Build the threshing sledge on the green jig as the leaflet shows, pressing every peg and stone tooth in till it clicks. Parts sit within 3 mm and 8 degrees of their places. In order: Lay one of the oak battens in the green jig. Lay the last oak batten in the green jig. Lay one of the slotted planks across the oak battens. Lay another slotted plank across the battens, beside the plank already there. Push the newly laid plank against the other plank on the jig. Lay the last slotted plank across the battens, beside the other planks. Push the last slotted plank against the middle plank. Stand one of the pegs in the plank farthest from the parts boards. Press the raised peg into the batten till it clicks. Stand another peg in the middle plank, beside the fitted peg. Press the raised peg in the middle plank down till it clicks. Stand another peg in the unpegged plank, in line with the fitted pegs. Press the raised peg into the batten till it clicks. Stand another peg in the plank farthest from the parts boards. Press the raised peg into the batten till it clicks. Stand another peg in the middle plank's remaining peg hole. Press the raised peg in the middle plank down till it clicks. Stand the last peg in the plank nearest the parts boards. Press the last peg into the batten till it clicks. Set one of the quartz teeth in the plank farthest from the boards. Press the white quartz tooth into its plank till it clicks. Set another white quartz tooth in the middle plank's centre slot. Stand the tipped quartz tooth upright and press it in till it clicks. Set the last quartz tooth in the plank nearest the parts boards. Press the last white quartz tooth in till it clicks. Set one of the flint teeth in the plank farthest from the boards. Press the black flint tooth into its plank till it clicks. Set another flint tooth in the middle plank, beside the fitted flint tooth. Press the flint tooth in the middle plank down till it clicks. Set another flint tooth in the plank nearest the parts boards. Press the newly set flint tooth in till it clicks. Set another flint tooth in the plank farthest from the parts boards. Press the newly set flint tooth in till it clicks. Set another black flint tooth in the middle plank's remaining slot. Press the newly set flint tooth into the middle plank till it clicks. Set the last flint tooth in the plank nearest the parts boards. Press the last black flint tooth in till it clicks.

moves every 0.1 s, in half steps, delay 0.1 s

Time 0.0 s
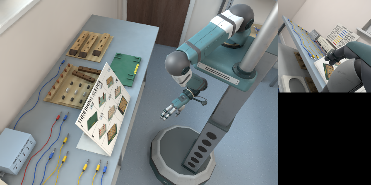C550 R561734406463588469427452451096t515488623i521606624m504606625e549636403

hold
E510504
E534514
E568527
E601540
E623549
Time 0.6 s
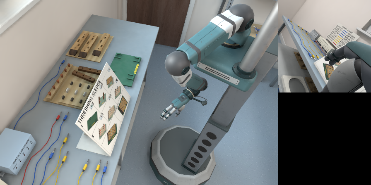C550 R561734406463588469427452452096t515488623i521606624m504606625e549636403

E628551
E615546
E585535
hold
hold
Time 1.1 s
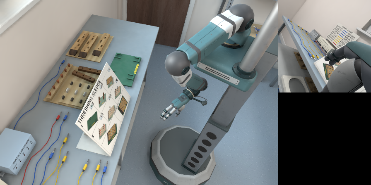C550 R561734406463588469427452452096t515488623i521606624m504606625e549636403

hold
hold
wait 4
Ri498500500m500487500
Ri496500500m500461491
Ri495500500m501443468
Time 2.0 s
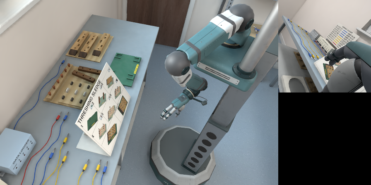C550 R561734406463588469427452452096t515488623i521606624m504604625e549636403

Rm502452453
Ri498500500m502475459
hold
hold
Rm500500498
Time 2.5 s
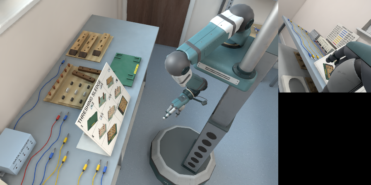C550 R561734406463588469427452452071t515488623i516605624m506543577e549636403

B499500498
B497500492
B494500482
B491500471
B487500461
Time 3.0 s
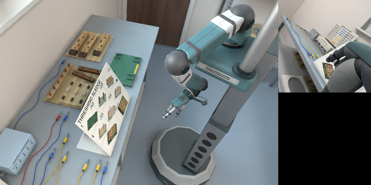C550 R561734407463588470425452453072t515488623i516605624m506543575e549636404

R499500502 B484501452
B481501442
B478501435
B476502430
B474502424
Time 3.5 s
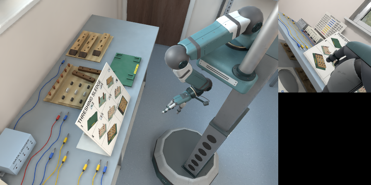C550 R562734414458588478418452468072t515488623i516605624m506543575e550636414

B473502420
B473502419
B472502417
B472502419
B473502420
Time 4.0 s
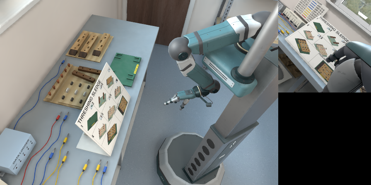C550 R567734425453588491412452493072t515488623i516605624m506543575e555636428

B475502424
B476502430
B478502436
B480501443
B484501452
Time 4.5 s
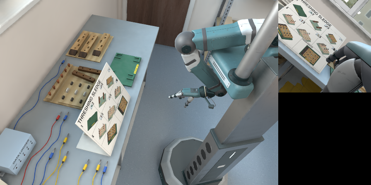C550 R574734433452588504414452517072t515488623i516605624m506543575e564636439

B487501460
B490501470
R500500500 B493501480
hold
B503501499
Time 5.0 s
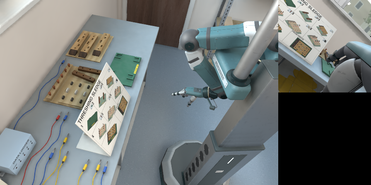C550 R578734436453588510417452528072t515488623i516605624m506543575e569636443

B510501502
B518501503
B526501504
B534501504
B541500504
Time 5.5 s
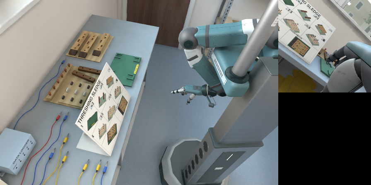C550 R578734441453588510416452527072t515488623i516605624m506543575e568637448

B548500506
B554501510
B559501512
B563501511
B567501512
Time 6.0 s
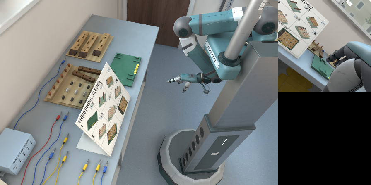C550 R574734465453588508415452524072t515488623i516605624m506543575e564636471

B570501513
B572501513
B574501514
B575501515
B574501515
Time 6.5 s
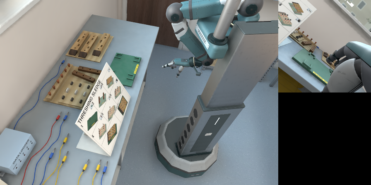C550 R568734497452588505414452519072t515488623i516605624m506543575e558636504

B572500514
B570500514
B566500515
B562501515
B557500513
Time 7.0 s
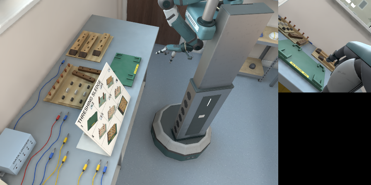C550 R560734531452588502413452515072t515488623i516605624m506543575e549636536

B551500511
B546500510
B540500510
B532500508
B524500506
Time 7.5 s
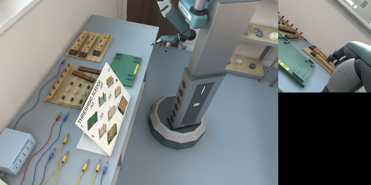C550 R553734553452588501413452511072t515488623i516605624m506543575e542636558

B517500504
B509500502
hold
hold
hold
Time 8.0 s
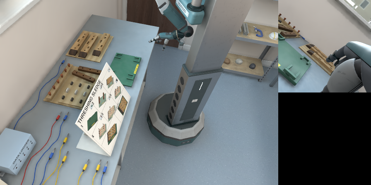C550 R551734560452588500413452510072t515488623i516605624m506543575e540636565

hold
hold
hold
hold
R486494493504494498500t500507501i499494501
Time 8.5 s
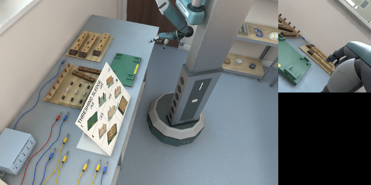C550 R551734560452588500413452510072t515488623i516605624m506543575e540636565

R467488483508488499500t500512501i499489501
R443482472514482496500t500514501i500487501
R424474463517476495500t500513500i500487500
R412470456522474495500t500512500i500487500
R409468454522474495500t500513500i500487500
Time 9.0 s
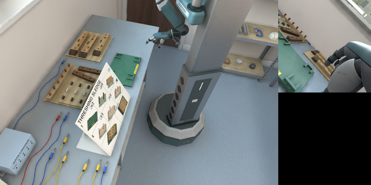C550 R540730555454589502411454495050t515502624i515591625m506543575e537624558

R406466452523474497500t500514500i500487500
R408466452523476497500t500509500m500500499
R408468452523476497500t500502500i500497500
R408468452523478497500t500501500i500499500
R408466452521478498500t500504499i500493499
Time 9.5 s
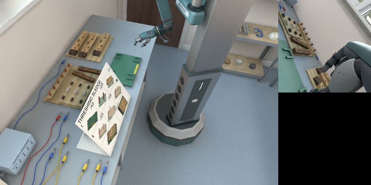C550 R515722543455589511415461465027t515518624i515575625m506543574e538600547

R408466452521480498500t501518497i502480496m500500498
R408468452522480500500t500505499i500495499m500500501
R409468454522480500500t500497501i500506501m500500501
R408468452522480500500
R408468452522480500500
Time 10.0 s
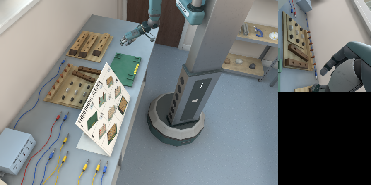C550 R490714531454586520423472443015t515525623i516567624m506543574e542587541

R410468451522480500500
R410468451522480500500
R408466452520482500500
R409468454520482500500
R411468453520482502500
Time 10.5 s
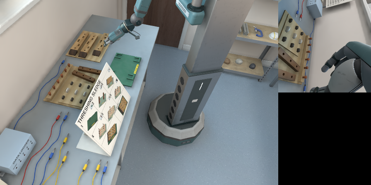C550 R466705519450582528435485426024t515520625i516574625m506543574e543584538

R410468451520480502500
R410468451520482502500
R411470453520482500500
R413470454520482500500
R419472456519482503500
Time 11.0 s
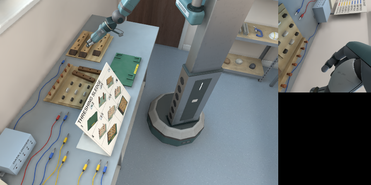C550 R441697507444575534448500414024t515520625i516574625m506543574e542592534

R435478464514486503500
R455484475510490502500
R477492486
hold
R502500499
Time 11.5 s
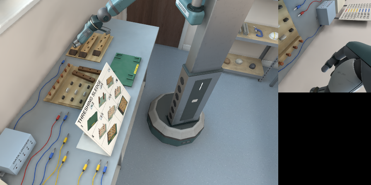C550 R426692500439570537458510410024t515520625i516574625m506543574e541606532

hold
hold
R500506500
R500514500e500516500
R502524499e500526500
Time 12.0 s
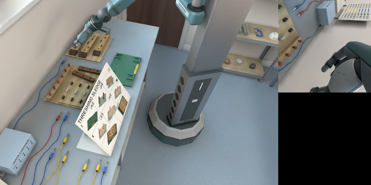C550 R426692499439570537458510410024t515520625i516574625m506543574e541607532

R502534499e500534500
R500542500e500544500
R501552502e500552500
R501560502e500560500
R500560500e500560500
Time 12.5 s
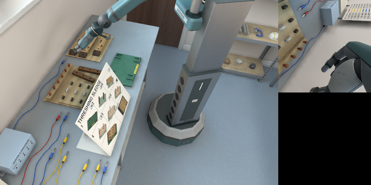C550 R426702499439570537458510410024t515520625i516574625m506543574e541617532

R500550500e500552500
R500544500e500544500
R502536499e500538500
R502538499e500538500
R502544499e500544500
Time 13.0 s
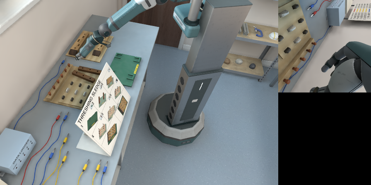C550 R426715499439570537458510410024t515520625i516574625m506543574e540630532

R500546500e500546500
R500540500e500542500
R501540502e500542500
R501542502e500542500
R500540500e499542503
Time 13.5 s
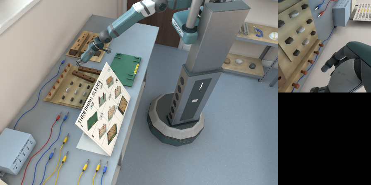C550 R426727499439570537458510410024t515520625i516574625m506543574e540641532

R500540500e500542500
R502546499e500546500
R502546499e500546500
R500544500e500546500
R500542500e500544500
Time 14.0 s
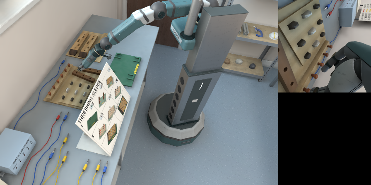C550 R426739499439570537458510410024t515520625i516574625m506543574e541653532

R501538502e500540500
R500528500e500530500
R500516500e500520500
R500506500
hold
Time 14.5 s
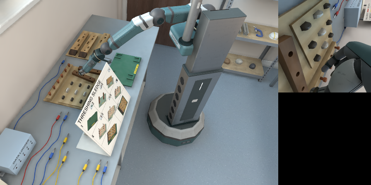C550 R426747499439570536458510410024t515520625i516574625m506543574e541662532

hold
hold
hold
R502520506
R502540510
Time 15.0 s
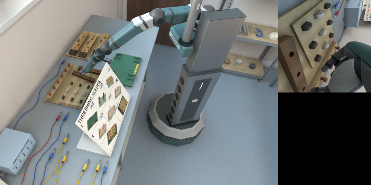C550 R426748499439570537458510410024t515520625i516574625m506543574e541662532

R502552510500500500500
R500552506500500500500
R501544502
R500532500
R500516500
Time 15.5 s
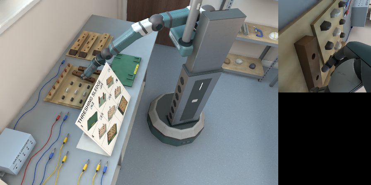C550 R426759501439570537457511410024t515520625i516574625m506543574e540673533

hold
hold
R502500499t500507500i500496500
hold
hold
Rt500505500i500496500
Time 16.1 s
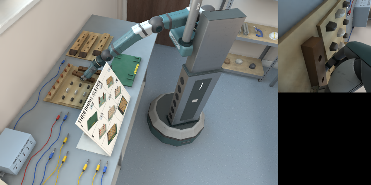C550 R426761501439570537457510410018t515524625i516571625m506543574e541675533

Rt500505500i500496500
Rt499500500i499496500
Rt500506498i500494499m500500499
Rt501514496i501487497m500500497
Rt502521493i503482494
Rm500500497
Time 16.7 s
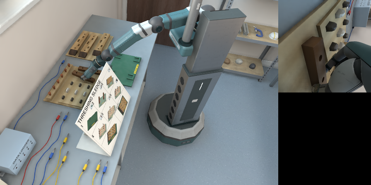C550 R426761501439570537457510410014t515527624i515568626m506543573e541675533

Rt502520494i503481494m500500497
Rm500500497
Ri502480494m500500497
R500498500m500500497
R500490500
R500476500m500500497
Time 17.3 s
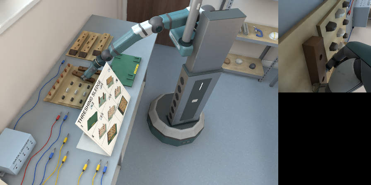C550 R426761501439570537457510410012t515529624i515568625m506543567e541675533

R501454502
R508440503
R538448512m500501498
R573468524501500497500
R596482532
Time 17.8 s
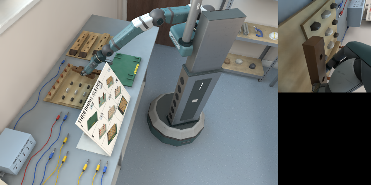C550 R429751502439570537457510410012t515529624i515568625m506544564e541659533

R602492536503500497500
R602498537
R602500537504498498500
R602500537
R602500537501500497500
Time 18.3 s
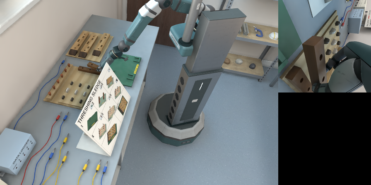C550 R455748510439570537459512410013t515529624i515568625m506544563e547634534

R601500538501500497500
R601500538503500497500
R601500538
R600500536
R597500535502500499500
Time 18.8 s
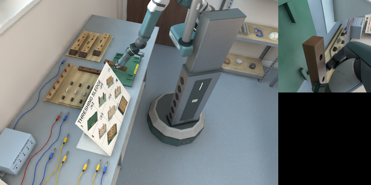C550 R482748519440570538459514410013t515529624i515568625m506544563e553622536

R592500533504498498500
R573502528
R550500520
R524500511
R509500505
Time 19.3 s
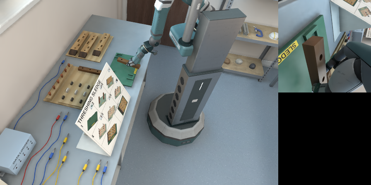C550 R503748527440570538460515410013t515529624i515568625m506544563e556616538

hold
Rt500519494
hold
hold
B503500495
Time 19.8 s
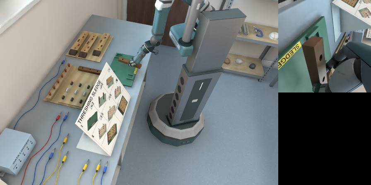C550 R504748527440570539460516410013t514529624i515568625m506544563e556616538

B511500482
B523499463
R499500507 B533498447
B538498440
B538498440
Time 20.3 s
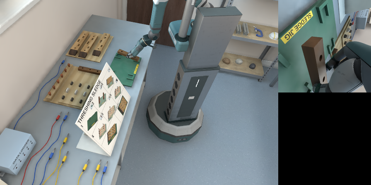C550 R501748552445570546450516415013t514529624i515568625m506544563e554616553

Rt503519495 B534498446
B525499460
B514500480
R501498494 B506500500
B507500518
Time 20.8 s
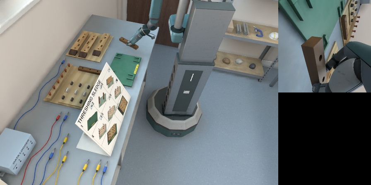C550 R501748583452570553438515423013t515529624i515568625m506544563e554616579

R500500500 B514500534
R500500503 B522501548
B528501560
R501500497 B532502568
B533502573
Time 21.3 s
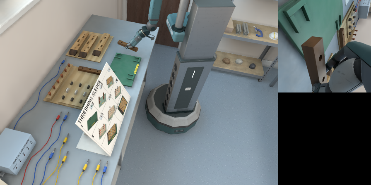C550 R499748573444570545451516414013t515529624i515568625m506544563e552616578

B533502574
B532502569
B529502563
B525501553
B518501539
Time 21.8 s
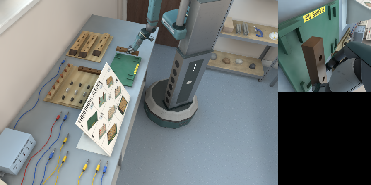C550 R499748559435570529474516405013t515529624i515568625m506544563e550616577

B511500524
hold
R500498502
R500498502
hold
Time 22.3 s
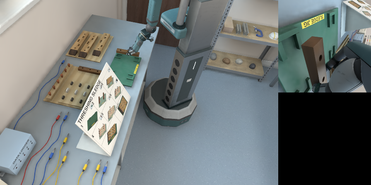C550 R500748555433570525480516403013t515529624i515568625m506544563e549616576

hold
R498514502
R499528506500502500500
R499538506
R498534502
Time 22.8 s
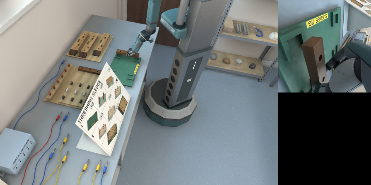C550 R500752556434570526479516403013t515529624i515568625m506544563e547619576

R500520500
hold
R502500500
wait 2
R502504500498502498500
R504508501497504496500
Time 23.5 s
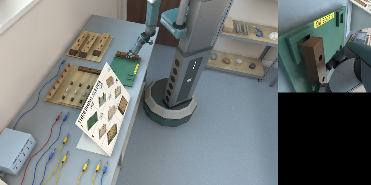C550 R500756556434570526479516404013t515529624i515568625m506544563e544623575

R504508501
R502506502
R498504500
R496502501
R495502497
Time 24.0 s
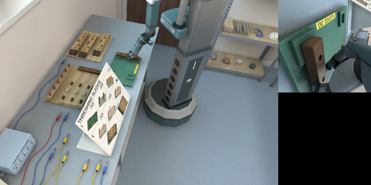C550 R500757556435572526478515404013t515529624i515568625m506544563e544625574

R497502494
R499502494
R502504498
R502508500
R502510502
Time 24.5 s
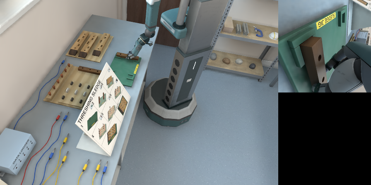C550 R500758556435572526478515404013t515528625i515567625m506544563e543626574

hold
R502502500
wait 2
Rt501515496i502485496
Rt500505499i501495499
R500500500t500499500i500501500
Rt500497500i500503500
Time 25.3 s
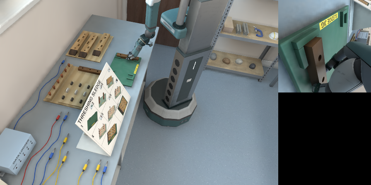C550 R500760556435572526478515404013t515528625i515568625m506544563e543627574

Rt500495500i500505500
Rt500491500i500507500m500499505
Ri500505500m500500506
Rt500496500i500501500m500500506
Rm500500506
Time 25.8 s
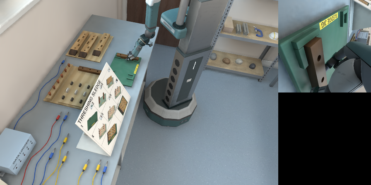C550 R500760556435572526478515404025t515519625i515575625m506544567e543627574

Rt500501500m500499505
hold
Rm500500502
hold
R500496500
R500482500
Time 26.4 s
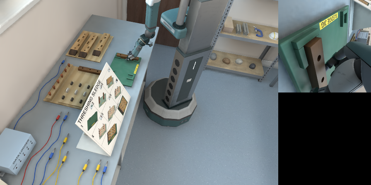C550 R500760556435572526478515404025t515519625i515574625m506543574e543627574

R498466498
R482454489498500502500
R461454477
R436470461499500504500
R419488450497500505500
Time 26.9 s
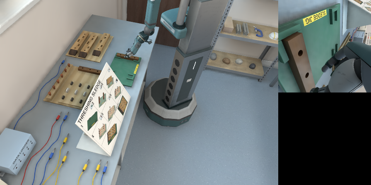C550 R496751554434571525478514404025t515519625i515574625m506543574e546620576

R413498447497500505500
R412498446497500505500
R414498445497500507500
R414498445495500507500
R414498443495500507500
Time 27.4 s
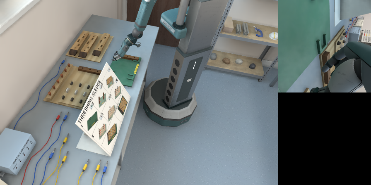C550 R473749540432569524477511403025t515519625i515574625m506543574e543626574

R414498443497498507500
R414498443497498507500
R416498445495500505500
R418500446495500505500
R425500449497500507500
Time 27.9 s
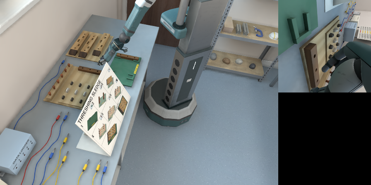C550 R449749526428566521477506403025t515519625i515574625m506543574e538640570

R441498458497498505500
R459498469
R481500483498500502500
hold
hold
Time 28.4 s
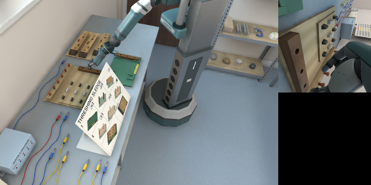C550 R435749517426565520477504403025t515519625i515574625m506543574e535652568

hold
R500518498
R500536498500500502500
R502548500
R502546500
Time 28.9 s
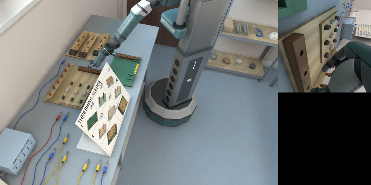C550 R435753517426564520477504403025t515519625i515574625m506543574e535656568

R502540500500500500500
R502530500
R500516500
hold
hold
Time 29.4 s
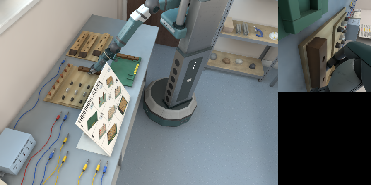C550 R435762517426564520477504403025t515519625i515574625m506543574e534664568

Rt500506500i500495500
hold
Rt500506500i500495500
Rt500506500i500495500
Rt500505500i500495500
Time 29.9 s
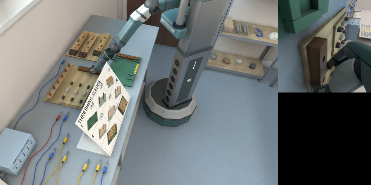C550 R435762517426564520477504403017t515525625i515569625m506543574e534664568

Rt500501500i500495500
Rt501507498i501493498
Rt501515496i502486496m500500497
Rt502522493i503481494
Rm500500497
Ri503481494m500500497
Rm500500497
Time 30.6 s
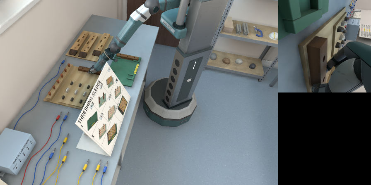C550 R435762517426564520477503403013t515528624i515567625m507544571e534664568

Rm500500497
R502498500
R502490500m500500497
R500478500
R500458500
R507444503i502480494m500500497
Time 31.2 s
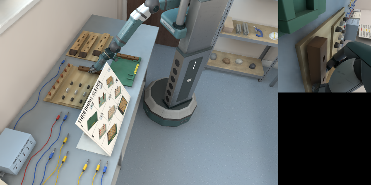C550 R435760517426564520477503403012t515528624i516567625m507544566e534662568

R533448512502498500500
R565462522504496499500
R587478530504496499500m500501499
R594490535506494499500
R597498537506494497500
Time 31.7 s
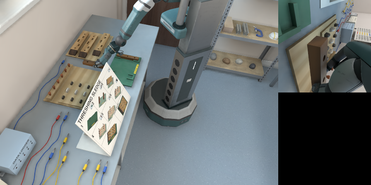C550 R447749520425564519480505402013t515528624i515567625m507544563e538643568

R597500537506494497500
R594498535506494499500
R586498533504494499500
R568500526504496499500
R548500519
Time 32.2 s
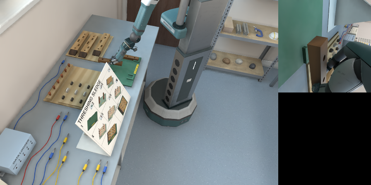C550 R472748529425564517485509402013t515528624i515567625m507545563e544629569

R524500510502498498500
hold
R500500502
R500500502500500500500
hold
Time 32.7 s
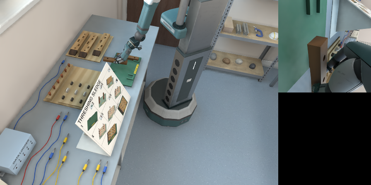C550 R479748531425564517487511401013t515528624i515567625m507545563e546626569

R500500502 B499500500
B492500498
B478500492
B462501484
B450501478
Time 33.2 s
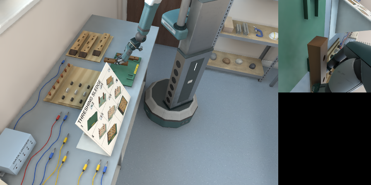C550 R481748527425564517486511402013t515528624i515567625m507545563e548626566

B444501477
R498500500 B444502478
B448502478
B459501484
R501498502 B473501491
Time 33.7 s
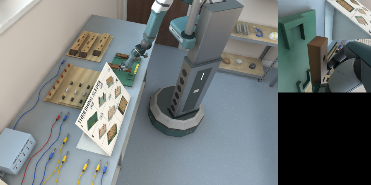C550 R488748512427564523479511403013t515528624i515567625m507545563e557626546

hold
hold
hold
Rt501519494i504479493
hold
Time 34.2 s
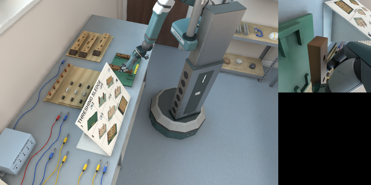C550 R489748511427564524477511403013t515528624i515567625m507545563e559626541

hold
hold
hold
R500502500
R500514500
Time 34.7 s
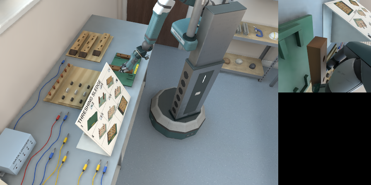C550 R489748510427564524478511403013t515528624i516567625m507545563e560626541

R500528500
R499536498
R500536500
R500520500
R502506499
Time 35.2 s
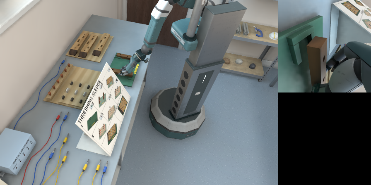C550 R489756510427564524478511403013t515528624i516567625m507545563e557632540

hold
hold
R503504503496502501500
R504508505494504502500
R503508503
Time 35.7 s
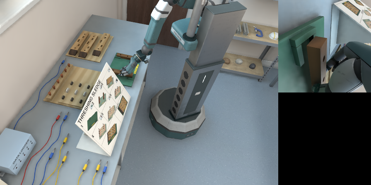C550 R489757510427564524477509403013t515528624i516567625m507545563e557633539

R500506500
R498502501
R496500501
R497502497
R498502494t503519494i502480493
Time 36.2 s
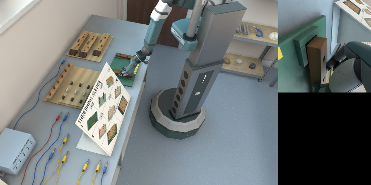C550 R489758510427564524476508403013t515528624i516567625m507545563e556635539

R498502494
R499504498
R502508501
R502510501
hold
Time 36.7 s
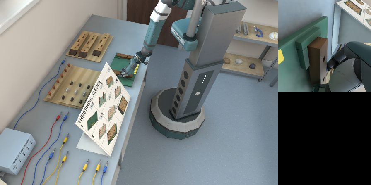C550 R489759510427564523476508403013t515527624i515566625m507545563e556636539

R501502502
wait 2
Rt502516496i502486496
Rt501505499i501495499
Rt500499500i500501500
Rt500497500i500503500
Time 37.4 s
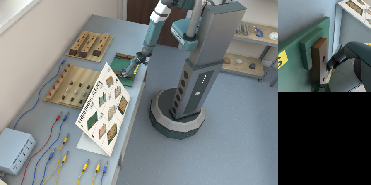C550 R489760510427564523476508403014t515527624i516567625m507545563e555637539

Rt500495500i500505500
Rt500493500i500507500m500499505
Ri500505500m500498507
Rt500497500m500498508
Rm500500506
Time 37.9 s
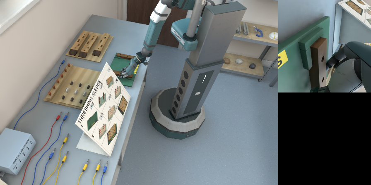C550 R489760510427564523476508403025t515519624i515574625m507543568e555637539

Rm500501505
hold
hold
R502488499
R502476499
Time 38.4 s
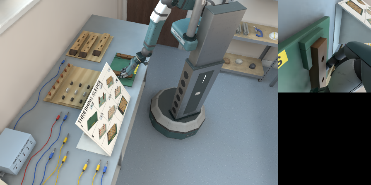C550 R489760510427564523476508403025t515519624i515575625m507544574e555637539

R500462500
R500456500
R500460500
R500468500
hold
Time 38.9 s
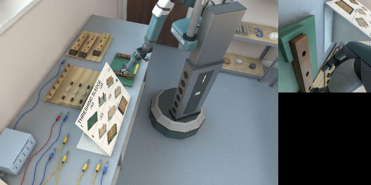C550 R489750510427564523476508403025t515519624i515575625m507544574e558629540

R501494502
hold
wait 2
Rt500497500i500504501m499500504
Rt500488501i501515502m499501520
Rt500477500i504523500m498529544
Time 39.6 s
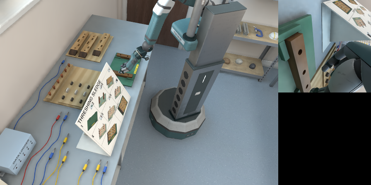C550 R489749510427564523476508403027t515518625i515577626m506543576e559627541

Rt500473499i503525498m497554546
Rt500479497i505518497m499554529
Rt500489498i503509498m500539508
Rm501518500
Rm500509500
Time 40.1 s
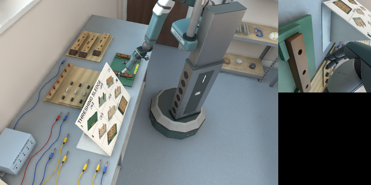C550 R489749510427564523476508403096t515488623i521605624m504601625e559627541

hold
hold
R493500510497506497500t500505502i500496501m500494500
R486498523494512493500t500511501i500489500m500488499
R478498540489520491500t500511501i500490500m500489500
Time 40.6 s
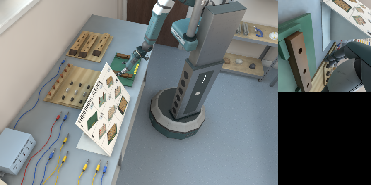C550 R488749511429566524474507404096t515490624i521600626m504603626e559627541

R471498552486526487500t500512500i500493499m500488500
R467498559483530486500i500493499m500489500
R466496562483530484500t500505499i500496500m500495500
R466496564483532484500i500496500m500495500
R465498564483532486500t500501500i501500500m500499500
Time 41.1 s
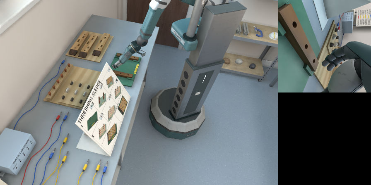C550 R481749525444577530451499413068t515504625i521587625m504588625e556626549

R465498564482532489500t500505500i500497500m500498500
R465498564482532489500t500503500i500498500
R466498564482532489500t500505500i500496500m500497500
R466498564482532489500t500499500i500500499m500499500
R465498566482532489500t500500499i500501500
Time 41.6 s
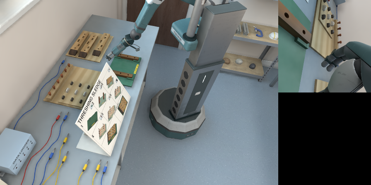C550 R472749542463588530428493431061t515509625i521584625m504585625e553626558

R465498566482532489500t500499500m500501500
R465496566483532490500
R465496566483532490500
R465498566481532491500
R466498568481534493500
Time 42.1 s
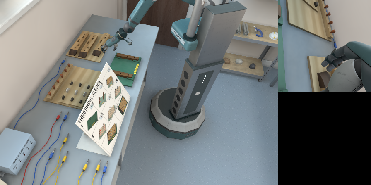C550 R464749558480595523410491457063t515508625i521586625m504585625e550628567

R468498568481532493500
R468498568481532493500
R468500568481532493500
R468500568481532493500
R466498570482534495500
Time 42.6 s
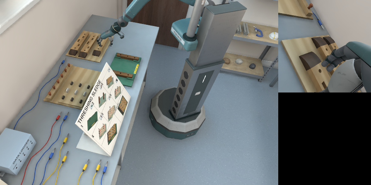C550 R455749575492599510401493487063t515508625i521586625m504585625e547632576

R468498570482532495500
R468498568484532494500
R470500563484530494500
R476500553487524498500
R484500538491518498500
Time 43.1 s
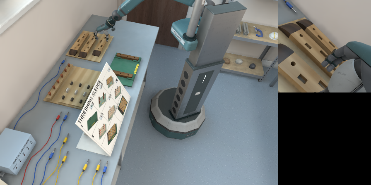C550 R447749591498600495401499517063t515508625i521586625m504585625e545640585

R494498521
hold
hold
hold
R500518500
R500538500
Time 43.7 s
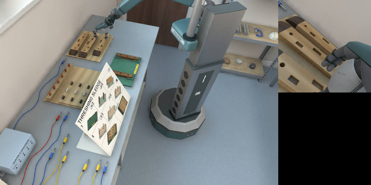C550 R446748595498600493402500522063t515508625i521586625m504585625e544642587

R500548500
R502548499
R502540499
R502530499
R500516500
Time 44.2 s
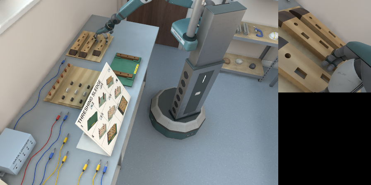C550 R446759595499600493402500522063t515508625i521586625m504585625e542650587

hold
hold
Rt500504500i500495500m500495500
hold
Rt500504500m500495500
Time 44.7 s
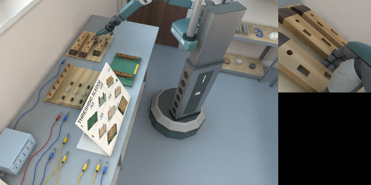C550 R446762595498600493402500522059t515509625i521584626m504583625e542652587

Rt500504500i500495500m500495500
Rt500504500i500495500m500495500
Ri500495500m500499500
Ri500498500m500499500
Rt500511499i500494499m500497499
Rt501519497i500489498m500494498
Rt501520497i500488498m500493498
Rt501521497i499487498m500492499
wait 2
R500488500t501521496i500487498m500492498
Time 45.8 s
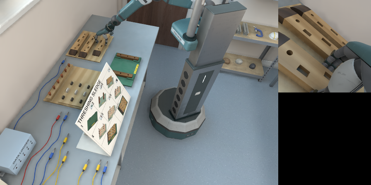C550 R446762594498600493402500522049t515514625i521578625m504578625e542652587

R500476500
R500456500
R506440500
R532442497
R564454492
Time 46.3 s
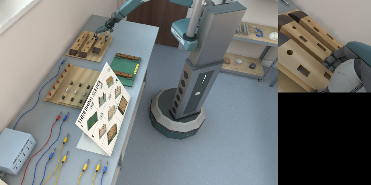C550 R446754594498600493402500522049t515514624i521577625m504578625e544645587

R588472489
R599488488
R600496487
R594498487
R576498488
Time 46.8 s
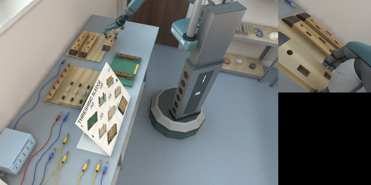C550 R468747592498600493402499522049t515514624i521577625m504578625e552625586

R554498493
R526500497
R508500498
hold
hold
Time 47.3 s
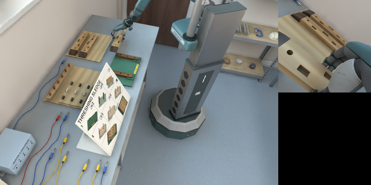C550 R480747590498600493402500522049t515514624i521577625m504578625e555619586

B499500500
B494500500
B483500501
R502498499 B470500504
B458499510
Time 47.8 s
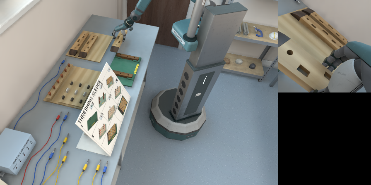C550 R482747589498600493403500524049t515514624i521577625m504578625e557619584

B449499512
B442498511
B436498510
B433498508
B434498505
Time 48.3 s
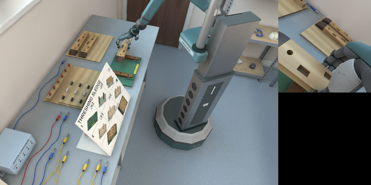C550 R492747560498600493403500523049t515514624i521577625m504578625e566619558

B437497505
B443497503
B451498500
B461498498
B472498498
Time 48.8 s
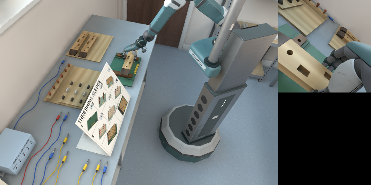C550 R503747530498600493402500522049t515514624i521577625m504578625e578619528

B485498498
hold
R499500502498500501500
hold
hold
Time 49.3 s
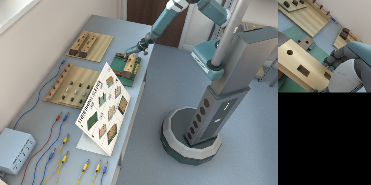C550 R505747526498600493403500522049t515514624i521577625m504578625e581619521

R502498499500500500500
hold
hold
hold
R502508501 B500500500
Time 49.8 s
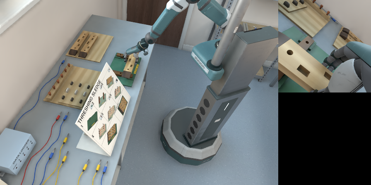C550 R505747526498600493403500522049t515514624i521577625m504578625e581619521

R505520503
R504526501
R502522501
R502514499
hold
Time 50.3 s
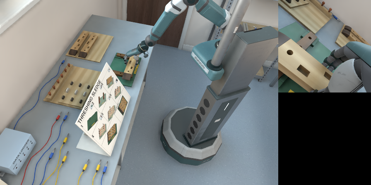C550 R506752526498600493403500522049t515514624i521577625m504578625e579623521

hold
hold
R501504502
R501510502
R501512502
R500512500t501516498i499490499m500494499
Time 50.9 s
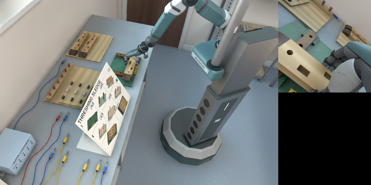C550 R506754526498600493403500522049t515514624i521577625m504578625e578624522

R500508500t500505500i500497500m500498500
Rt500499500i500501500m500501500
Rt500497500i500503500m500503500
Rt500495500i500505500m500505500
Rt500494500i500507500m500507500
Rt500497500i500505500m500505500
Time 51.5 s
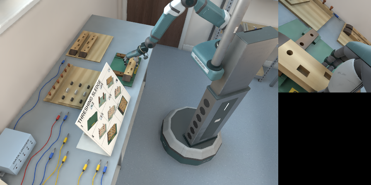C550 R506755526498600493403500522055t515511625i521580626m504581626e577625522

hold
Rt500501500
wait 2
R497480503500502500500
R488464510
R462468526498506501500
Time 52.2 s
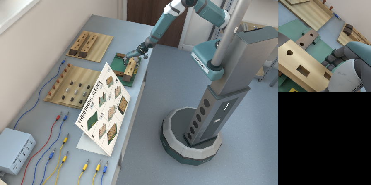C550 R505754526498600493403500523062t515508625i521585626m504585626e578624522

R432484545498510501500
R414494556498512501500
R409498560498512501500
R409496560499512502500
R407496560499510502500
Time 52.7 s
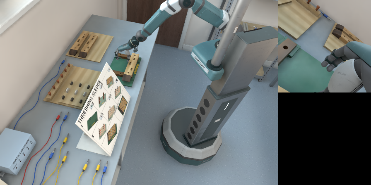C550 R488749537498600491405501530062t515508625i521585626m504585626e575631526

R411498559499510502500
R417498557499510502500
R434498546499508502500
R453500532499506502500
R476500517
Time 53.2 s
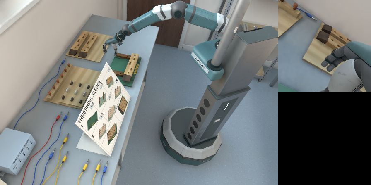C550 R466749551496599489408501538062t515508625i521585626m504585626e569651532

hold
hold
hold
B503500501
B510500503
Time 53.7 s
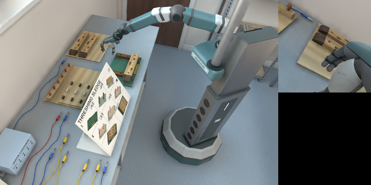C550 R463749553495599489408500540062t515508625i521585626m504585626e569655533

R499500502 B522500508
B534500513
B544501518
B553501521
R499500496 B560502521
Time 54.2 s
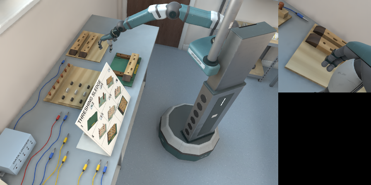C550 R456749561495599488407500537062t515508625i521585626m504585626e563655543

B564502522
B568502522
B568502521
B566502521
B561502519
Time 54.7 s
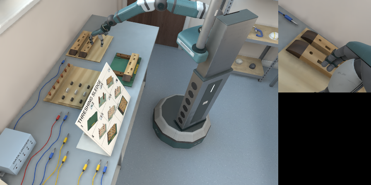C550 R438749575496599488404500530062t515508625i521585626m504585626e546655566

R502498500 B555501516
B548501513
B538501512
B527501509
R502498498 B516501503
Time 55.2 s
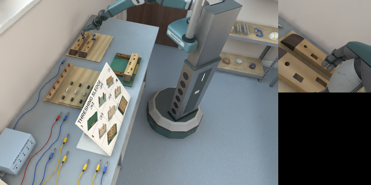C550 R423749587497599488403500524062t515508625i521585626m504585626e531655584

hold
hold
hold
hold
hold
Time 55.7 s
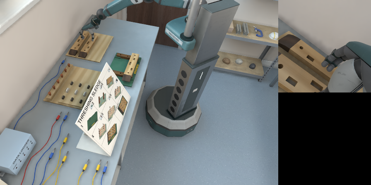C550 R421748589497599488403500523062t515508625i521585626m504585626e529655587

hold
hold
R504518496
R505536493
R503546494
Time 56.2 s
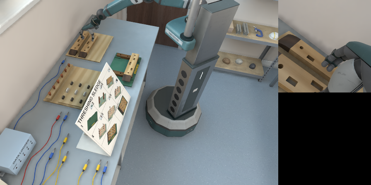C550 R421750589497599488403500523062t515508625i521585626m504586626e529656587

R502548496
R500540498
R500530500
R500516500
R502508500500500500500
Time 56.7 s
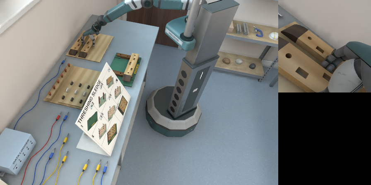C550 R421760588497599488403500523062t515508625i521585626m504585625e528664586

R502508500
Rt500504500i500495500m500495500
hold
Rt500504500m500495500
Rt500504500i500495500m500495500
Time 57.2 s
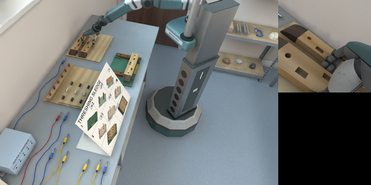C550 R421760588496599488403499523057t515511625i521582626m504583625e528664586

Rt500504500i500495500m500495500
Rt500499500i500495500m500501500
Rt500504500i500498500m500499500
Rt501512499i500494499m500497499
Rt501520497i500489498m500494499
Rt501520497i500488498m500494499
Rt501521497i500487498m500492499
Ri500486498
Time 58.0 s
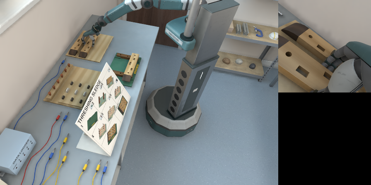C550 R421761588497599488403500523049t515514625i521577625m504578625e528665586

hold
Rt501521496
hold
R500498500
R500490500
R500478500
R500460500
R504444500
R526442497
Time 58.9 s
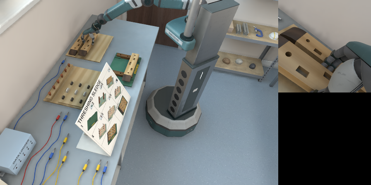C550 R421756588497599488403500523049t515514624i522577626m504578626e528661586

R554450496
R580468495
R594484494
R598494493
R590498492
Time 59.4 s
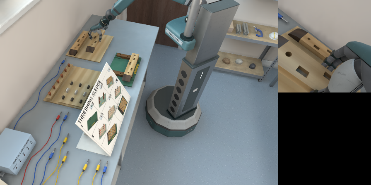C550 R439747587496599488403499523049t515514624i522577626m504578626e533637586

R572498494
R550498497t502521497i499487498m500492498
R526500497
R508500499500500500500
hold
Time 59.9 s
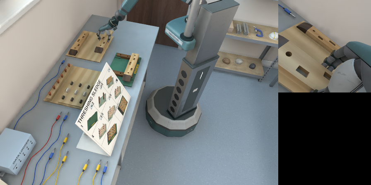C550 R453746585496599488403499523049t515514625i521577625m504578625e538626586

hold
B499500500
B493500500
B482500500
B469500505
B456499513
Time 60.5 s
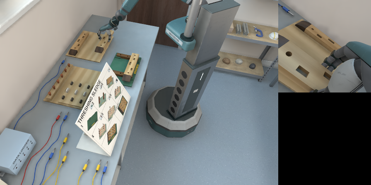C550 R454747587496599487403500525049t515514625i521577625m504578625e540626585

B446498515
B439498513
B436498510
B435497508
B437497507
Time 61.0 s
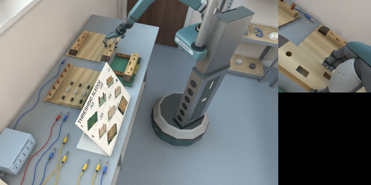C550 R469747560496599488403499524049t515514625i521577625m504578625e555626560

B442497504
B450497502
B460497500
B473498498
B486498496
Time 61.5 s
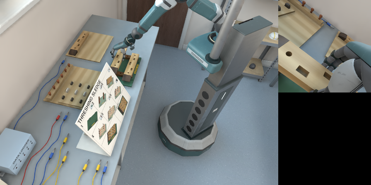C550 R484746532496599488402499522049t515514625i521577625m504578625e569626534

hold
hold
hold
hold
hold
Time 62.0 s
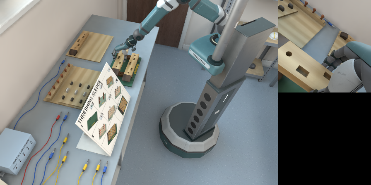C550 R485747531497599488403499523049t515514625i521577625m504578625e571626531

hold
R506508499 B500500500
R512514497498502498500
R510512497
R504502500500500500500
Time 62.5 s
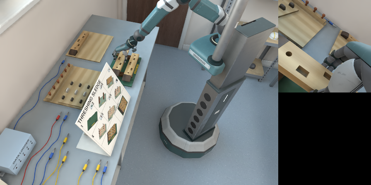C550 R487748531497599487403500523049t515514625i521577625m504578625e571627531

R502498500
hold
R500500500
R500510500
R500520500502498502500
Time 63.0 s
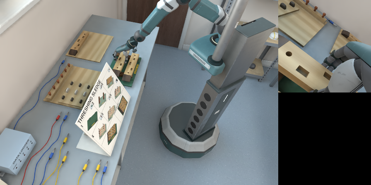C550 R487749530497599487403500523049t515514625i521577625m504578625e571627531

R500520500
R502518500
R500514500
R500512500t501516498i500490499m500494499
Rt500505500i500497500m500498500
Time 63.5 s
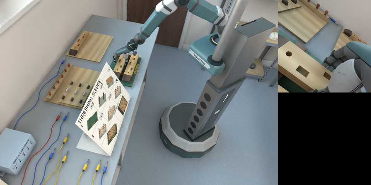C550 R487754530496599488402499522049t515514625i521577625m504578625e569631531

R502502500t500499500i500501500m500501500
Rt500497500i500503500m500503500
Rt500495500i500505500m500505500
Ri500506500m500506500
Rt500498500i500504500m500503500
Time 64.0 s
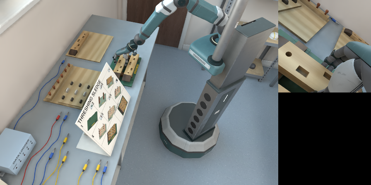C550 R487755530496599488402499522055t515511625i521581626m504581626e569631531

Ri500501500
Rt500501500
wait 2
R498498498497504494500
R496494496493508489500
R493490495490512483500
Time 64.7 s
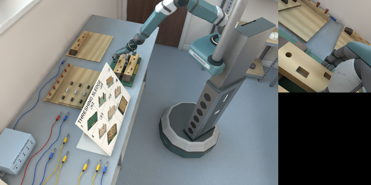C550 R487755530499599486403502524060t515509625i521584626m504584626e569631531

R493488493488516479500
R493488493490514481500
R497492494492512485500
R506494495
R515496494498502496500
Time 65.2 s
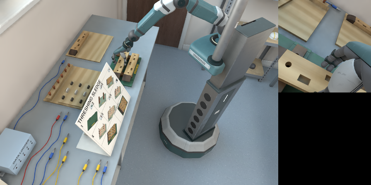C550 R486752528512597477408519534060t515509625i521584626m504584626e568632531

R518498496
R520500496
R518500496
R518500496
R512500497m500499499
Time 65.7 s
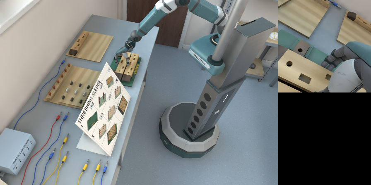C550 R491752527512596477408520534060t515509625i521584626m504585626e570629530

hold
hold
Rm500499500
R498498502t500499500i500501500m500501500
R491488511500500502500
R483480526502502502500
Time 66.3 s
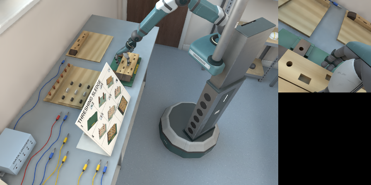C550 R491752527512596477408520534060t515509625i521584626m504584625e570629530

R475484553503504506500
R468492578505506508500
R462498593505506510500
R460500599507506509500
R460500601507506511500
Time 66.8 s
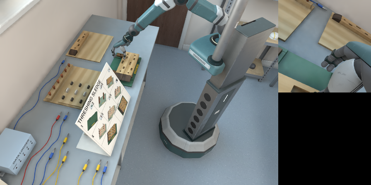C550 R483749544506598480409513539061t515509625i521585626m504585625e569631537

R460498601507506511500
R461498603509506509500
R461498603509506509500
R462500601509504509500
R462500601509504509500
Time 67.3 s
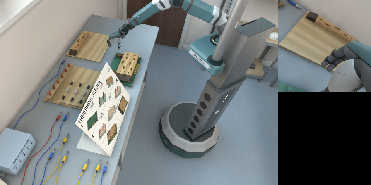C550 R472749571497599487410503544061t515509625i521585626m504585625e568640548

R462500599509504509500
R465498592509504509500
R472498573509502507500
R481500552507502505500
R491500527
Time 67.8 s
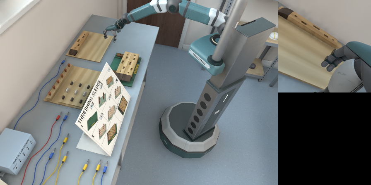C550 R463749593491599495412495546061t515509625i521585626m504585625e567655557

hold
hold
hold
B504500505
R500500500 B517500519
R498502500 B533501538
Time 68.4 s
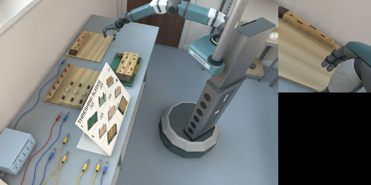C550 R462748595490599495412493547061t515509625i521585626m504585625e567658559

R496506500 B545502554
R496504498500498500500 B550503559
B545502553
B533502539
R504498502 B516501519
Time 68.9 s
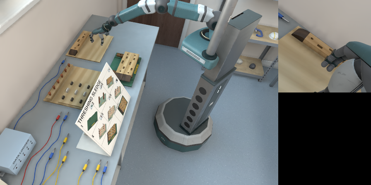C550 R437749578491599494405493530061t515509625i521585626m504585625e548658560

R504496500 B511501505
R504496502 B520500501
B535501504
B548501508
B556501509
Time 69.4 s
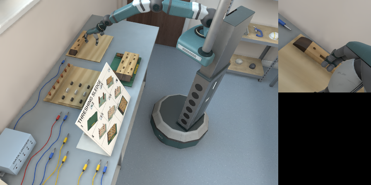C550 R428748578491599494404493526061t515509625i521585626m504585625e538658565

R500498500500500500500 B559501508
B556501509
B549501508
B538500505
B524500502
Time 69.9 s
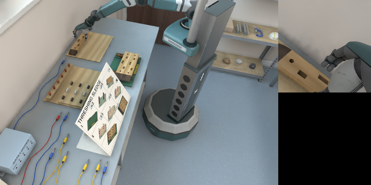C550 R406749591491599493403493523061t515509625i521585626m504585625e517658581

hold
hold
hold
hold
hold
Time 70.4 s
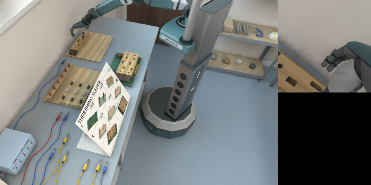C550 R402748594491599493403493522061t515509625i521585626m504585625e513658585

hold
hold
hold
R500500500
hold
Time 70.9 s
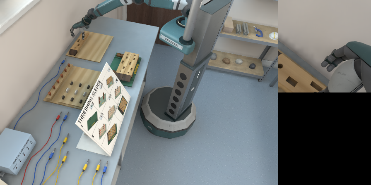C550 R401749594491599493403493522061t515509625i521585626m504585625e513658585

R500500500
R502514500
R504532499
R505546497
R503550496
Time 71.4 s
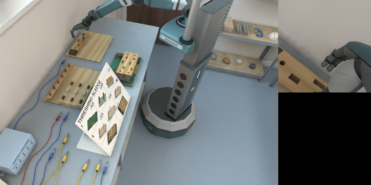C550 R402753594491599493403493522061t515509625i521585626m504585625e512660585

R500542498
R500532500
R500518500
hold
hold
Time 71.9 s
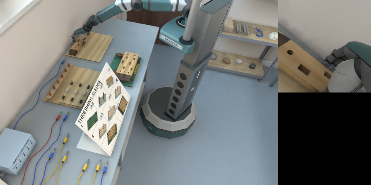C550 R402762593491599493403493522062t515508625i521585626m504585625e512669585

Rt500502500i500498500m500497501
Rt500504500i500496500m500495501
Rm500495500
Rt500504500i500496500m500495500
Rt500504500i500495500m500494500
Ri500495500m500499500
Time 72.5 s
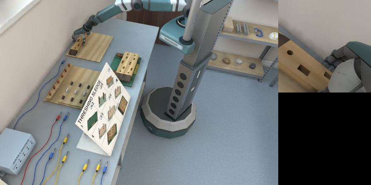C550 R402761593491599493403493522053t515512625i521580626m504580626e512669585

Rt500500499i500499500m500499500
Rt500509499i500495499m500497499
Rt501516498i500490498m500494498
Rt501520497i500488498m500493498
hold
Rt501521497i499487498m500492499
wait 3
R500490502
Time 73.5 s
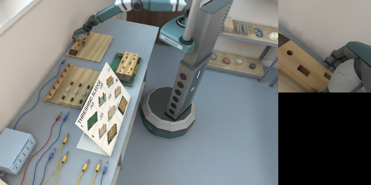C550 R402762593491599493403493522049t515514624i521577625m504578626e512669585

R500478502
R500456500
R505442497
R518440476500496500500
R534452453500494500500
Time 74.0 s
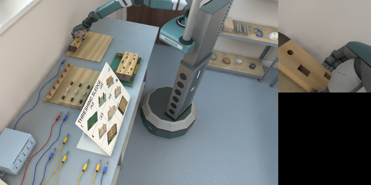C550 R402752593491599493403493522049t515514624i521577625m504578626e512661585

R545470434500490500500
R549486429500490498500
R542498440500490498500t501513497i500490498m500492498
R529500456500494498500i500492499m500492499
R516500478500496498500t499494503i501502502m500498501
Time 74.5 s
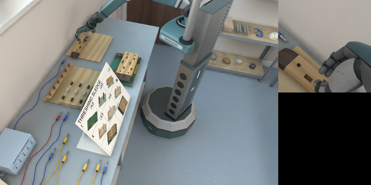C550 R413747577491599493401492514013t517536621i520562623m504567623e515642578

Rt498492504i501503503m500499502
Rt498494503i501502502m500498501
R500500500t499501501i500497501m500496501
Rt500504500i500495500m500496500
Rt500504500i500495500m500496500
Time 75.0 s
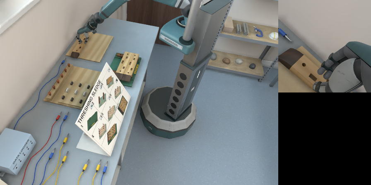C550 R414747576492599493401493513015t515532624i521562626m504563625e516641577

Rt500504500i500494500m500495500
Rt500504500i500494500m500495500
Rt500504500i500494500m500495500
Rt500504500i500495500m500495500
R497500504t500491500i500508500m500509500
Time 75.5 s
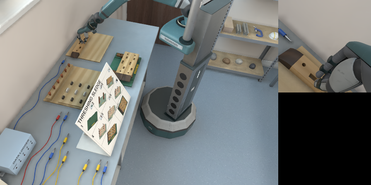C550 R414747576492599493401493513002t515538624i521553626m504556625e516641577

R490502513500502498500t500478500i500521500m500522500
R480504525499504496500t500471500i500530500m500528500
R470508538497508493500i500522500
R465508543497508491500i500515499m500512500
R470508540499506494500t500495500
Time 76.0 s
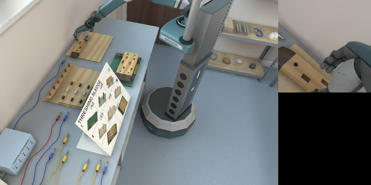C550 R410748581496600492401497517055t515511625i521580626m504582625e514646579

R480504527499504496500m500502500
R490502515
hold
R502500502500500500500
hold
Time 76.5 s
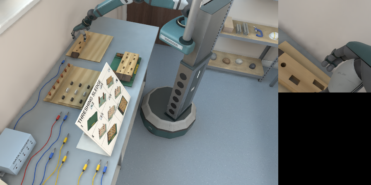C550 R406749586499600492402500519062t515508625i521585625m504585626e513654582

R500504502
R500522502
R500540502
R500546500
R500546500
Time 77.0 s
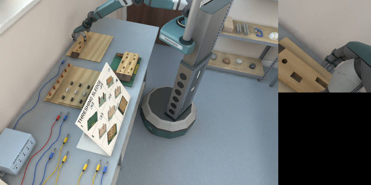C550 R406754586499600492402501520062t515508625i521585625m504585626e512658582

R500536500
R500526500
R500512500
R500504500
hold
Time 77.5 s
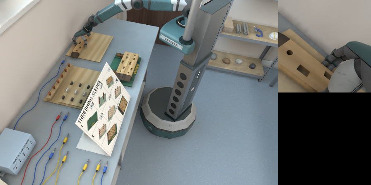C550 R406762586499600492402500520062t515508625i521585625m504585626e512665582

Rt500505500i500495500m500495500
hold
Ri500495500m500495500
Rt500504500i500495500m500495500
Rt500504500i500495500m500495500
Rt500500499i500499500m500499500
Rt500508499i500496499m500498499
Rt501516498i499491499m500496499
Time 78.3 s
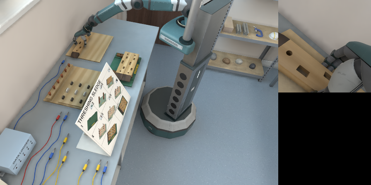C550 R406761586499600492402500520052t515512624i521579626m504579626e512665582

Rt501521497i499488498m500494498
hold
Rt501521497i500486498m500492498
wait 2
R500490500
R500478500
R500460500
R503446496
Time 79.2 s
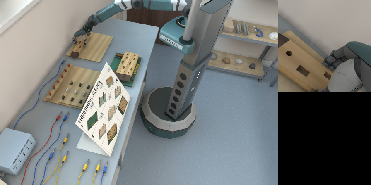C550 R406760586499600492402500520049t515514624i521578625m504578625e512663582

R512442477500496500500
R523448455500494500500
R535466432500490500500
R541484417500488500500
R541496415500486498500
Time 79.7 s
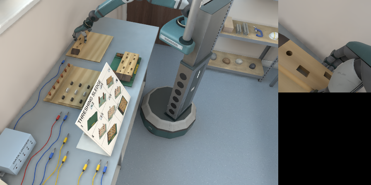C550 R410747578498600492401500515049t515514624i521578625m504578625e514647578

R538498421500488498500
R530498436500490498500
R523496455500492500500
R512496476
hold
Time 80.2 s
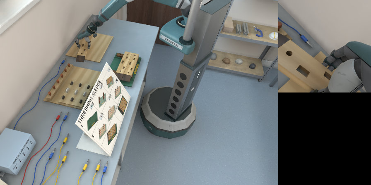C550 R419747560499600492400500505049t515514624i521578625m504578625e517639570

hold
hold
B497500499
B490500497
B478500493
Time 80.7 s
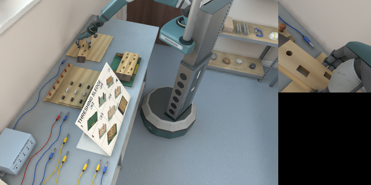C550 R420747559500600492400500505049t515514624i521578625m504578625e517638570

B466500488
B456501484
B448501481
B441501480
R502498500 B435501479
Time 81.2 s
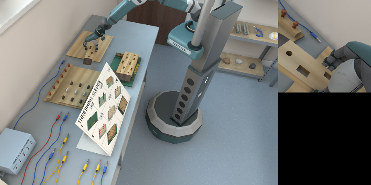C550 R435747553499600492400500510049t515514624i521578625m504578625e531638561

R502498500 B432502477
B431502476
B433502478
B437501480
B443501482
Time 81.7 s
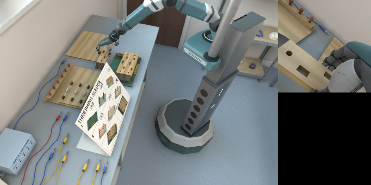C550 R460747543498600492402500518049t515514624i521578625m504578625e555638542

B451501484
R498500502 B460501487
B471500491
B483500495
hold
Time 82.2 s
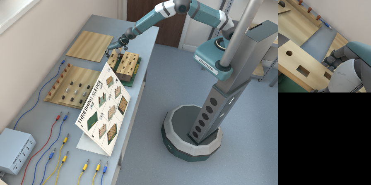C550 R474746534498600492403500523049t515514624i521578625m504578625e571638528

hold
hold
hold
hold
hold
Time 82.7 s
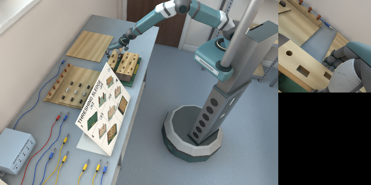C550 R475747534498600492403500523049t515514624i521578625m504578625e572638527

R498508496
R496516492500498500500
R496514492
hold
hold
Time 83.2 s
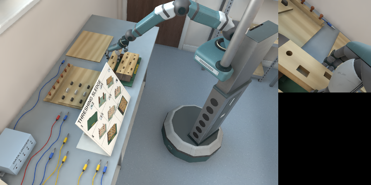C550 R474749533498600492403500522049t515514624i521578625m504578625e571641527

hold
hold
R500508502
R502518502500502502500
R502522500
R500518500
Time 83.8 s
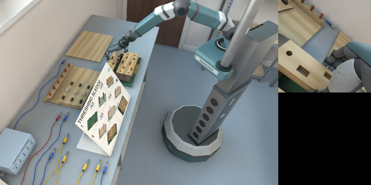C550 R474751534498600492403500523049t515514624i521578625m504578625e571642527

R500514500
R500512500500500500500t502516498i499490499m501494500
R500506500t501505500i500497500m500498500
R500502500t500499500i500501500m500501500
Rt500497500i500503500m500503499
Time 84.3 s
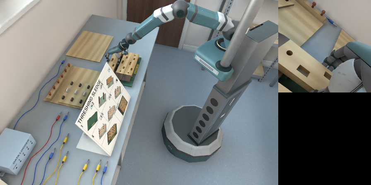C550 R474755533497600492403499523050t515514624i521578626m504579626e570645527

Rt500495500i500505500m500505500
Rm500504500
hold
Rt500499500
Rt500501500
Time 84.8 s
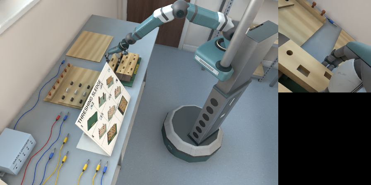C550 R474755533497600492403499523060t515509625i521583626m504584625e570645527

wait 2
R500496504502498494500
R498494506502496488500
R496492510503494480500
R496490512503492472500
R496488512503492474500
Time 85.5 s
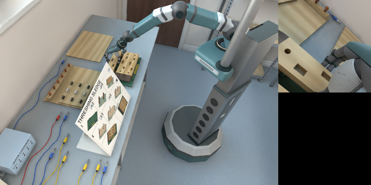C550 R474754535509599493402510520059t515509625i521583626m504584625e570647527

R500490508501494480500
R508494504502496488500
R516498499
R518500497
R520500495500500500500
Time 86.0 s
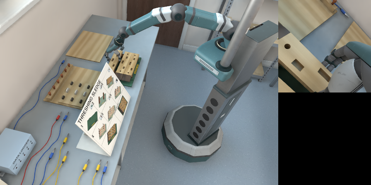C550 R476752536521598495404522516060t515509625i521584626m504584625e569651528

R518498495
R518500495
hold
hold
hold
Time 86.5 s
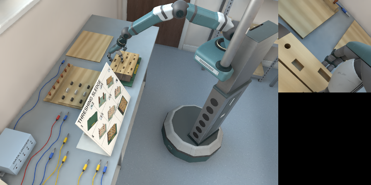C550 R480752535521598495404522516060t515509625i521584626m504584625e570646528

R504500500
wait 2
R502500500
hold
Ri499499500
R500496500
R496478500
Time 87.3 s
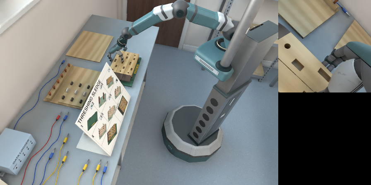C550 R480752535521598495404522516060t515510625i521584626m504584625e570645528

R496458504i500498500
R512442514500502502500i500499500
R537440529500504504500i501500500
R564458546502508508500
R586482561502510510500
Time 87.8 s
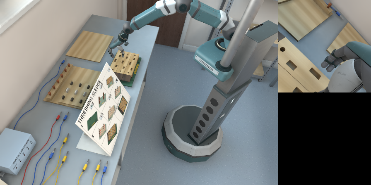C550 R483742538520598495404520517059t515510625i521583626m504584625e574635529

R596496567502512512500
R596498569504514512500
R596500569504516510500
R596498569504516510500
R594498569504516510500
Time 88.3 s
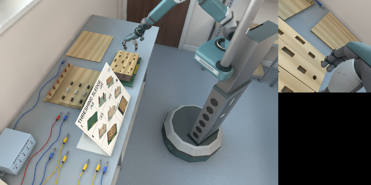C550 R506739555508600497405509529059t515510625i521583626m504584625e585617536

R588498565504516508500
R572500552504512506500
R551500538504510504500
R527500523
hold
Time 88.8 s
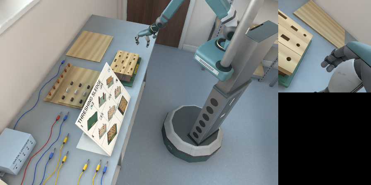C550 R526739569500600500409500541059t515510625i521583626m504584625e594610543

R502500504
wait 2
R500500500
Ri499502500m500499500
Rt500495501i498507501m500488496
Rt500487500i496515500m501470481
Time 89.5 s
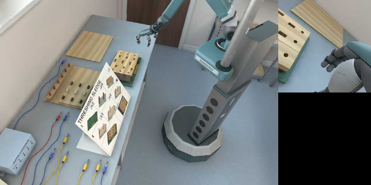C550 R527739570500600500409500542059t515510625i521584626m504584625e595610543

Rt500481499i495517499m502464462
Rt500483498i496515497m502473458
hold
Ri499503499
Rm500499494
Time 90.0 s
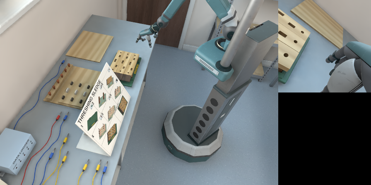C550 R527739570500600500409500542070t515489623i516603625m506544581e595610543

Rm500500496
hold
B499500503
Rm500500499 B499500509
B498500517
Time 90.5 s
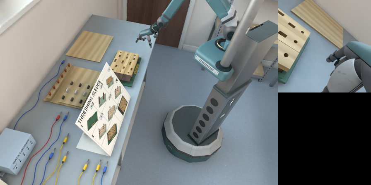C550 R527739570500600500409500541072t515488623i515606624m506544575e595610543

B497500525
R500500498 B495500532
B495500538
B494500545
B493500551
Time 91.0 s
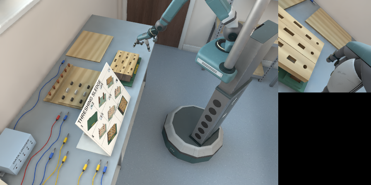C550 R523739555500600500405500532072t515488623i515606624m506544574e592610535

B492500557
R500498498 B491500562
B491499568
B490499573
R501500498 B490499576
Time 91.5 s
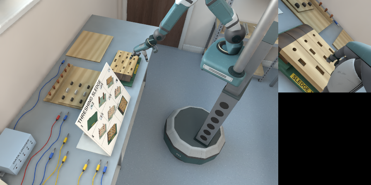C550 R518739521500600500401500512072t515488623i515606624m506544574e590610516

B489499579
B488499582
R500500500500500500500 B488499584
B488499586
B488499586
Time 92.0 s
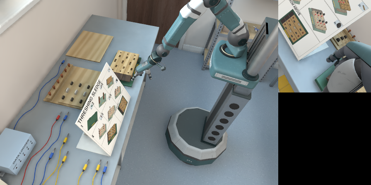C550 R524739474501600500402501482072t515488623i515606624m506544574e594610491

B488499586
B488499586
B489499586
B489499584
B489499581
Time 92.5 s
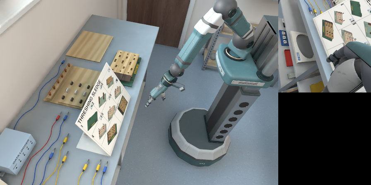C550 R544739429500600500412501452072t515488623i515606624m506544574e606610467

B489499579
B489499575
B490499571
B491499567
B492499563
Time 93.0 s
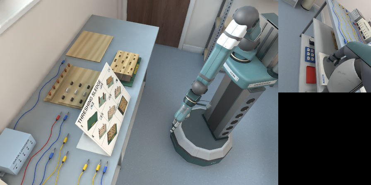C550 R575739395500600500429501429072t515488623i515606624m506544574e623610449

B492499556
B493499550
R501500502 B494499544
R498500502 B495499538
B496499532
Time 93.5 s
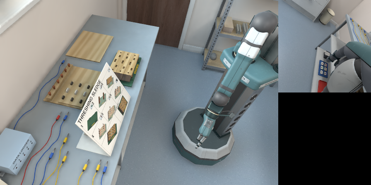C550 R601739377500600500445500417072t515488623i515606624m506544574e638610439

B497499524
B498500516
R498500500 B499500509
B501500504
B507500500
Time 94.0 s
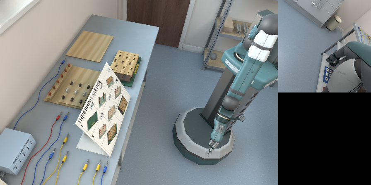C550 R612739372500600500452500412072t515488623i515606624m506544574e644610437

B516500499
B526500499
B535500500
B543500499
B550500498
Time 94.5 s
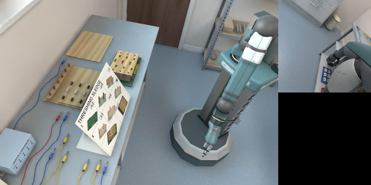C550 R603739367500600500451500413072t515488623i515606624m506544574e635610432

B556500497
B562500496
B566500495
B570500495
B571500494
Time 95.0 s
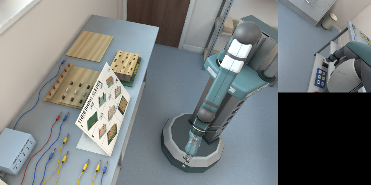C550 R575739352500600500450500414072t515488623i515606624m506544574e608610417

B573499493
B571499493
B569500496
B567500497
B563500495
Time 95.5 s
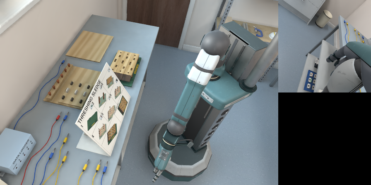C550 R540739335500600500448501415072t515488623i515606624m506544574e574610399

B558499494
B551500495
B544500497
B536500498
B528500497
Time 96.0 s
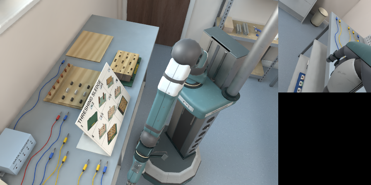C550 R512739322500600501447501415072t515488623i515606624m506544574e548610386

B518500498
B509500499
hold
hold
hold
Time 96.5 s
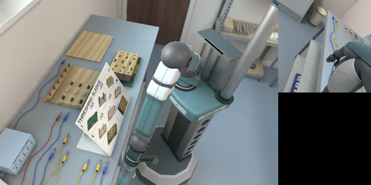C550 R504739319500600500446501416072t515488623i515606624m506544574e540610382

hold
hold
hold
hold
E491500
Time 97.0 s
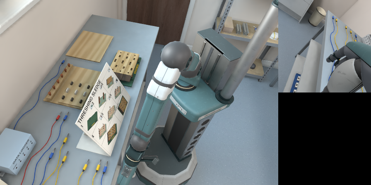C550 R504739319500600500446500416072t515488623i515606624m506544574e540610382

E470500
E439500
E406500
E377500
E356500
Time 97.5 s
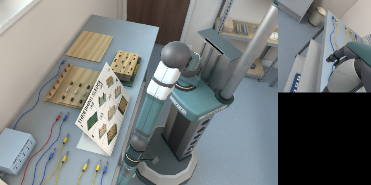C550 R504739319500600500446500416072t515488623i515606624m506544574e540610382

E345500
E345500
E355500
E375500
E403500
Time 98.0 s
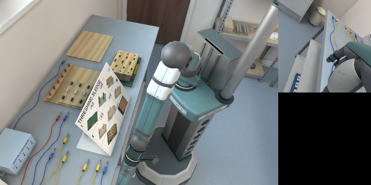C550 R504739319500600500446500416072t515488623i515606624m506544574e540610382

E437500
hold
hold
hold
hold
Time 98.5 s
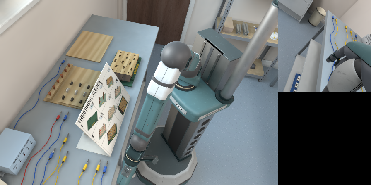C550 R504739319500600500446500416072t515488623i515606624m506544574e540610382

hold
hold
R484490507500504500500t500504501i500498501
R463476516500508500500t500516502i500489502
R440460529500514500500t500516501
R424450536500518500500t500513500i500486500
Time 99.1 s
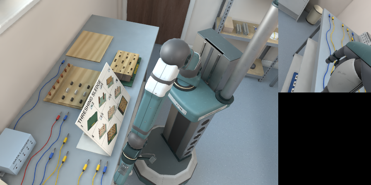C550 R499736321500600500443500418059t515497625i515599625m506544574e539608384

R414446542500518500500t500509500i500489500
R410444543500518500500t500513500i500489500
R408442545500520500500t500514500i500488500
R406442545500520500500t500511500i500489500
R406442545500518500500t500509500i500489500
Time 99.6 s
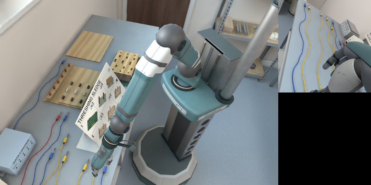C550 R477721331501600500429500429031t515516625i515580626m506544574e535603395

R408442545500518500500t500508500i500489500
R408442545500516500500t500501499i500496499
R406440545500516502500t501508498i501490498m500500498
R406442545500516502500t500501500i500498500m500500501
R407444547500516500500t501508499i501491499m500500499
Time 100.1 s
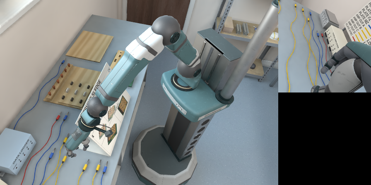C550 R453706342500600500419500442015t515525624i516567624m506544573e531600403

R407446549500516500500t500500501i499501501m500500501
R407448551500516500500t500505499i500496499
R409456559500516500500t499498501i499504501
R408466567500516500500
R414478576500516502500i499503501
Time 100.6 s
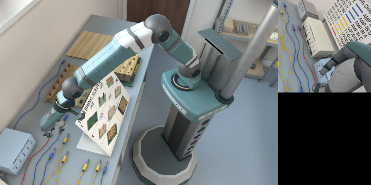C550 R429693356501600500411501454011t515528624i516565625m506543574e525603408

R419492584500518502500
R425506590500518502500
R433520595500518500500
R443534599500518500500
R453544600500518502500
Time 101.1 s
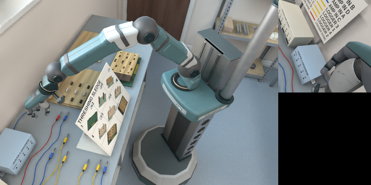C550 R409693377501600500405501469014t515526625i515567626m506544574e515609415

R461552598500516502500
R467558596500516500500
R467560596500516500500
R469560598500516502500
R469560598502514502500
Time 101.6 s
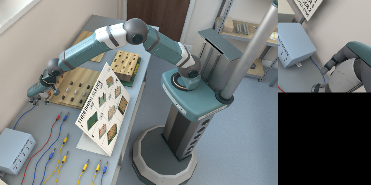C550 R400708402501600500401501484014t515526625i515567626m506544574e507616423

R471560597502514500500
R469560597500516500500
R469560597500516500500
R469560597500514502500
R471560597500514502500
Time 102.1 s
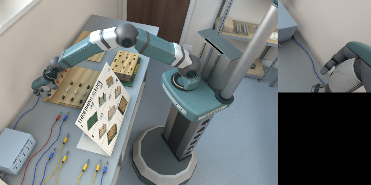C550 R391724427501600500400501498014t515526625i515567626m506544574e498628432

R471560597500514502500
R471560595500514500500
R471564591500512500500
R476564579500510502500
R485560551500508502500
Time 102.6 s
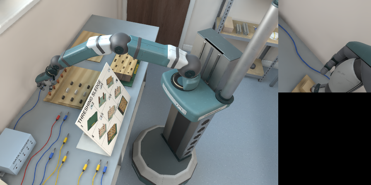C550 R384740451501600500401501510014t515526625i515567626m506544574e491646443

R493550526
R497528510
R500510504
hold
hold
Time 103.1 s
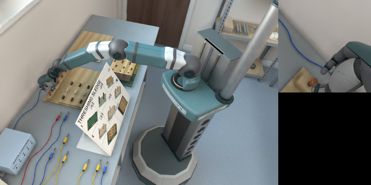C550 R382749456501600500401501513014t515526625i515567626m506544574e490657446

hold
hold
R500498498
hold
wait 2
R498510500
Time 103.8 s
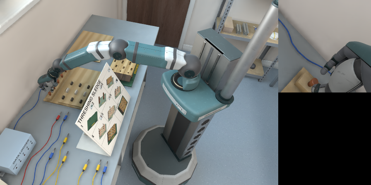C550 R382749456500600500401500513014t515526625i515567626m506544574e490657446

R498522500
R500528498
R500524500
R500516500
R500506500500500502500
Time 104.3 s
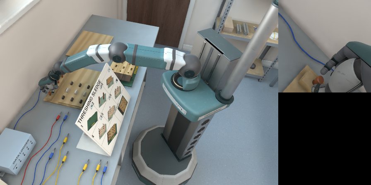C550 R382754456501600500401501513014t515526625i515567626m506544574e489661446

hold
Rt500507500i500494500
hold
Ri500493500
Rt500506500i501493500
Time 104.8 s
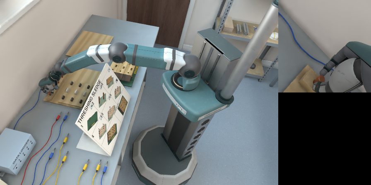C550 R382754456500600500401500513006t515532625i515563626m506544574e489662446

Rt500505500i501493500
Rt501504498i501495498
Rt501510496i502490496m500500498
Rt502516494i503485494m500500497
Rt501517494i502485494
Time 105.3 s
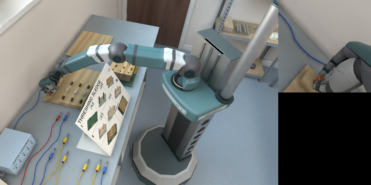C550 R382754456500600500401500513003t515533624i516559626m506544573e489662446

Rm500500497
Ri502485494m500500497
Rt502516495m500500497
Rm500500497
R500496500
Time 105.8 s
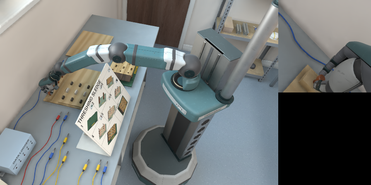C550 R382754456500600500401500513002t515534624i516559625m506544569e489662446

R500484500m500500497
R500468500
R500448500
R504438502m500500497
R523436517500502500500
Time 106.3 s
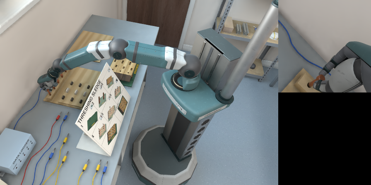C550 R382746456500600500401500513003t515534624i516559625m506544566e490656446

R548440535500506500500
R571452550500508498500
R583468556500510498500
R589478563500512498500
R591478565500514498500
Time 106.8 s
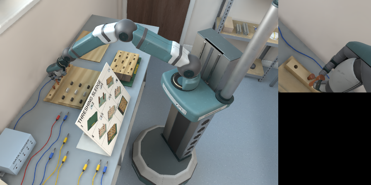C550 R398734466499600500402499520002t515534624i516559625m506544563e497633449

R591478565500514498500
R591478565500514498500
R591478565500516498500
R591478565500516498500
R591478567500516498500
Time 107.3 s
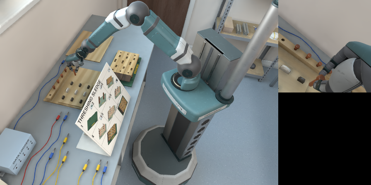C550 R421728483499600500405499532002t515534624i516559625m506544563e509616456

R591478567500518498500
R593480565500518498500
R595482563500518498500
R597486559500518500500
R599492555500520500500
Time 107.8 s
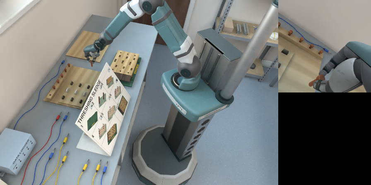C550 R445723499500600500412500547002t516534624i516559625m506544563e522604461

R603498551500520498500
R606504544500518498500
R606516534500518498500
R607526522500518498500
R606536510500516498500
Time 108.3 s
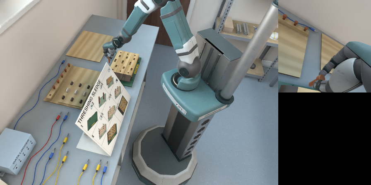C550 R472724509499600500421500562002t516534624i516559625m506544563e534598464

R602544497500514498500
R599550491500514500500
R591550491500514500500
R568544494500510498500
R544536496500506498500
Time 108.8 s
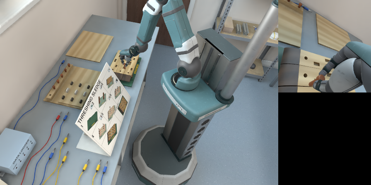C550 R497736507499600500430500571003t516534624i516559625m506544563e538598470

R522520501
R508508502
hold
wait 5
R500500502
hold
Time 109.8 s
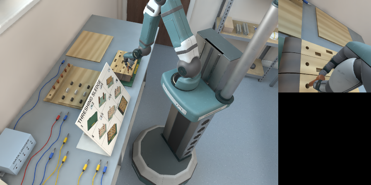C550 R501740507500600500431500573002t516534624i516559625m506544563e537601474

R500500500
hold
R500504500
R500510500500502500500
R500516502
R500518502
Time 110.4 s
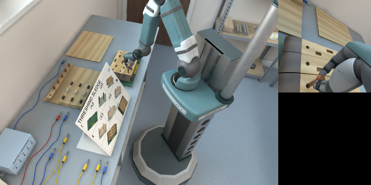C550 R501741507500600500432500573003t516534624i516559625m506544563e536602475

R500518500500500500500
R502518498
R502518498
R502518498
R500514500
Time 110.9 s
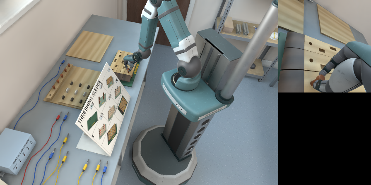C550 R501746507500600500432500573002t516534624i516559625m506544563e533606478

hold
hold
hold
R500500500
hold
hold
hold
R500500500
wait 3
Rt501511497i502489497m500501500
Rt500503499i500497499m500501500
Rt500499500i500501500m500499500
Rt500497500i500503500m500499500
Rt500495500i500505500m500499501
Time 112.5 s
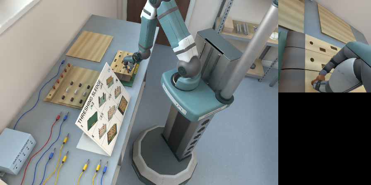C550 R501747507500600500432500573004t515533624i516560626m507545563e533607479

Rt500494500i500506500m500498503
Rt500496500i499504500m500500507
Rm500500506
R500496500m500500504
R500482498m500500502
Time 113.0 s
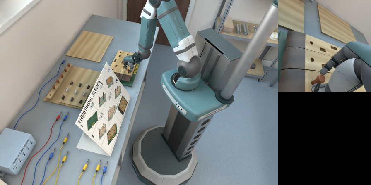C550 R501747507500600500432500573013t515527624i515566626m507543569e533607479

R498472502m500500502
R487476515m500500502
R478488529500502500500m500500502
R483502525m500500502
R491514512
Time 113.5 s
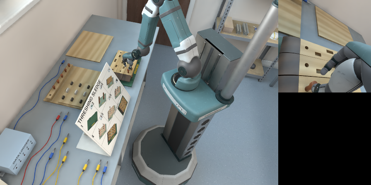C550 R499742510500600500432500573013t515527624i515567626m507542572e535604476

R500516502m499501502
R502520498
R502522498
R502522498
R502526500t499499501
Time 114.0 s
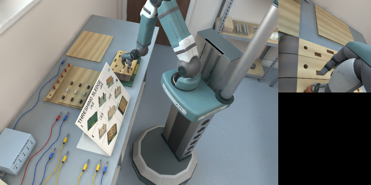C550 R498745511500600500432500574012t516528624i515567626m506543574e533606479

R500528502
R500528500t498500501
R500526500
R502522500
Rt499501500
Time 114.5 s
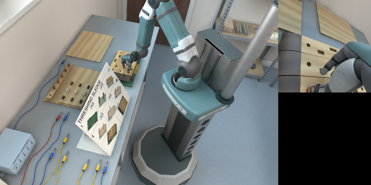C550 R498748511500600499432501574014t515526625i515567626m506543574e531609480

Rt499501500
Rt499502500
R502518502t499501500i500501500
R502500502
R492480502502498502500
R460470506502492502500
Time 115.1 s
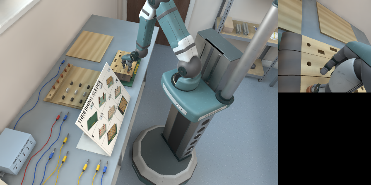C550 R498748511501600499432501574014t515527625i515567626m506543574e532609480

R425470508502488502500t501499500
R399484509502484500500
R387494510500484500500
R387498510500486500500
R387498508500486502500
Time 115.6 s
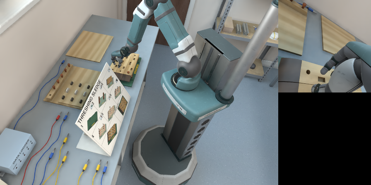C550 R478743514501600500425501566014t515526625i515568626m506543574e527609476

R386498504502486502500
R384500500500486502500
R386498492500486502500
R387498482500486502500
R389498470500484502500
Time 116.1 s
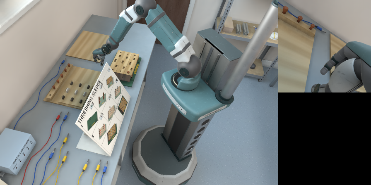C550 R449743515500600500417501556015t515526625i515568626m506543574e516618474

R392500460500484502500
R396500451500484502500
R401498443500484502500
R405498433500484502500
R412498425500482502500
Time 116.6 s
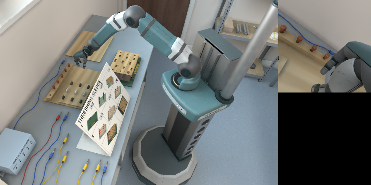C550 R421742504500600500410501544015t515526625i515568626m506543574e505628468

R418498420500482502500
R422498416500484502500
R422500414500484502500
R422502414500484500500
R426506418500484500500
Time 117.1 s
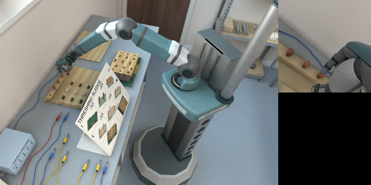C550 R399742484500600500404500529015t515526625i515568626m506543574e497639458

R436514427500488502500
R456528452500492502500
R479536477
R494524492
R498508496
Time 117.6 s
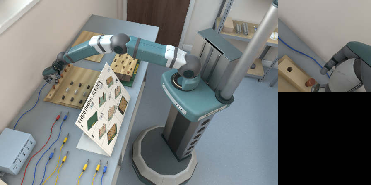C550 R386747469501600500402501520015t515526625i515568626m506543574e491654452

hold
hold
R500512500
R500522500
R500526500
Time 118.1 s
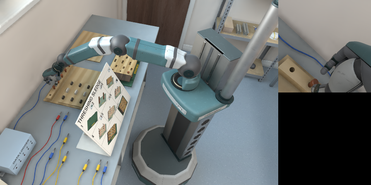C550 R385749469500600500402500520015t515526625i515568626m506543574e491655451

R500524502
R500516502
R500506500
hold
Rt500506500i500494500
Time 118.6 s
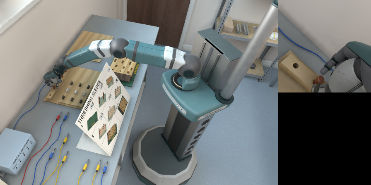C550 R385754469500600500402500520015t515526625i515568626m506543574e490659452

hold
Rt500506500i500494500
Rt500505500i501494500
Rt500505500i501494500
Rt500501500i500497500
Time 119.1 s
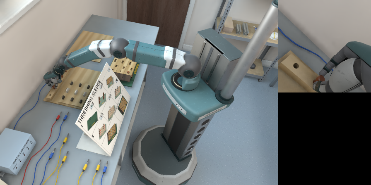C550 R385754469500600500402500520005t515533625i516561626m506543574e490659452

Rt500505498i500494498m500500499
Rt501511496i502489496m501500497
Rt501516494i502486494
Rm500500497
Rt501516495i502485495m500500497
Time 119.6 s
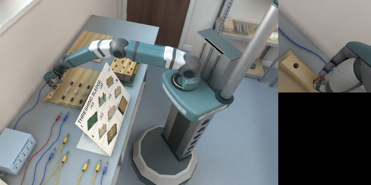C550 R385754469500600500402500520002t515534624i516559625m507544572e490659452

Rt502515495m500500497
Rm500500497
R500496500t502516495i503484494m500500497
R500484500m500500497
R500468500m500500497
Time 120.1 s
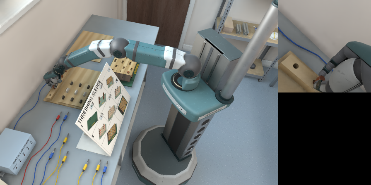C550 R385753469500600500402500520002t515534624i516559626m507544567e490659452

R502450500m500500497
R506436502
R527432511
R553438521500504500500t503516495m500501498
R579452530500508500500
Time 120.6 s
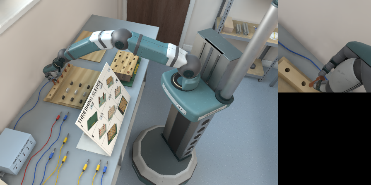C550 R389739470499600500402499521002t515534624i516558626m507544564e493646452

R594464539500510498500
R600472541500510498500
R602474541500510498500
R602474543500512498500
R602472545500512498500
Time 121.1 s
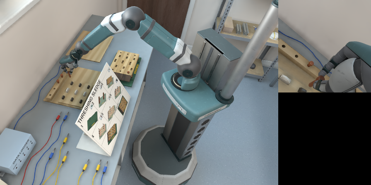C550 R414730480499600500404499529003t516534624i516558626m507545562e505622455

R602474543500514498500
R602476543500514498500
R604478546500516498500
R604480546500516498500
R606486546500516498500
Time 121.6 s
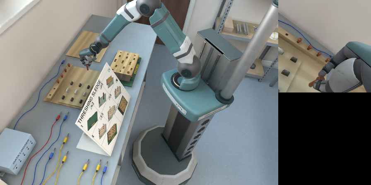C550 R440724491499600500409499541003t516534624i516558626m507545562e519606458

R604492546500518498500
R604502546498520498500
R604512546500520498500
R602530545500520498500
R596544543500520498500
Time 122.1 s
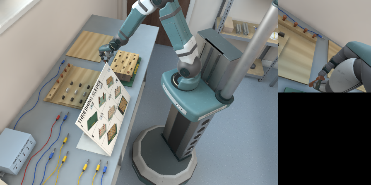C550 R467724501499600500417499556003t516534624i516558626m507545562e532598461

R588554541500518498500
R578558536500516498500
R559552527500514500500
R539542518500508500500
R520524509
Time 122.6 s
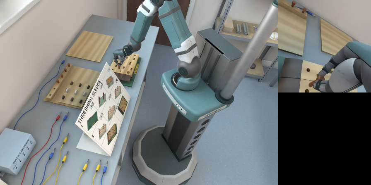C550 R486737509499600500426500568003t516534624i516558626m507545562e533602471

R508508504
R504500502500500500500
hold
hold
R500500500500500500500
R500504500
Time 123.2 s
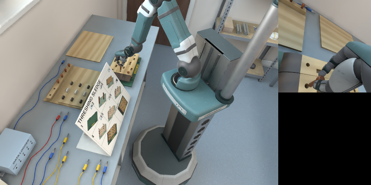C550 R488739510500600500427500568003t516534624i516558626m507545562e532603473

R498512500
R496516502
R498516502
R500518500
R500518500
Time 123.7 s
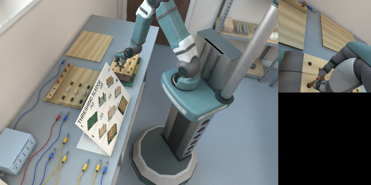C550 R487743510500600500427500568003t516534624i516558626m507545562e531606475

R500518500
R502518498
R502514498
hold
R500504500
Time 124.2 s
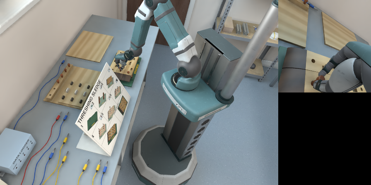C550 R487746510500600500427500568003t516534624i516558626m507545562e528609477

hold
Rt504516495
R500500500
hold
hold
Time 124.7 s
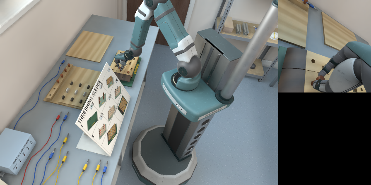C550 R487746510500600500427500568003t517534624i516558626m507545562e528609477

hold
Rt501510497i501491497
Rt500502500i500498500
Rt500498500i500502500
Rt500496500i500503500
Rt500493499i500507499m500500502
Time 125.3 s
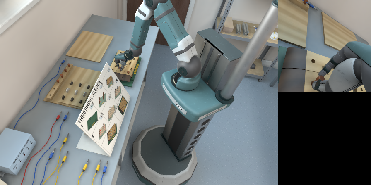C550 R487746510500600500427500568005t517532625i516560626m507545562e528609477

Rt499493499i499508499
Rt499497500i499505500m500499507
Rm500500506
R500494500t499501500m500500506
R500480500t499501500i500499500m500501504
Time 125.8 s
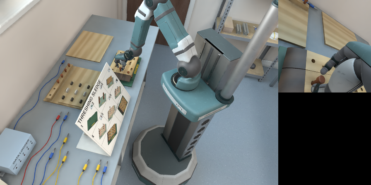C550 R487746510500600500427500568014t516527624i515567626m507544569e528609477

R498472504
R485476519m499500502
R479490527500502500500
R485506521m500499501
R496514508m500499501
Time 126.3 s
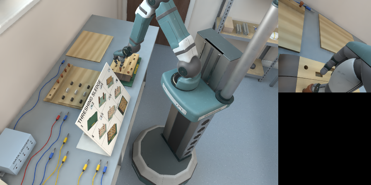C550 R484742514500600500427500569013t515527624i515567626m506544572e530606476

R500516500
R502520498m500500501
R502522500m500500501
R502522498
R502526498t499499501
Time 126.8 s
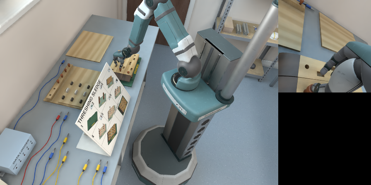C550 R484745514500600500427500569012t516528624i515567626m506544574e529609478

R500530500t499498501
R500530502
R502526500
Rt499500500
hold
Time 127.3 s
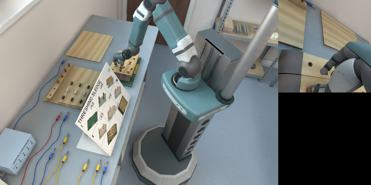C550 R484748514500600500427500569013t515527624i515567626m506544574e527612479

hold
R500498502t499499501i500501500
R494480502
R462470504502494502500
R426472502502488500500t501500500
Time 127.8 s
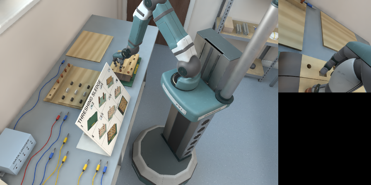C550 R483746514500600499427500568015t514526625i516567626m506544574e528610478

R398484505500486500500
R388494506500486500500
R388498504500486502500
R386496500500486502500
R386498492500486502500
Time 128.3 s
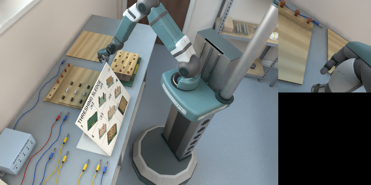C550 R456743516500600500419500559015t515526625i516568626m506544574e520614475

R387498486500486502500
R389498476500486502500
R390498466500486502500
R394500454500484502500
R399500447500484502500
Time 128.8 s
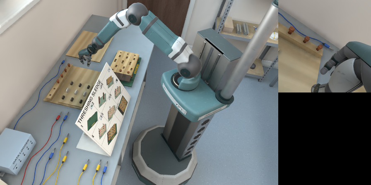C550 R427742510500600500412501548015t515526625i516568626m506544574e509625471

R403498439500484502500
R407498431500484502500
R410498427500484502500
R412500425500484502500
R416506427500484500500
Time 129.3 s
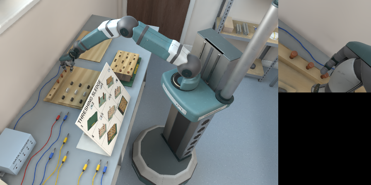C550 R402742494500600500406500535015t515526625i516568626m506544574e499637463

R425512434500486500500
R450526455500492502500
R475536477
R492528492
hold
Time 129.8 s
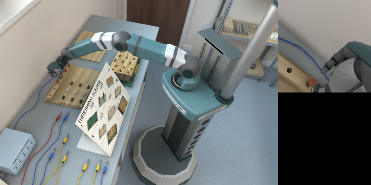C550 R389748482501600500404501527015t515526625i516568626m506544574e493653457

hold
hold
R500510500
R498522500
R498526500
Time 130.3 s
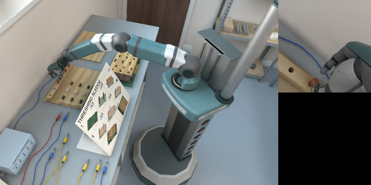C550 R388750482500600500404500527015t515526625i516568626m506544574e492655457

R500524500502498500500
R500514500
R500504500500500500500
hold
Rt500507500i500495500
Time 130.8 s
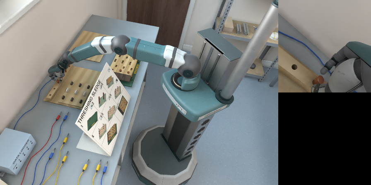C550 R388754482500600500404500526015t515526625i516568626m506544574e492659457

hold
Ri500494500
Rt500506500i500494500
Rt499506500i500494500
Rt500502499i500498499
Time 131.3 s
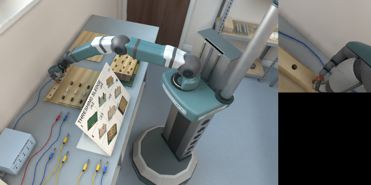C550 R388754482500600500404500526005t515533625i515561626m506544574e492659457

Rt501507497i501493497m500500499
R500502500t501513495i502487495m500500497
Rt502517494i503484494
Rm500500497
Rm500500497
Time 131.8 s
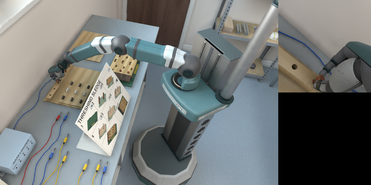C550 R388754482500600500404500526002t515535624i516560625m506544572e492659457

Rm500500497
Rm500500497
R500496500
R500484500m500500497
R500466500
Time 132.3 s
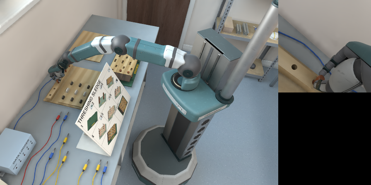C550 R388753482500600500404500526002t515535624i516560625m506544568e492659457

R500448500
R506436502m500500497
R529438516500504500500
R557444529500506500500
R580458542500510500500
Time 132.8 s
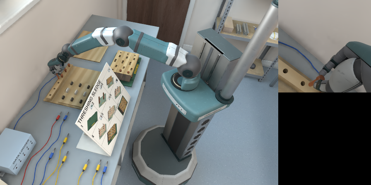C550 R392740484499600500404499528002t515535624i516560625m506544564e494646458

R593474551500512498500
R597482555500514498500
R599484555500514498500
R601484555500514498500
R601484555500516498500
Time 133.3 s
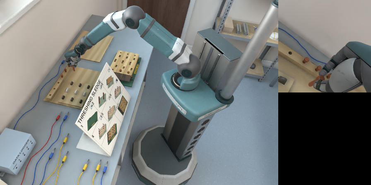C550 R416733497499600500408499539002t515535624i516560625m506544563e505625463

R601486553500516498500
R603490551500516498500
R606494550500518498500
R608498546500518498500
R610506536500516498500
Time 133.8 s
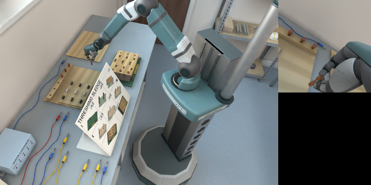C550 R443730510499600500415499552002t515535624i516560625m506544563e518612467

R611514526500516498500
R605526514500514498500
R598534505500512498500t503515495m500501499
R574536502500510498500
R548532501
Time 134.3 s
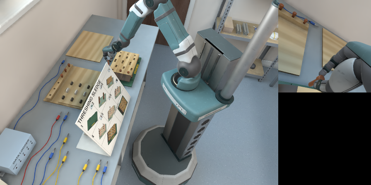C550 R470736513500600500422499563002t516535624i516560625m506545563e527606471

R522520501500504500500
R508508502500502500500
hold
hold
R502508500
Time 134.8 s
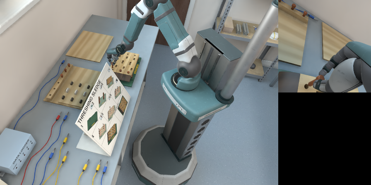C550 R474739513500600500423500564003t516535624i516560625m507545563e528607473

R502514500
R500518502
R500518502
R500518500
R500518498
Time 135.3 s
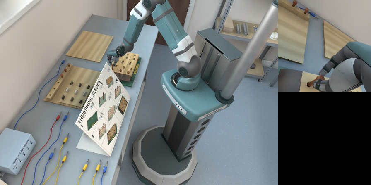C550 R474743514500600500423500564003t516535624i516560625m507545563e526609475

R500516498
R502516498
hold
hold
R500504500
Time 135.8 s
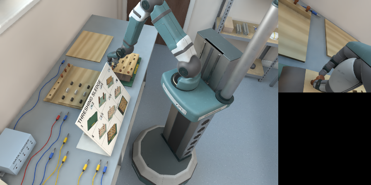C550 R474746513500600500423499564003t516535624i516559625m507545563e524612477

hold
R500500500
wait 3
Rt502513496i502488496
Rt501506499i501495499
Rt500499500i500501500
Rt500497500i500503500
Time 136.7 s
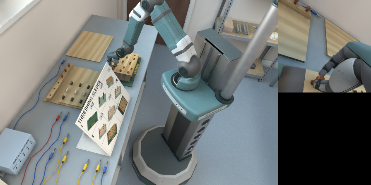C550 R474746513500600500423500564003t516534625i517560625m507545562e524612476

Rt500495500i500504500
Rt499494500i499505500m500499504
Rm500498507
Ri499502500m500498508
R500498500m500500506
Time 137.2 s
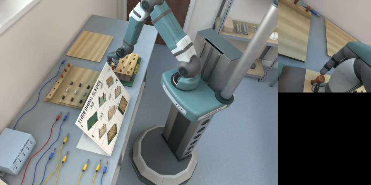C550 R474746513500600500423500564012t516528625i516566625m507543567e524612477

R500488500m500500505
R500474500m500500502
R489472509m500500502
R479482523
R479500525m500501502
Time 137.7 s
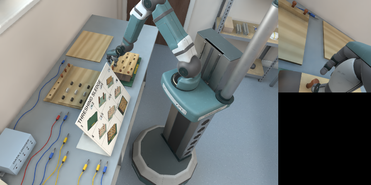C550 R473742515500600501423499564013t515527625i516566625m507543573e526609475

R489512513
R496516502
R500518498
R502522498
R502522500
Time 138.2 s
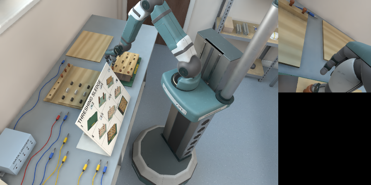C550 R471744517500600500423500564013t516528624i516566625m507544575e524612477

R502524498
R502530498t499499500
R500530500500500500500
R500528500
R502522500
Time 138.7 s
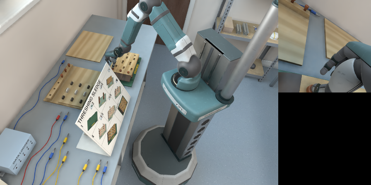C550 R471748517500600500424500564013t515527624i516566625m507544575e523615478

hold
R502518500
Rt499500501
Rt499499501i499501500
R502502500
R498482500
R468470500502496502500t500498501
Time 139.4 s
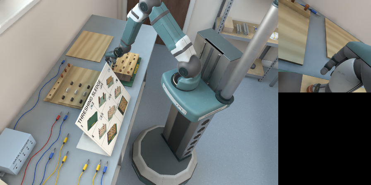C550 R471748517501600500424501564014t514527624i515567625m507544575e522615478

R430468498500490500500
R400482497500486500500t501500500
R386494496500486500500
R384498492500486502500
R384498488500486502500
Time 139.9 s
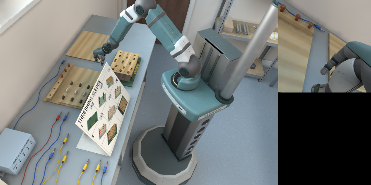C550 R449743517501600500418501557015t515526625i515567625m507544575e518617475

R387498480500486502500
R387498472500486502500
R388498464500486502500
R392498456500486502500
R394498450500486502500
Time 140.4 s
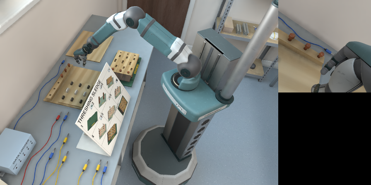C550 R420742510501600500411501546015t515526625i515567625m507544575e506629471

R397498445502484502500
R403504445502486502500
R407510447500488502500
R432524460500492500500
R465536478500496502500
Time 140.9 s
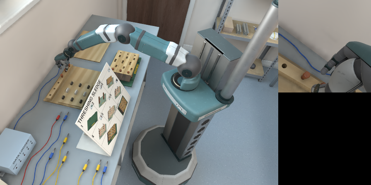C550 R394744497501600500406501534015t515526625i515567625m507544575e496647464

R488530491
hold
hold
hold
R500510500
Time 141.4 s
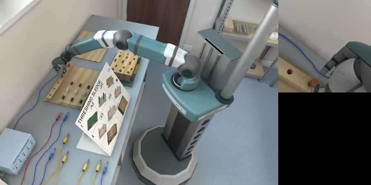C550 R392748495500600500406500534015t515526625i515567625m507544575e494655463

R500522500
R500528500
R500526500500498500500
R498514502
R500506500
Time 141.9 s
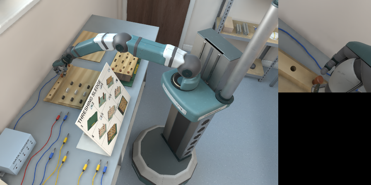C550 R391754495500600500406500533015t515526625i515567625m507544575e494659463

R500500500500500500500
Rt500507500i500495500
hold
Ri501494500
Rt500506500i501494500
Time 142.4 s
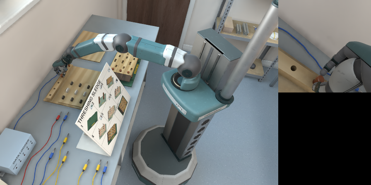C550 R391754495500600500406500533007t515531625i515563626m507544575e494660463

Rt500506500i501495500
Rt500502499i500498499
Rt501507497i501493497m500500498
Rt501513495i502487495m500500497
Rt502517494i503485494
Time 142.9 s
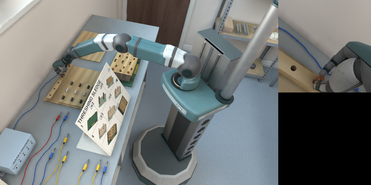C550 R391754495500600500406500533003t515534624i516560625m507544574e494660463

Ri502485495m500500497
Rt502515495m500500497
Ri502486495m500500497
Rm500500497
R500498500
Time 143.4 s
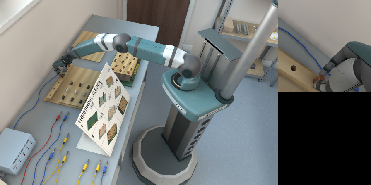C550 R391754495500600500406500533002t515535624i516560625m507544569e494660463

R500484500m500500497
R500466500
R502446500m500500497
R506436502
R533442516500504500500m500500497
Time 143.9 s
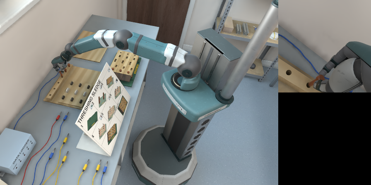C550 R391746495500600500406500533003t515535624i516559625m507544565e494655463

R563456529500508500500
R588474543500512498500
R598490547500512498500
R604498549500514498500
R605500552500516498500
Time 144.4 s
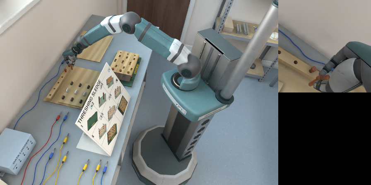C550 R411738504500600500409499541002t515535624i516559625m507544563e502634466

R605500552500516498500
R605500554500516498500
R605500554500516498500
R605500554500518498500
R605500552500518498500
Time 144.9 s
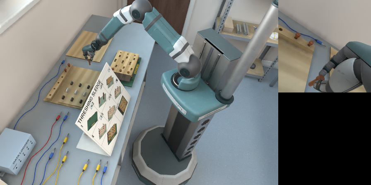C550 R438738517500600500416500554002t515535624i516559625m507544563e513621472

R605500554500520498500
R605498554500520498500
R605498554500520500500
R605500554500522500500
R607500554500522498500
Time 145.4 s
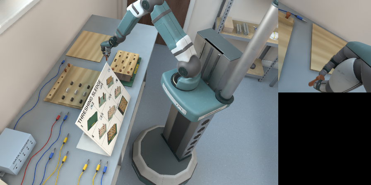C550 R465737531499600500427499568002t515535624i516559625m507544563e525613479

R607498554500522498500
R607498554500522498500
R607500554500524498500
R607500554500524500500
R605500552500524500500
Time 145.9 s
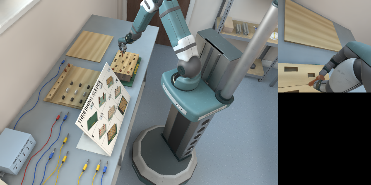C550 R492737544500600500443500582002t515535624i516559625m507544563e537609485

R598500547500522498500t503515495m500501500
R578508538500516498500
R553514527500510498500
R527512513500506500500
R512504507
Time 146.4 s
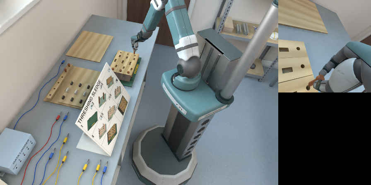C550 R511739553500600500456501590003t516535624i516559625m507545563e546609490

hold
hold
hold
hold
R502508500
R502514500
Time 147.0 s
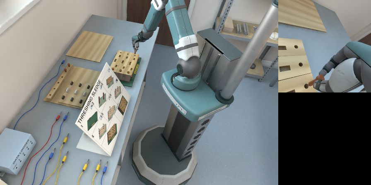C550 R512739554500600500456500590003t516535624i516559625m507545563e547609491

R500518500
R500518500
R500518498
R500516498
R500516498
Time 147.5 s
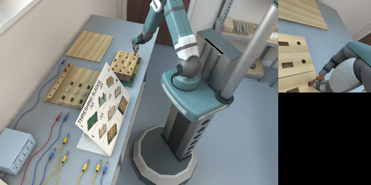C550 R512744553500600500456500590003t516535624i516559625m507545563e545612493

R500518498
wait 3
Rt502512497i501490497
Rt501504499i501496499
Rt500499500i500501500
Rt500497500i500503500
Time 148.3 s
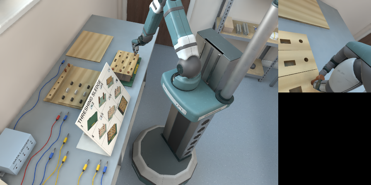C550 R512746553500600500456500590003t516534624i516560625m507545563e545614495

Rt500495500i500505500
hold
R500500500t500496500i500502500m500500502
Ri499501500m500499505
R500498500m500498507
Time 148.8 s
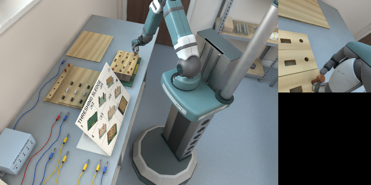C550 R512747553500600500456500590011t515529624i516565625m507545563e545614495

R500482500m500498505
R500468504i500501500m499499504
R493472518m499499503
R488486531500500500500m500500502
R491502528m500500502
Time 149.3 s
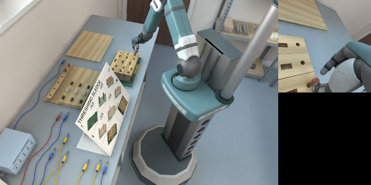C550 R512742555500600500456500590012t515528624i515566625m506543571e546612493

R495512514m500501502
R498516502
R500518498m500501502
R500522500
R500522500t499498500
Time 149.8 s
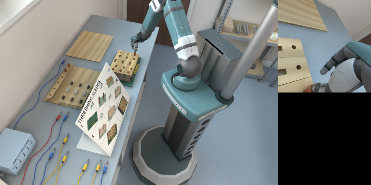C550 R510744558500600500456500590012t516528624i515567625m506543573e545615495

R500524498
R502530498
R502532500t499498501
R502528500
R502522498
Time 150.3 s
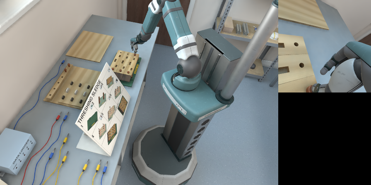C550 R510748558500600500457501590013t515527624i515567625m506544574e544617497

R502518498
hold
hold
R502498500t499498501i500501500
R496480496502498500500
R467470486502492500500
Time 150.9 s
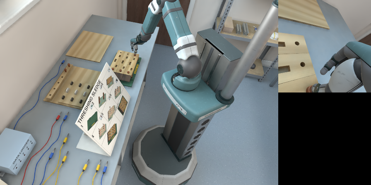C550 R510748558501600499457501590014t515527625i515567625m506544574e544617497

R435470471502486500500t500501499
R412482461502480500500
R400494459500478500500
R396498456500478500500
R394498454500480502500
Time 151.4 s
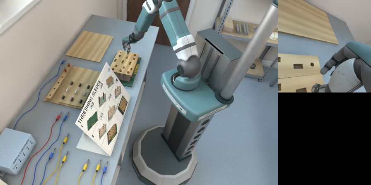C550 R493743551501600500445500583014t515526624i516567625m506544574e537615491

R394500452500480502500
R394500452500480500500
R394498452500480500500
R394498452500480500500
R396500453500482500500
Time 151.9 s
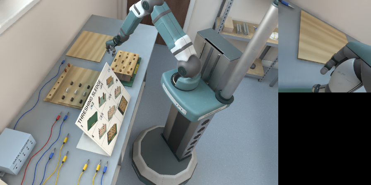C550 R467742540500600500430500571014t515526624i516567625m506544574e525618485

R396500453500482502500
R396498453500482502500
R396498453500482502500
R396498454500484502500
R396500454500484500500
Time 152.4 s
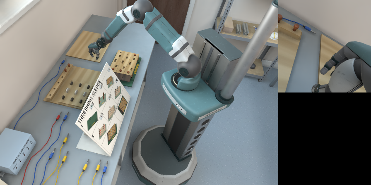C550 R440742528500600500419500559014t515526624i516567625m506544574e514625479

R396500453500484500500
R396498453500486502500
R398498453500486502500
R400500455500486502500
R404506457500488502500
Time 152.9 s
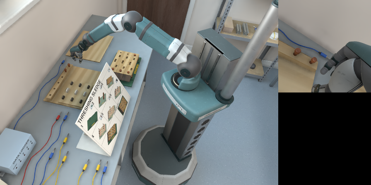C550 R413742517501600500412501547014t515526624i516567625m506544574e503638473

R412514461500490502500
R439528473500492502500
R471536486
R492526496
hold
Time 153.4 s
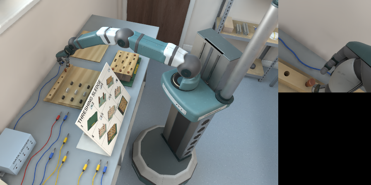C550 R394747509501600500408501540014t515526624i516567625m506544574e496658469

hold
hold
R500510500
R500522500
R500528500
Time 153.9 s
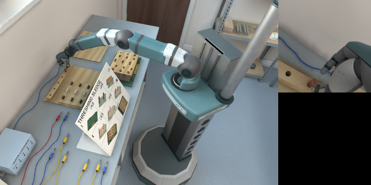C550 R394749508500600500408500540014t515526624i516567625m506544574e496659469

R500524500
R502516500
R500506500
hold
Rt501504500i500496500
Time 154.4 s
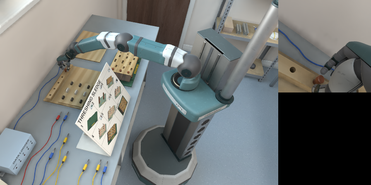C550 R394754508500600500408500540014t515526624i516567625m506544574e496663469

hold
Rt500504500i499495500
Rt500503500i500495500
Rt500503500i500495500
Rt500503500i501495500
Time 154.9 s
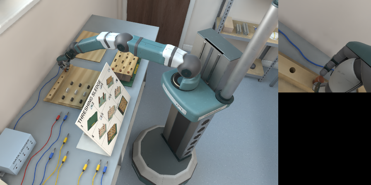C550 R394754508500600500408500540008t515531624i515563625m506544574e495664469

Rt500503500i501495500
Ri501496499
Rt500508498i501491497m500500497
Rt501514495i502486494
Rt502516495m500500497
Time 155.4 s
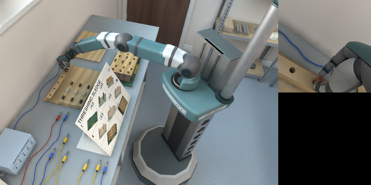C550 R394754508500600500408500540005t515532625i516558626m506544574e495663469

Rt502517495i503485495m500500497
Rm500500497
Rt502516495m500500497
Rt502515495i502484494m500500497
R500498500
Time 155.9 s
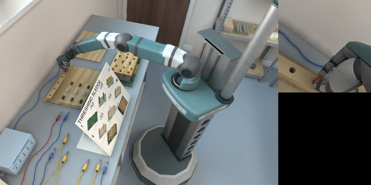C550 R394754508500600500408500540003t515534624i517558626m507544569e495664469

R500484500m500500497
R500468500
R502450500m500500497
R506442500
R527442511500502500500
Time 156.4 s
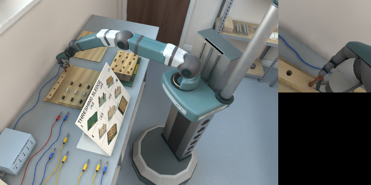C550 R394748508500600500408500540003t515534624i517558626m507544565e496658469

R553450525500506500500t503515495m500501498
R578468536500510500500
R592488543500512498500
R600498547500514498500
R602500547500514498500
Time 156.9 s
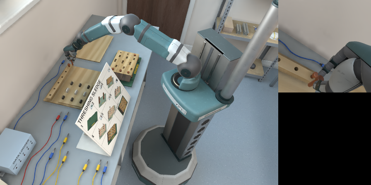C550 R409738515499600500411499546003t516533624i517558626m507545562e503637471

R602500547500514498500
R602500547500516498500
R600498547498516500500
R602498549500518500500
R602498549500518498500
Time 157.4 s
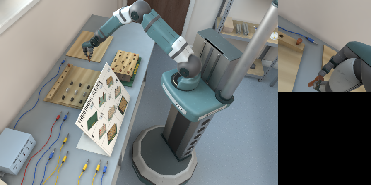C550 R435738527499600500418499557003t516533624i517558626m507545562e514624477

R602500549500518498500
R602500549500518498500
R602500549500518498500
R602498549500518498500
R604500549500520498500
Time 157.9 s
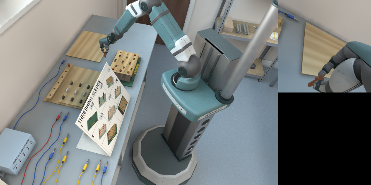C550 R461737539499600500429499570003t516533624i517558626m507545562e525616483

R604500549500520500500
R602500547500520500500
R600498547500520500500
R594500545500520498500
R572508534500516498500t504515495
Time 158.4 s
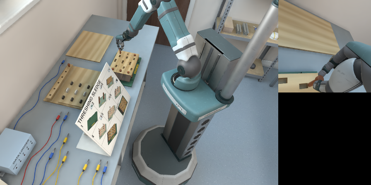C550 R487737551500600500443499582003t516533624i517558626m507545562e536612488

R551514523500510498500
R525512511
R510504507500502500500
R504500502
hold
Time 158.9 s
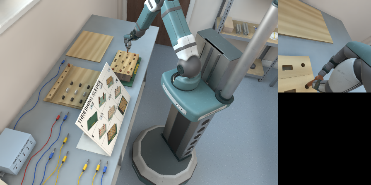C550 R498739556500600500450500586003t518533624i517558626m507545562e541613491

hold
hold
R500506502
R502510504
R502514504t501515495
R502514502500500500500
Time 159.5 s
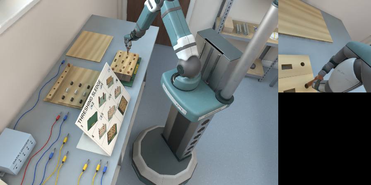C550 R499740557500600500450500586003t518533624i517558626m507545562e541614492

R500514500
R500514500
R500514500
R500514500
R500514500
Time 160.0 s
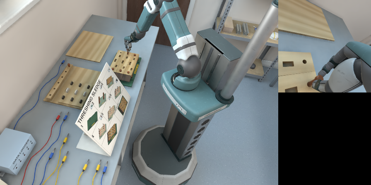C550 R499744557500600500450500587003t518533624i517558626m507545562e540616494

R500514498
hold
hold
R500504500
hold
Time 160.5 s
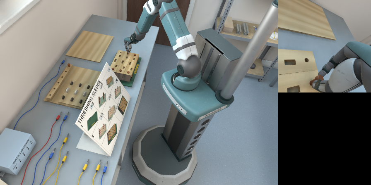C550 R499746557500600500450500587003t518533624i517558626m507545562e539618495

R500500500t500515495
hold
hold
hold
Rt500513496i501486495
Rt500505498i500494498
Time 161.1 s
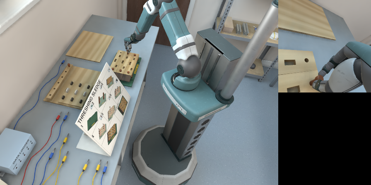C550 R499746557500600500450500587003t517533624i517558626m507545562e539618495

Rt500499500i500501500
Rt501497500i501503500
Rt501496500i501505500
Rt500494500i500508500m500499504
Rt499496500i499506500
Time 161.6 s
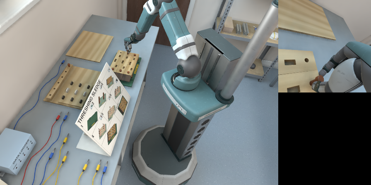C550 R499746557500600500450500587008t517530624i517561626m507545562e539618495

Rt499498500m500500506
Rt499500500i499500500m500500506
R500488500t499501500m500500503
R500474500m500500502
R493472512m500500502
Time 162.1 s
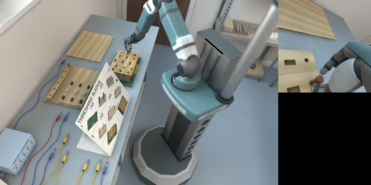C550 R499745557500600500450500587014t516527624i515567626m507544570e539617495

R485482527
R485500525m499500502
R491512514m499500502
R498516502
R500516498m500500502
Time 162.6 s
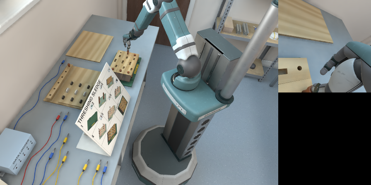C550 R496743561500600500450500586013t516528624i515567626m506544572e539617495

R502522498
R500524500t499498501
R502526498
R502530498t498498501
R502534498t497497501
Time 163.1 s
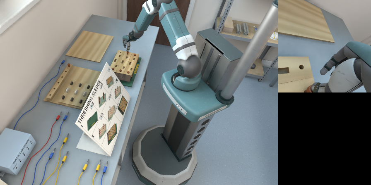C550 R496745561500600500450500587012t517529624i515567626m506544574e538620496

R502530500
R504524500t497498500
hold
Rt497498500
hold
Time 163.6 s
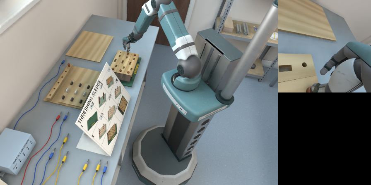C550 R496748561500600500450500587013t516527624i515567626m506544574e538622497

R504516498t496497501i500501500
R504502498
R500482498
R473470489502494500500
R437470473502486500500t501500500
R410482463502482500500t502501499
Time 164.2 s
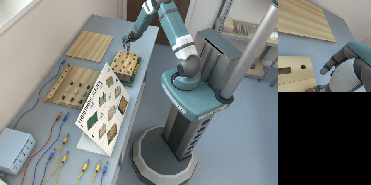C550 R494745560500600500449500586016t513525625i515567626m506544574e537619495

R396492461502480502500t502502499
R394498456502480502500
R392500454502480502500
R390498454502480502500
R390500454500480502500
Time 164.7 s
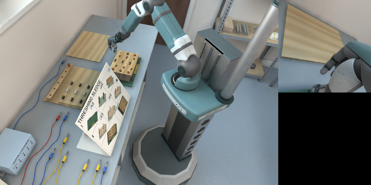C550 R469743550499600501434498575014t514526624i516567626m506544574e527621489

R392500454500482502500
R392498454502482502500
R392498454502482502500
R392498454502484502500
R392498454500484502500
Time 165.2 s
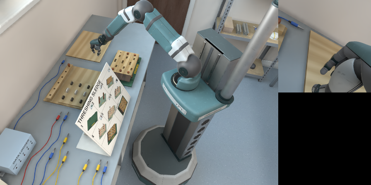C550 R440742539498600502422497563014t514526624i516567626m506544574e515629483

R392498456502484502500
R392498456502486504500
R394500454502486504500
R398504455500486502500
R404510459500488502500
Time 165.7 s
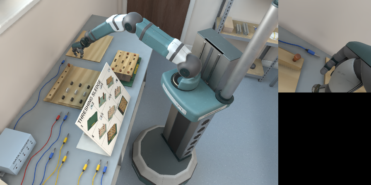C550 R412742528496600502414496551014t514526624i516567626m506544574e504642477

R429524470502492502500
R463538484502496502500
R486530493
hold
hold
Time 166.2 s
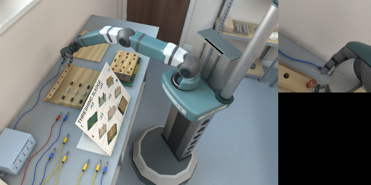C550 R397748522496600502411495546014t514527624i516567626m506544574e498660474

hold
R502510500
R502522500
R500528500
R500524500
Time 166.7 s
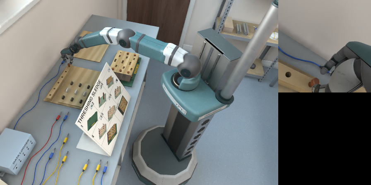C550 R398750521496600502411495546014t514527624i516567626m506544574e498661474

R502516500
hold
hold
Rt501504500i500493499
hold
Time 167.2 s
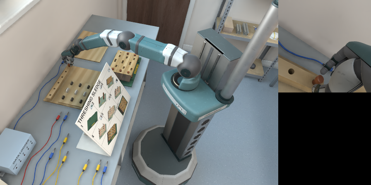C550 R398754522495600503411495546014t514527624i516567626m506544574e498664474

Ri500494500
Rt500503500i500496500
Rt500503500i500496500
Rt500503500i501495500
Rt500501500i500498500
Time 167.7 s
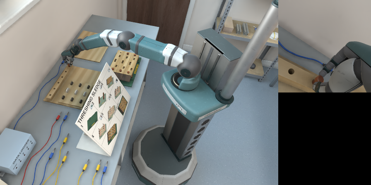C550 R398754522495600503411495546006t515531624i516559626m506544574e498664474

Rt500507498i501492497m500500498
R500502500500500500500t501513496i502487495m500500497
Rt502515495i503486494
Rt502516495i503485495m500500497
Rm500500497
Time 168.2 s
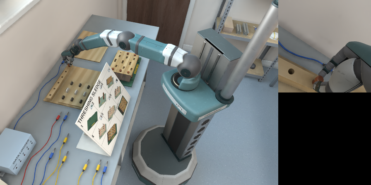C550 R398754522495600503411495546003t515532624i517557625m506544572e498664474

Rm500500497
Rm500500497
hold
R500498500m500500497
R500484500
R500466500m500500497
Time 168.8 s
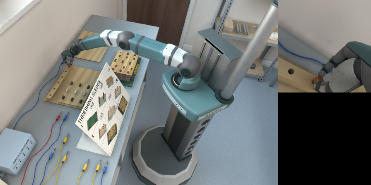C550 R398754522496600503411495546003t515533624i517557626m506544566e498664474

R500446500
R506438500t503515495m500501498
R529442512500504500500
R561452527500508500500
R586470539500512500500
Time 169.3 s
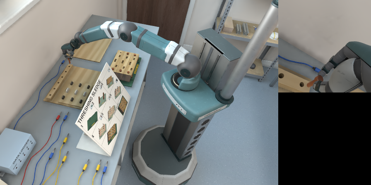C550 R402740523495600503412494547004t516533624i517557626m506545563e500651474

R598488543500514500500
R604500543500514498500
R606500546500514498500
R608500548498516498500
R606498548498516498500
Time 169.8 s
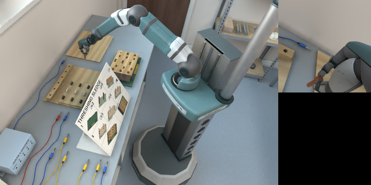C550 R428737534495600504419494558004t516533624i517557626m506545563e510632479

R604498547500516498500
R606500550500518500500
R606500548500518500500
R608500548500518498500
R606498548500518498500
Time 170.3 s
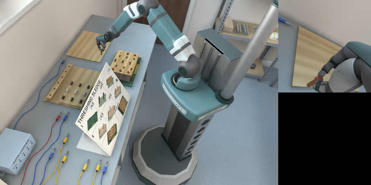C550 R455737546495600504429494570004t516533624i517558626m506545563e521622485

R608498550500520498500
R606500548500520500500
R598500543500518500500
R576508534500514498500
R551514523498510498500
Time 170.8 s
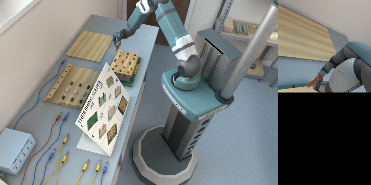C550 R481737558496600505442494581004t516533624i517558626m506545563e533617490

R527512513
hold
Rt503515496i501485494m500500499
hold
hold
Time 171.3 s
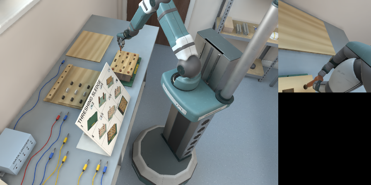C550 R486739560497600504444495583004t516533624i516557626m506545563e535617492

hold
R500506500
R500514502
R500518502
R500518500
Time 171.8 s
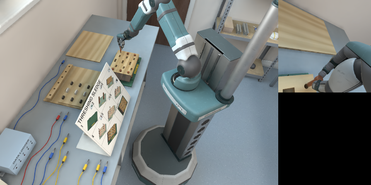C550 R486741560497600504444495583004t517532624i516557625m506545563e535618493

R500518500
R500518500
R500518500
R500516500
hold
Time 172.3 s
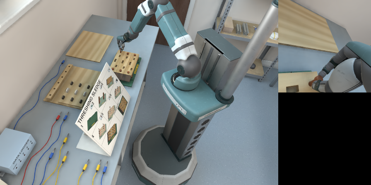C550 R486746560497600504444495583004t517532624i516557625m506545563e534621495

R500506500
Rt500515495
hold
R500500500
hold
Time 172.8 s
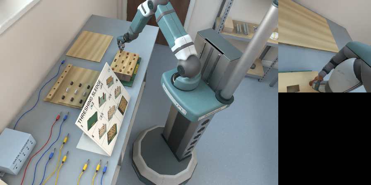C550 R486746560497600504444495583004t517533624i516557625m506545563e534622495

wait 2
Rt500513496i502488495
Rt500505498i501495498
Rt500499500i500501500
Rt500497500i500502500
Rt500495500i499504500
Rt499494500i499508500m500499504
Rt499496500
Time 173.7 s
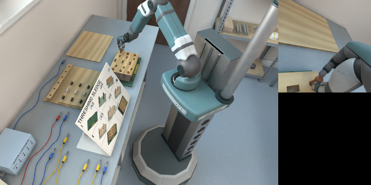C550 R486746560497600504444495583008t517530624i516560625m506545563e534622495

Rt499499500i500504500m500499508
Rt499501500m500500505
R500488500m500500504
R500474500m500500502
R491472512498500498500m500500502
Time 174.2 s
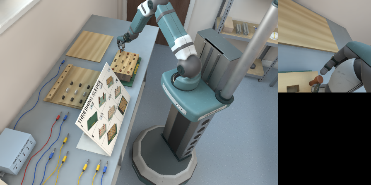C550 R486745560497600504444495583014t516527624i515566626m506544570e534621495

R483482527492500496500m500500502
R483500525492500496500m500500502
R491512514m500500502
R498516502m500500502
R500516500
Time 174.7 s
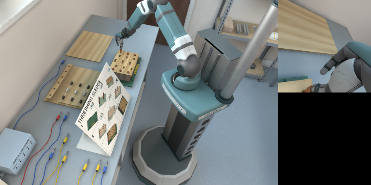C550 R483743564500600500444500583013t515527624i515566626m506544573e534622495

R500522498
R500524500
R502524498
R502530498
R502534500t498498501
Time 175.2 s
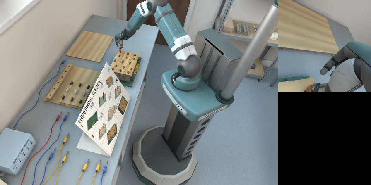C550 R482745564500600500445499583011t516529624i515566625m506543574e533624496

R502534500
R504526500t498498501
Rt498499501
R502518500
hold
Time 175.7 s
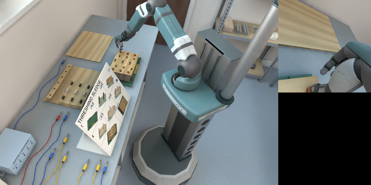C550 R482748564500600500445500583014t516527625i515566625m506543574e532627497

Rt498502500i500498500
R502504498t499505499i500495499m500500499
R498486496t500510498i501490498m500500497
R477476477502494500500t500501500i500499500m499500500
R455476448500486500500m500500501
R436488427500482498500i499505501m500500502
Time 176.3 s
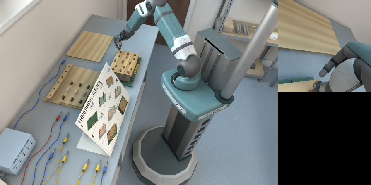C550 R479745561500600500442500581005t515532624i516561625m506543573e532624495

R428496422498480500500
R426500420498480500500
R424498416498480500500
R424498414498480500500
R427500412498480500500
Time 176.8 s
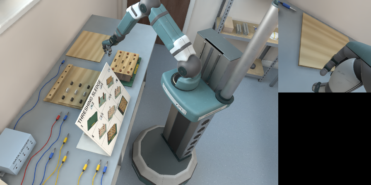C550 R461744540501600499428501570010t515529624i515564625m506544574e523621486

R431500410498480500500
R435500408498480498500
R439500407498480498500
R441500405498480500500
R443498403498480500500
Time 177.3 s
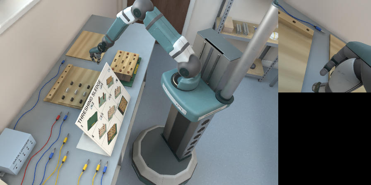C550 R444744517503600498417503555010t515529624i515564625m506544574e515621476

R445498401498480500500
R447498399498480500500
R449498397500480498500
R451498397500480498500
R455500396498480498500
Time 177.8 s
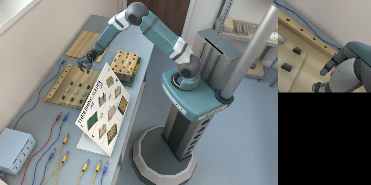C550 R431743492504600498408504539010t515529624i515564625m506544574e508621464

R457500398498480500500
R459500404500482500500
R466500420500484500500
R475500439500490500500
R486498465498494500500
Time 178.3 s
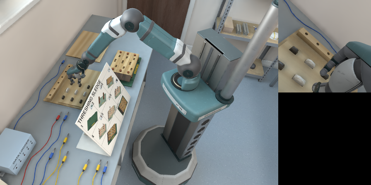C550 R421744469505600499403505524010t515529624i515564625m506544574e503623453

hold
R498500496
R500500498500500500500
hold
hold
R500516500
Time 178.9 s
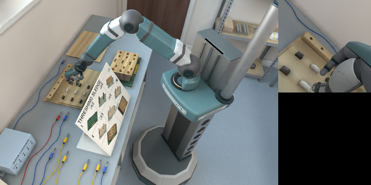C550 R420743466505600499403506522010t515529624i515564625m506544574e503623451

R500536500
R500554500
R498558500
R500550500
R500536500
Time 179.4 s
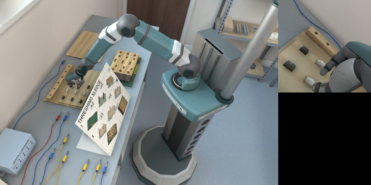C550 R420753466506600498403506522010t515529624i515564625m506544574e499630452

R500524500
R500518500
R502512500
hold
R500500500
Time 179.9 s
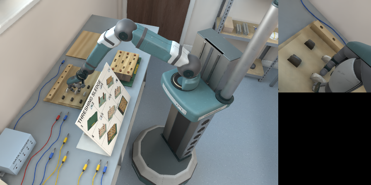C550 R420760466506600499403506522010t515529624i515564625m506544574e497635452

Rt500506500i500495500
hold
Rt500506500i501495500
Rt500505500i501495500
Rt500505500i501495500
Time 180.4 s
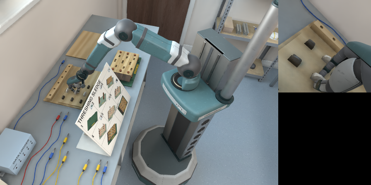C550 R420760466505600499403506522002t515535625i516560626m506544574e497635452

Rt500505498i500495498m500500499
Rt501511496i502490496m500500497
Rt502516494i503485494
Rt502515494m500500497
Rt502515494i502485494m500500497
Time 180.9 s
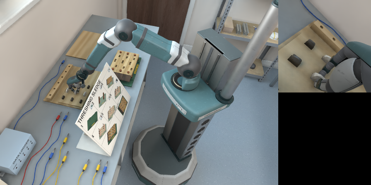C550 R420760466505600499403506522000t515537624i517558625m506544572e497635452

Rt501515495m500500497
Rm500500497
hold
R500498500t502515495m500500497
R500490500
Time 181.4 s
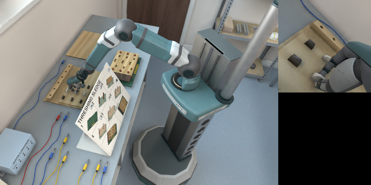C550 R420760466505600499403506522000t515537624i517558625m506544568e497635452

R500478500
R500462500m500500497
R500446500
R500426500
R500414504t503515495m500501498
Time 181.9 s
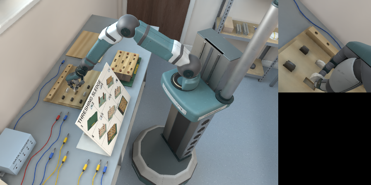C550 R420750466505600499403505522000t515537624i517558625m507544564e499629452

R495422528500504498500
R487440555500510498500
R482462579500514500500
R479478591500514500500
R479486593500514498500
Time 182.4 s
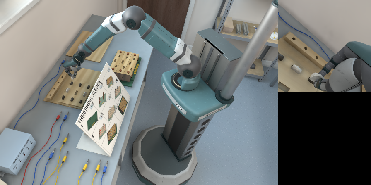C550 R417734478505600498405506529000t516537624i517558625m507545562e505620454

R479488587500512500500
R484490571500510500500
R491494552500506500500
R497496528
hold
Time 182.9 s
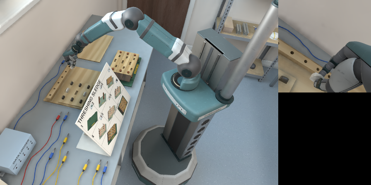C550 R412732496506600497408507538000t516537624i517558625m507545562e504626463

R502500502502500502500
hold
R500500500
hold
B495500501
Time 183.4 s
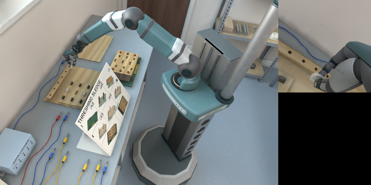C550 R413732497505600498408506538000t516537624i517558625m507545562e504626463

B487500502
B478500504
B469500506
B460500508
B453500509
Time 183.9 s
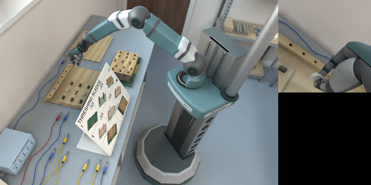C550 R421732499505600498407506536000t516537624i517558625m507545562e512626466

B446499511
B440499513
B435499512
B431499512
B429499513
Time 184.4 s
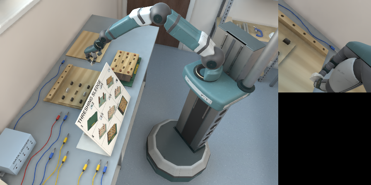C550 R446732507505600498406506532000t516537624i517558625m507545562e536626477

B428499513
B428499514
B430499514
B432499513
B436499512
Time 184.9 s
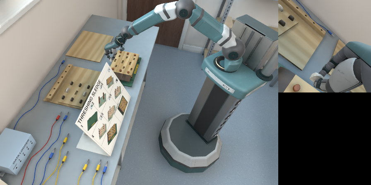C550 R475732518505600499404506527000t516537624i517558625m507545562e567626493

B441499511
B447500509
B454500508
B462500508
B471500507
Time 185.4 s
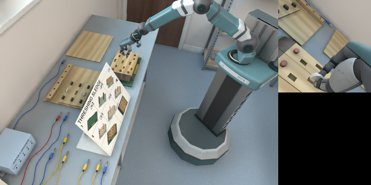C550 R497732528505600499403505524000t516537624i517558625m507545562e591626507

B480500504
B489500502
hold
Rt504515495
hold
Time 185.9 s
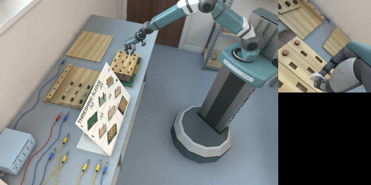C550 R503732531505600499403506523000t516537624i517558625m507545562e599626512

hold
hold
R502514500
R502530500
R502546500
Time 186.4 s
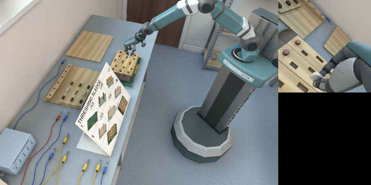C550 R503734531506600499403506523000t518537624i517558625m507545562e598627512

R502554500t501515495
R504552501
R502538500
R502520500
hold
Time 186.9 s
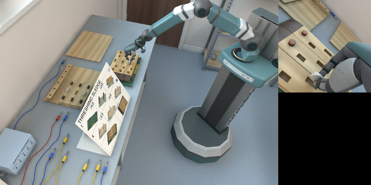C550 R503746531506600499403506523000t517537624i516558625m507545562e595634513

hold
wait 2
R500504500
R500508502
R500510502
R500512500
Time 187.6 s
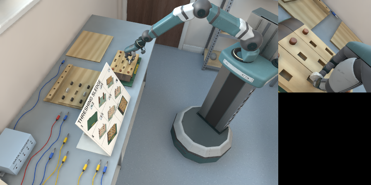C550 R504747531506600499403506523000t517537624i516558625m507545562e595635513

R502512500
R502510500t500515495
R500506500
hold
hold
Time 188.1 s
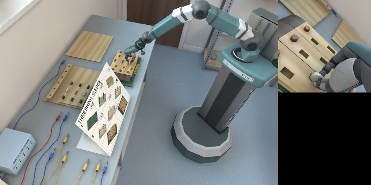C550 R504749531506600499403506523000t517537624i516558625m507545562e594637513

hold
hold
hold
R502500500
hold
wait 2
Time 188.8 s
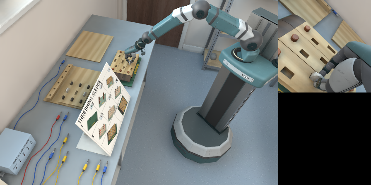C550 R504749531506600499403506523000t516537624i516558625m507545562e594637513

R500502500
R500504500t501512496i501489496
R500504500t500504499i500496499
Rt500499500i500501500
Rt500497500i500503500
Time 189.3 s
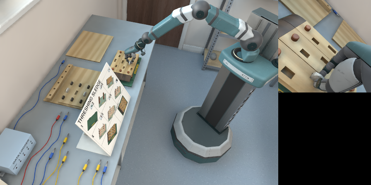C550 R504750531506600499403506523001t516536625i516558625m507545562e594637513

Rt500495500i500505500
Rt500493500i500506500m500499505
Rt499495500i499504500m500499504
Ri499501500m500499508
R500496500t499500500m500500504
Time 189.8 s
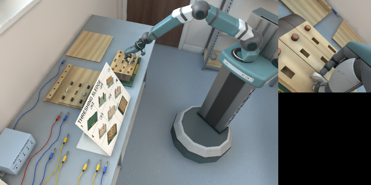C550 R504750531506600499403506523011t516529625i516565625m507544566e594637513

R500482500m500500502
R498470502m500500502
R485474505501500504500
R474488509502500511500
R478502508m500500502
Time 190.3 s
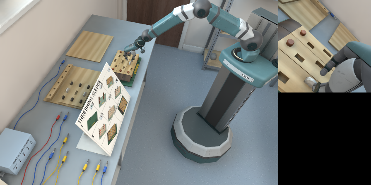C550 R502745532503600500403503523010t515529625i515564625m507543571e595635513

R489510502501500504500m499500502
R498510500
R500510500m500500502
R500516500
R500520500
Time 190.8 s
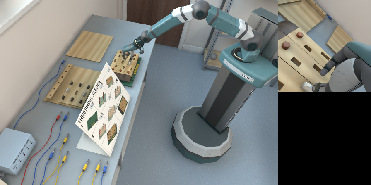C550 R499746533500600500403500523010t515528625i515564625m506543573e594637513

hold
Rt502502499
Rt502503499
hold
Rt502504500
R500516498
R498520498
R499522496t502505500
R499524496t503505500
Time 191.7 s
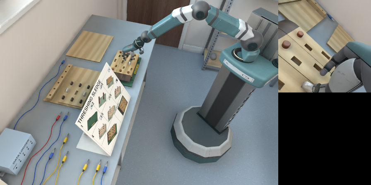C550 R499747533500600500403500523011t514527624i515564625m507543574e593638513

hold
Rt504506499
Rt504506499
Rt504507499
R498520498
R498506498t505507499
R498486498
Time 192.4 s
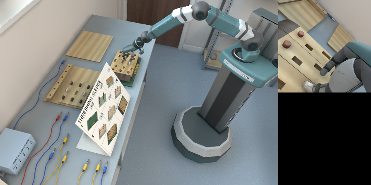C550 R499747532501600500403501523011t514528624i515564625m507543574e593639513

R496452497
R497420493t502504499
R499410484500498502500t498497500
R495416474500496500500t497496501
R493436474t497496501
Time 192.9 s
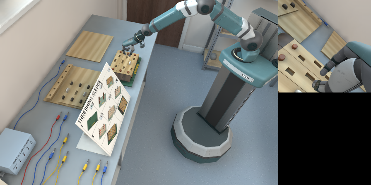C550 R499731530499600500402499522006t517532624i515564625m507543574e597629512

R496454481500496498500
R498476489
R499492496500500500500
hold
hold
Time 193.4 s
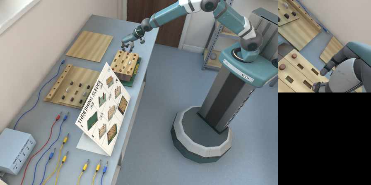C550 R498723527500600500402500520009t515530624i515564625m507543574e600623509

hold
B505500499
B513500498
B523500497
B532500496
B540500495
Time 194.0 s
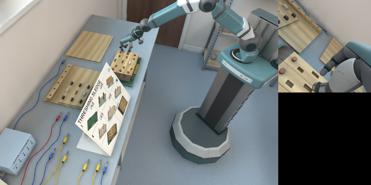C550 R494723525500600500402500521009t515530624i515564625m507543574e596623507

B547500494
B555500493
B561500493
B566499492
B569499491
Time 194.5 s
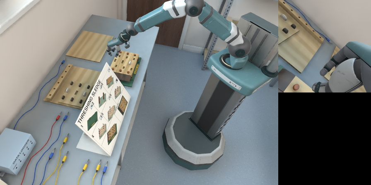C550 R474723513500600500403500523009t515530624i515564625m507543574e575623493

B571499492
B571500493
B571500492
B570499492
B566499491
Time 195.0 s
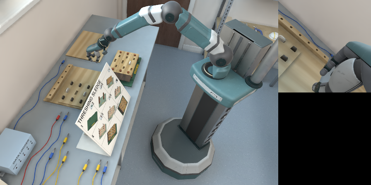C550 R444723497500600500403500525009t515530624i515564625m507543574e545623474

B563500493
B557500495
B550500494
B542500494
B534500496
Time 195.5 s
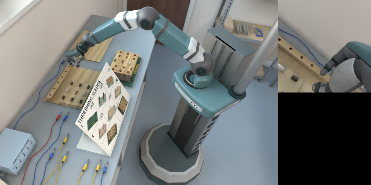C550 R418723485500600500404500528009t515530624i515564625m507543574e519623459

B525500497
B516500498
hold
hold
hold
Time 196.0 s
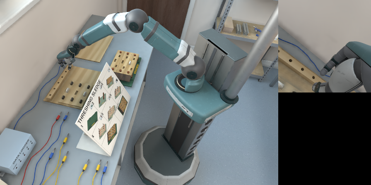C550 R409723480500600500404500529009t515530624i515564625m507543574e509623454

hold
hold
hold
hold
R499512492500498500500
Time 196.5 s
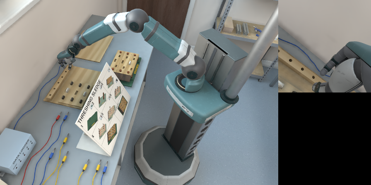C550 R409723481500600500404500529009t515530624i515564625m507543574e509623454

R496528483
R493546473500496502500
R490558467500494502500
R490564463500494502500
R488562462500494502500
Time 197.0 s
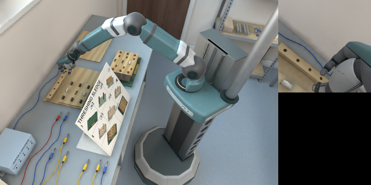C550 R408732475499600500404499526009t515530624i515564625m507543574e506628453

R492550469500494502500
R494536479
R497518488
hold
hold
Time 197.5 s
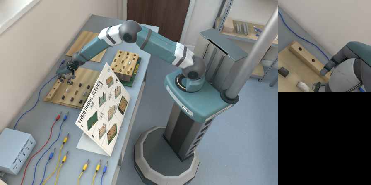C550 R406743469499600500403499523009t515530624i515564625m507543574e502635450

hold
R500518500
R500536500
R500554500
R500558500
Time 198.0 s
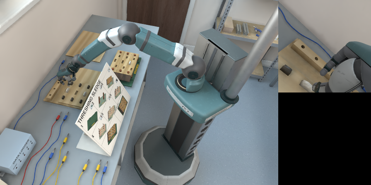C550 R406748469499600500403499523009t515530624i515564625m507543574e501638451

R500550500
R500534500
R500524500
R502520500
R500512500
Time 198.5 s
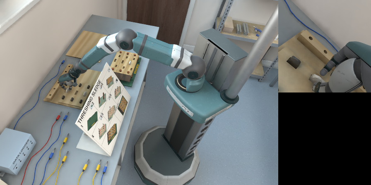C550 R406759469499600500403499523009t515530624i515564625m507543574e498646451

hold
hold
Rt500506500i501495500
hold
Ri501495500
Rt500505500i500495500
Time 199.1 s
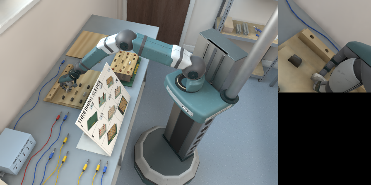C550 R406760469498600500403498523004t515533625i516561626m507543574e498647451

Rt500503500i500495500
R500500500502498500500t500505498i500495498
Rt501511496i502490496m500500497
R500500500500500500500t502516494i503486494
Rm500500497
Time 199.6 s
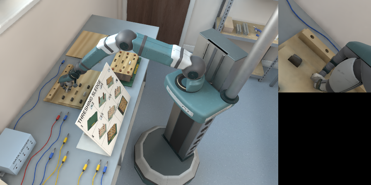C550 R406760469498600501402498522000t515536624i516558625m507543573e498647451

Rt501516494i502485494m500500497
Rt501515495m500500497
Rm500500497
hold
R500498500t502515495m500500497
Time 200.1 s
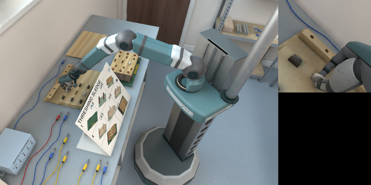C550 R406760469498600501403498522000t515537624i516557625m507543568e498647451

R500488500
R502474500
R502452500m500500497
R504436504
R509432527500504500500
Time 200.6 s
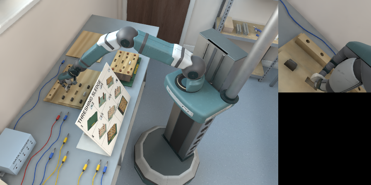C550 R406752469498600501403498522000t515537624i516557625m507544565e499643451

R518444552500510500500m500501499
R527466580500514500500
R535486599500518500500
R538496607500518498500
R540498609500518498500
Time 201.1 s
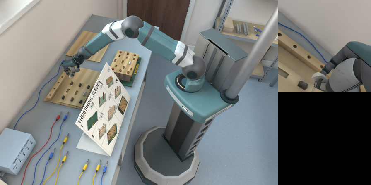C550 R412742487498600501406498533000t515537624i516557625m507545563e504633457

R538498607500518500500
R535498601500518500500
R529498582500514500500
R521500559500510500500
R512498534
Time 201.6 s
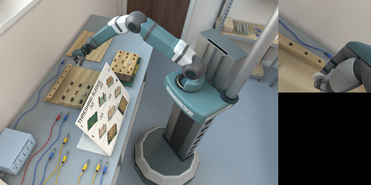C550 R420742511498600501412498547000t515537624i516557625m507545563e509634468

hold
hold
hold
B498500500
B492500503
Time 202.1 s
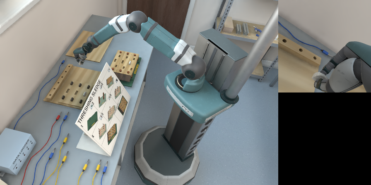C550 R421742514498600501412498548000t515537624i516557625m507545563e510634470

R502500500 B482500506
B472500510
B463500514
B455499518
B448499520
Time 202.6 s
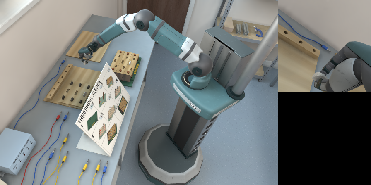C550 R430742516498600501411498545000t515537624i516557625m507545563e518634474

B441499521
R502498500 B436499522
B432498524
B430498525
B429498524
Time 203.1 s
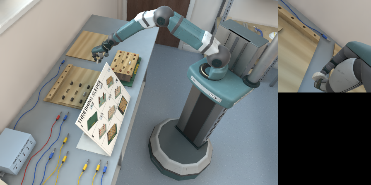C550 R452742520498600501407498537000t515537624i516557625m507545563e542634485

B429498524
B431498523
B434499522
B438499521
B444499520
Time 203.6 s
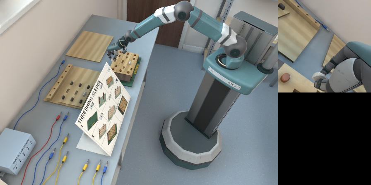C550 R476742528498600500404498529000t515537624i516557625m507545563e568634502

B450499518
B458499514
R497502501 B467499511
B476500508
B486500504
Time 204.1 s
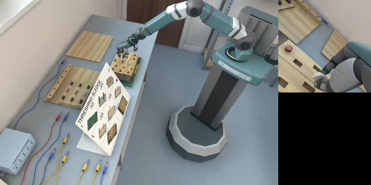C550 R490742534498600500403498524000t515537624i516557625m507545563e585634514

hold
R499500497
hold
hold
hold
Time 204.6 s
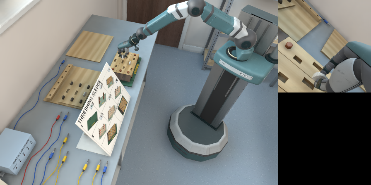C550 R491742534498600500403498523000t515537624i516557625m507545563e588634516

R499508497
R495516496
R497518497
R498516499t503515495i502486495
R500512500
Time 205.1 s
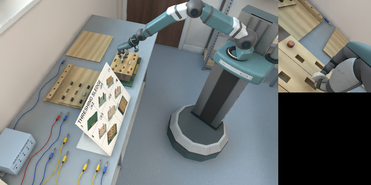C550 R490745534498600500403498523000t515537624i516557625m507545563e587636515

hold
hold
hold
R503502499
R505508498
R504510500
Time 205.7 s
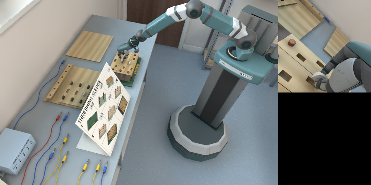C550 R491746534498600500403498523000t515537624i516557625m507545563e586637515

R503512499
R502512501
R500512500
R500506500
hold
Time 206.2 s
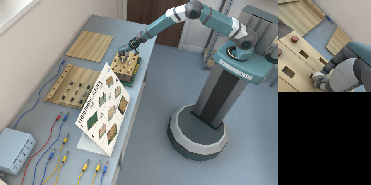C550 R491749534498600500403498523000t515537624i516557625m507545563e586639516

hold
R500502500
R500506500t502511496i502489496
Rt501504499i501496499
Rt500499500i500501500
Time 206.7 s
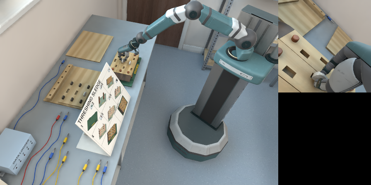C550 R491750534498600500403498523000t516537624i516558625m507545563e585640516

Rt500497500i500503500
Rt499495500i499505500
Rt499493500i499506500m500501503
Rt499495500i499504500m500499504
Rm499499508
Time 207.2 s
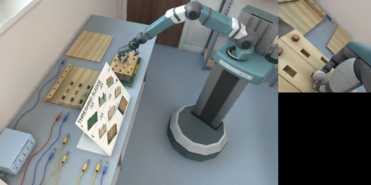C550 R491750534498600500403498523007t515532624i515563625m507545563e585640516

R500496500m499500505
R500484500m499501504
R497472501m500500502
R483474504501500498500m500500502
R469486507m500500502
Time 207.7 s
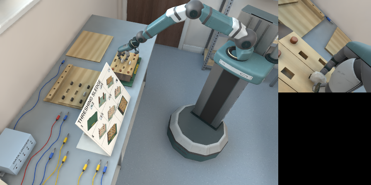C550 R491747534498600500403498523011t515529624i515565625m506544571e586638516

R472498506499500497500m500500502
R483504504m500500502
R493508501
R497510501m500500501
R498512499
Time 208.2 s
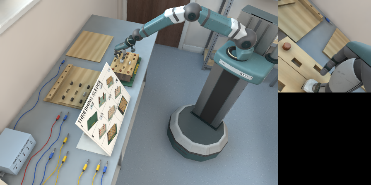C550 R486746535500600500403500523010t515529624i515565625m506544573e585643516

R500512500
R500512500
R500512500
hold
Rt501502500
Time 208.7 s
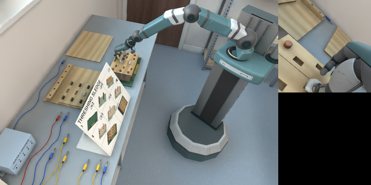C550 R485749535500600500403500523012t515528624i515565625m506544574e584645516

hold
R500508500t501503500
hold
Rt501504500
hold
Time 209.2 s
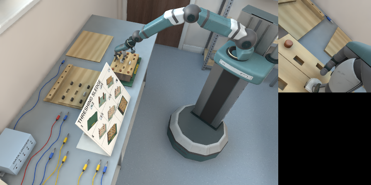C550 R486749535500600500403500523012t515528625i515565625m506544574e584645516

Rt501504500
Rt501505499
hold
Rt502505499
hold
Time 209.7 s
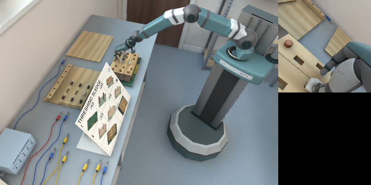C550 R486749535500600500403500523012t515528625i515565625m506544574e584645516

Rt502506499
hold
hold
Rt502507499
hold
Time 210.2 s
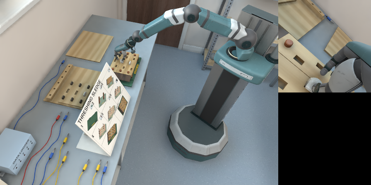C550 R486749535500600500403500523012t515528625i515565625m506544574e584645516

hold
Rt502507498
hold
Rt501508498
R497506501501500498500
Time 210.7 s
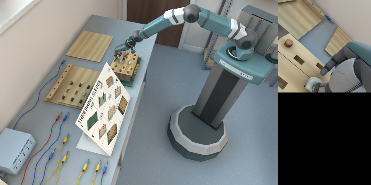C550 R486749535500600500403500523011t515528624i515565625m506544574e584645516

R498506499500500496500
R498506499497500490500
R499506497498500484500
R501504498497500481500
R501504498496500479500
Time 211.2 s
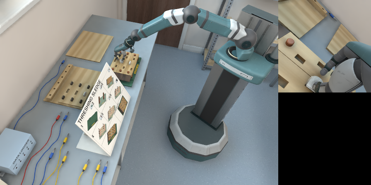C550 R486749535507600498403507523008t515531624i515565625m506544574e583647516

R503502499496500479500t501503500
R503502497496500479500t501500500
R503502497497500481500t500498501
R503502499497500486500t500497501
R503502499497500490500t499495501
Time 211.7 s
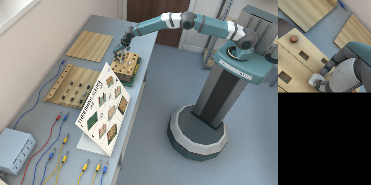C550 R488750534525597494406526522005t516535623i515565625m506544574e582656516

Ri500499500
hold
hold
Rt500505500i501495500
hold
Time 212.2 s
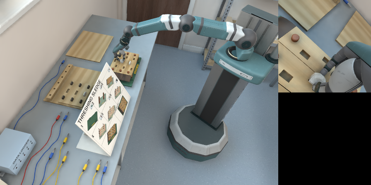C550 R488749534529595493407530521009t515530624i515564625m506544574e581660517

Rt500505500
Rt500505500i500495500
Rt500501500i500499500
Rt500504498i500495498m500500499
Rt500504498m500500497
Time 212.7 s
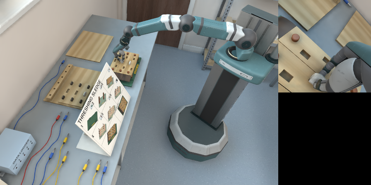C550 R488750534529595493407530521002t515535625i516559626m506544574e581660516

Rt500507498i501494498
Ri501495499m500500497
Rm500500497
Rm500500497
R500500500501500503500t501505499m500500497
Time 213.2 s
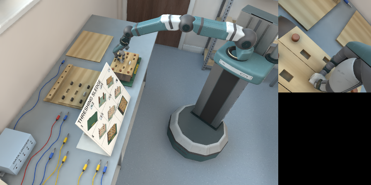C550 R488750534529595493407530521001t515536624i516559625m506544570e581660516

R500500500501500507500
R502498501503500514500
R503496499504500521500
R504496500507500526500
R503496499507500526500
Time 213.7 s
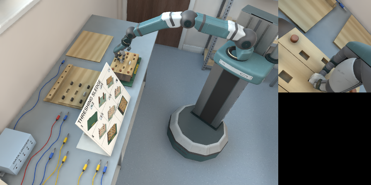C550 R488750534520598495405521522001t515535625i516558625m506544567e582652516

R503498499506500524500
R503498499504500517500
R500498500503500510500
hold
R498500499501500503500
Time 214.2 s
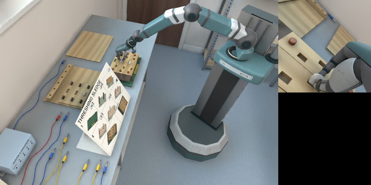C550 R488749534503600500403503522002t516535625i516558625m506544567e584643516

hold
hold
hold
R503504499500500504500
R507506499503500510500
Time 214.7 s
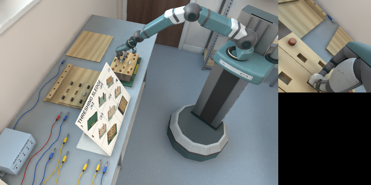C550 R488749534501600500403501522002t516535625i516558625m506544567e585642516

R507506499504500512500
R510506497502500512500
R510504497503500510500
R510502497501500507500t500507498m500500499
R507502499500500504500
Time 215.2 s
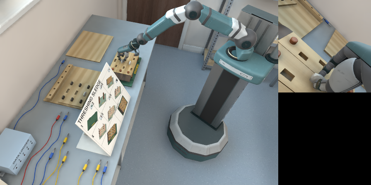C550 R490750534492600502403492522001t516535625i516558625m506544567e586639516

hold
hold
hold
R498502499500500496500t501510497i501492498
R497502501499500493500t501509497
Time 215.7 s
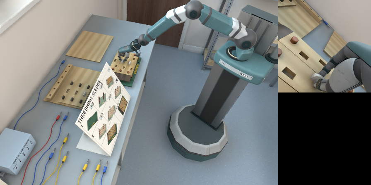C550 R490750534490599502403490522001t515536624i516558625m506544567e586639515

Rt500503499i500497499
R500502500t500499500i500501500
Rt500496500i500504500
Rt500495500i500506500
Rt500494500i499506500m500499503
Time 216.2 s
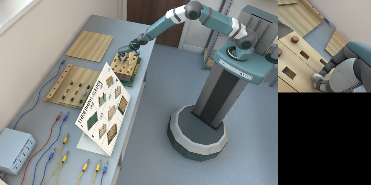C550 R490750534493600502403493522003t515534624i516559625m506544567e585640516

Rt500494500i499503500m500498504
Rt500495500
R500498500t500496500m500499503
R497482501
R495466502499500497500t500499500m500500502
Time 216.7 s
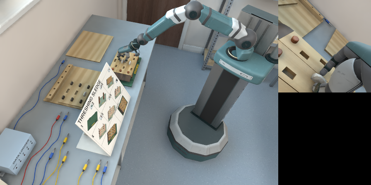C550 R490750534493600502403493522010t515528624i515564625m507542571e585640516

R481472505499500493500t500502500m500501502
R468490509496500488500
R475506507497500490500
R490512504500500496500m500501501
R500512500
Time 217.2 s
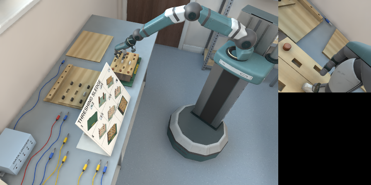C550 R486746535500600500403500523010t515529624i515564625m507543573e585642516

R500518500
R498522499
R500528500t500501501
hold
hold
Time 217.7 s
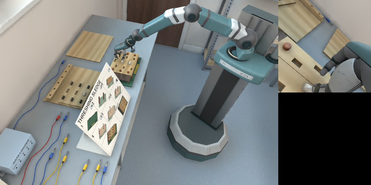C550 R485747535500600500403500522011t515528624i515564625m507543574e584644516

Rt501502500
Rt501503500
R502524501
R502506501
R500482500
R498444499t500502500
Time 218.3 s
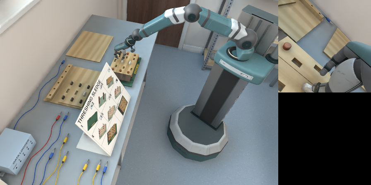C550 R486746535501600500403501522010t515529625i515564625m507543574e584643516

R501412498t500500499
R503416499t500499500
R500440500
R499470502
R500488500
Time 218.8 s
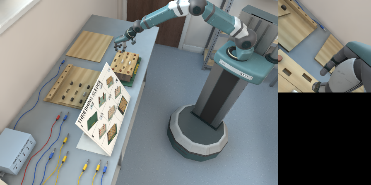C550 R485730535500600500403500522009t516530624i515564625m507543574e588632515

hold
hold
hold
hold
B502500499
B507500498
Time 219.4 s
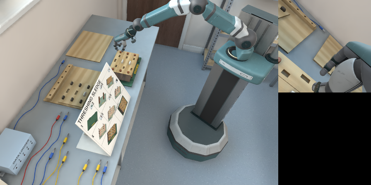C550 R485728535500600500403500522009t515530625i515564625m507543574e589631515

B515500497
B524500496
B532500494
B539500492
B546499490
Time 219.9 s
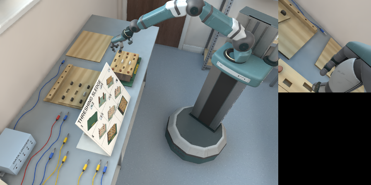C550 R479728530500600500403500523009t515530625i515564625m507543574e582631509

B552499489
B558499490
B563500491
B567499489
B569499487
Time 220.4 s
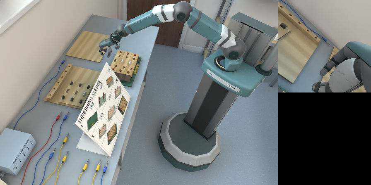C550 R461728517500600500404500527009t515530625i515564625m507543574e563631492

B572499487
B573499488
B574499487
B572499487
B572499488
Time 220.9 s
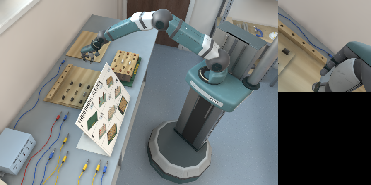C550 R435728500500600500405500532009t515530625i515564625m507543574e536631471

B568499488
B565499489
B560499489
B555499491
B549500492
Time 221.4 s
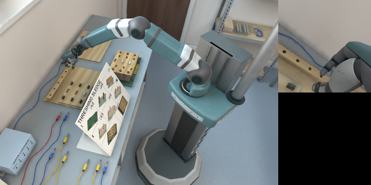C550 R410728486500600500407500536009t515530625i515564625m507543574e509631452

B543500494
B535500494
B528500494
B519500496
B511500497
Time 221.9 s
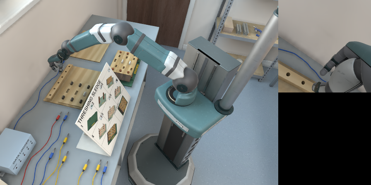C550 R394729477500600500408500538009t516530625i515564625m507543574e493631440

hold
hold
hold
hold
hold
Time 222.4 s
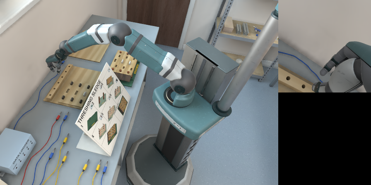C550 R393728476500600500408500539009t516530625i515564625m507543574e491631439

R506498499490512498500
R515496499478528495500
R525496497465546492500
R533496497457560489500
R538494496454568484500
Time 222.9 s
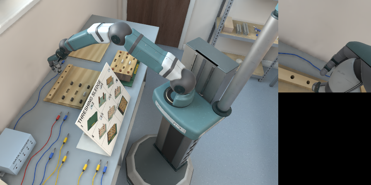C550 R396728475501599486417509554009t516530625i515564625m507543574e492631440

R540494494457574483500
R541494492459576481500
R541494492463578480500
R543494491468580477500
R543496489471580475500
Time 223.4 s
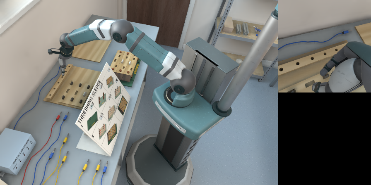C550 R406726472493587451470545584009t516530625i515564625m507543574e493629441

R543500489475580472500
R544508487480582469500
R544518485484582468500
R543528483489580465500
R541532482494580462500
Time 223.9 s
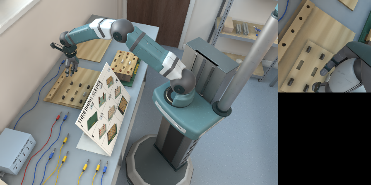C550 R416727469473580447544560567009t516530625i515564625m507543574e494629441

R541532480501580459500
R541532478505578458500
R540532478510576455500
R535532479516572454500
R533532480517566457500
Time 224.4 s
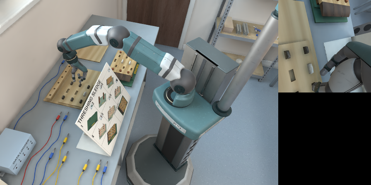C550 R427735465472591470593533515009t516530625i515564625m507543574e489638441

R526526485518550463500
R519518490514536472500
R509510494507518485500
hold
hold
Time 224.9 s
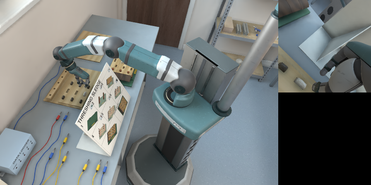C550 R434741462492599491597506478009t516530625i515564625m507543574e485650440

R502498500500500500500
hold
hold
R500520502
R500540502
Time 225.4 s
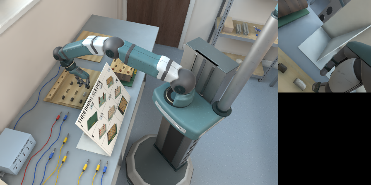C550 R434741462492599491597506478009t516530625i515564625m507543574e485650440

R500560502
R500566502
R502556500
R502540500
R500528500502500502500
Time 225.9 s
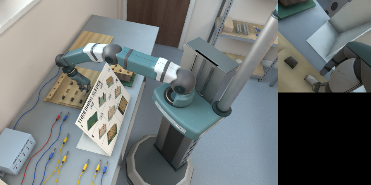C550 R434755463492599490597505478009t516530625i515564625m507543574e483661441

R500522500
R500510500
hold
R500500500
Rt500506500i501495500
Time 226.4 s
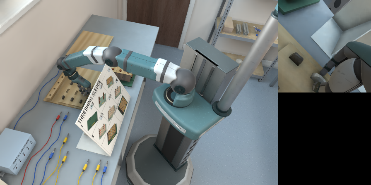C550 R434760463491599491597506478009t516530625i515564625m507543574e483664441

hold
Rt499506500i500495500
Rt499506500i500495500
Rt500501500i500498500
Rt501506498i501494498
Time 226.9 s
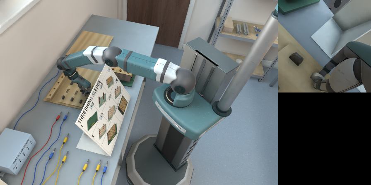C550 R434760463491599491597507478001t515536625i516559626m507543574e483664441

Rt502512495i502488495m500500497
Rt502517494i503485494
Rm500500497
Ri502485495m500500497
Rm500500497
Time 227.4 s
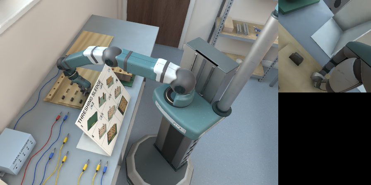C550 R434760463491599491597507478000t515537624i517558625m507544571e483664441

Rm500500497
hold
R500498500i503485494m500500497
R500488500
R500476500
R500456500m500500497
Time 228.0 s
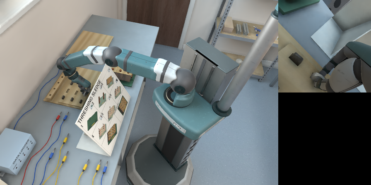C550 R434759463491599491597506478000t515537624i516558625m507544566e483663441

R502440500
R500418500
R503406505498498502500m500501499
R518414528491484514500
R539434555481468531500
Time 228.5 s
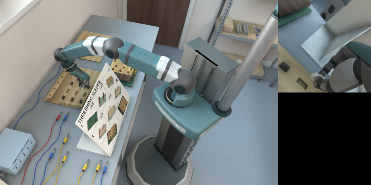C550 R434741463490599491597507478000t515537624i517558625m507544563e485649440

R553454579479452542500
R559470588482444547500
R558478590490438549500
R559482588496434546500
R555488587503430544500
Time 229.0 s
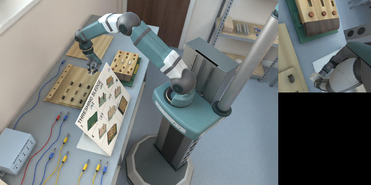C550 R447729482465587466589542516000t515537624i517558625m507545563e502623450

R553494587512428539500
R553500587519426535500
R553506587525424528500
R551512587528424520500
R549516584534426515500
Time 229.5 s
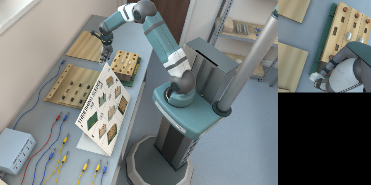C550 R461728505466580451542560568000t515537624i517558625m507545563e517614458

R548518582537426510500
R548520580540426504500
R549524578543428499500
R547526576546430494500
R544528573545434489500
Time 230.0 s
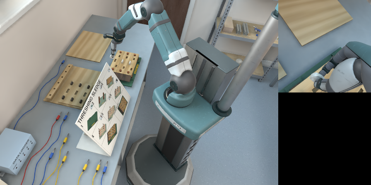C550 R475733527491593465482533592000t515537624i517558625m507545563e525615465

R541526566544440485500
R532524550536452485500
R523518534527468489500
R512510519515484495500
Rt503515494
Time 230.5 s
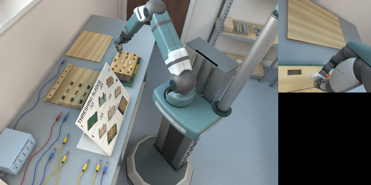C550 R485739543511599499441508581000t515537624i517558625m507545563e528620471

hold
R500498500500500500500
hold
R500500498 B495500505
B486500515
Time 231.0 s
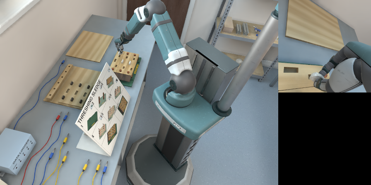C550 R486740544512599502439506579000t516537624i517558625m507545563e528620471

B475499526
R501500502 B465499536
B455498544
B448498552
R500500500 B442497559
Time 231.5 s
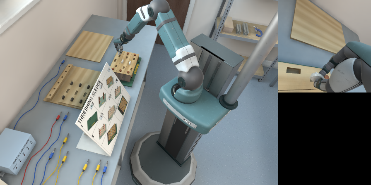C550 R484740544512599503432506573000t516537624i517558625m507545563e534620476

B436496565
B432496569
B430496569
B430495570
B431495570
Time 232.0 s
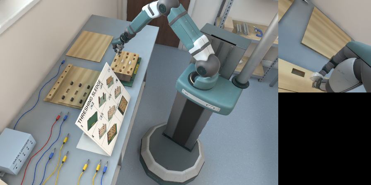C550 R482740542511599505417506555000t516537624i517558625m507545563e546620488

B434496564
B439497558
B445497555
B453497549
B462498538
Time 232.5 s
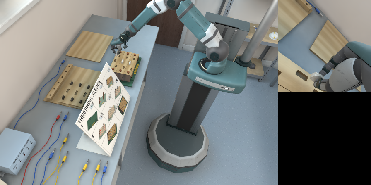C550 R479740540509599508406506534000t516537624i517558625m507545563e555620502

B471499527
R500498500 B481499517
R501498502 B491499509
hold
hold
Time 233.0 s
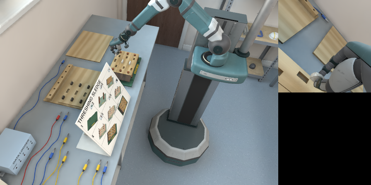C550 R479740540508599508403506525000t516537624i517558625m507545563e557620509

R495510491500498500500 B500500500
R490520485
R489528483500496500500
R490528485
R495518491
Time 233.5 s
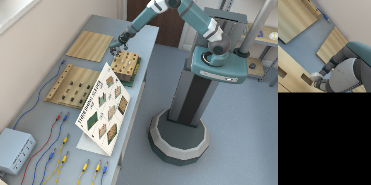C550 R477743538508599509403506523000t516537624i517558625m507545563e555622509

hold
hold
hold
hold
R500504500
R500510500
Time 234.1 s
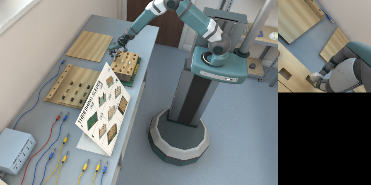C550 R477746537508599509403506523000t516537624i517558625m507545563e554624509

R500512500
R500512500
R500512500
R500510500
R500506500
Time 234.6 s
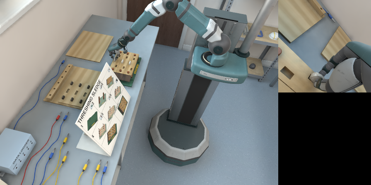C550 R477749537508599509403506523000t516537624i517558625m507545563e553626509

hold
hold
hold
R500502500
R500506500t502511497i501489496
Rt501504499i500496499
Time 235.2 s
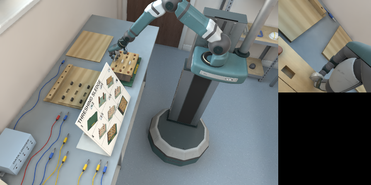C550 R477750537508599509403506523000t516537624i517558625m507545563e553627509

Rt500499500i500501500
Rt500497500i500503500
Rt500496500i500505500
Rt499494500i499506500m500499505
Rt499496500i499504500m500499504
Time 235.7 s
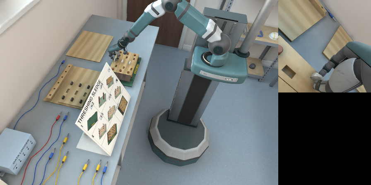C550 R477750537508599509403506523006t516533624i516561625m507545563e553627509

Rm499499508
R500496500
R500482500
R500470500498502501500m500500502
R493474504494512505500m500500502
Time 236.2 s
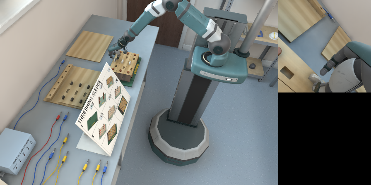C550 R476748537508599509403506523010t515530624i516565625m506543571e553626509

R482486510490520510500m500500502
R481498511489522512500m500500502
R486504509490518510500
R492506506495510507500
R497510503
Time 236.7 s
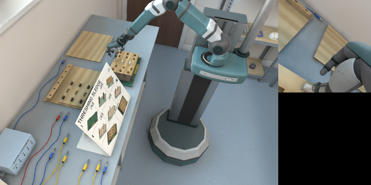C550 R473746539501600500407500537010t515529624i516565625m506543574e554626510

R500514500
R502518499
R502522499
R500526500
hold
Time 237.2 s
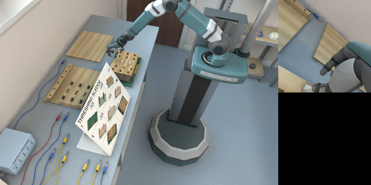C550 R472747539500600500407500538010t515529624i516565625m506543574e553627510

R503526500t501501500
hold
hold
R500512500t501501501
R500500500
R500488500t501501501
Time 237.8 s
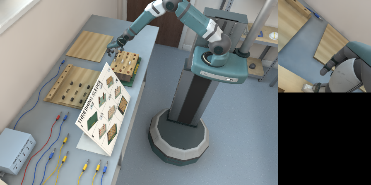C550 R472747539501600499408501538010t515529624i516565625m506543574e553627510

R503478500
R503480500
Rt500499500
hold
hold
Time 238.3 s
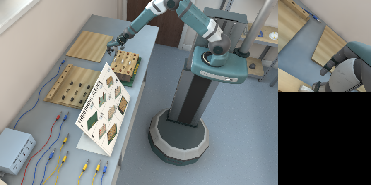C550 R472743539500600500407500538009t515530625i516565625m506543574e554624509

hold
B505500496
B513500489
B522500481
B531499474
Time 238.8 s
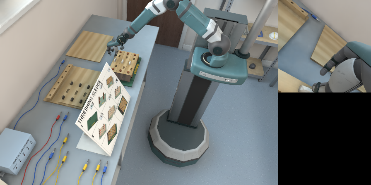C550 R472743539500600500408500540010t515529625i516565625m506543574e554624508

R500500500 B540499466
R500500500 B548498460
B555498454
R500500500 B561497449
R500500500 B565497446
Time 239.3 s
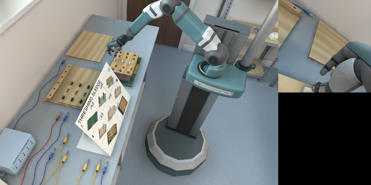C550 R473743538500600500415500552010t515529625i516565625m506543574e549624497

B569497442
B571496441
B572496439
B571496441
B569496442
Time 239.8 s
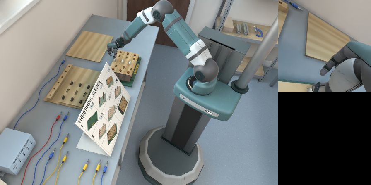C550 R472743535500600500428500569010t515529625i516565625m506543574e539624479

B565496445
B562497449
B556497454
B550498458
B542498465
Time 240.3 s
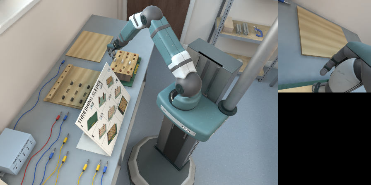C550 R472743534500600500443500582010t515529625i516565625m506543574e525624465

B534499472
B525499479
R500500500 B516499487
R500500500
R500500500
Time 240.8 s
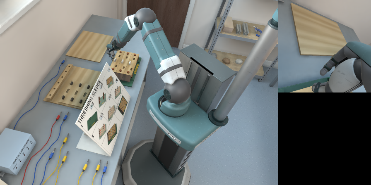C550 R470743533500600500450500586010t515529625i516565625m506543574e518624460

hold
hold
hold
hold
R500480498 B500500500
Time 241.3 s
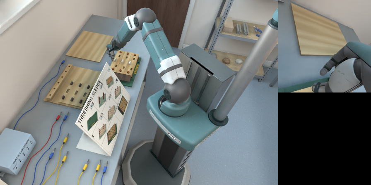C550 R470743533500600500450500586010t515529625i516565625m506543574e518624459

R497458493495506503500
R485452468477524509500
R474458443460546515500
R465466427449560517500
R461474417446568512500
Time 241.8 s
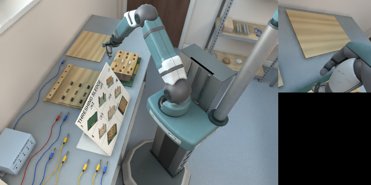C550 R466734524490598482470515594010t515529625i516565625m506543574e518618455

R459480411447572506500
R458482406449574501500
R456490404452576493500
R455498402456578486500
R453506399462580479500
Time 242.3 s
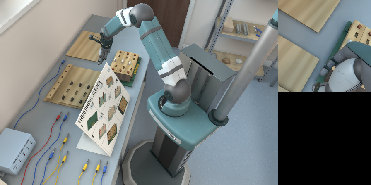C550 R455729499465583456530555578010t515529625i516565625m506543574e513613447

R454512395467578472500
R452516395475576466500
R450522394483574459500
R448526394490570453500
R450528396499566449500
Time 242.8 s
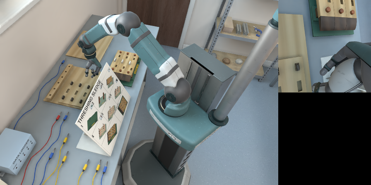C550 R442733472460585465584549524010t515529625i516565625m506543574e499619439

R451530401508562448500
R455532408513554450500
R463528428516540458500
R475522449513528468500
R489512475508514483500
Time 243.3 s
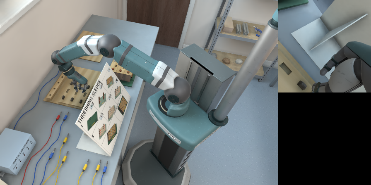C550 R431740449487599488598510481010t515529625i516565625m506543574e481638428

hold
hold
R501500504500500500500
hold
R500510500
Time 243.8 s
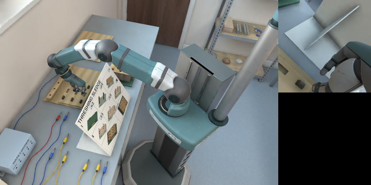C550 R431741447492599491597506477010t515529625i516565625m506543574e479644426

R500528500
R500550500
R500564502
R500564502
R500548502
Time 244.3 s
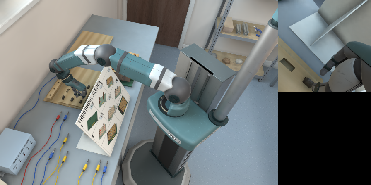C550 R431752448492599491597506478010t515529625i516565625m506543574e477651427

R500532500
R502524500
R502516500
R500508500
hold
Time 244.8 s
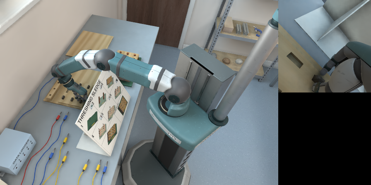C550 R431760448492599491597506477010t515529625i516565625m506543574e476658427

hold
Rt500507499i500495500
hold
Ri500495500
Rt500504500i501495500
Rt500503500i501495500
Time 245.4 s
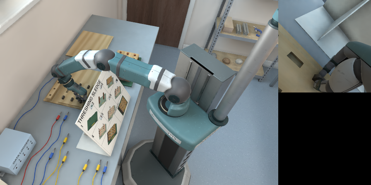C550 R431760448492599491597506477002t515535624i516560626m506543574e476658427

Rt500501500i500496499
Rt501507497i501492496m500501498
Rt501513495i502487495m500500497
Rt501515494i502487495m500500497
Rt501515495m500500497
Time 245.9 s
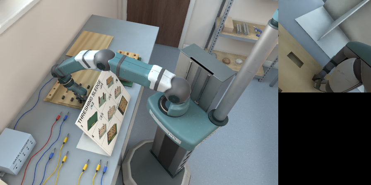C550 R431760448492599491597506477000t515536624i516557625m506544572e476658427

Ri502486495m500500497
Rm500500497
Rt502514495m500500497
R500494500
R500482500m500500497
R500462500
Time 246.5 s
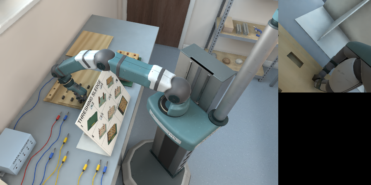C550 R431759448492599491597506477000t515536624i516557625m506544567e476657427

R502440500500500500500
R500418500m500500497
R500400500
R506396512494494507500
R515408532488480518500
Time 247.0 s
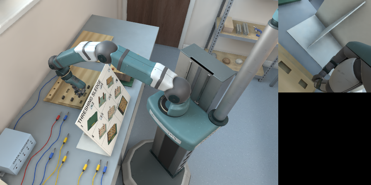C550 R431742448491599491597507477000t515536624i516557625m506544564e479644426

R524432557480462532500
R531458579479446547500
R534474592482434551500
R536478594490428551500
R533478590498424547500
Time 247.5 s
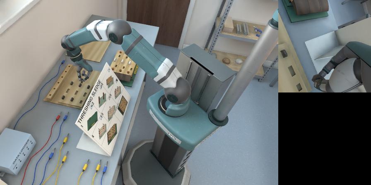C550 R436726463468589469592537511000t515536624i516557625m506544563e493622433

R530478587507420543500
R530480583513418540500
R536484578521418534500
R540492569527418527500
R546498560532418522500
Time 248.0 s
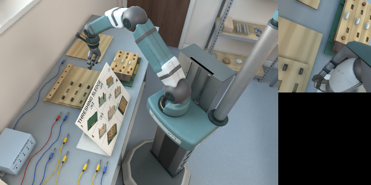C550 R445720485468580449544560567000t515536624i516557625m506544563e507612440

R552506549537418517500
R561514537541420509500
R573526523544422504500
R582538510548424499500
R587546497547430492500
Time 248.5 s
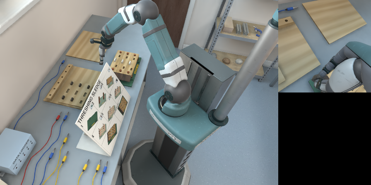C550 R461723497493593463476534591000t515536624i516557625m506544563e517606441

R589552485543438489500
R579548479538452488500
R560540481528468492500
R538526488518482494500
R518512494
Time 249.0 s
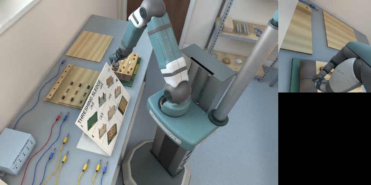C550 R482735495510599499435507575000t515536624i516557625m506544563e522603442

R504502499500498498500
hold
hold
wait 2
R500502500
hold
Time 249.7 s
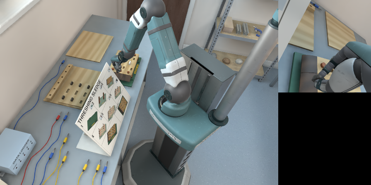C550 R484737495512599502432506573000t515536624i516557625m506544563e523604442

hold
Rt503514495m500501500
hold
hold
B495500504
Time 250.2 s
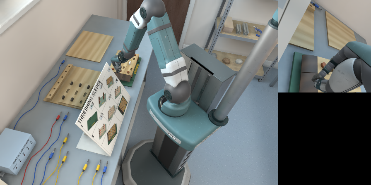C550 R484737495512599502432506573000t516536624i516557625m507545563e523604443

B486500511
B476500520
R501500502 B466499528
B457499536
B449498541
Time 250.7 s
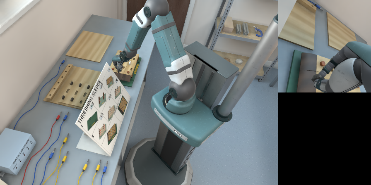C550 R486737496512599503428506569000t516536624i516557625m507545563e528604446

R500498500 B443498547
B437497552
R500500500 B434497554
B430496557
B429496558
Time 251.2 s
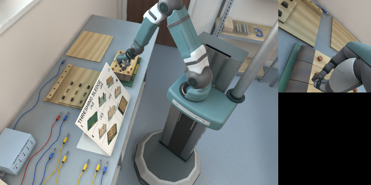C550 R494737501511599505417506555000t516536624i516557625m507545563e543604459

B430496557
B432496555
B435497552
B439497548
B446498544
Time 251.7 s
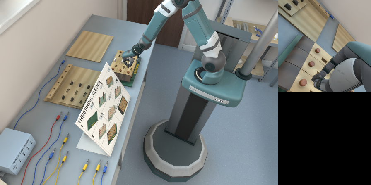C550 R502737509510599507407506537000t516536624i516557625m507545563e559604478

B454498538
B462498531
B471499524
R500500500 B481499514
R500500500 B491499506
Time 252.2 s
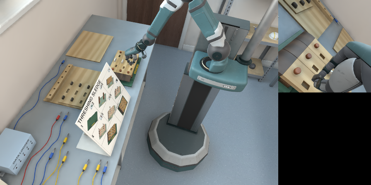C550 R506737515509599508403506524000t516536624i516557625m507545563e566604492

hold
hold
hold
hold
R499516499 B500500500
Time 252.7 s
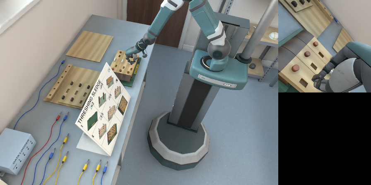C550 R506737516509599509403506524000t516536624i516557625m507545563e567604494

R497534497500498500500
R497542497
R499540499
R501524499
hold
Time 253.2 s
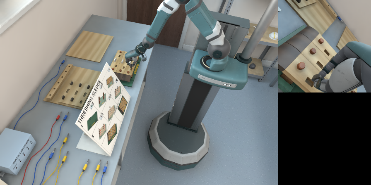C550 R506745516509599509403507523000t516536624i516557625m507545563e562609496

hold
hold
hold
R500504500
R500510500
R500512500
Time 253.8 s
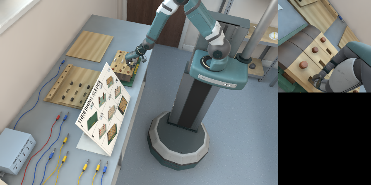C550 R506746516509599509403506523000t516536624i516557625m507545563e561610496

R500512500
R500512500
R500512500
hold
hold
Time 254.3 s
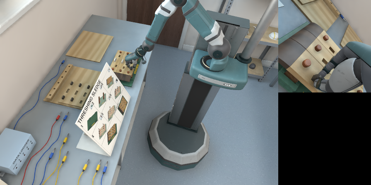C550 R506750516509599509403507523000t516536624i516557625m507545563e559612497

R500500500
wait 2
R500502500
R500504500t501511496i502490496
R500504500t500504499i500496499
Rt500499500i500501500
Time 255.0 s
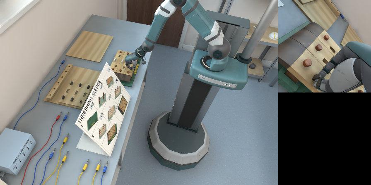C550 R506750516509599509403507523000t516536624i516558625m507545563e559613497

Rt500497500i499503500
Rt500496500i499505500
hold
hold
hold
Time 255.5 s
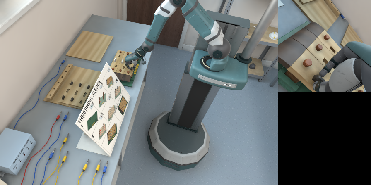C550 R506750516509599509403506523007t516532624i515562625m507545563e559613497

R500498500i500502500
R500484500
R499472501t500499500m500500502
R491474505496510507500m500500504
R484484510491520511500t500498500m500499504
R481496512490524513500m500499507
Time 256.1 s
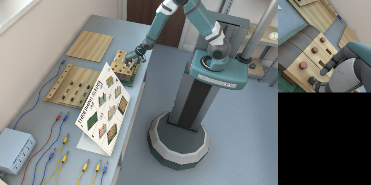C550 R505746516507599508403505525009t515531624i515564625m507545565e561610496

R486502511491520511500
R491506505494512506500m500501504
R497510503497504503500m500500502
R499512501m500500502
R500512500
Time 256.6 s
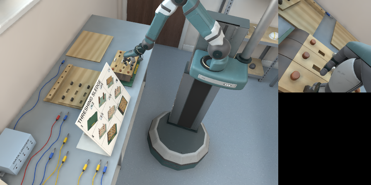C550 R502747518500600500408500539010t515530624i515564625m507544571e560612498

R500518500500500500500m500500502
R500522500
Rt500500501
hold
Rt500500502
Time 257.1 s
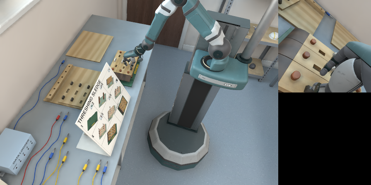C550 R502747518500600500408500539009t515530624i515564625m507544574e559613498

Rt500500501
R501518501
R501504501t499499501
R499484499
R480464488501496501500
R461452474501492501500
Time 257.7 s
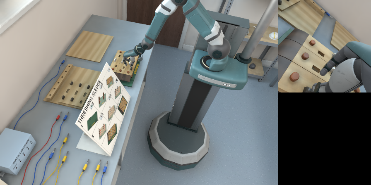C550 R501745518500600500408501539010t515529625i515564625m507544574e560612497

R439466459501486501500t501501499
R420486449500484500500
R411498442500484500500
R411498442500484500500
R415496443500486500500
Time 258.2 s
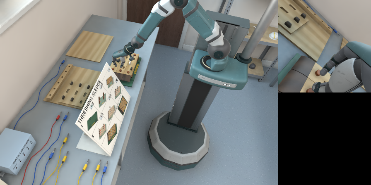C550 R482739506500600500404500526009t515530624i515564625m507544574e558611490

R420496446499488501500
R436498456500490503500
R455500468501492501500
R478498483
R492498491
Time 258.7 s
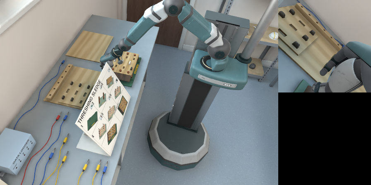C550 R466739496500600500401500517009t515530624i515564625m507544574e551618485

hold
hold
B501500499
B505500493
B513500480
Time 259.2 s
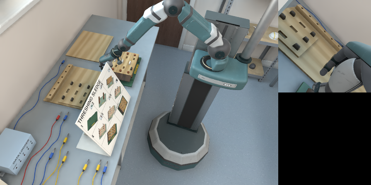C550 R465738495500600500401500517009t515530624i515564625m507544574e551619484

R500500500 B523499465
B532499453
R500502500 B540498443
B546497434
R500500503 B550497426
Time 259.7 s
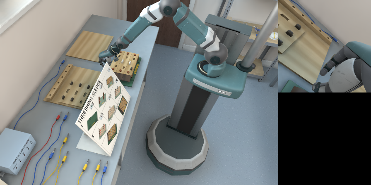C550 R463738507500600500405500533009t515530624i515564625m507544574e546619482

B552497425
B551497425
B550497427
B545497434
B539498443
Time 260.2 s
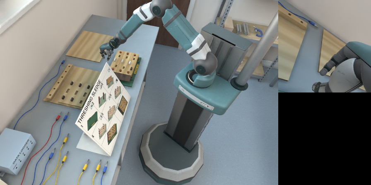C550 R462738525500600500418500557009t515530624i515564625m507544574e536618480

B531498454
R500500500 B523499467
B513499481
R500500498 B508499498
R500500498 B515500515
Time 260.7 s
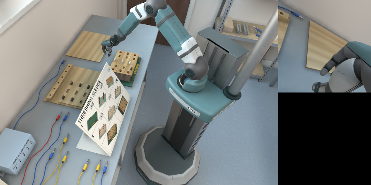C550 R463739534500600500426500567009t515530624i515564625m507544574e530619479

B530500532
B541501544
R495500494 B542501546
R502498501500500500500 B534501538
B518500521
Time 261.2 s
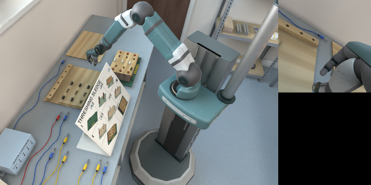C550 R440739506500600500418500557009t515530624i515564625m507544574e515619462

R503500503
R504500506
hold
hold
hold
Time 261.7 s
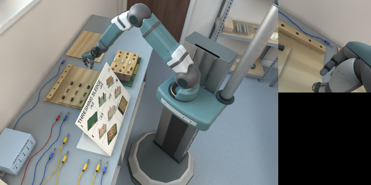C550 R437738501500600500417500555009t515530624i515564625m507544574e511619456

R500500500
hold
hold
R492502482500496500500
R483504461498492499500
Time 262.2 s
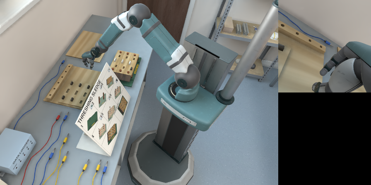C550 R437739501500600500417500555009t515530624i515564625m507544574e511619456

R472506435499488497500
R465508415499482497500
R459510404499480497500
R457510398499480497500
R454510395499480497500
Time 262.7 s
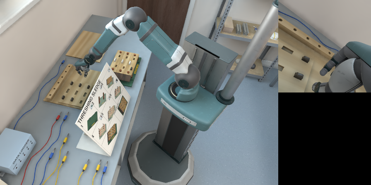C550 R429741481502600500410502543009t515530624i515564625m507544574e506619449

R456510396497480497500
R458510397498480495500
R459508404499480497500
R467506422499484497500
R476504443498490499500
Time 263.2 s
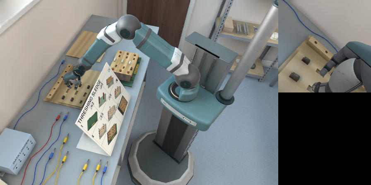C550 R418743456506600499404506526009t515530624i515564625m507544574e500621438

R487502469500494500500
hold
R500500496
hold
hold
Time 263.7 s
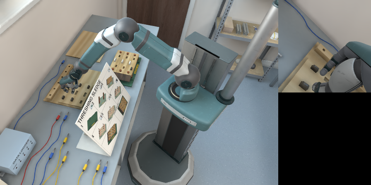C550 R416744450506600499403506522009t515530624i515564625m507544574e498623435

hold
R500516500
R500534500
R500552500500502500500
R500558500
R502550501
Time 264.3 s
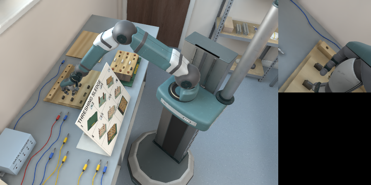C550 R416750450506600499403506522009t515530624i515564625m507544574e496627435

R502534501
R502524501
R500520500
hold
R500504500500500500500
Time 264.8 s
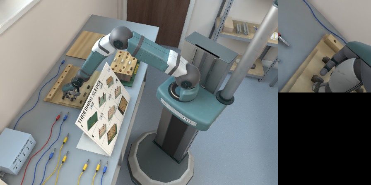C550 R416759450506600499403506523009t515530624i515564625m507544574e493634436

hold
Rt500505500i500496500
hold
Ri500496500
Rt500504500i501495500
Rt500504500
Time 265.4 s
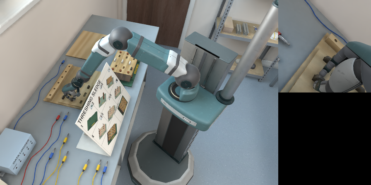C550 R416760450506600499403506523003t516534624i515561625m507544574e492634436

Rt499502500
Rt500505498i500495498
Rt501511496i502489496m500500497
Rt502516494i502485494
Rm500500497
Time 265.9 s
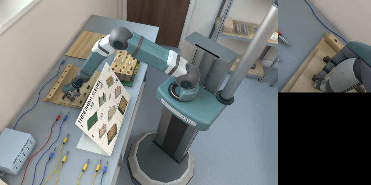C550 R416760450506600499403506523000t515536624i516558625m507544573e492634436

Rm500500497
Rm500500497
Rm500500497
hold
Rm500500497
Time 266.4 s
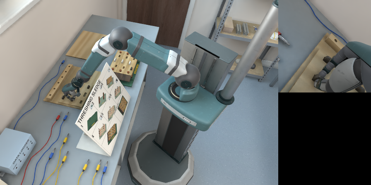C550 R416760450506600499403506523000t515537624i516558625m507544568e492634436

R500494500
R500486500
R500472500m500500497
R500458500
R500438500
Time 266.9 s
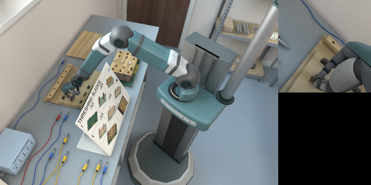C550 R416756450506600499403506523000t515537624i516558625m507544565e493632436

R501422498m500501499
R494412509500502500500
R486416524500504500500
R475428541500506500500
R465444555498508499500
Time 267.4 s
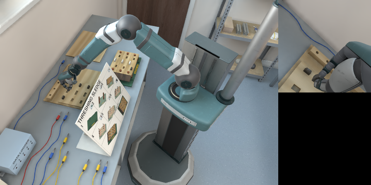C550 R414735454505600499403505525000t515537624i516558625m507545563e500620435

R465460555498508499500
R474474543500506500500
R484484528500504500500
hold
R498496504
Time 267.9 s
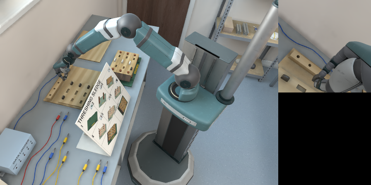C550 R407727464506600498405506530000t515537624i516558625m507545563e501621439

hold
hold
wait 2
B495500501
B486500502
B475500502
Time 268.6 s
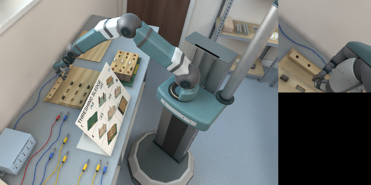C550 R407727464506600498405506530000t515537624i516558625m507545563e501621439

B465500500
B456500500
B449500502
B442500504
B436500505
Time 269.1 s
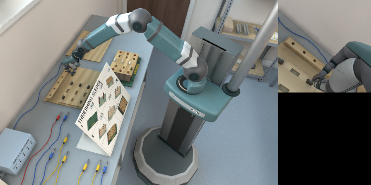C550 R420727475506600498404506528000t515537624i516558625m507545563e514621452

R502500501 B432500506
B431500507
B430500508
B431500508
B434500508
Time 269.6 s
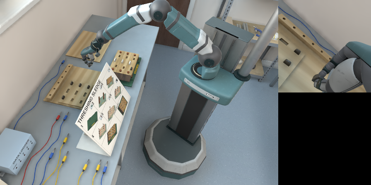C550 R442727498506600498404506526000t515537624i516558625m507545563e537621477

B438500508
B444500508
B451500507
B459500505
B468500504
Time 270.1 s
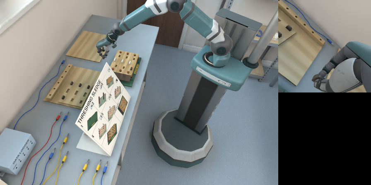C550 R462727517506600498403506523000t515537624i516558625m507545563e557621499

B478500503
B489500502
hold
hold
hold
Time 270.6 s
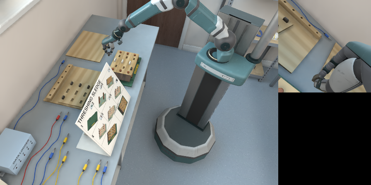C550 R468727524506600498403506522000t515537624i516558625m507545563e563621506

hold
R504500500 B500500500
R518510496
R535522493
R561536490
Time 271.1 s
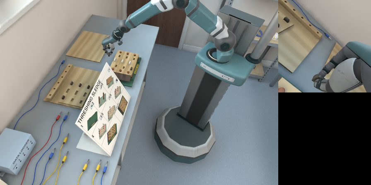C550 R469728524506600499403506522000t515537624i516558625m507545563e563620506

R581548487
R587554483
R584556484t503514495
R559550489
R534544495
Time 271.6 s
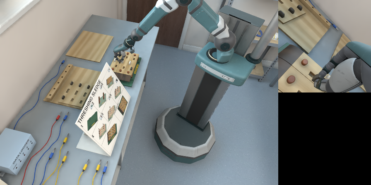C550 R488740520506600499403506522000t516537624i516558625m507545563e566616506

R513526497
R503510499
R500500500
hold
R500500500500500500500
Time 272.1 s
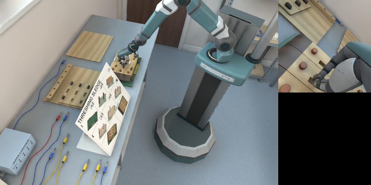C550 R493746519506600499403506522000t516537624i516558625m507545563e565618506

R500500500
R500502500
R500506500
R500510500
R500512500
R500512500
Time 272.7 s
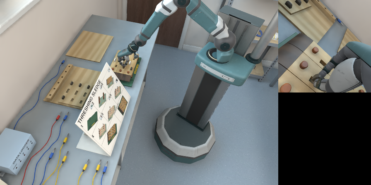C550 R493747519506600499403506523000t516537624i516558625m507545563e564618506

R501512498
R501510498
hold
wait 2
R500502500
R500504500t501511497i502489496
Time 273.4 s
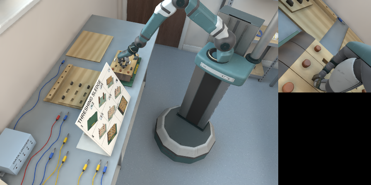C550 R493750519506600499403506522000t516537624i516558625m507545563e563620507

Rt500504499i500496499
Rt500499500i500501500
R500500500t500497500i499503500
Rt500495500i499505500
hold
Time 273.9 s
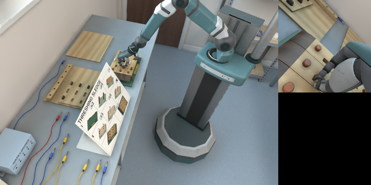C550 R493750519506600499403506522003t516535624i516559625m507545563e563621507

Ri500503500
hold
R500498500
R500482500
R497468501m500499503
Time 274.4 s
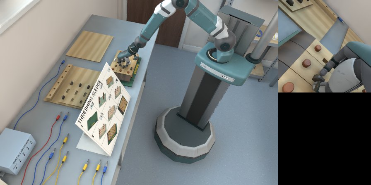C550 R493750519506600499403506522009t516531624i516563625m507545563e563621507

R485474504501500507500t500499500m500498504
R472490506501502512500m499499508
R477504506502500510500t499499500
R489510504
R499512502i499500500m500500502
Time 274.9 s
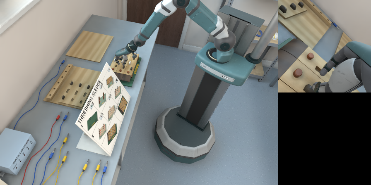C550 R488746520500600500403500523009t516530624i516564625m506543571e564619507

R500514500m500500502
R500520500m500500502
R500524500t499499500m500500502
hold
R502522501
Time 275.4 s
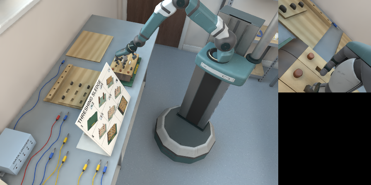C550 R488747520500600500403500523009t515529624i515564625m506543573e563620507

R502522501500500500500
Rt500500501
R502518501
R499504502
R489490504t499499501
R462484510
R432482515
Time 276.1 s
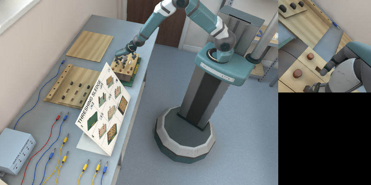C550 R487746521501600500403501523010t515529625i515564625m506543574e563620507

R411490518t500501500
R403496518
R405498519
R414496519
R432496515
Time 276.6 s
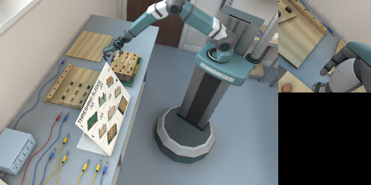C550 R465744525501600500403501523009t515530625i515564625m506543574e557631508

R453498510
R476498504
hold
hold
R500500500
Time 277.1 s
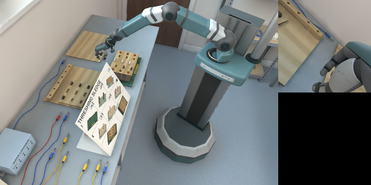C550 R454743527500600500403500523009t515530625i515564625m506543574e554640508

hold
B505500500
B515500500
B526500499
B536500499
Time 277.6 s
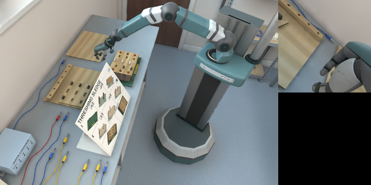C550 R452743525500600500403500523009t515530625i515564625m506543574e552640507

B545500499
B553500500
B559500499
B565500499
B568500498
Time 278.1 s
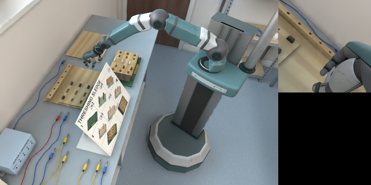C550 R436743504500600500403500523009t515530625i515564625m506543574e537640488

B570500498
B570500498
B568500499
B564500499
B559500499
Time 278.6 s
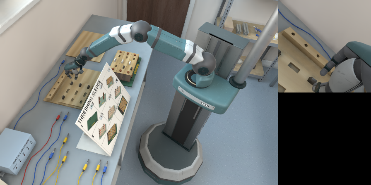C550 R413743477500600500403500524009t515530625i515564625m506543574e514640460

B552500498
B544500499
B535500499
B525500500
B514500500
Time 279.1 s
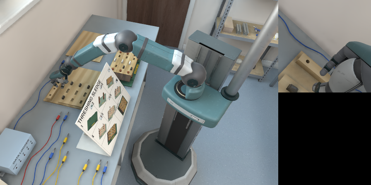C550 R398743459500600500403500524009t515530625i515564625m506543574e498640440

hold
hold
hold
hold
hold
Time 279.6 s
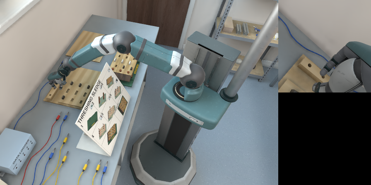C550 R397743457500600500403500524009t515530625i515564625m506543574e496640437

hold
R512500495
R520500485501498503500
R527500482
R526500484501498503500
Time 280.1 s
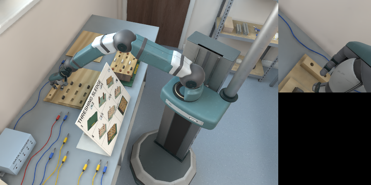C550 R399743455499600500403499523009t515530625i515564625m506543574e497638437

R515500492
hold
hold
R501516498
R501536498
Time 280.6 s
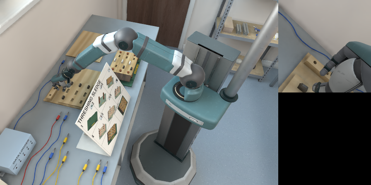C550 R402744454498600500403498523009t515530625i515564625m506543574e498634436

R500552500
R500558500
R500550500
R500536500500500500500
R500524500
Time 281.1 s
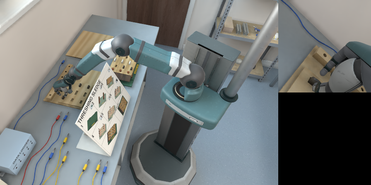C550 R402756454498600500403498523009t515530625i515564625m506543574e495643436

R501520498
hold
R500504500
hold
Rt501506500i501495500
hold
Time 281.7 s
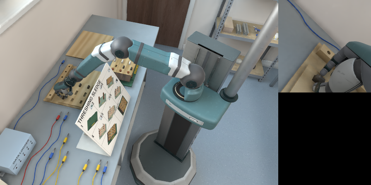C550 R402760454498600500403498523009t515530625i515564625m506543574e494646437

Rt500506500i500495500
Rt500506500i500495500
Rt500501500i500498500
Rt500506498i501494498
Rt501512495i502488495m500500497
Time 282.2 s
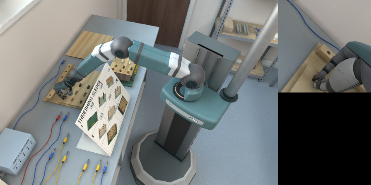C550 R402760454498600500403498523001t515535625i516559626m506543574e494646437

Rt502517494i503485494
Rm500500497
Rm500500497
Ri502485494m500500497
Rm500500497
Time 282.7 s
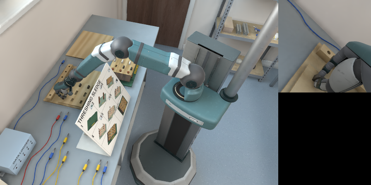C550 R402760454498600500403498523000t515537624i517558625m506544570e494646437

hold
R500494500t502516494m500500497
R500484500
R500470500
R500454500m500500497
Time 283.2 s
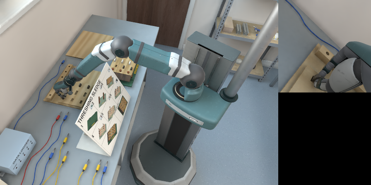C550 R402758454498600500403498523000t515537624i516558625m506544566e494645436

R500436500
R500418500
R500406500m500501499
R500406500
R501420498
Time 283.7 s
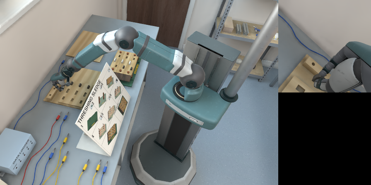C550 R402738454498600500403498523000t515537624i516558625m507544563e498633435

R500440500
R500464500
R500484500
hold
hold
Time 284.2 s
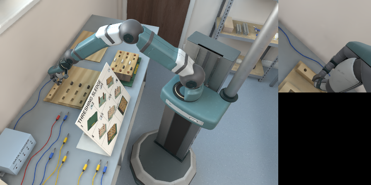C550 R402727454498600500403498523000t515537624i516558625m507545563e503624434

hold
B498500500
B491500499
B480500498
B470500497
B460500496
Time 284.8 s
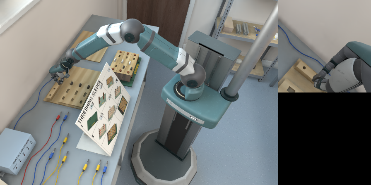C550 R404727457498600501403498523000t515537624i516558625m507545563e505624438

B452500494
B444500494
B438500493
B434501493
B431501492
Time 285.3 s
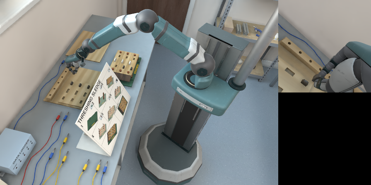C550 R422727480498600500403498524000t515537624i516558625m507545563e522624459

B430501493
B431500494
B433500494
B437501493
B443501492
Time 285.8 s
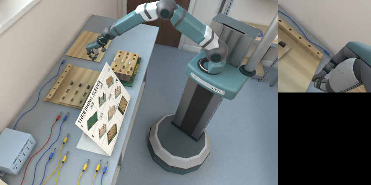C550 R446727512498600500404498527000t515537624i516558625m507545563e546624489

B450500495
B459500498
B468500497
B478500497
B488500499
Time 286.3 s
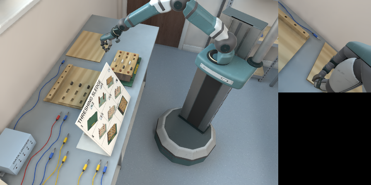C550 R464727535498600500404498529000t515537624i516558625m507545563e563624509

hold
hold
hold
hold
hold
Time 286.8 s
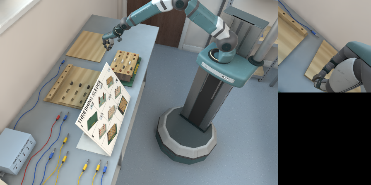C550 R466727537498600500404498529000t515537624i516558625m507545563e565624511

hold
R509510489
R522522479500498500500
R535536462500494500500
R544548451500494500500
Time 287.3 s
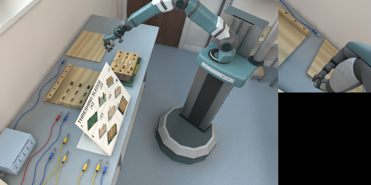C550 R468729535498600500404498529000t515537624i516558625m507545563e565624510

R548556446500494500500
R546558450500494500500
R531552465500494500500
R515542480
R506524491
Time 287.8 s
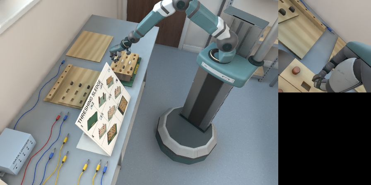C550 R479743523498600501403498523000t515537624i516558625m507545563e564624507

hold
hold
hold
R500504500
R500510500
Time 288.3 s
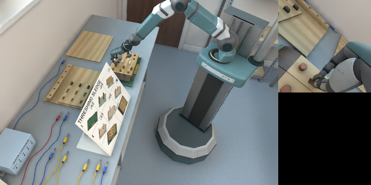C550 R479746522498600500403498523000t515537624i516558625m507545563e563625507

R502512501
R500512500
R500512500
R501512498
hold
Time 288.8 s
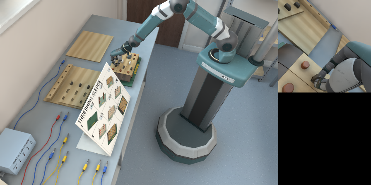C550 R480749522498600500403498523000t515537624i516558625m507545563e562627507

R500502500
hold
hold
R500502500
Rt502512496i502489496
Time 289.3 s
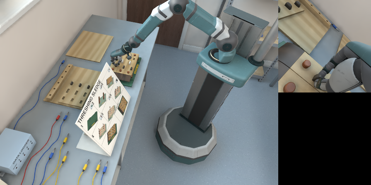C550 R480750522498600500403498523000t515537624i516558625m507545563e562628507

R500502500t501504499i501496499
Rt500499500i500501500
Rt500497500i499503500
Rt500495500i499505500
Rt500494500i499506500m500499505
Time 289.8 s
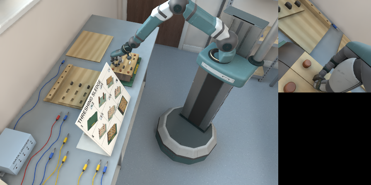C550 R480750522498600500403498523003t515534624i516560625m507545563e561628507

Ri500503500m500499504
Rm500499508
R500498500t500499500
R500482500m500501504
R497466501501500498500m500500502
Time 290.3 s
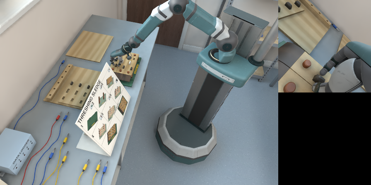C550 R480750522498600500403498523010t515529624i516564625m507543571e561628507

R483472506499500497500m500500502
R468490509500500496500
R473506508m500500502
R488512504
R500512500
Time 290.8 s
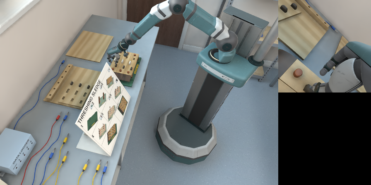C550 R475746524501600500403501523010t515529625i516564625m507543573e561628507

R503516499t500501500
R500520500
R500524500
R500524500
hold
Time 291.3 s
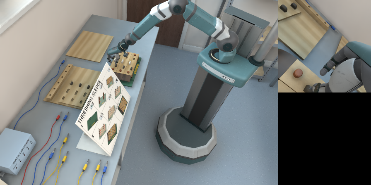C550 R475747523500600500403500523011t515528624i516564625m507543574e561629507

hold
R502504501t501502500
R500482500
R490446494
R480418485500498500500
R455424473500494496500t500499500
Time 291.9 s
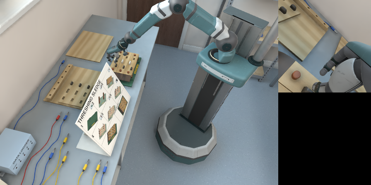C550 R474742523501600500403501523009t515530624i516564625m507543574e562626506

R433450462499490491500
R436468461499492493500
R454476470498494495500
R476486484
R491494494
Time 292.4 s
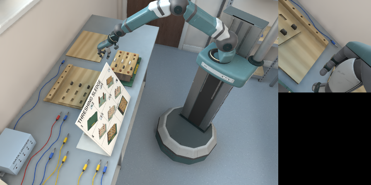C550 R461729515506600499402506516010t515529624i516564625m507543574e561628502

hold
hold
hold
hold
R500502500500500500500 B503500499
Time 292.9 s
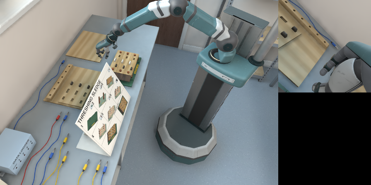C550 R460728514506600499402506516010t515529624i516564625m507543574e560628502

B512500498
B525500495
R497502497 B538500492
B549500489
B558499487
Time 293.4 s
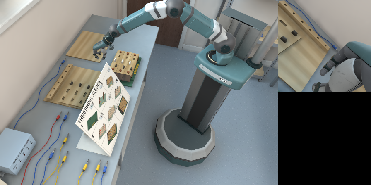C550 R454728510506600499402506517010t515529624i516564625m507543574e554628496

B563499486
B565499487
B564499488
B560499487
B553499489
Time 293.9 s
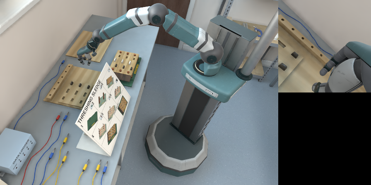C550 R432728496506600499403506522010t515529624i516564625m507543574e531628477

B543500492
B531500495
B518500496
hold
hold
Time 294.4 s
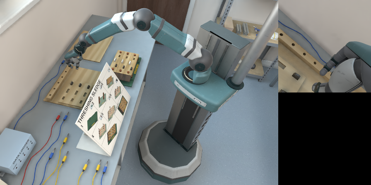C550 R417729487506600499403506525010t515529624i516564625m507543574e516628466

hold
hold
hold
hold
hold
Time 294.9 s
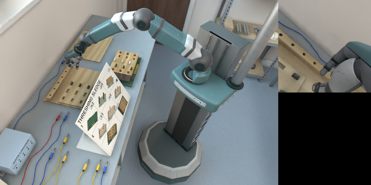C550 R418729488506600498403506525010t515529624i516564625m507543574e516628466

R491514495
R482532490500498500500
R472552487
R465560485500496500500
R469556484
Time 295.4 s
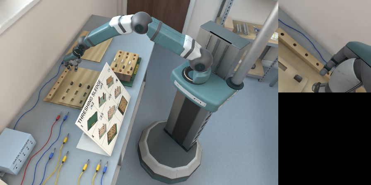C550 R414734486506600498403507524010t515529624i516564625m507543574e513635466

R476542489
R487522494
hold
hold
hold
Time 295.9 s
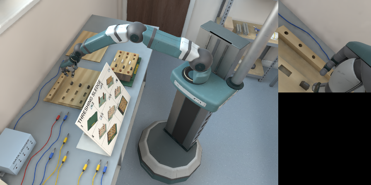C550 R409744484507600498403507523010t515529624i516564625m507543574e509645465

hold
R500516500
R500534500
R500552500
R500558500
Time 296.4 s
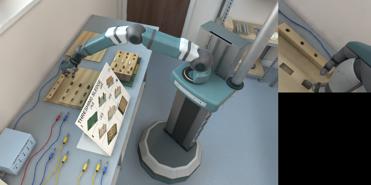C550 R409748484506600498403507523010t515529624i516564625m507543574e509648465

R502550501
R500534500501500502500
R500524500
R501520498
R500512500500500500500
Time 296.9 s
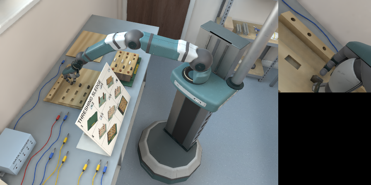C550 R409759484506600498403506522010t515529624i516564625m507543574e507656466

hold
hold
Rt500505500i500495500
hold
Rt500505500i500495500
Rt500505500i501495500
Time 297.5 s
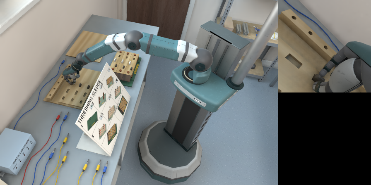C550 R409760484506600498403506522005t515532624i516561626m507543574e507657466

Rt500504500i501495500
Rt500501500i500498500
Rt500506497i501493497m500500499
Rt501512495i502488495m500500497
Rt502516494i503485494
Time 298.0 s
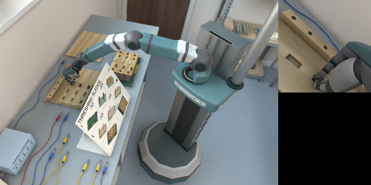C550 R409760484506600498403506522001t515534625i516558626m507543574e507657466

Rm500500497
Rm500500497
Rm500500497
Rm500500497
R500498500
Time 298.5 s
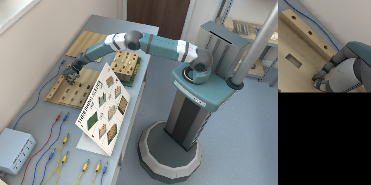C550 R409760484506600498403506522000t516536624i517557625m507543569e507657466

R500488500m500500497
R501472498
R501450498
R503434503m500501497
R520434523500504500500
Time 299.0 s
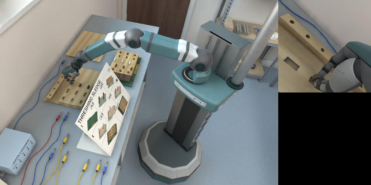C550 R409754484505600498403506522000t516536624i517557625m507544566e508653466

R541444544500508500500
R560464564500512500500
R574486575501514498500
R586498574501516498500
R595498566501516498500
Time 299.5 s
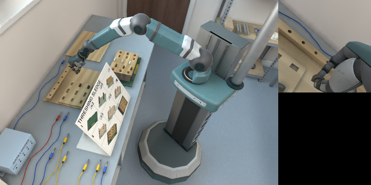C550 R421743496505600498405505530000t516536624i517557625m507545563e514636471

R601496553501514498500
R606498544501514498500
R606500536501512498500t503514495
R602500529501512498500
R583498521501510498500
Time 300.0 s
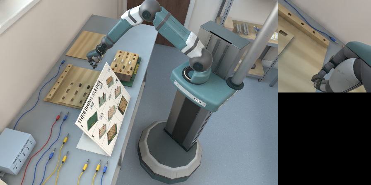C550 R447742509505600498409505542000t516536624i517557625m507545563e525621477

R561498514501508498500
R531500509
hold
hold
hold
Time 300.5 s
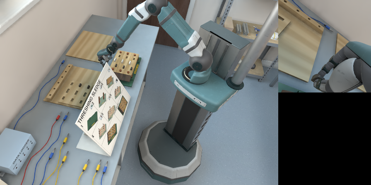C550 R460742512505600497412506547000t516536624i517557625m507545563e530616479

hold
B495500502
B485500506
B474500511
B463499516
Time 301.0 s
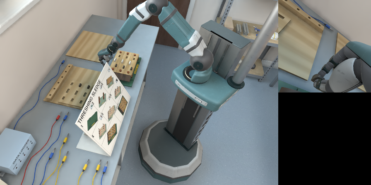C550 R462742513506600498411506546000t516536624i517557625m507545563e532616481

B454499520
B446499521
R501498498 B440499523
Rt504514495 B435498527
R501500498500500500500 B432498529
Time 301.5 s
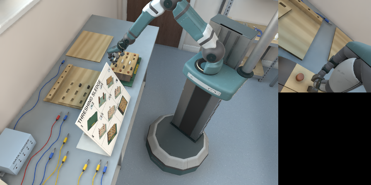C550 R478742521505600498408506539000t516536624i517557625m507545563e548616493

B430498528
B431498527
B433498526
B438499524
B444499522
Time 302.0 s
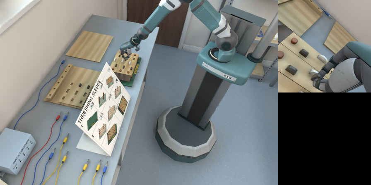C550 R498742533506600498405506529000t518536624i517557625m507545563e570616512

B451499521
R498500499 B459499517
R499500502 B469499512
Rt501514495 B481500507
B492500502
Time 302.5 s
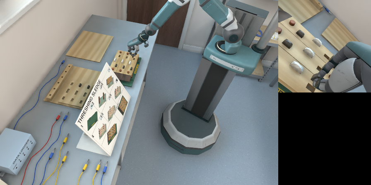C550 R509742542506600499403506523000t518536624i517557625m507545563e584616527

hold
hold
hold
hold
R503506502
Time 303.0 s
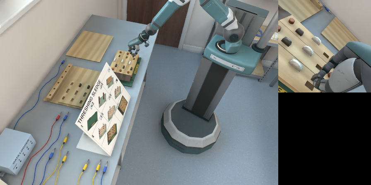C550 R509742543506600499403506523000t518536624i517557625m507545563e585616528

R505514503
R505518503501498498500
R505518503
R503512502
hold
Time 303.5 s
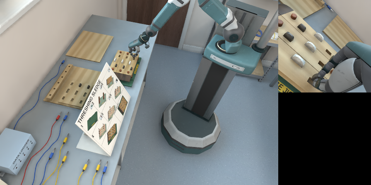C550 R511746543507600500403507523000t518536624i517557625m507545563e584618529

R500500500
hold
R499500502
R499504502
R501510503
R501512503
R502512501499500502500
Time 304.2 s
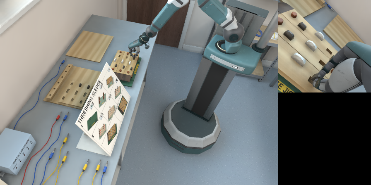C550 R510747544507600500403507523000t518536624i517557625m507545563e583619529

R500512500
R500512500
R500506500500500500500
hold
hold
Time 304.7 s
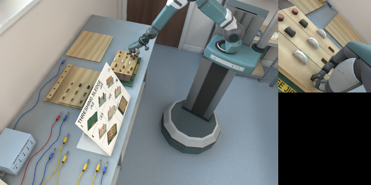C550 R510750544506600500403506523000t518536624i517557625m507545563e582621530

Rt501513496i501485494
hold
R500502500
R500504500t501510497i502489496
Rt500504499i501496499
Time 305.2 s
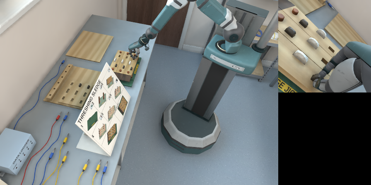C550 R510750544506600500403506523000t517536624i516557625m507545563e582621530

Rt500499500i500501500
R502502501t500497500i500503500
Rt500496500i499505500
Ri500504500
Ri500504500m500500502
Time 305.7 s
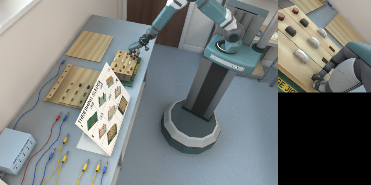C550 R511750544506600500403506523005t517533624i516560625m507545563e582621530

Rt499499500i500502500m500500504
R500496500i499502500m500499504
R500482500t498499500m499499507
R496468500
R483474501500502507500t499499500m500501504
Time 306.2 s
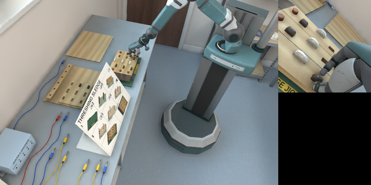C550 R511749544506600500403506523008t516531624i515564625m507543568e582620530

R472490504502502513500m500500502
R476504504501502510500m500500502
R489510503m500500502
R499512502m500500502
R502514501
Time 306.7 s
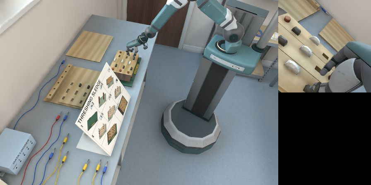C550 R506747545500600500403500524009t515530624i515565625m506543573e582620530

R500518500
R500522500
R500522500t499499501
hold
R502522501
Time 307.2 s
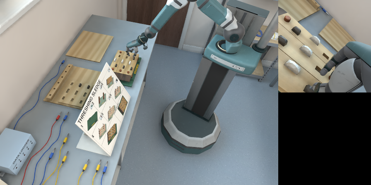C550 R506747545500600500403500524010t515529624i515564625m506543574e582621530

hold
R502520501
R502504501
R502482501500502500500
R503448499494510499500
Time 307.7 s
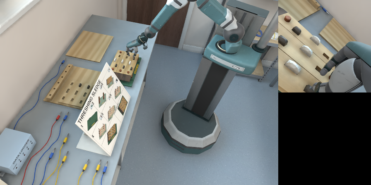C550 R506747545501600500403501524010t515529625i515564625m506543574e582621530

R504422498484522495500
R505436491470540488500
R505464489459558482500
R504478486455568477500
R508482484459570475500
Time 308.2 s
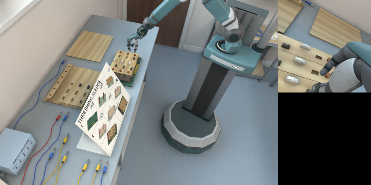C550 R507733542506596474417519553010t515529625i515564625m506543574e588613528

R510482483463572473500
R510486483467574473500
R510492483473576472500
R510498483478576470500
R511504481482576468500
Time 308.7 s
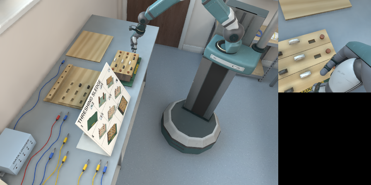C550 R509729536499583444475554580010t515529625i515564625m506543574e587613527

R511508478488578467500
R510512476493578465500
R510514476499576464500
R510518476504576463500
R509520473511576462500
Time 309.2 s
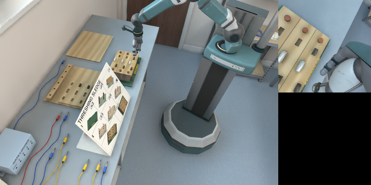C550 R512731530483582445547556568010t515529625i515564625m506543574e582619525

R509524470517574461500
R506526471524570461500
R506528471528566461500
R507526474531560465500
R505522480528546473500
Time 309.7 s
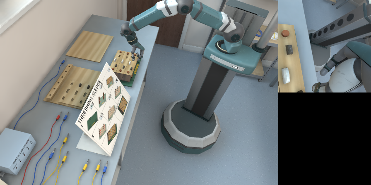C550 R514738523487596474594520528010t515529625i515564625m506543574e573635520

R503518488521532480500
R500510496512516488500
R501504498505506496500
hold
hold
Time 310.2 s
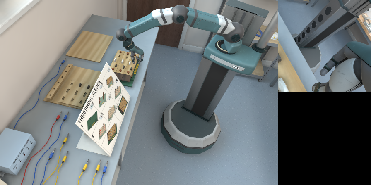C550 R515741521496599489599505509010t515529625i515564625m506543574e568647517

B500500499
B504500498
B512500495
B521500492
B530500489
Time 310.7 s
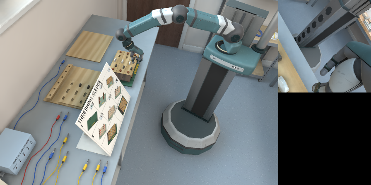C550 R513741520495599489599506509010t515529625i515564625m506543574e567647515

B538500486
B545499483
B552499480
B558499479
R498500499 B564499477
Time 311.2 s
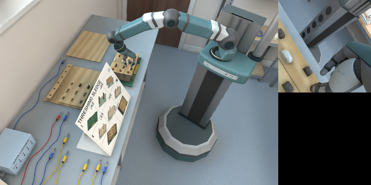C550 R500741510495599489600506503010t515529625i515564625m506543574e555647504

B567498475
B570498474
B572498475
B573498475
B572498474
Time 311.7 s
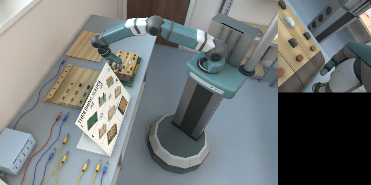C550 R478741496494599490600506494010t515529625i515564625m506543574e532647484

B571498475
B568498476
B565498477
B560499479
B554499481
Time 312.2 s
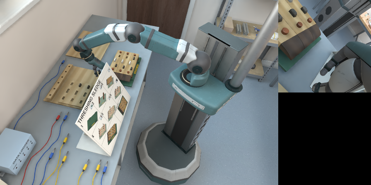C550 R455741484493599491599506484010t515529625i515564625m506543574e508647467

B547499483
R502500501 B541499485
B533499489
B525500492
B516500495
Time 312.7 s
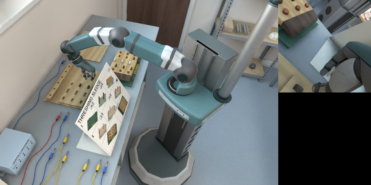C550 R440742477493599491598505479010t515529625i515564625m506543574e490647457

hold
hold
hold
R501518502 B500500500
R499540504
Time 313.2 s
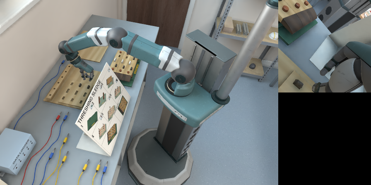C550 R438742476492599491597506478010t515529625i515564625m506543574e487647455

R501558506
R502566509500502500500
R502556507
R501540504
R499526504500500502500
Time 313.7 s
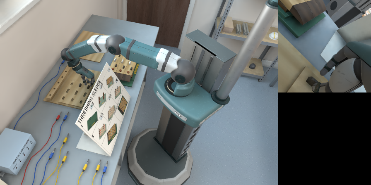C550 R438756477493599491597505478010t515529625i515564625m506543574e486658456

R501522502
R500512502
hold
hold
Rt500507499i500495500
hold
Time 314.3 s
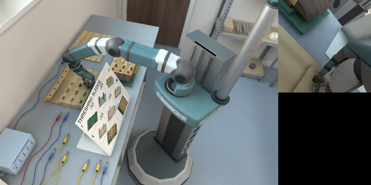C550 R438760478492599491597506478010t515529625i515564625m506543574e486662457

hold
Rt501504500i501495500
Rt501503500i501495500
Rt501500500i500499500
Rt501506498i501494498m500500499
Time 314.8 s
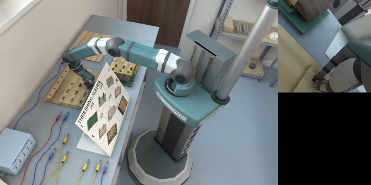C550 R438760478492599491597506478001t515535625i516559626m506543574e486662457

Rt501512495i502489495m500500497
Rt501515494i502486494
Rt501514495m500500497
Rt501514495i502486495m500500497
Rm500500497
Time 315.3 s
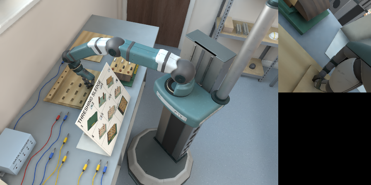C550 R438760478492599491597506478000t515537624i516557625m506543571e486662457

Rm500500497
R500498500
R500488500m500500497
R500476500
R500454500
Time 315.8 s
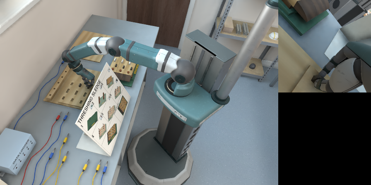C550 R438758478492599491597506478000t515537624i516557625m507544567e486661457

R500436500m500500497
R500414500
R503402503497496503500
R518414519487478520500m500501499
R536438537479456536500
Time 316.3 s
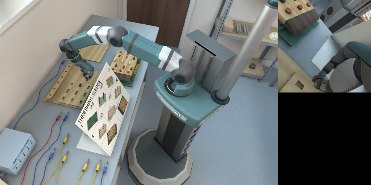C550 R438738479489599489598509480000t515537624i516557625m507544563e488646456

R548458548477440546500
R550470551483434547500
R548478550489430547500
R546482550496426544500
R544490548502424542500
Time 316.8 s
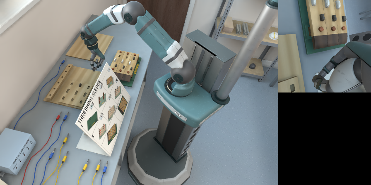C550 R450729491466585460583548530000t515537624i516557625m507545563e505619461

R543496545510424537500
R543502545515422532500
R540506547520422527500
R540510547525422524500
R541514545530422520500
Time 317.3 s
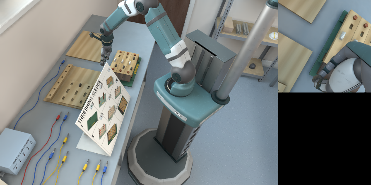C550 R461729503475581447526559577000t515537624i516557625m507545563e518608465

R539516542536422515500
R540520540539422509500
R540522540542424504500
R538524538545428500500
R537526536546430497500
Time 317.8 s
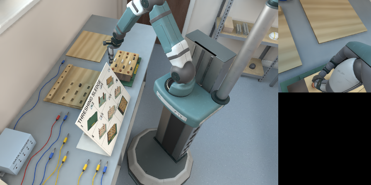C550 R472734515499595468460529587000t515537623i516557625m507545563e524606468

R536526531545436492500
R529522523539450493500
R521516517528466494500
R510508511515484495500
hold
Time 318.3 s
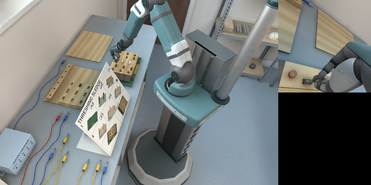C550 R480740522511599503426507567000t515537623i516557625m507545563e525608472

R502500500
R502500499500500500500
hold
hold
Rt503514496 B495500507
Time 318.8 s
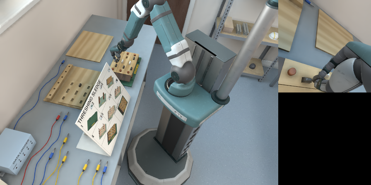C550 R481740523512599504425506566000t515537623i516557625m507545563e525608472

B486500518
R500498500 B475499532
B464499545
B455498555
R500500500 B448497564
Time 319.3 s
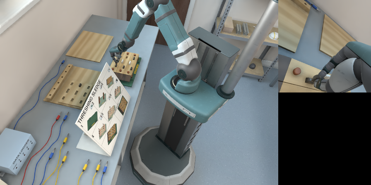C550 R480740520511599505419506558000t515537624i516558625m507545563e530608474

B444496571
B440496575
B438496577
B438496577
R498500499 B441496575
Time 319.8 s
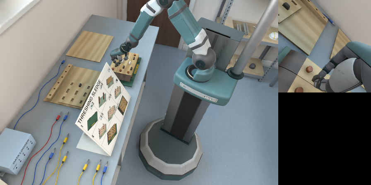C550 R483740513509599508406506534000t515537624i516558625m507545563e542608482

B445496569
B451497561
B458497551
R500500500 B468498539
R499502499 B478499527
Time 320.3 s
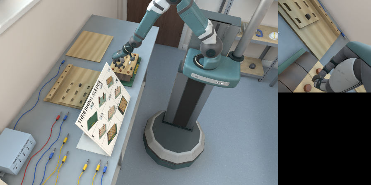C550 R486740508507599510401506511000t515537624i516558625m507545563e551608491

B488499513
R500500500 B491499499
B482500483
B467500468
R502498509 B457501459
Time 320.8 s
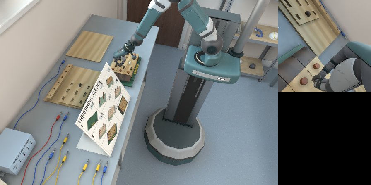C550 R488740516507599510401506511000t516537624i516558625m507545563e553608498

B457501458
R499500499 B467501466
B484500482
R498500493
hold
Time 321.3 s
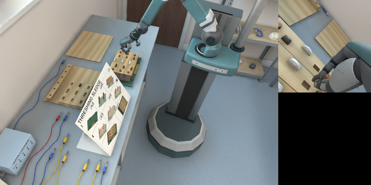C550 R496740546508599509403506522000t515537624i516558625m507545563e560608523

Rt501514495
hold
R500500503
hold
hold
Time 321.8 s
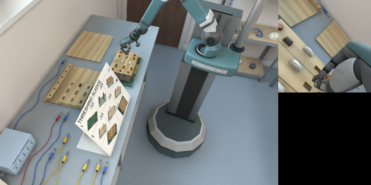C550 R495740545508599509402506521000t515537624i516558625m507545563e559608522

hold
R503510506
R506522508500502500500
R506528508
R506526508500502500500
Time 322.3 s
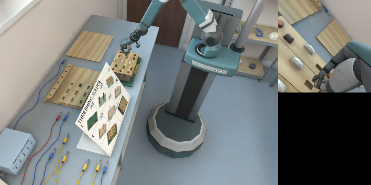C550 R496743545508599509403506522000t515537624i516558625m507545563e558609523

R503516506
hold
R500500500
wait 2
R501504499
R503510497
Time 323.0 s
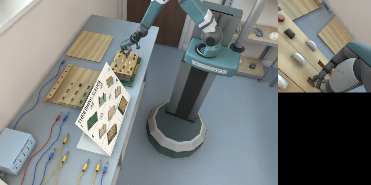C550 R497746546508599509403506523000t515537624i516558625m507545563e557612524

R501512499
R501512499
R500512500
R500512500
R500508500
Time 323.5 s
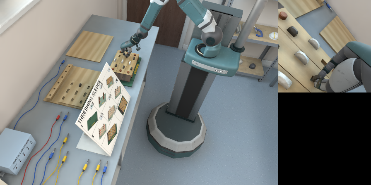C550 R497749546509599509403506522000t515537624i516558625m507545563e555614525

hold
hold
hold
R500502500
R500504500t502511496i502489496
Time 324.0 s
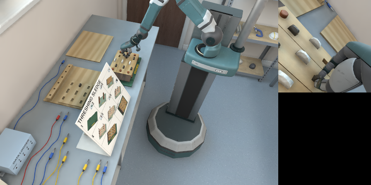C550 R497750546508599509403506522000t515537624i516558625m507545563e554615525

R500504500t501504499i501496499
Rt500499500i500501500
Rt500497500i500503500
Rt500495500i499505500
Rt500494500i499506500m500498503
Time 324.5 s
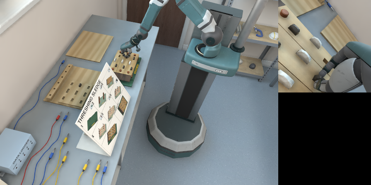C550 R497750546508599509403506522003t515534624i516560625m507545563e554615525

Ri499504500m500499507
Rt500498500m500500506
R500498500m500500504
R500484500m500500502
R499470501499502501500m499500502
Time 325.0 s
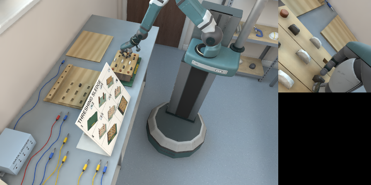C550 R497750546508599509403506522010t515529624i515565625m507544569e554615525

R492472506495512506500m499500502
R485486511491522510500m500500502
R482496514489524512500m500500502
R484502512491520510500m500500502
R490506507495512506500m500500502
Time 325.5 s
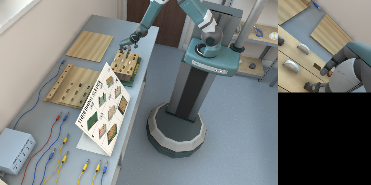C550 R494745548502600502407501536010t515530624i515565625m506543572e556613525

R497510503
R500512500
R500514500501500501500
R500518500
R501522501
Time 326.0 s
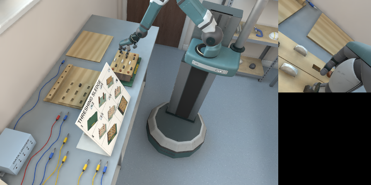C550 R493747548500600500408500539010t515529624i515565625m506543574e555614526

hold
R501522499
Rt500500501
hold
R500518500
R497502497
R488488492500498500500
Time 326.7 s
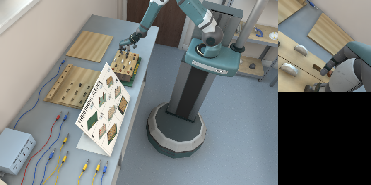C550 R493747548501600500408501539010t515530624i515565625m506543574e555615526

R458482475497496503500
R432484456496494504500
R413494444494492503500
R407498442493492502500
R407498439493494502500
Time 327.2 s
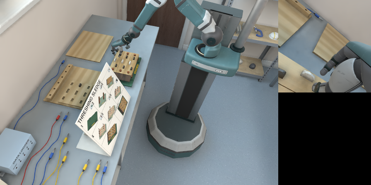C550 R477744539499600496406501534010t515529625i515565625m506543574e552616521

R411498434493494502500
R413498429493494502500
R415498424493494502500
R419498423493496502500
R423498418493496502500
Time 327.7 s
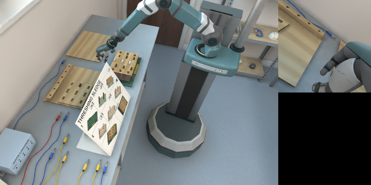C550 R454744521500599490404503529010t515529625i515565625m506543574e543626513

R427498417493496502500
R430500414493496502500
R431500412492496500500
R434498409493496499500
R438498411494496500500
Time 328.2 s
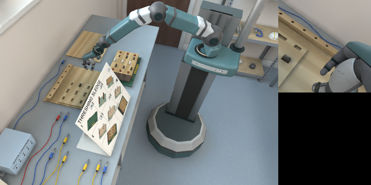C550 R435744499501599483403505525010t515529625i515565625m506543574e537638503

R444498416493496502500
R455500434
R468500452496498502500
R483500474
hold
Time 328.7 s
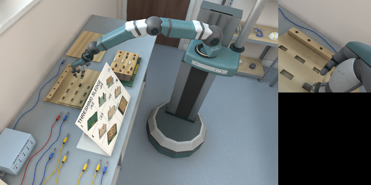C550 R423743482501598479403506522010t515529625i515565625m506543574e532654495

hold
hold
R500516500
R500534500
R500552500
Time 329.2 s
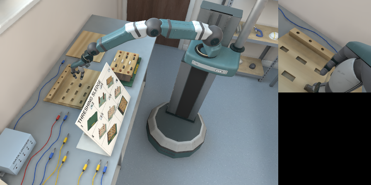C550 R423746481501598479403506522010t515529625i515565625m506543574e532656495

R500558500
R500550500
R500536500
R500524500
R500520500
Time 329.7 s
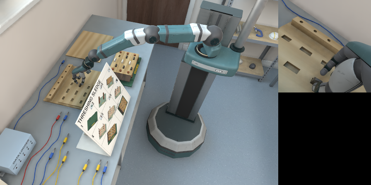C550 R423757481501598479403506522010t515529625i515565625m506543574e532667495

R500512500
hold
hold
Rt500506500i501495500
hold
Rt500506500
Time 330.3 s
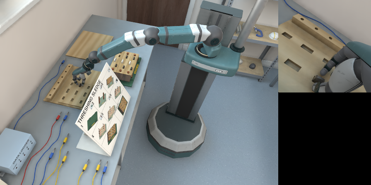C550 R423760481501598478403506522009t515530625i515564625m506543574e532670495

Rt500506500i500495500
Rt500506499i500495500
Rt500502499i500499499
Rt500507497i501494497m500500499
Rt501513495i502488495m500500497
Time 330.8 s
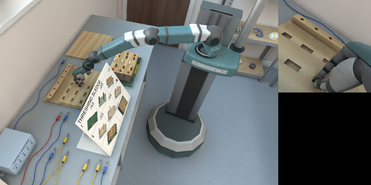C550 R423759481501598478403506522000t515536625i516560626m506543574e532670495

Rt502516494i503485494
Rm500500497
Rm500500497
Rt501514495m500500497
Ri501486495m500500497
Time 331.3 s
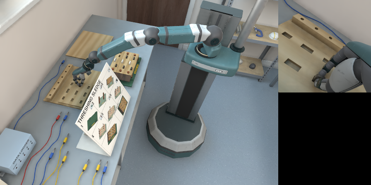C550 R423760481501598478403506522000t515538624i517559625m507543570e532670495

R500498500
R500488500m500500497
R500474500
R500452500
R502436504t502514495m500501498
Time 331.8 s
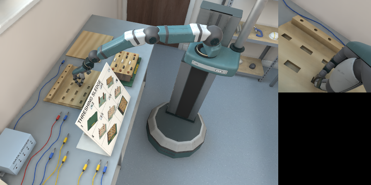C550 R423757481501598478403506522000t515538624i516559625m507543566e532667495

R514432526500504500500
R529442551499508499500
R546464572499512499500
R560484582501512499500m500501499
R577496579501512499500
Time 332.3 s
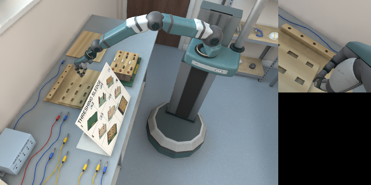C550 R429743490499598478404506528000t515538624i516559625m507545564e534646499

R589498566501510499500
R597498551501508499500
R597498540500508497500
R578498528500506497500
R556500516
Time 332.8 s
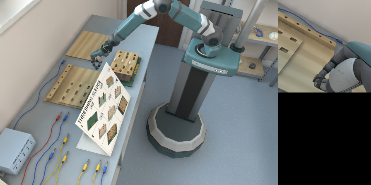C550 R452742506498598478407506536000t515538624i516559625m507545563e542626506

R530502509500502500500
R510500504
R501500501500500497500
hold
hold
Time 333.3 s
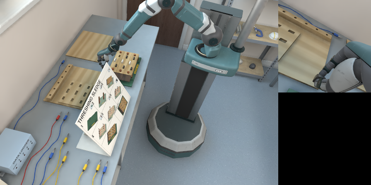C550 R459742509498598478408506538000t515538624i516559625m507545563e545622507

hold
B494500502
B483500505
B470500507
B458500508
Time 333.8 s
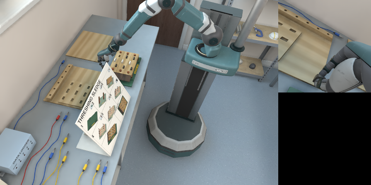C550 R460742509499598479407507537000t515538624i516559625m507545563e546622509

B449500511
B441500515
B436499518
B434499520
B435499519
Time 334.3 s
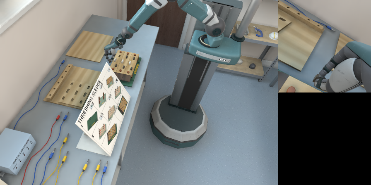C550 R471742527500598478405507532000t515538624i516559625m507545563e556622531

R499500499 B437499518
R499500499 B442499517
B449500515
B459500512
B470500510
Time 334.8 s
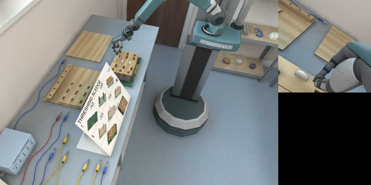C550 R481742547501598478404507526000t515538624i516559625m507545563e566622556

B482500506
hold
hold
hold
hold
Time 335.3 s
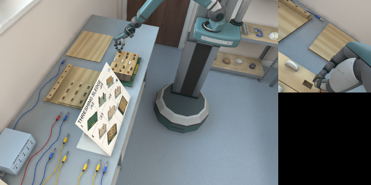C550 R484742553501598478403507524000t515538624i516559625m507545563e569622563

hold
R501506494500498500500 B500500500
R500514487
R500518487500498500500
R501518492
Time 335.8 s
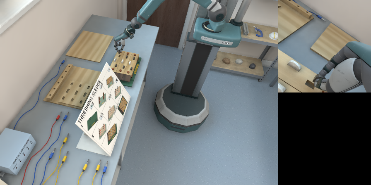C550 R484743551502598478403507523000t515538624i516559625m507545563e568623563

R501512494
hold
hold
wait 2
R502504499501498502500
R502510499
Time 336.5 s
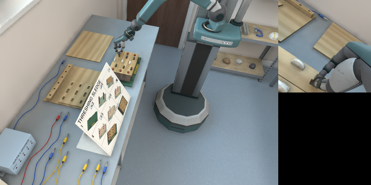C550 R484746550502598478403507523000t515538624i516559625m507545563e567625562

R502512499
R499512498
R499512498
R500510500
R500506500
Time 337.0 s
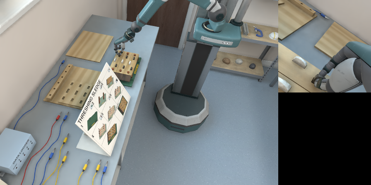C550 R484749550501598479403506522000t515538624i516559625m507545563e566627562

hold
hold
hold
R500502500
R500506500t502510496i502489496
Rt501504499i501496499
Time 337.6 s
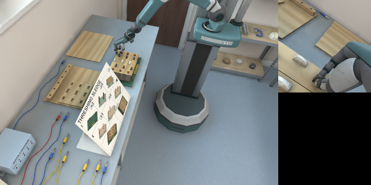C550 R484750550501598479403506522000t515538624i516559625m507545563e566627562

Rt500499500i500501500
Rt500497500i500504500
Rt500496500i500505500
hold
Ri499500500
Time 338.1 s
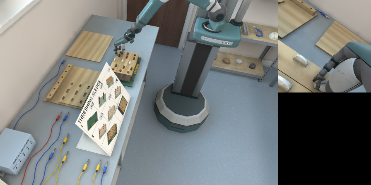C550 R484750550501598479403506522006t515534624i516563625m507545563e565628562

Rt500497500i499499500m500499503
R500496500i499500500m500500504
R500482500m500499507
R500468500501498502500m500500503
R493472498508488501500t500499500m500498505
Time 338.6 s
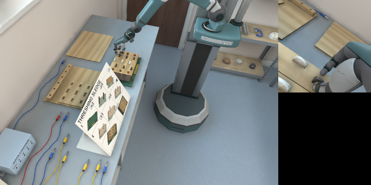C550 R483748550501598479403506522009t515530624i515564625m507544568e566627562

R487488497517476502500m499499504
R483498495521470504500
R485500494522470505500
R486500496519472505500m500500502
R489502496515478503500
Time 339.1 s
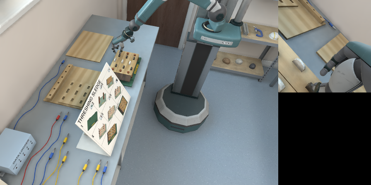C550 R480745549501600494400501500009t515530624i515564625m506543572e566626561

R493508498510488502500
R497510500504494502500m500501501
R500512500
R502514499
R502520499
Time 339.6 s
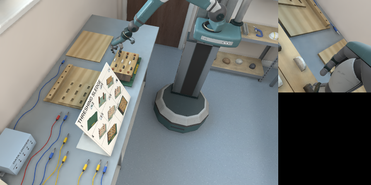C550 R479747549500600501400500491009t515529624i515564625m506544574e565628560

R501524502
R501524502
Rt500500501
hold
hold
R501506502t500486500i500513500
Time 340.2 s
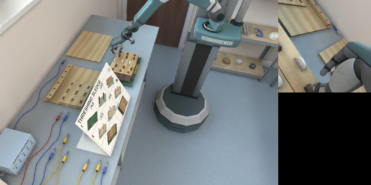C550 R479747549500600501400500491010t515529624i515564625m506544574e565629560

R501486502t500483500
R504452505498502501500t500481500
R514424514498504501500t500494500i500504500
R533432540498506501500t500501500
R549456563500510500500t500504500
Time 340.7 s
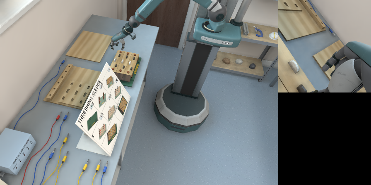C550 R481736551500600500400500493033t515513624i515577625m506544575e569622561

R561470574500514500500
R563472577500514500500
R565472579502514499500t500501500
R563472580500516497500
R563472580500518497500
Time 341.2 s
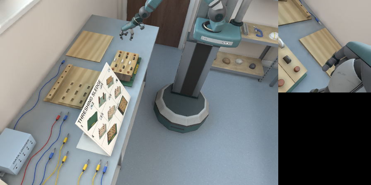C550 R497728571499600500400499505029t515516624i515577625m506544575e580608569

R563472580500518500500
R561474577502516499500
R557476572502516499500
R545480559502514499500
R533486543502510499500
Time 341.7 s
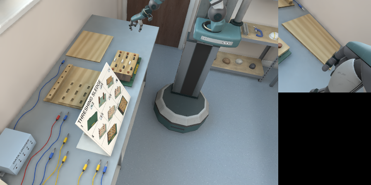C550 R512721589499600500402499520029t515517624i515577625m506544575e592598576

R517494524
hold
hold
hold
hold
hold
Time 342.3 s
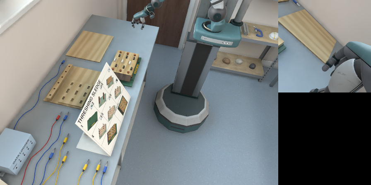C550 R515720594500600501403500523029t515517624i515577625m506544575e595596578

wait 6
R500498500
hold
hold
hold
hold
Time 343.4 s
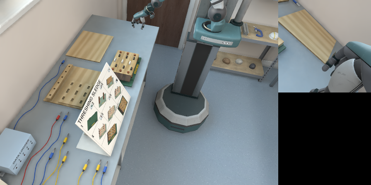C550 R515720594500600501403500523029t515517624i515577625m506544575e595596578

hold
hold
hold
hold
hold
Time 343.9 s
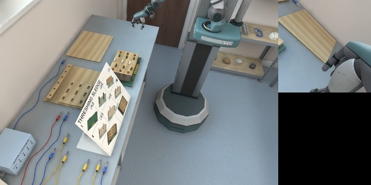C550 R515720594500600501403500523029t515517624i515577625m506544575e595596578

done
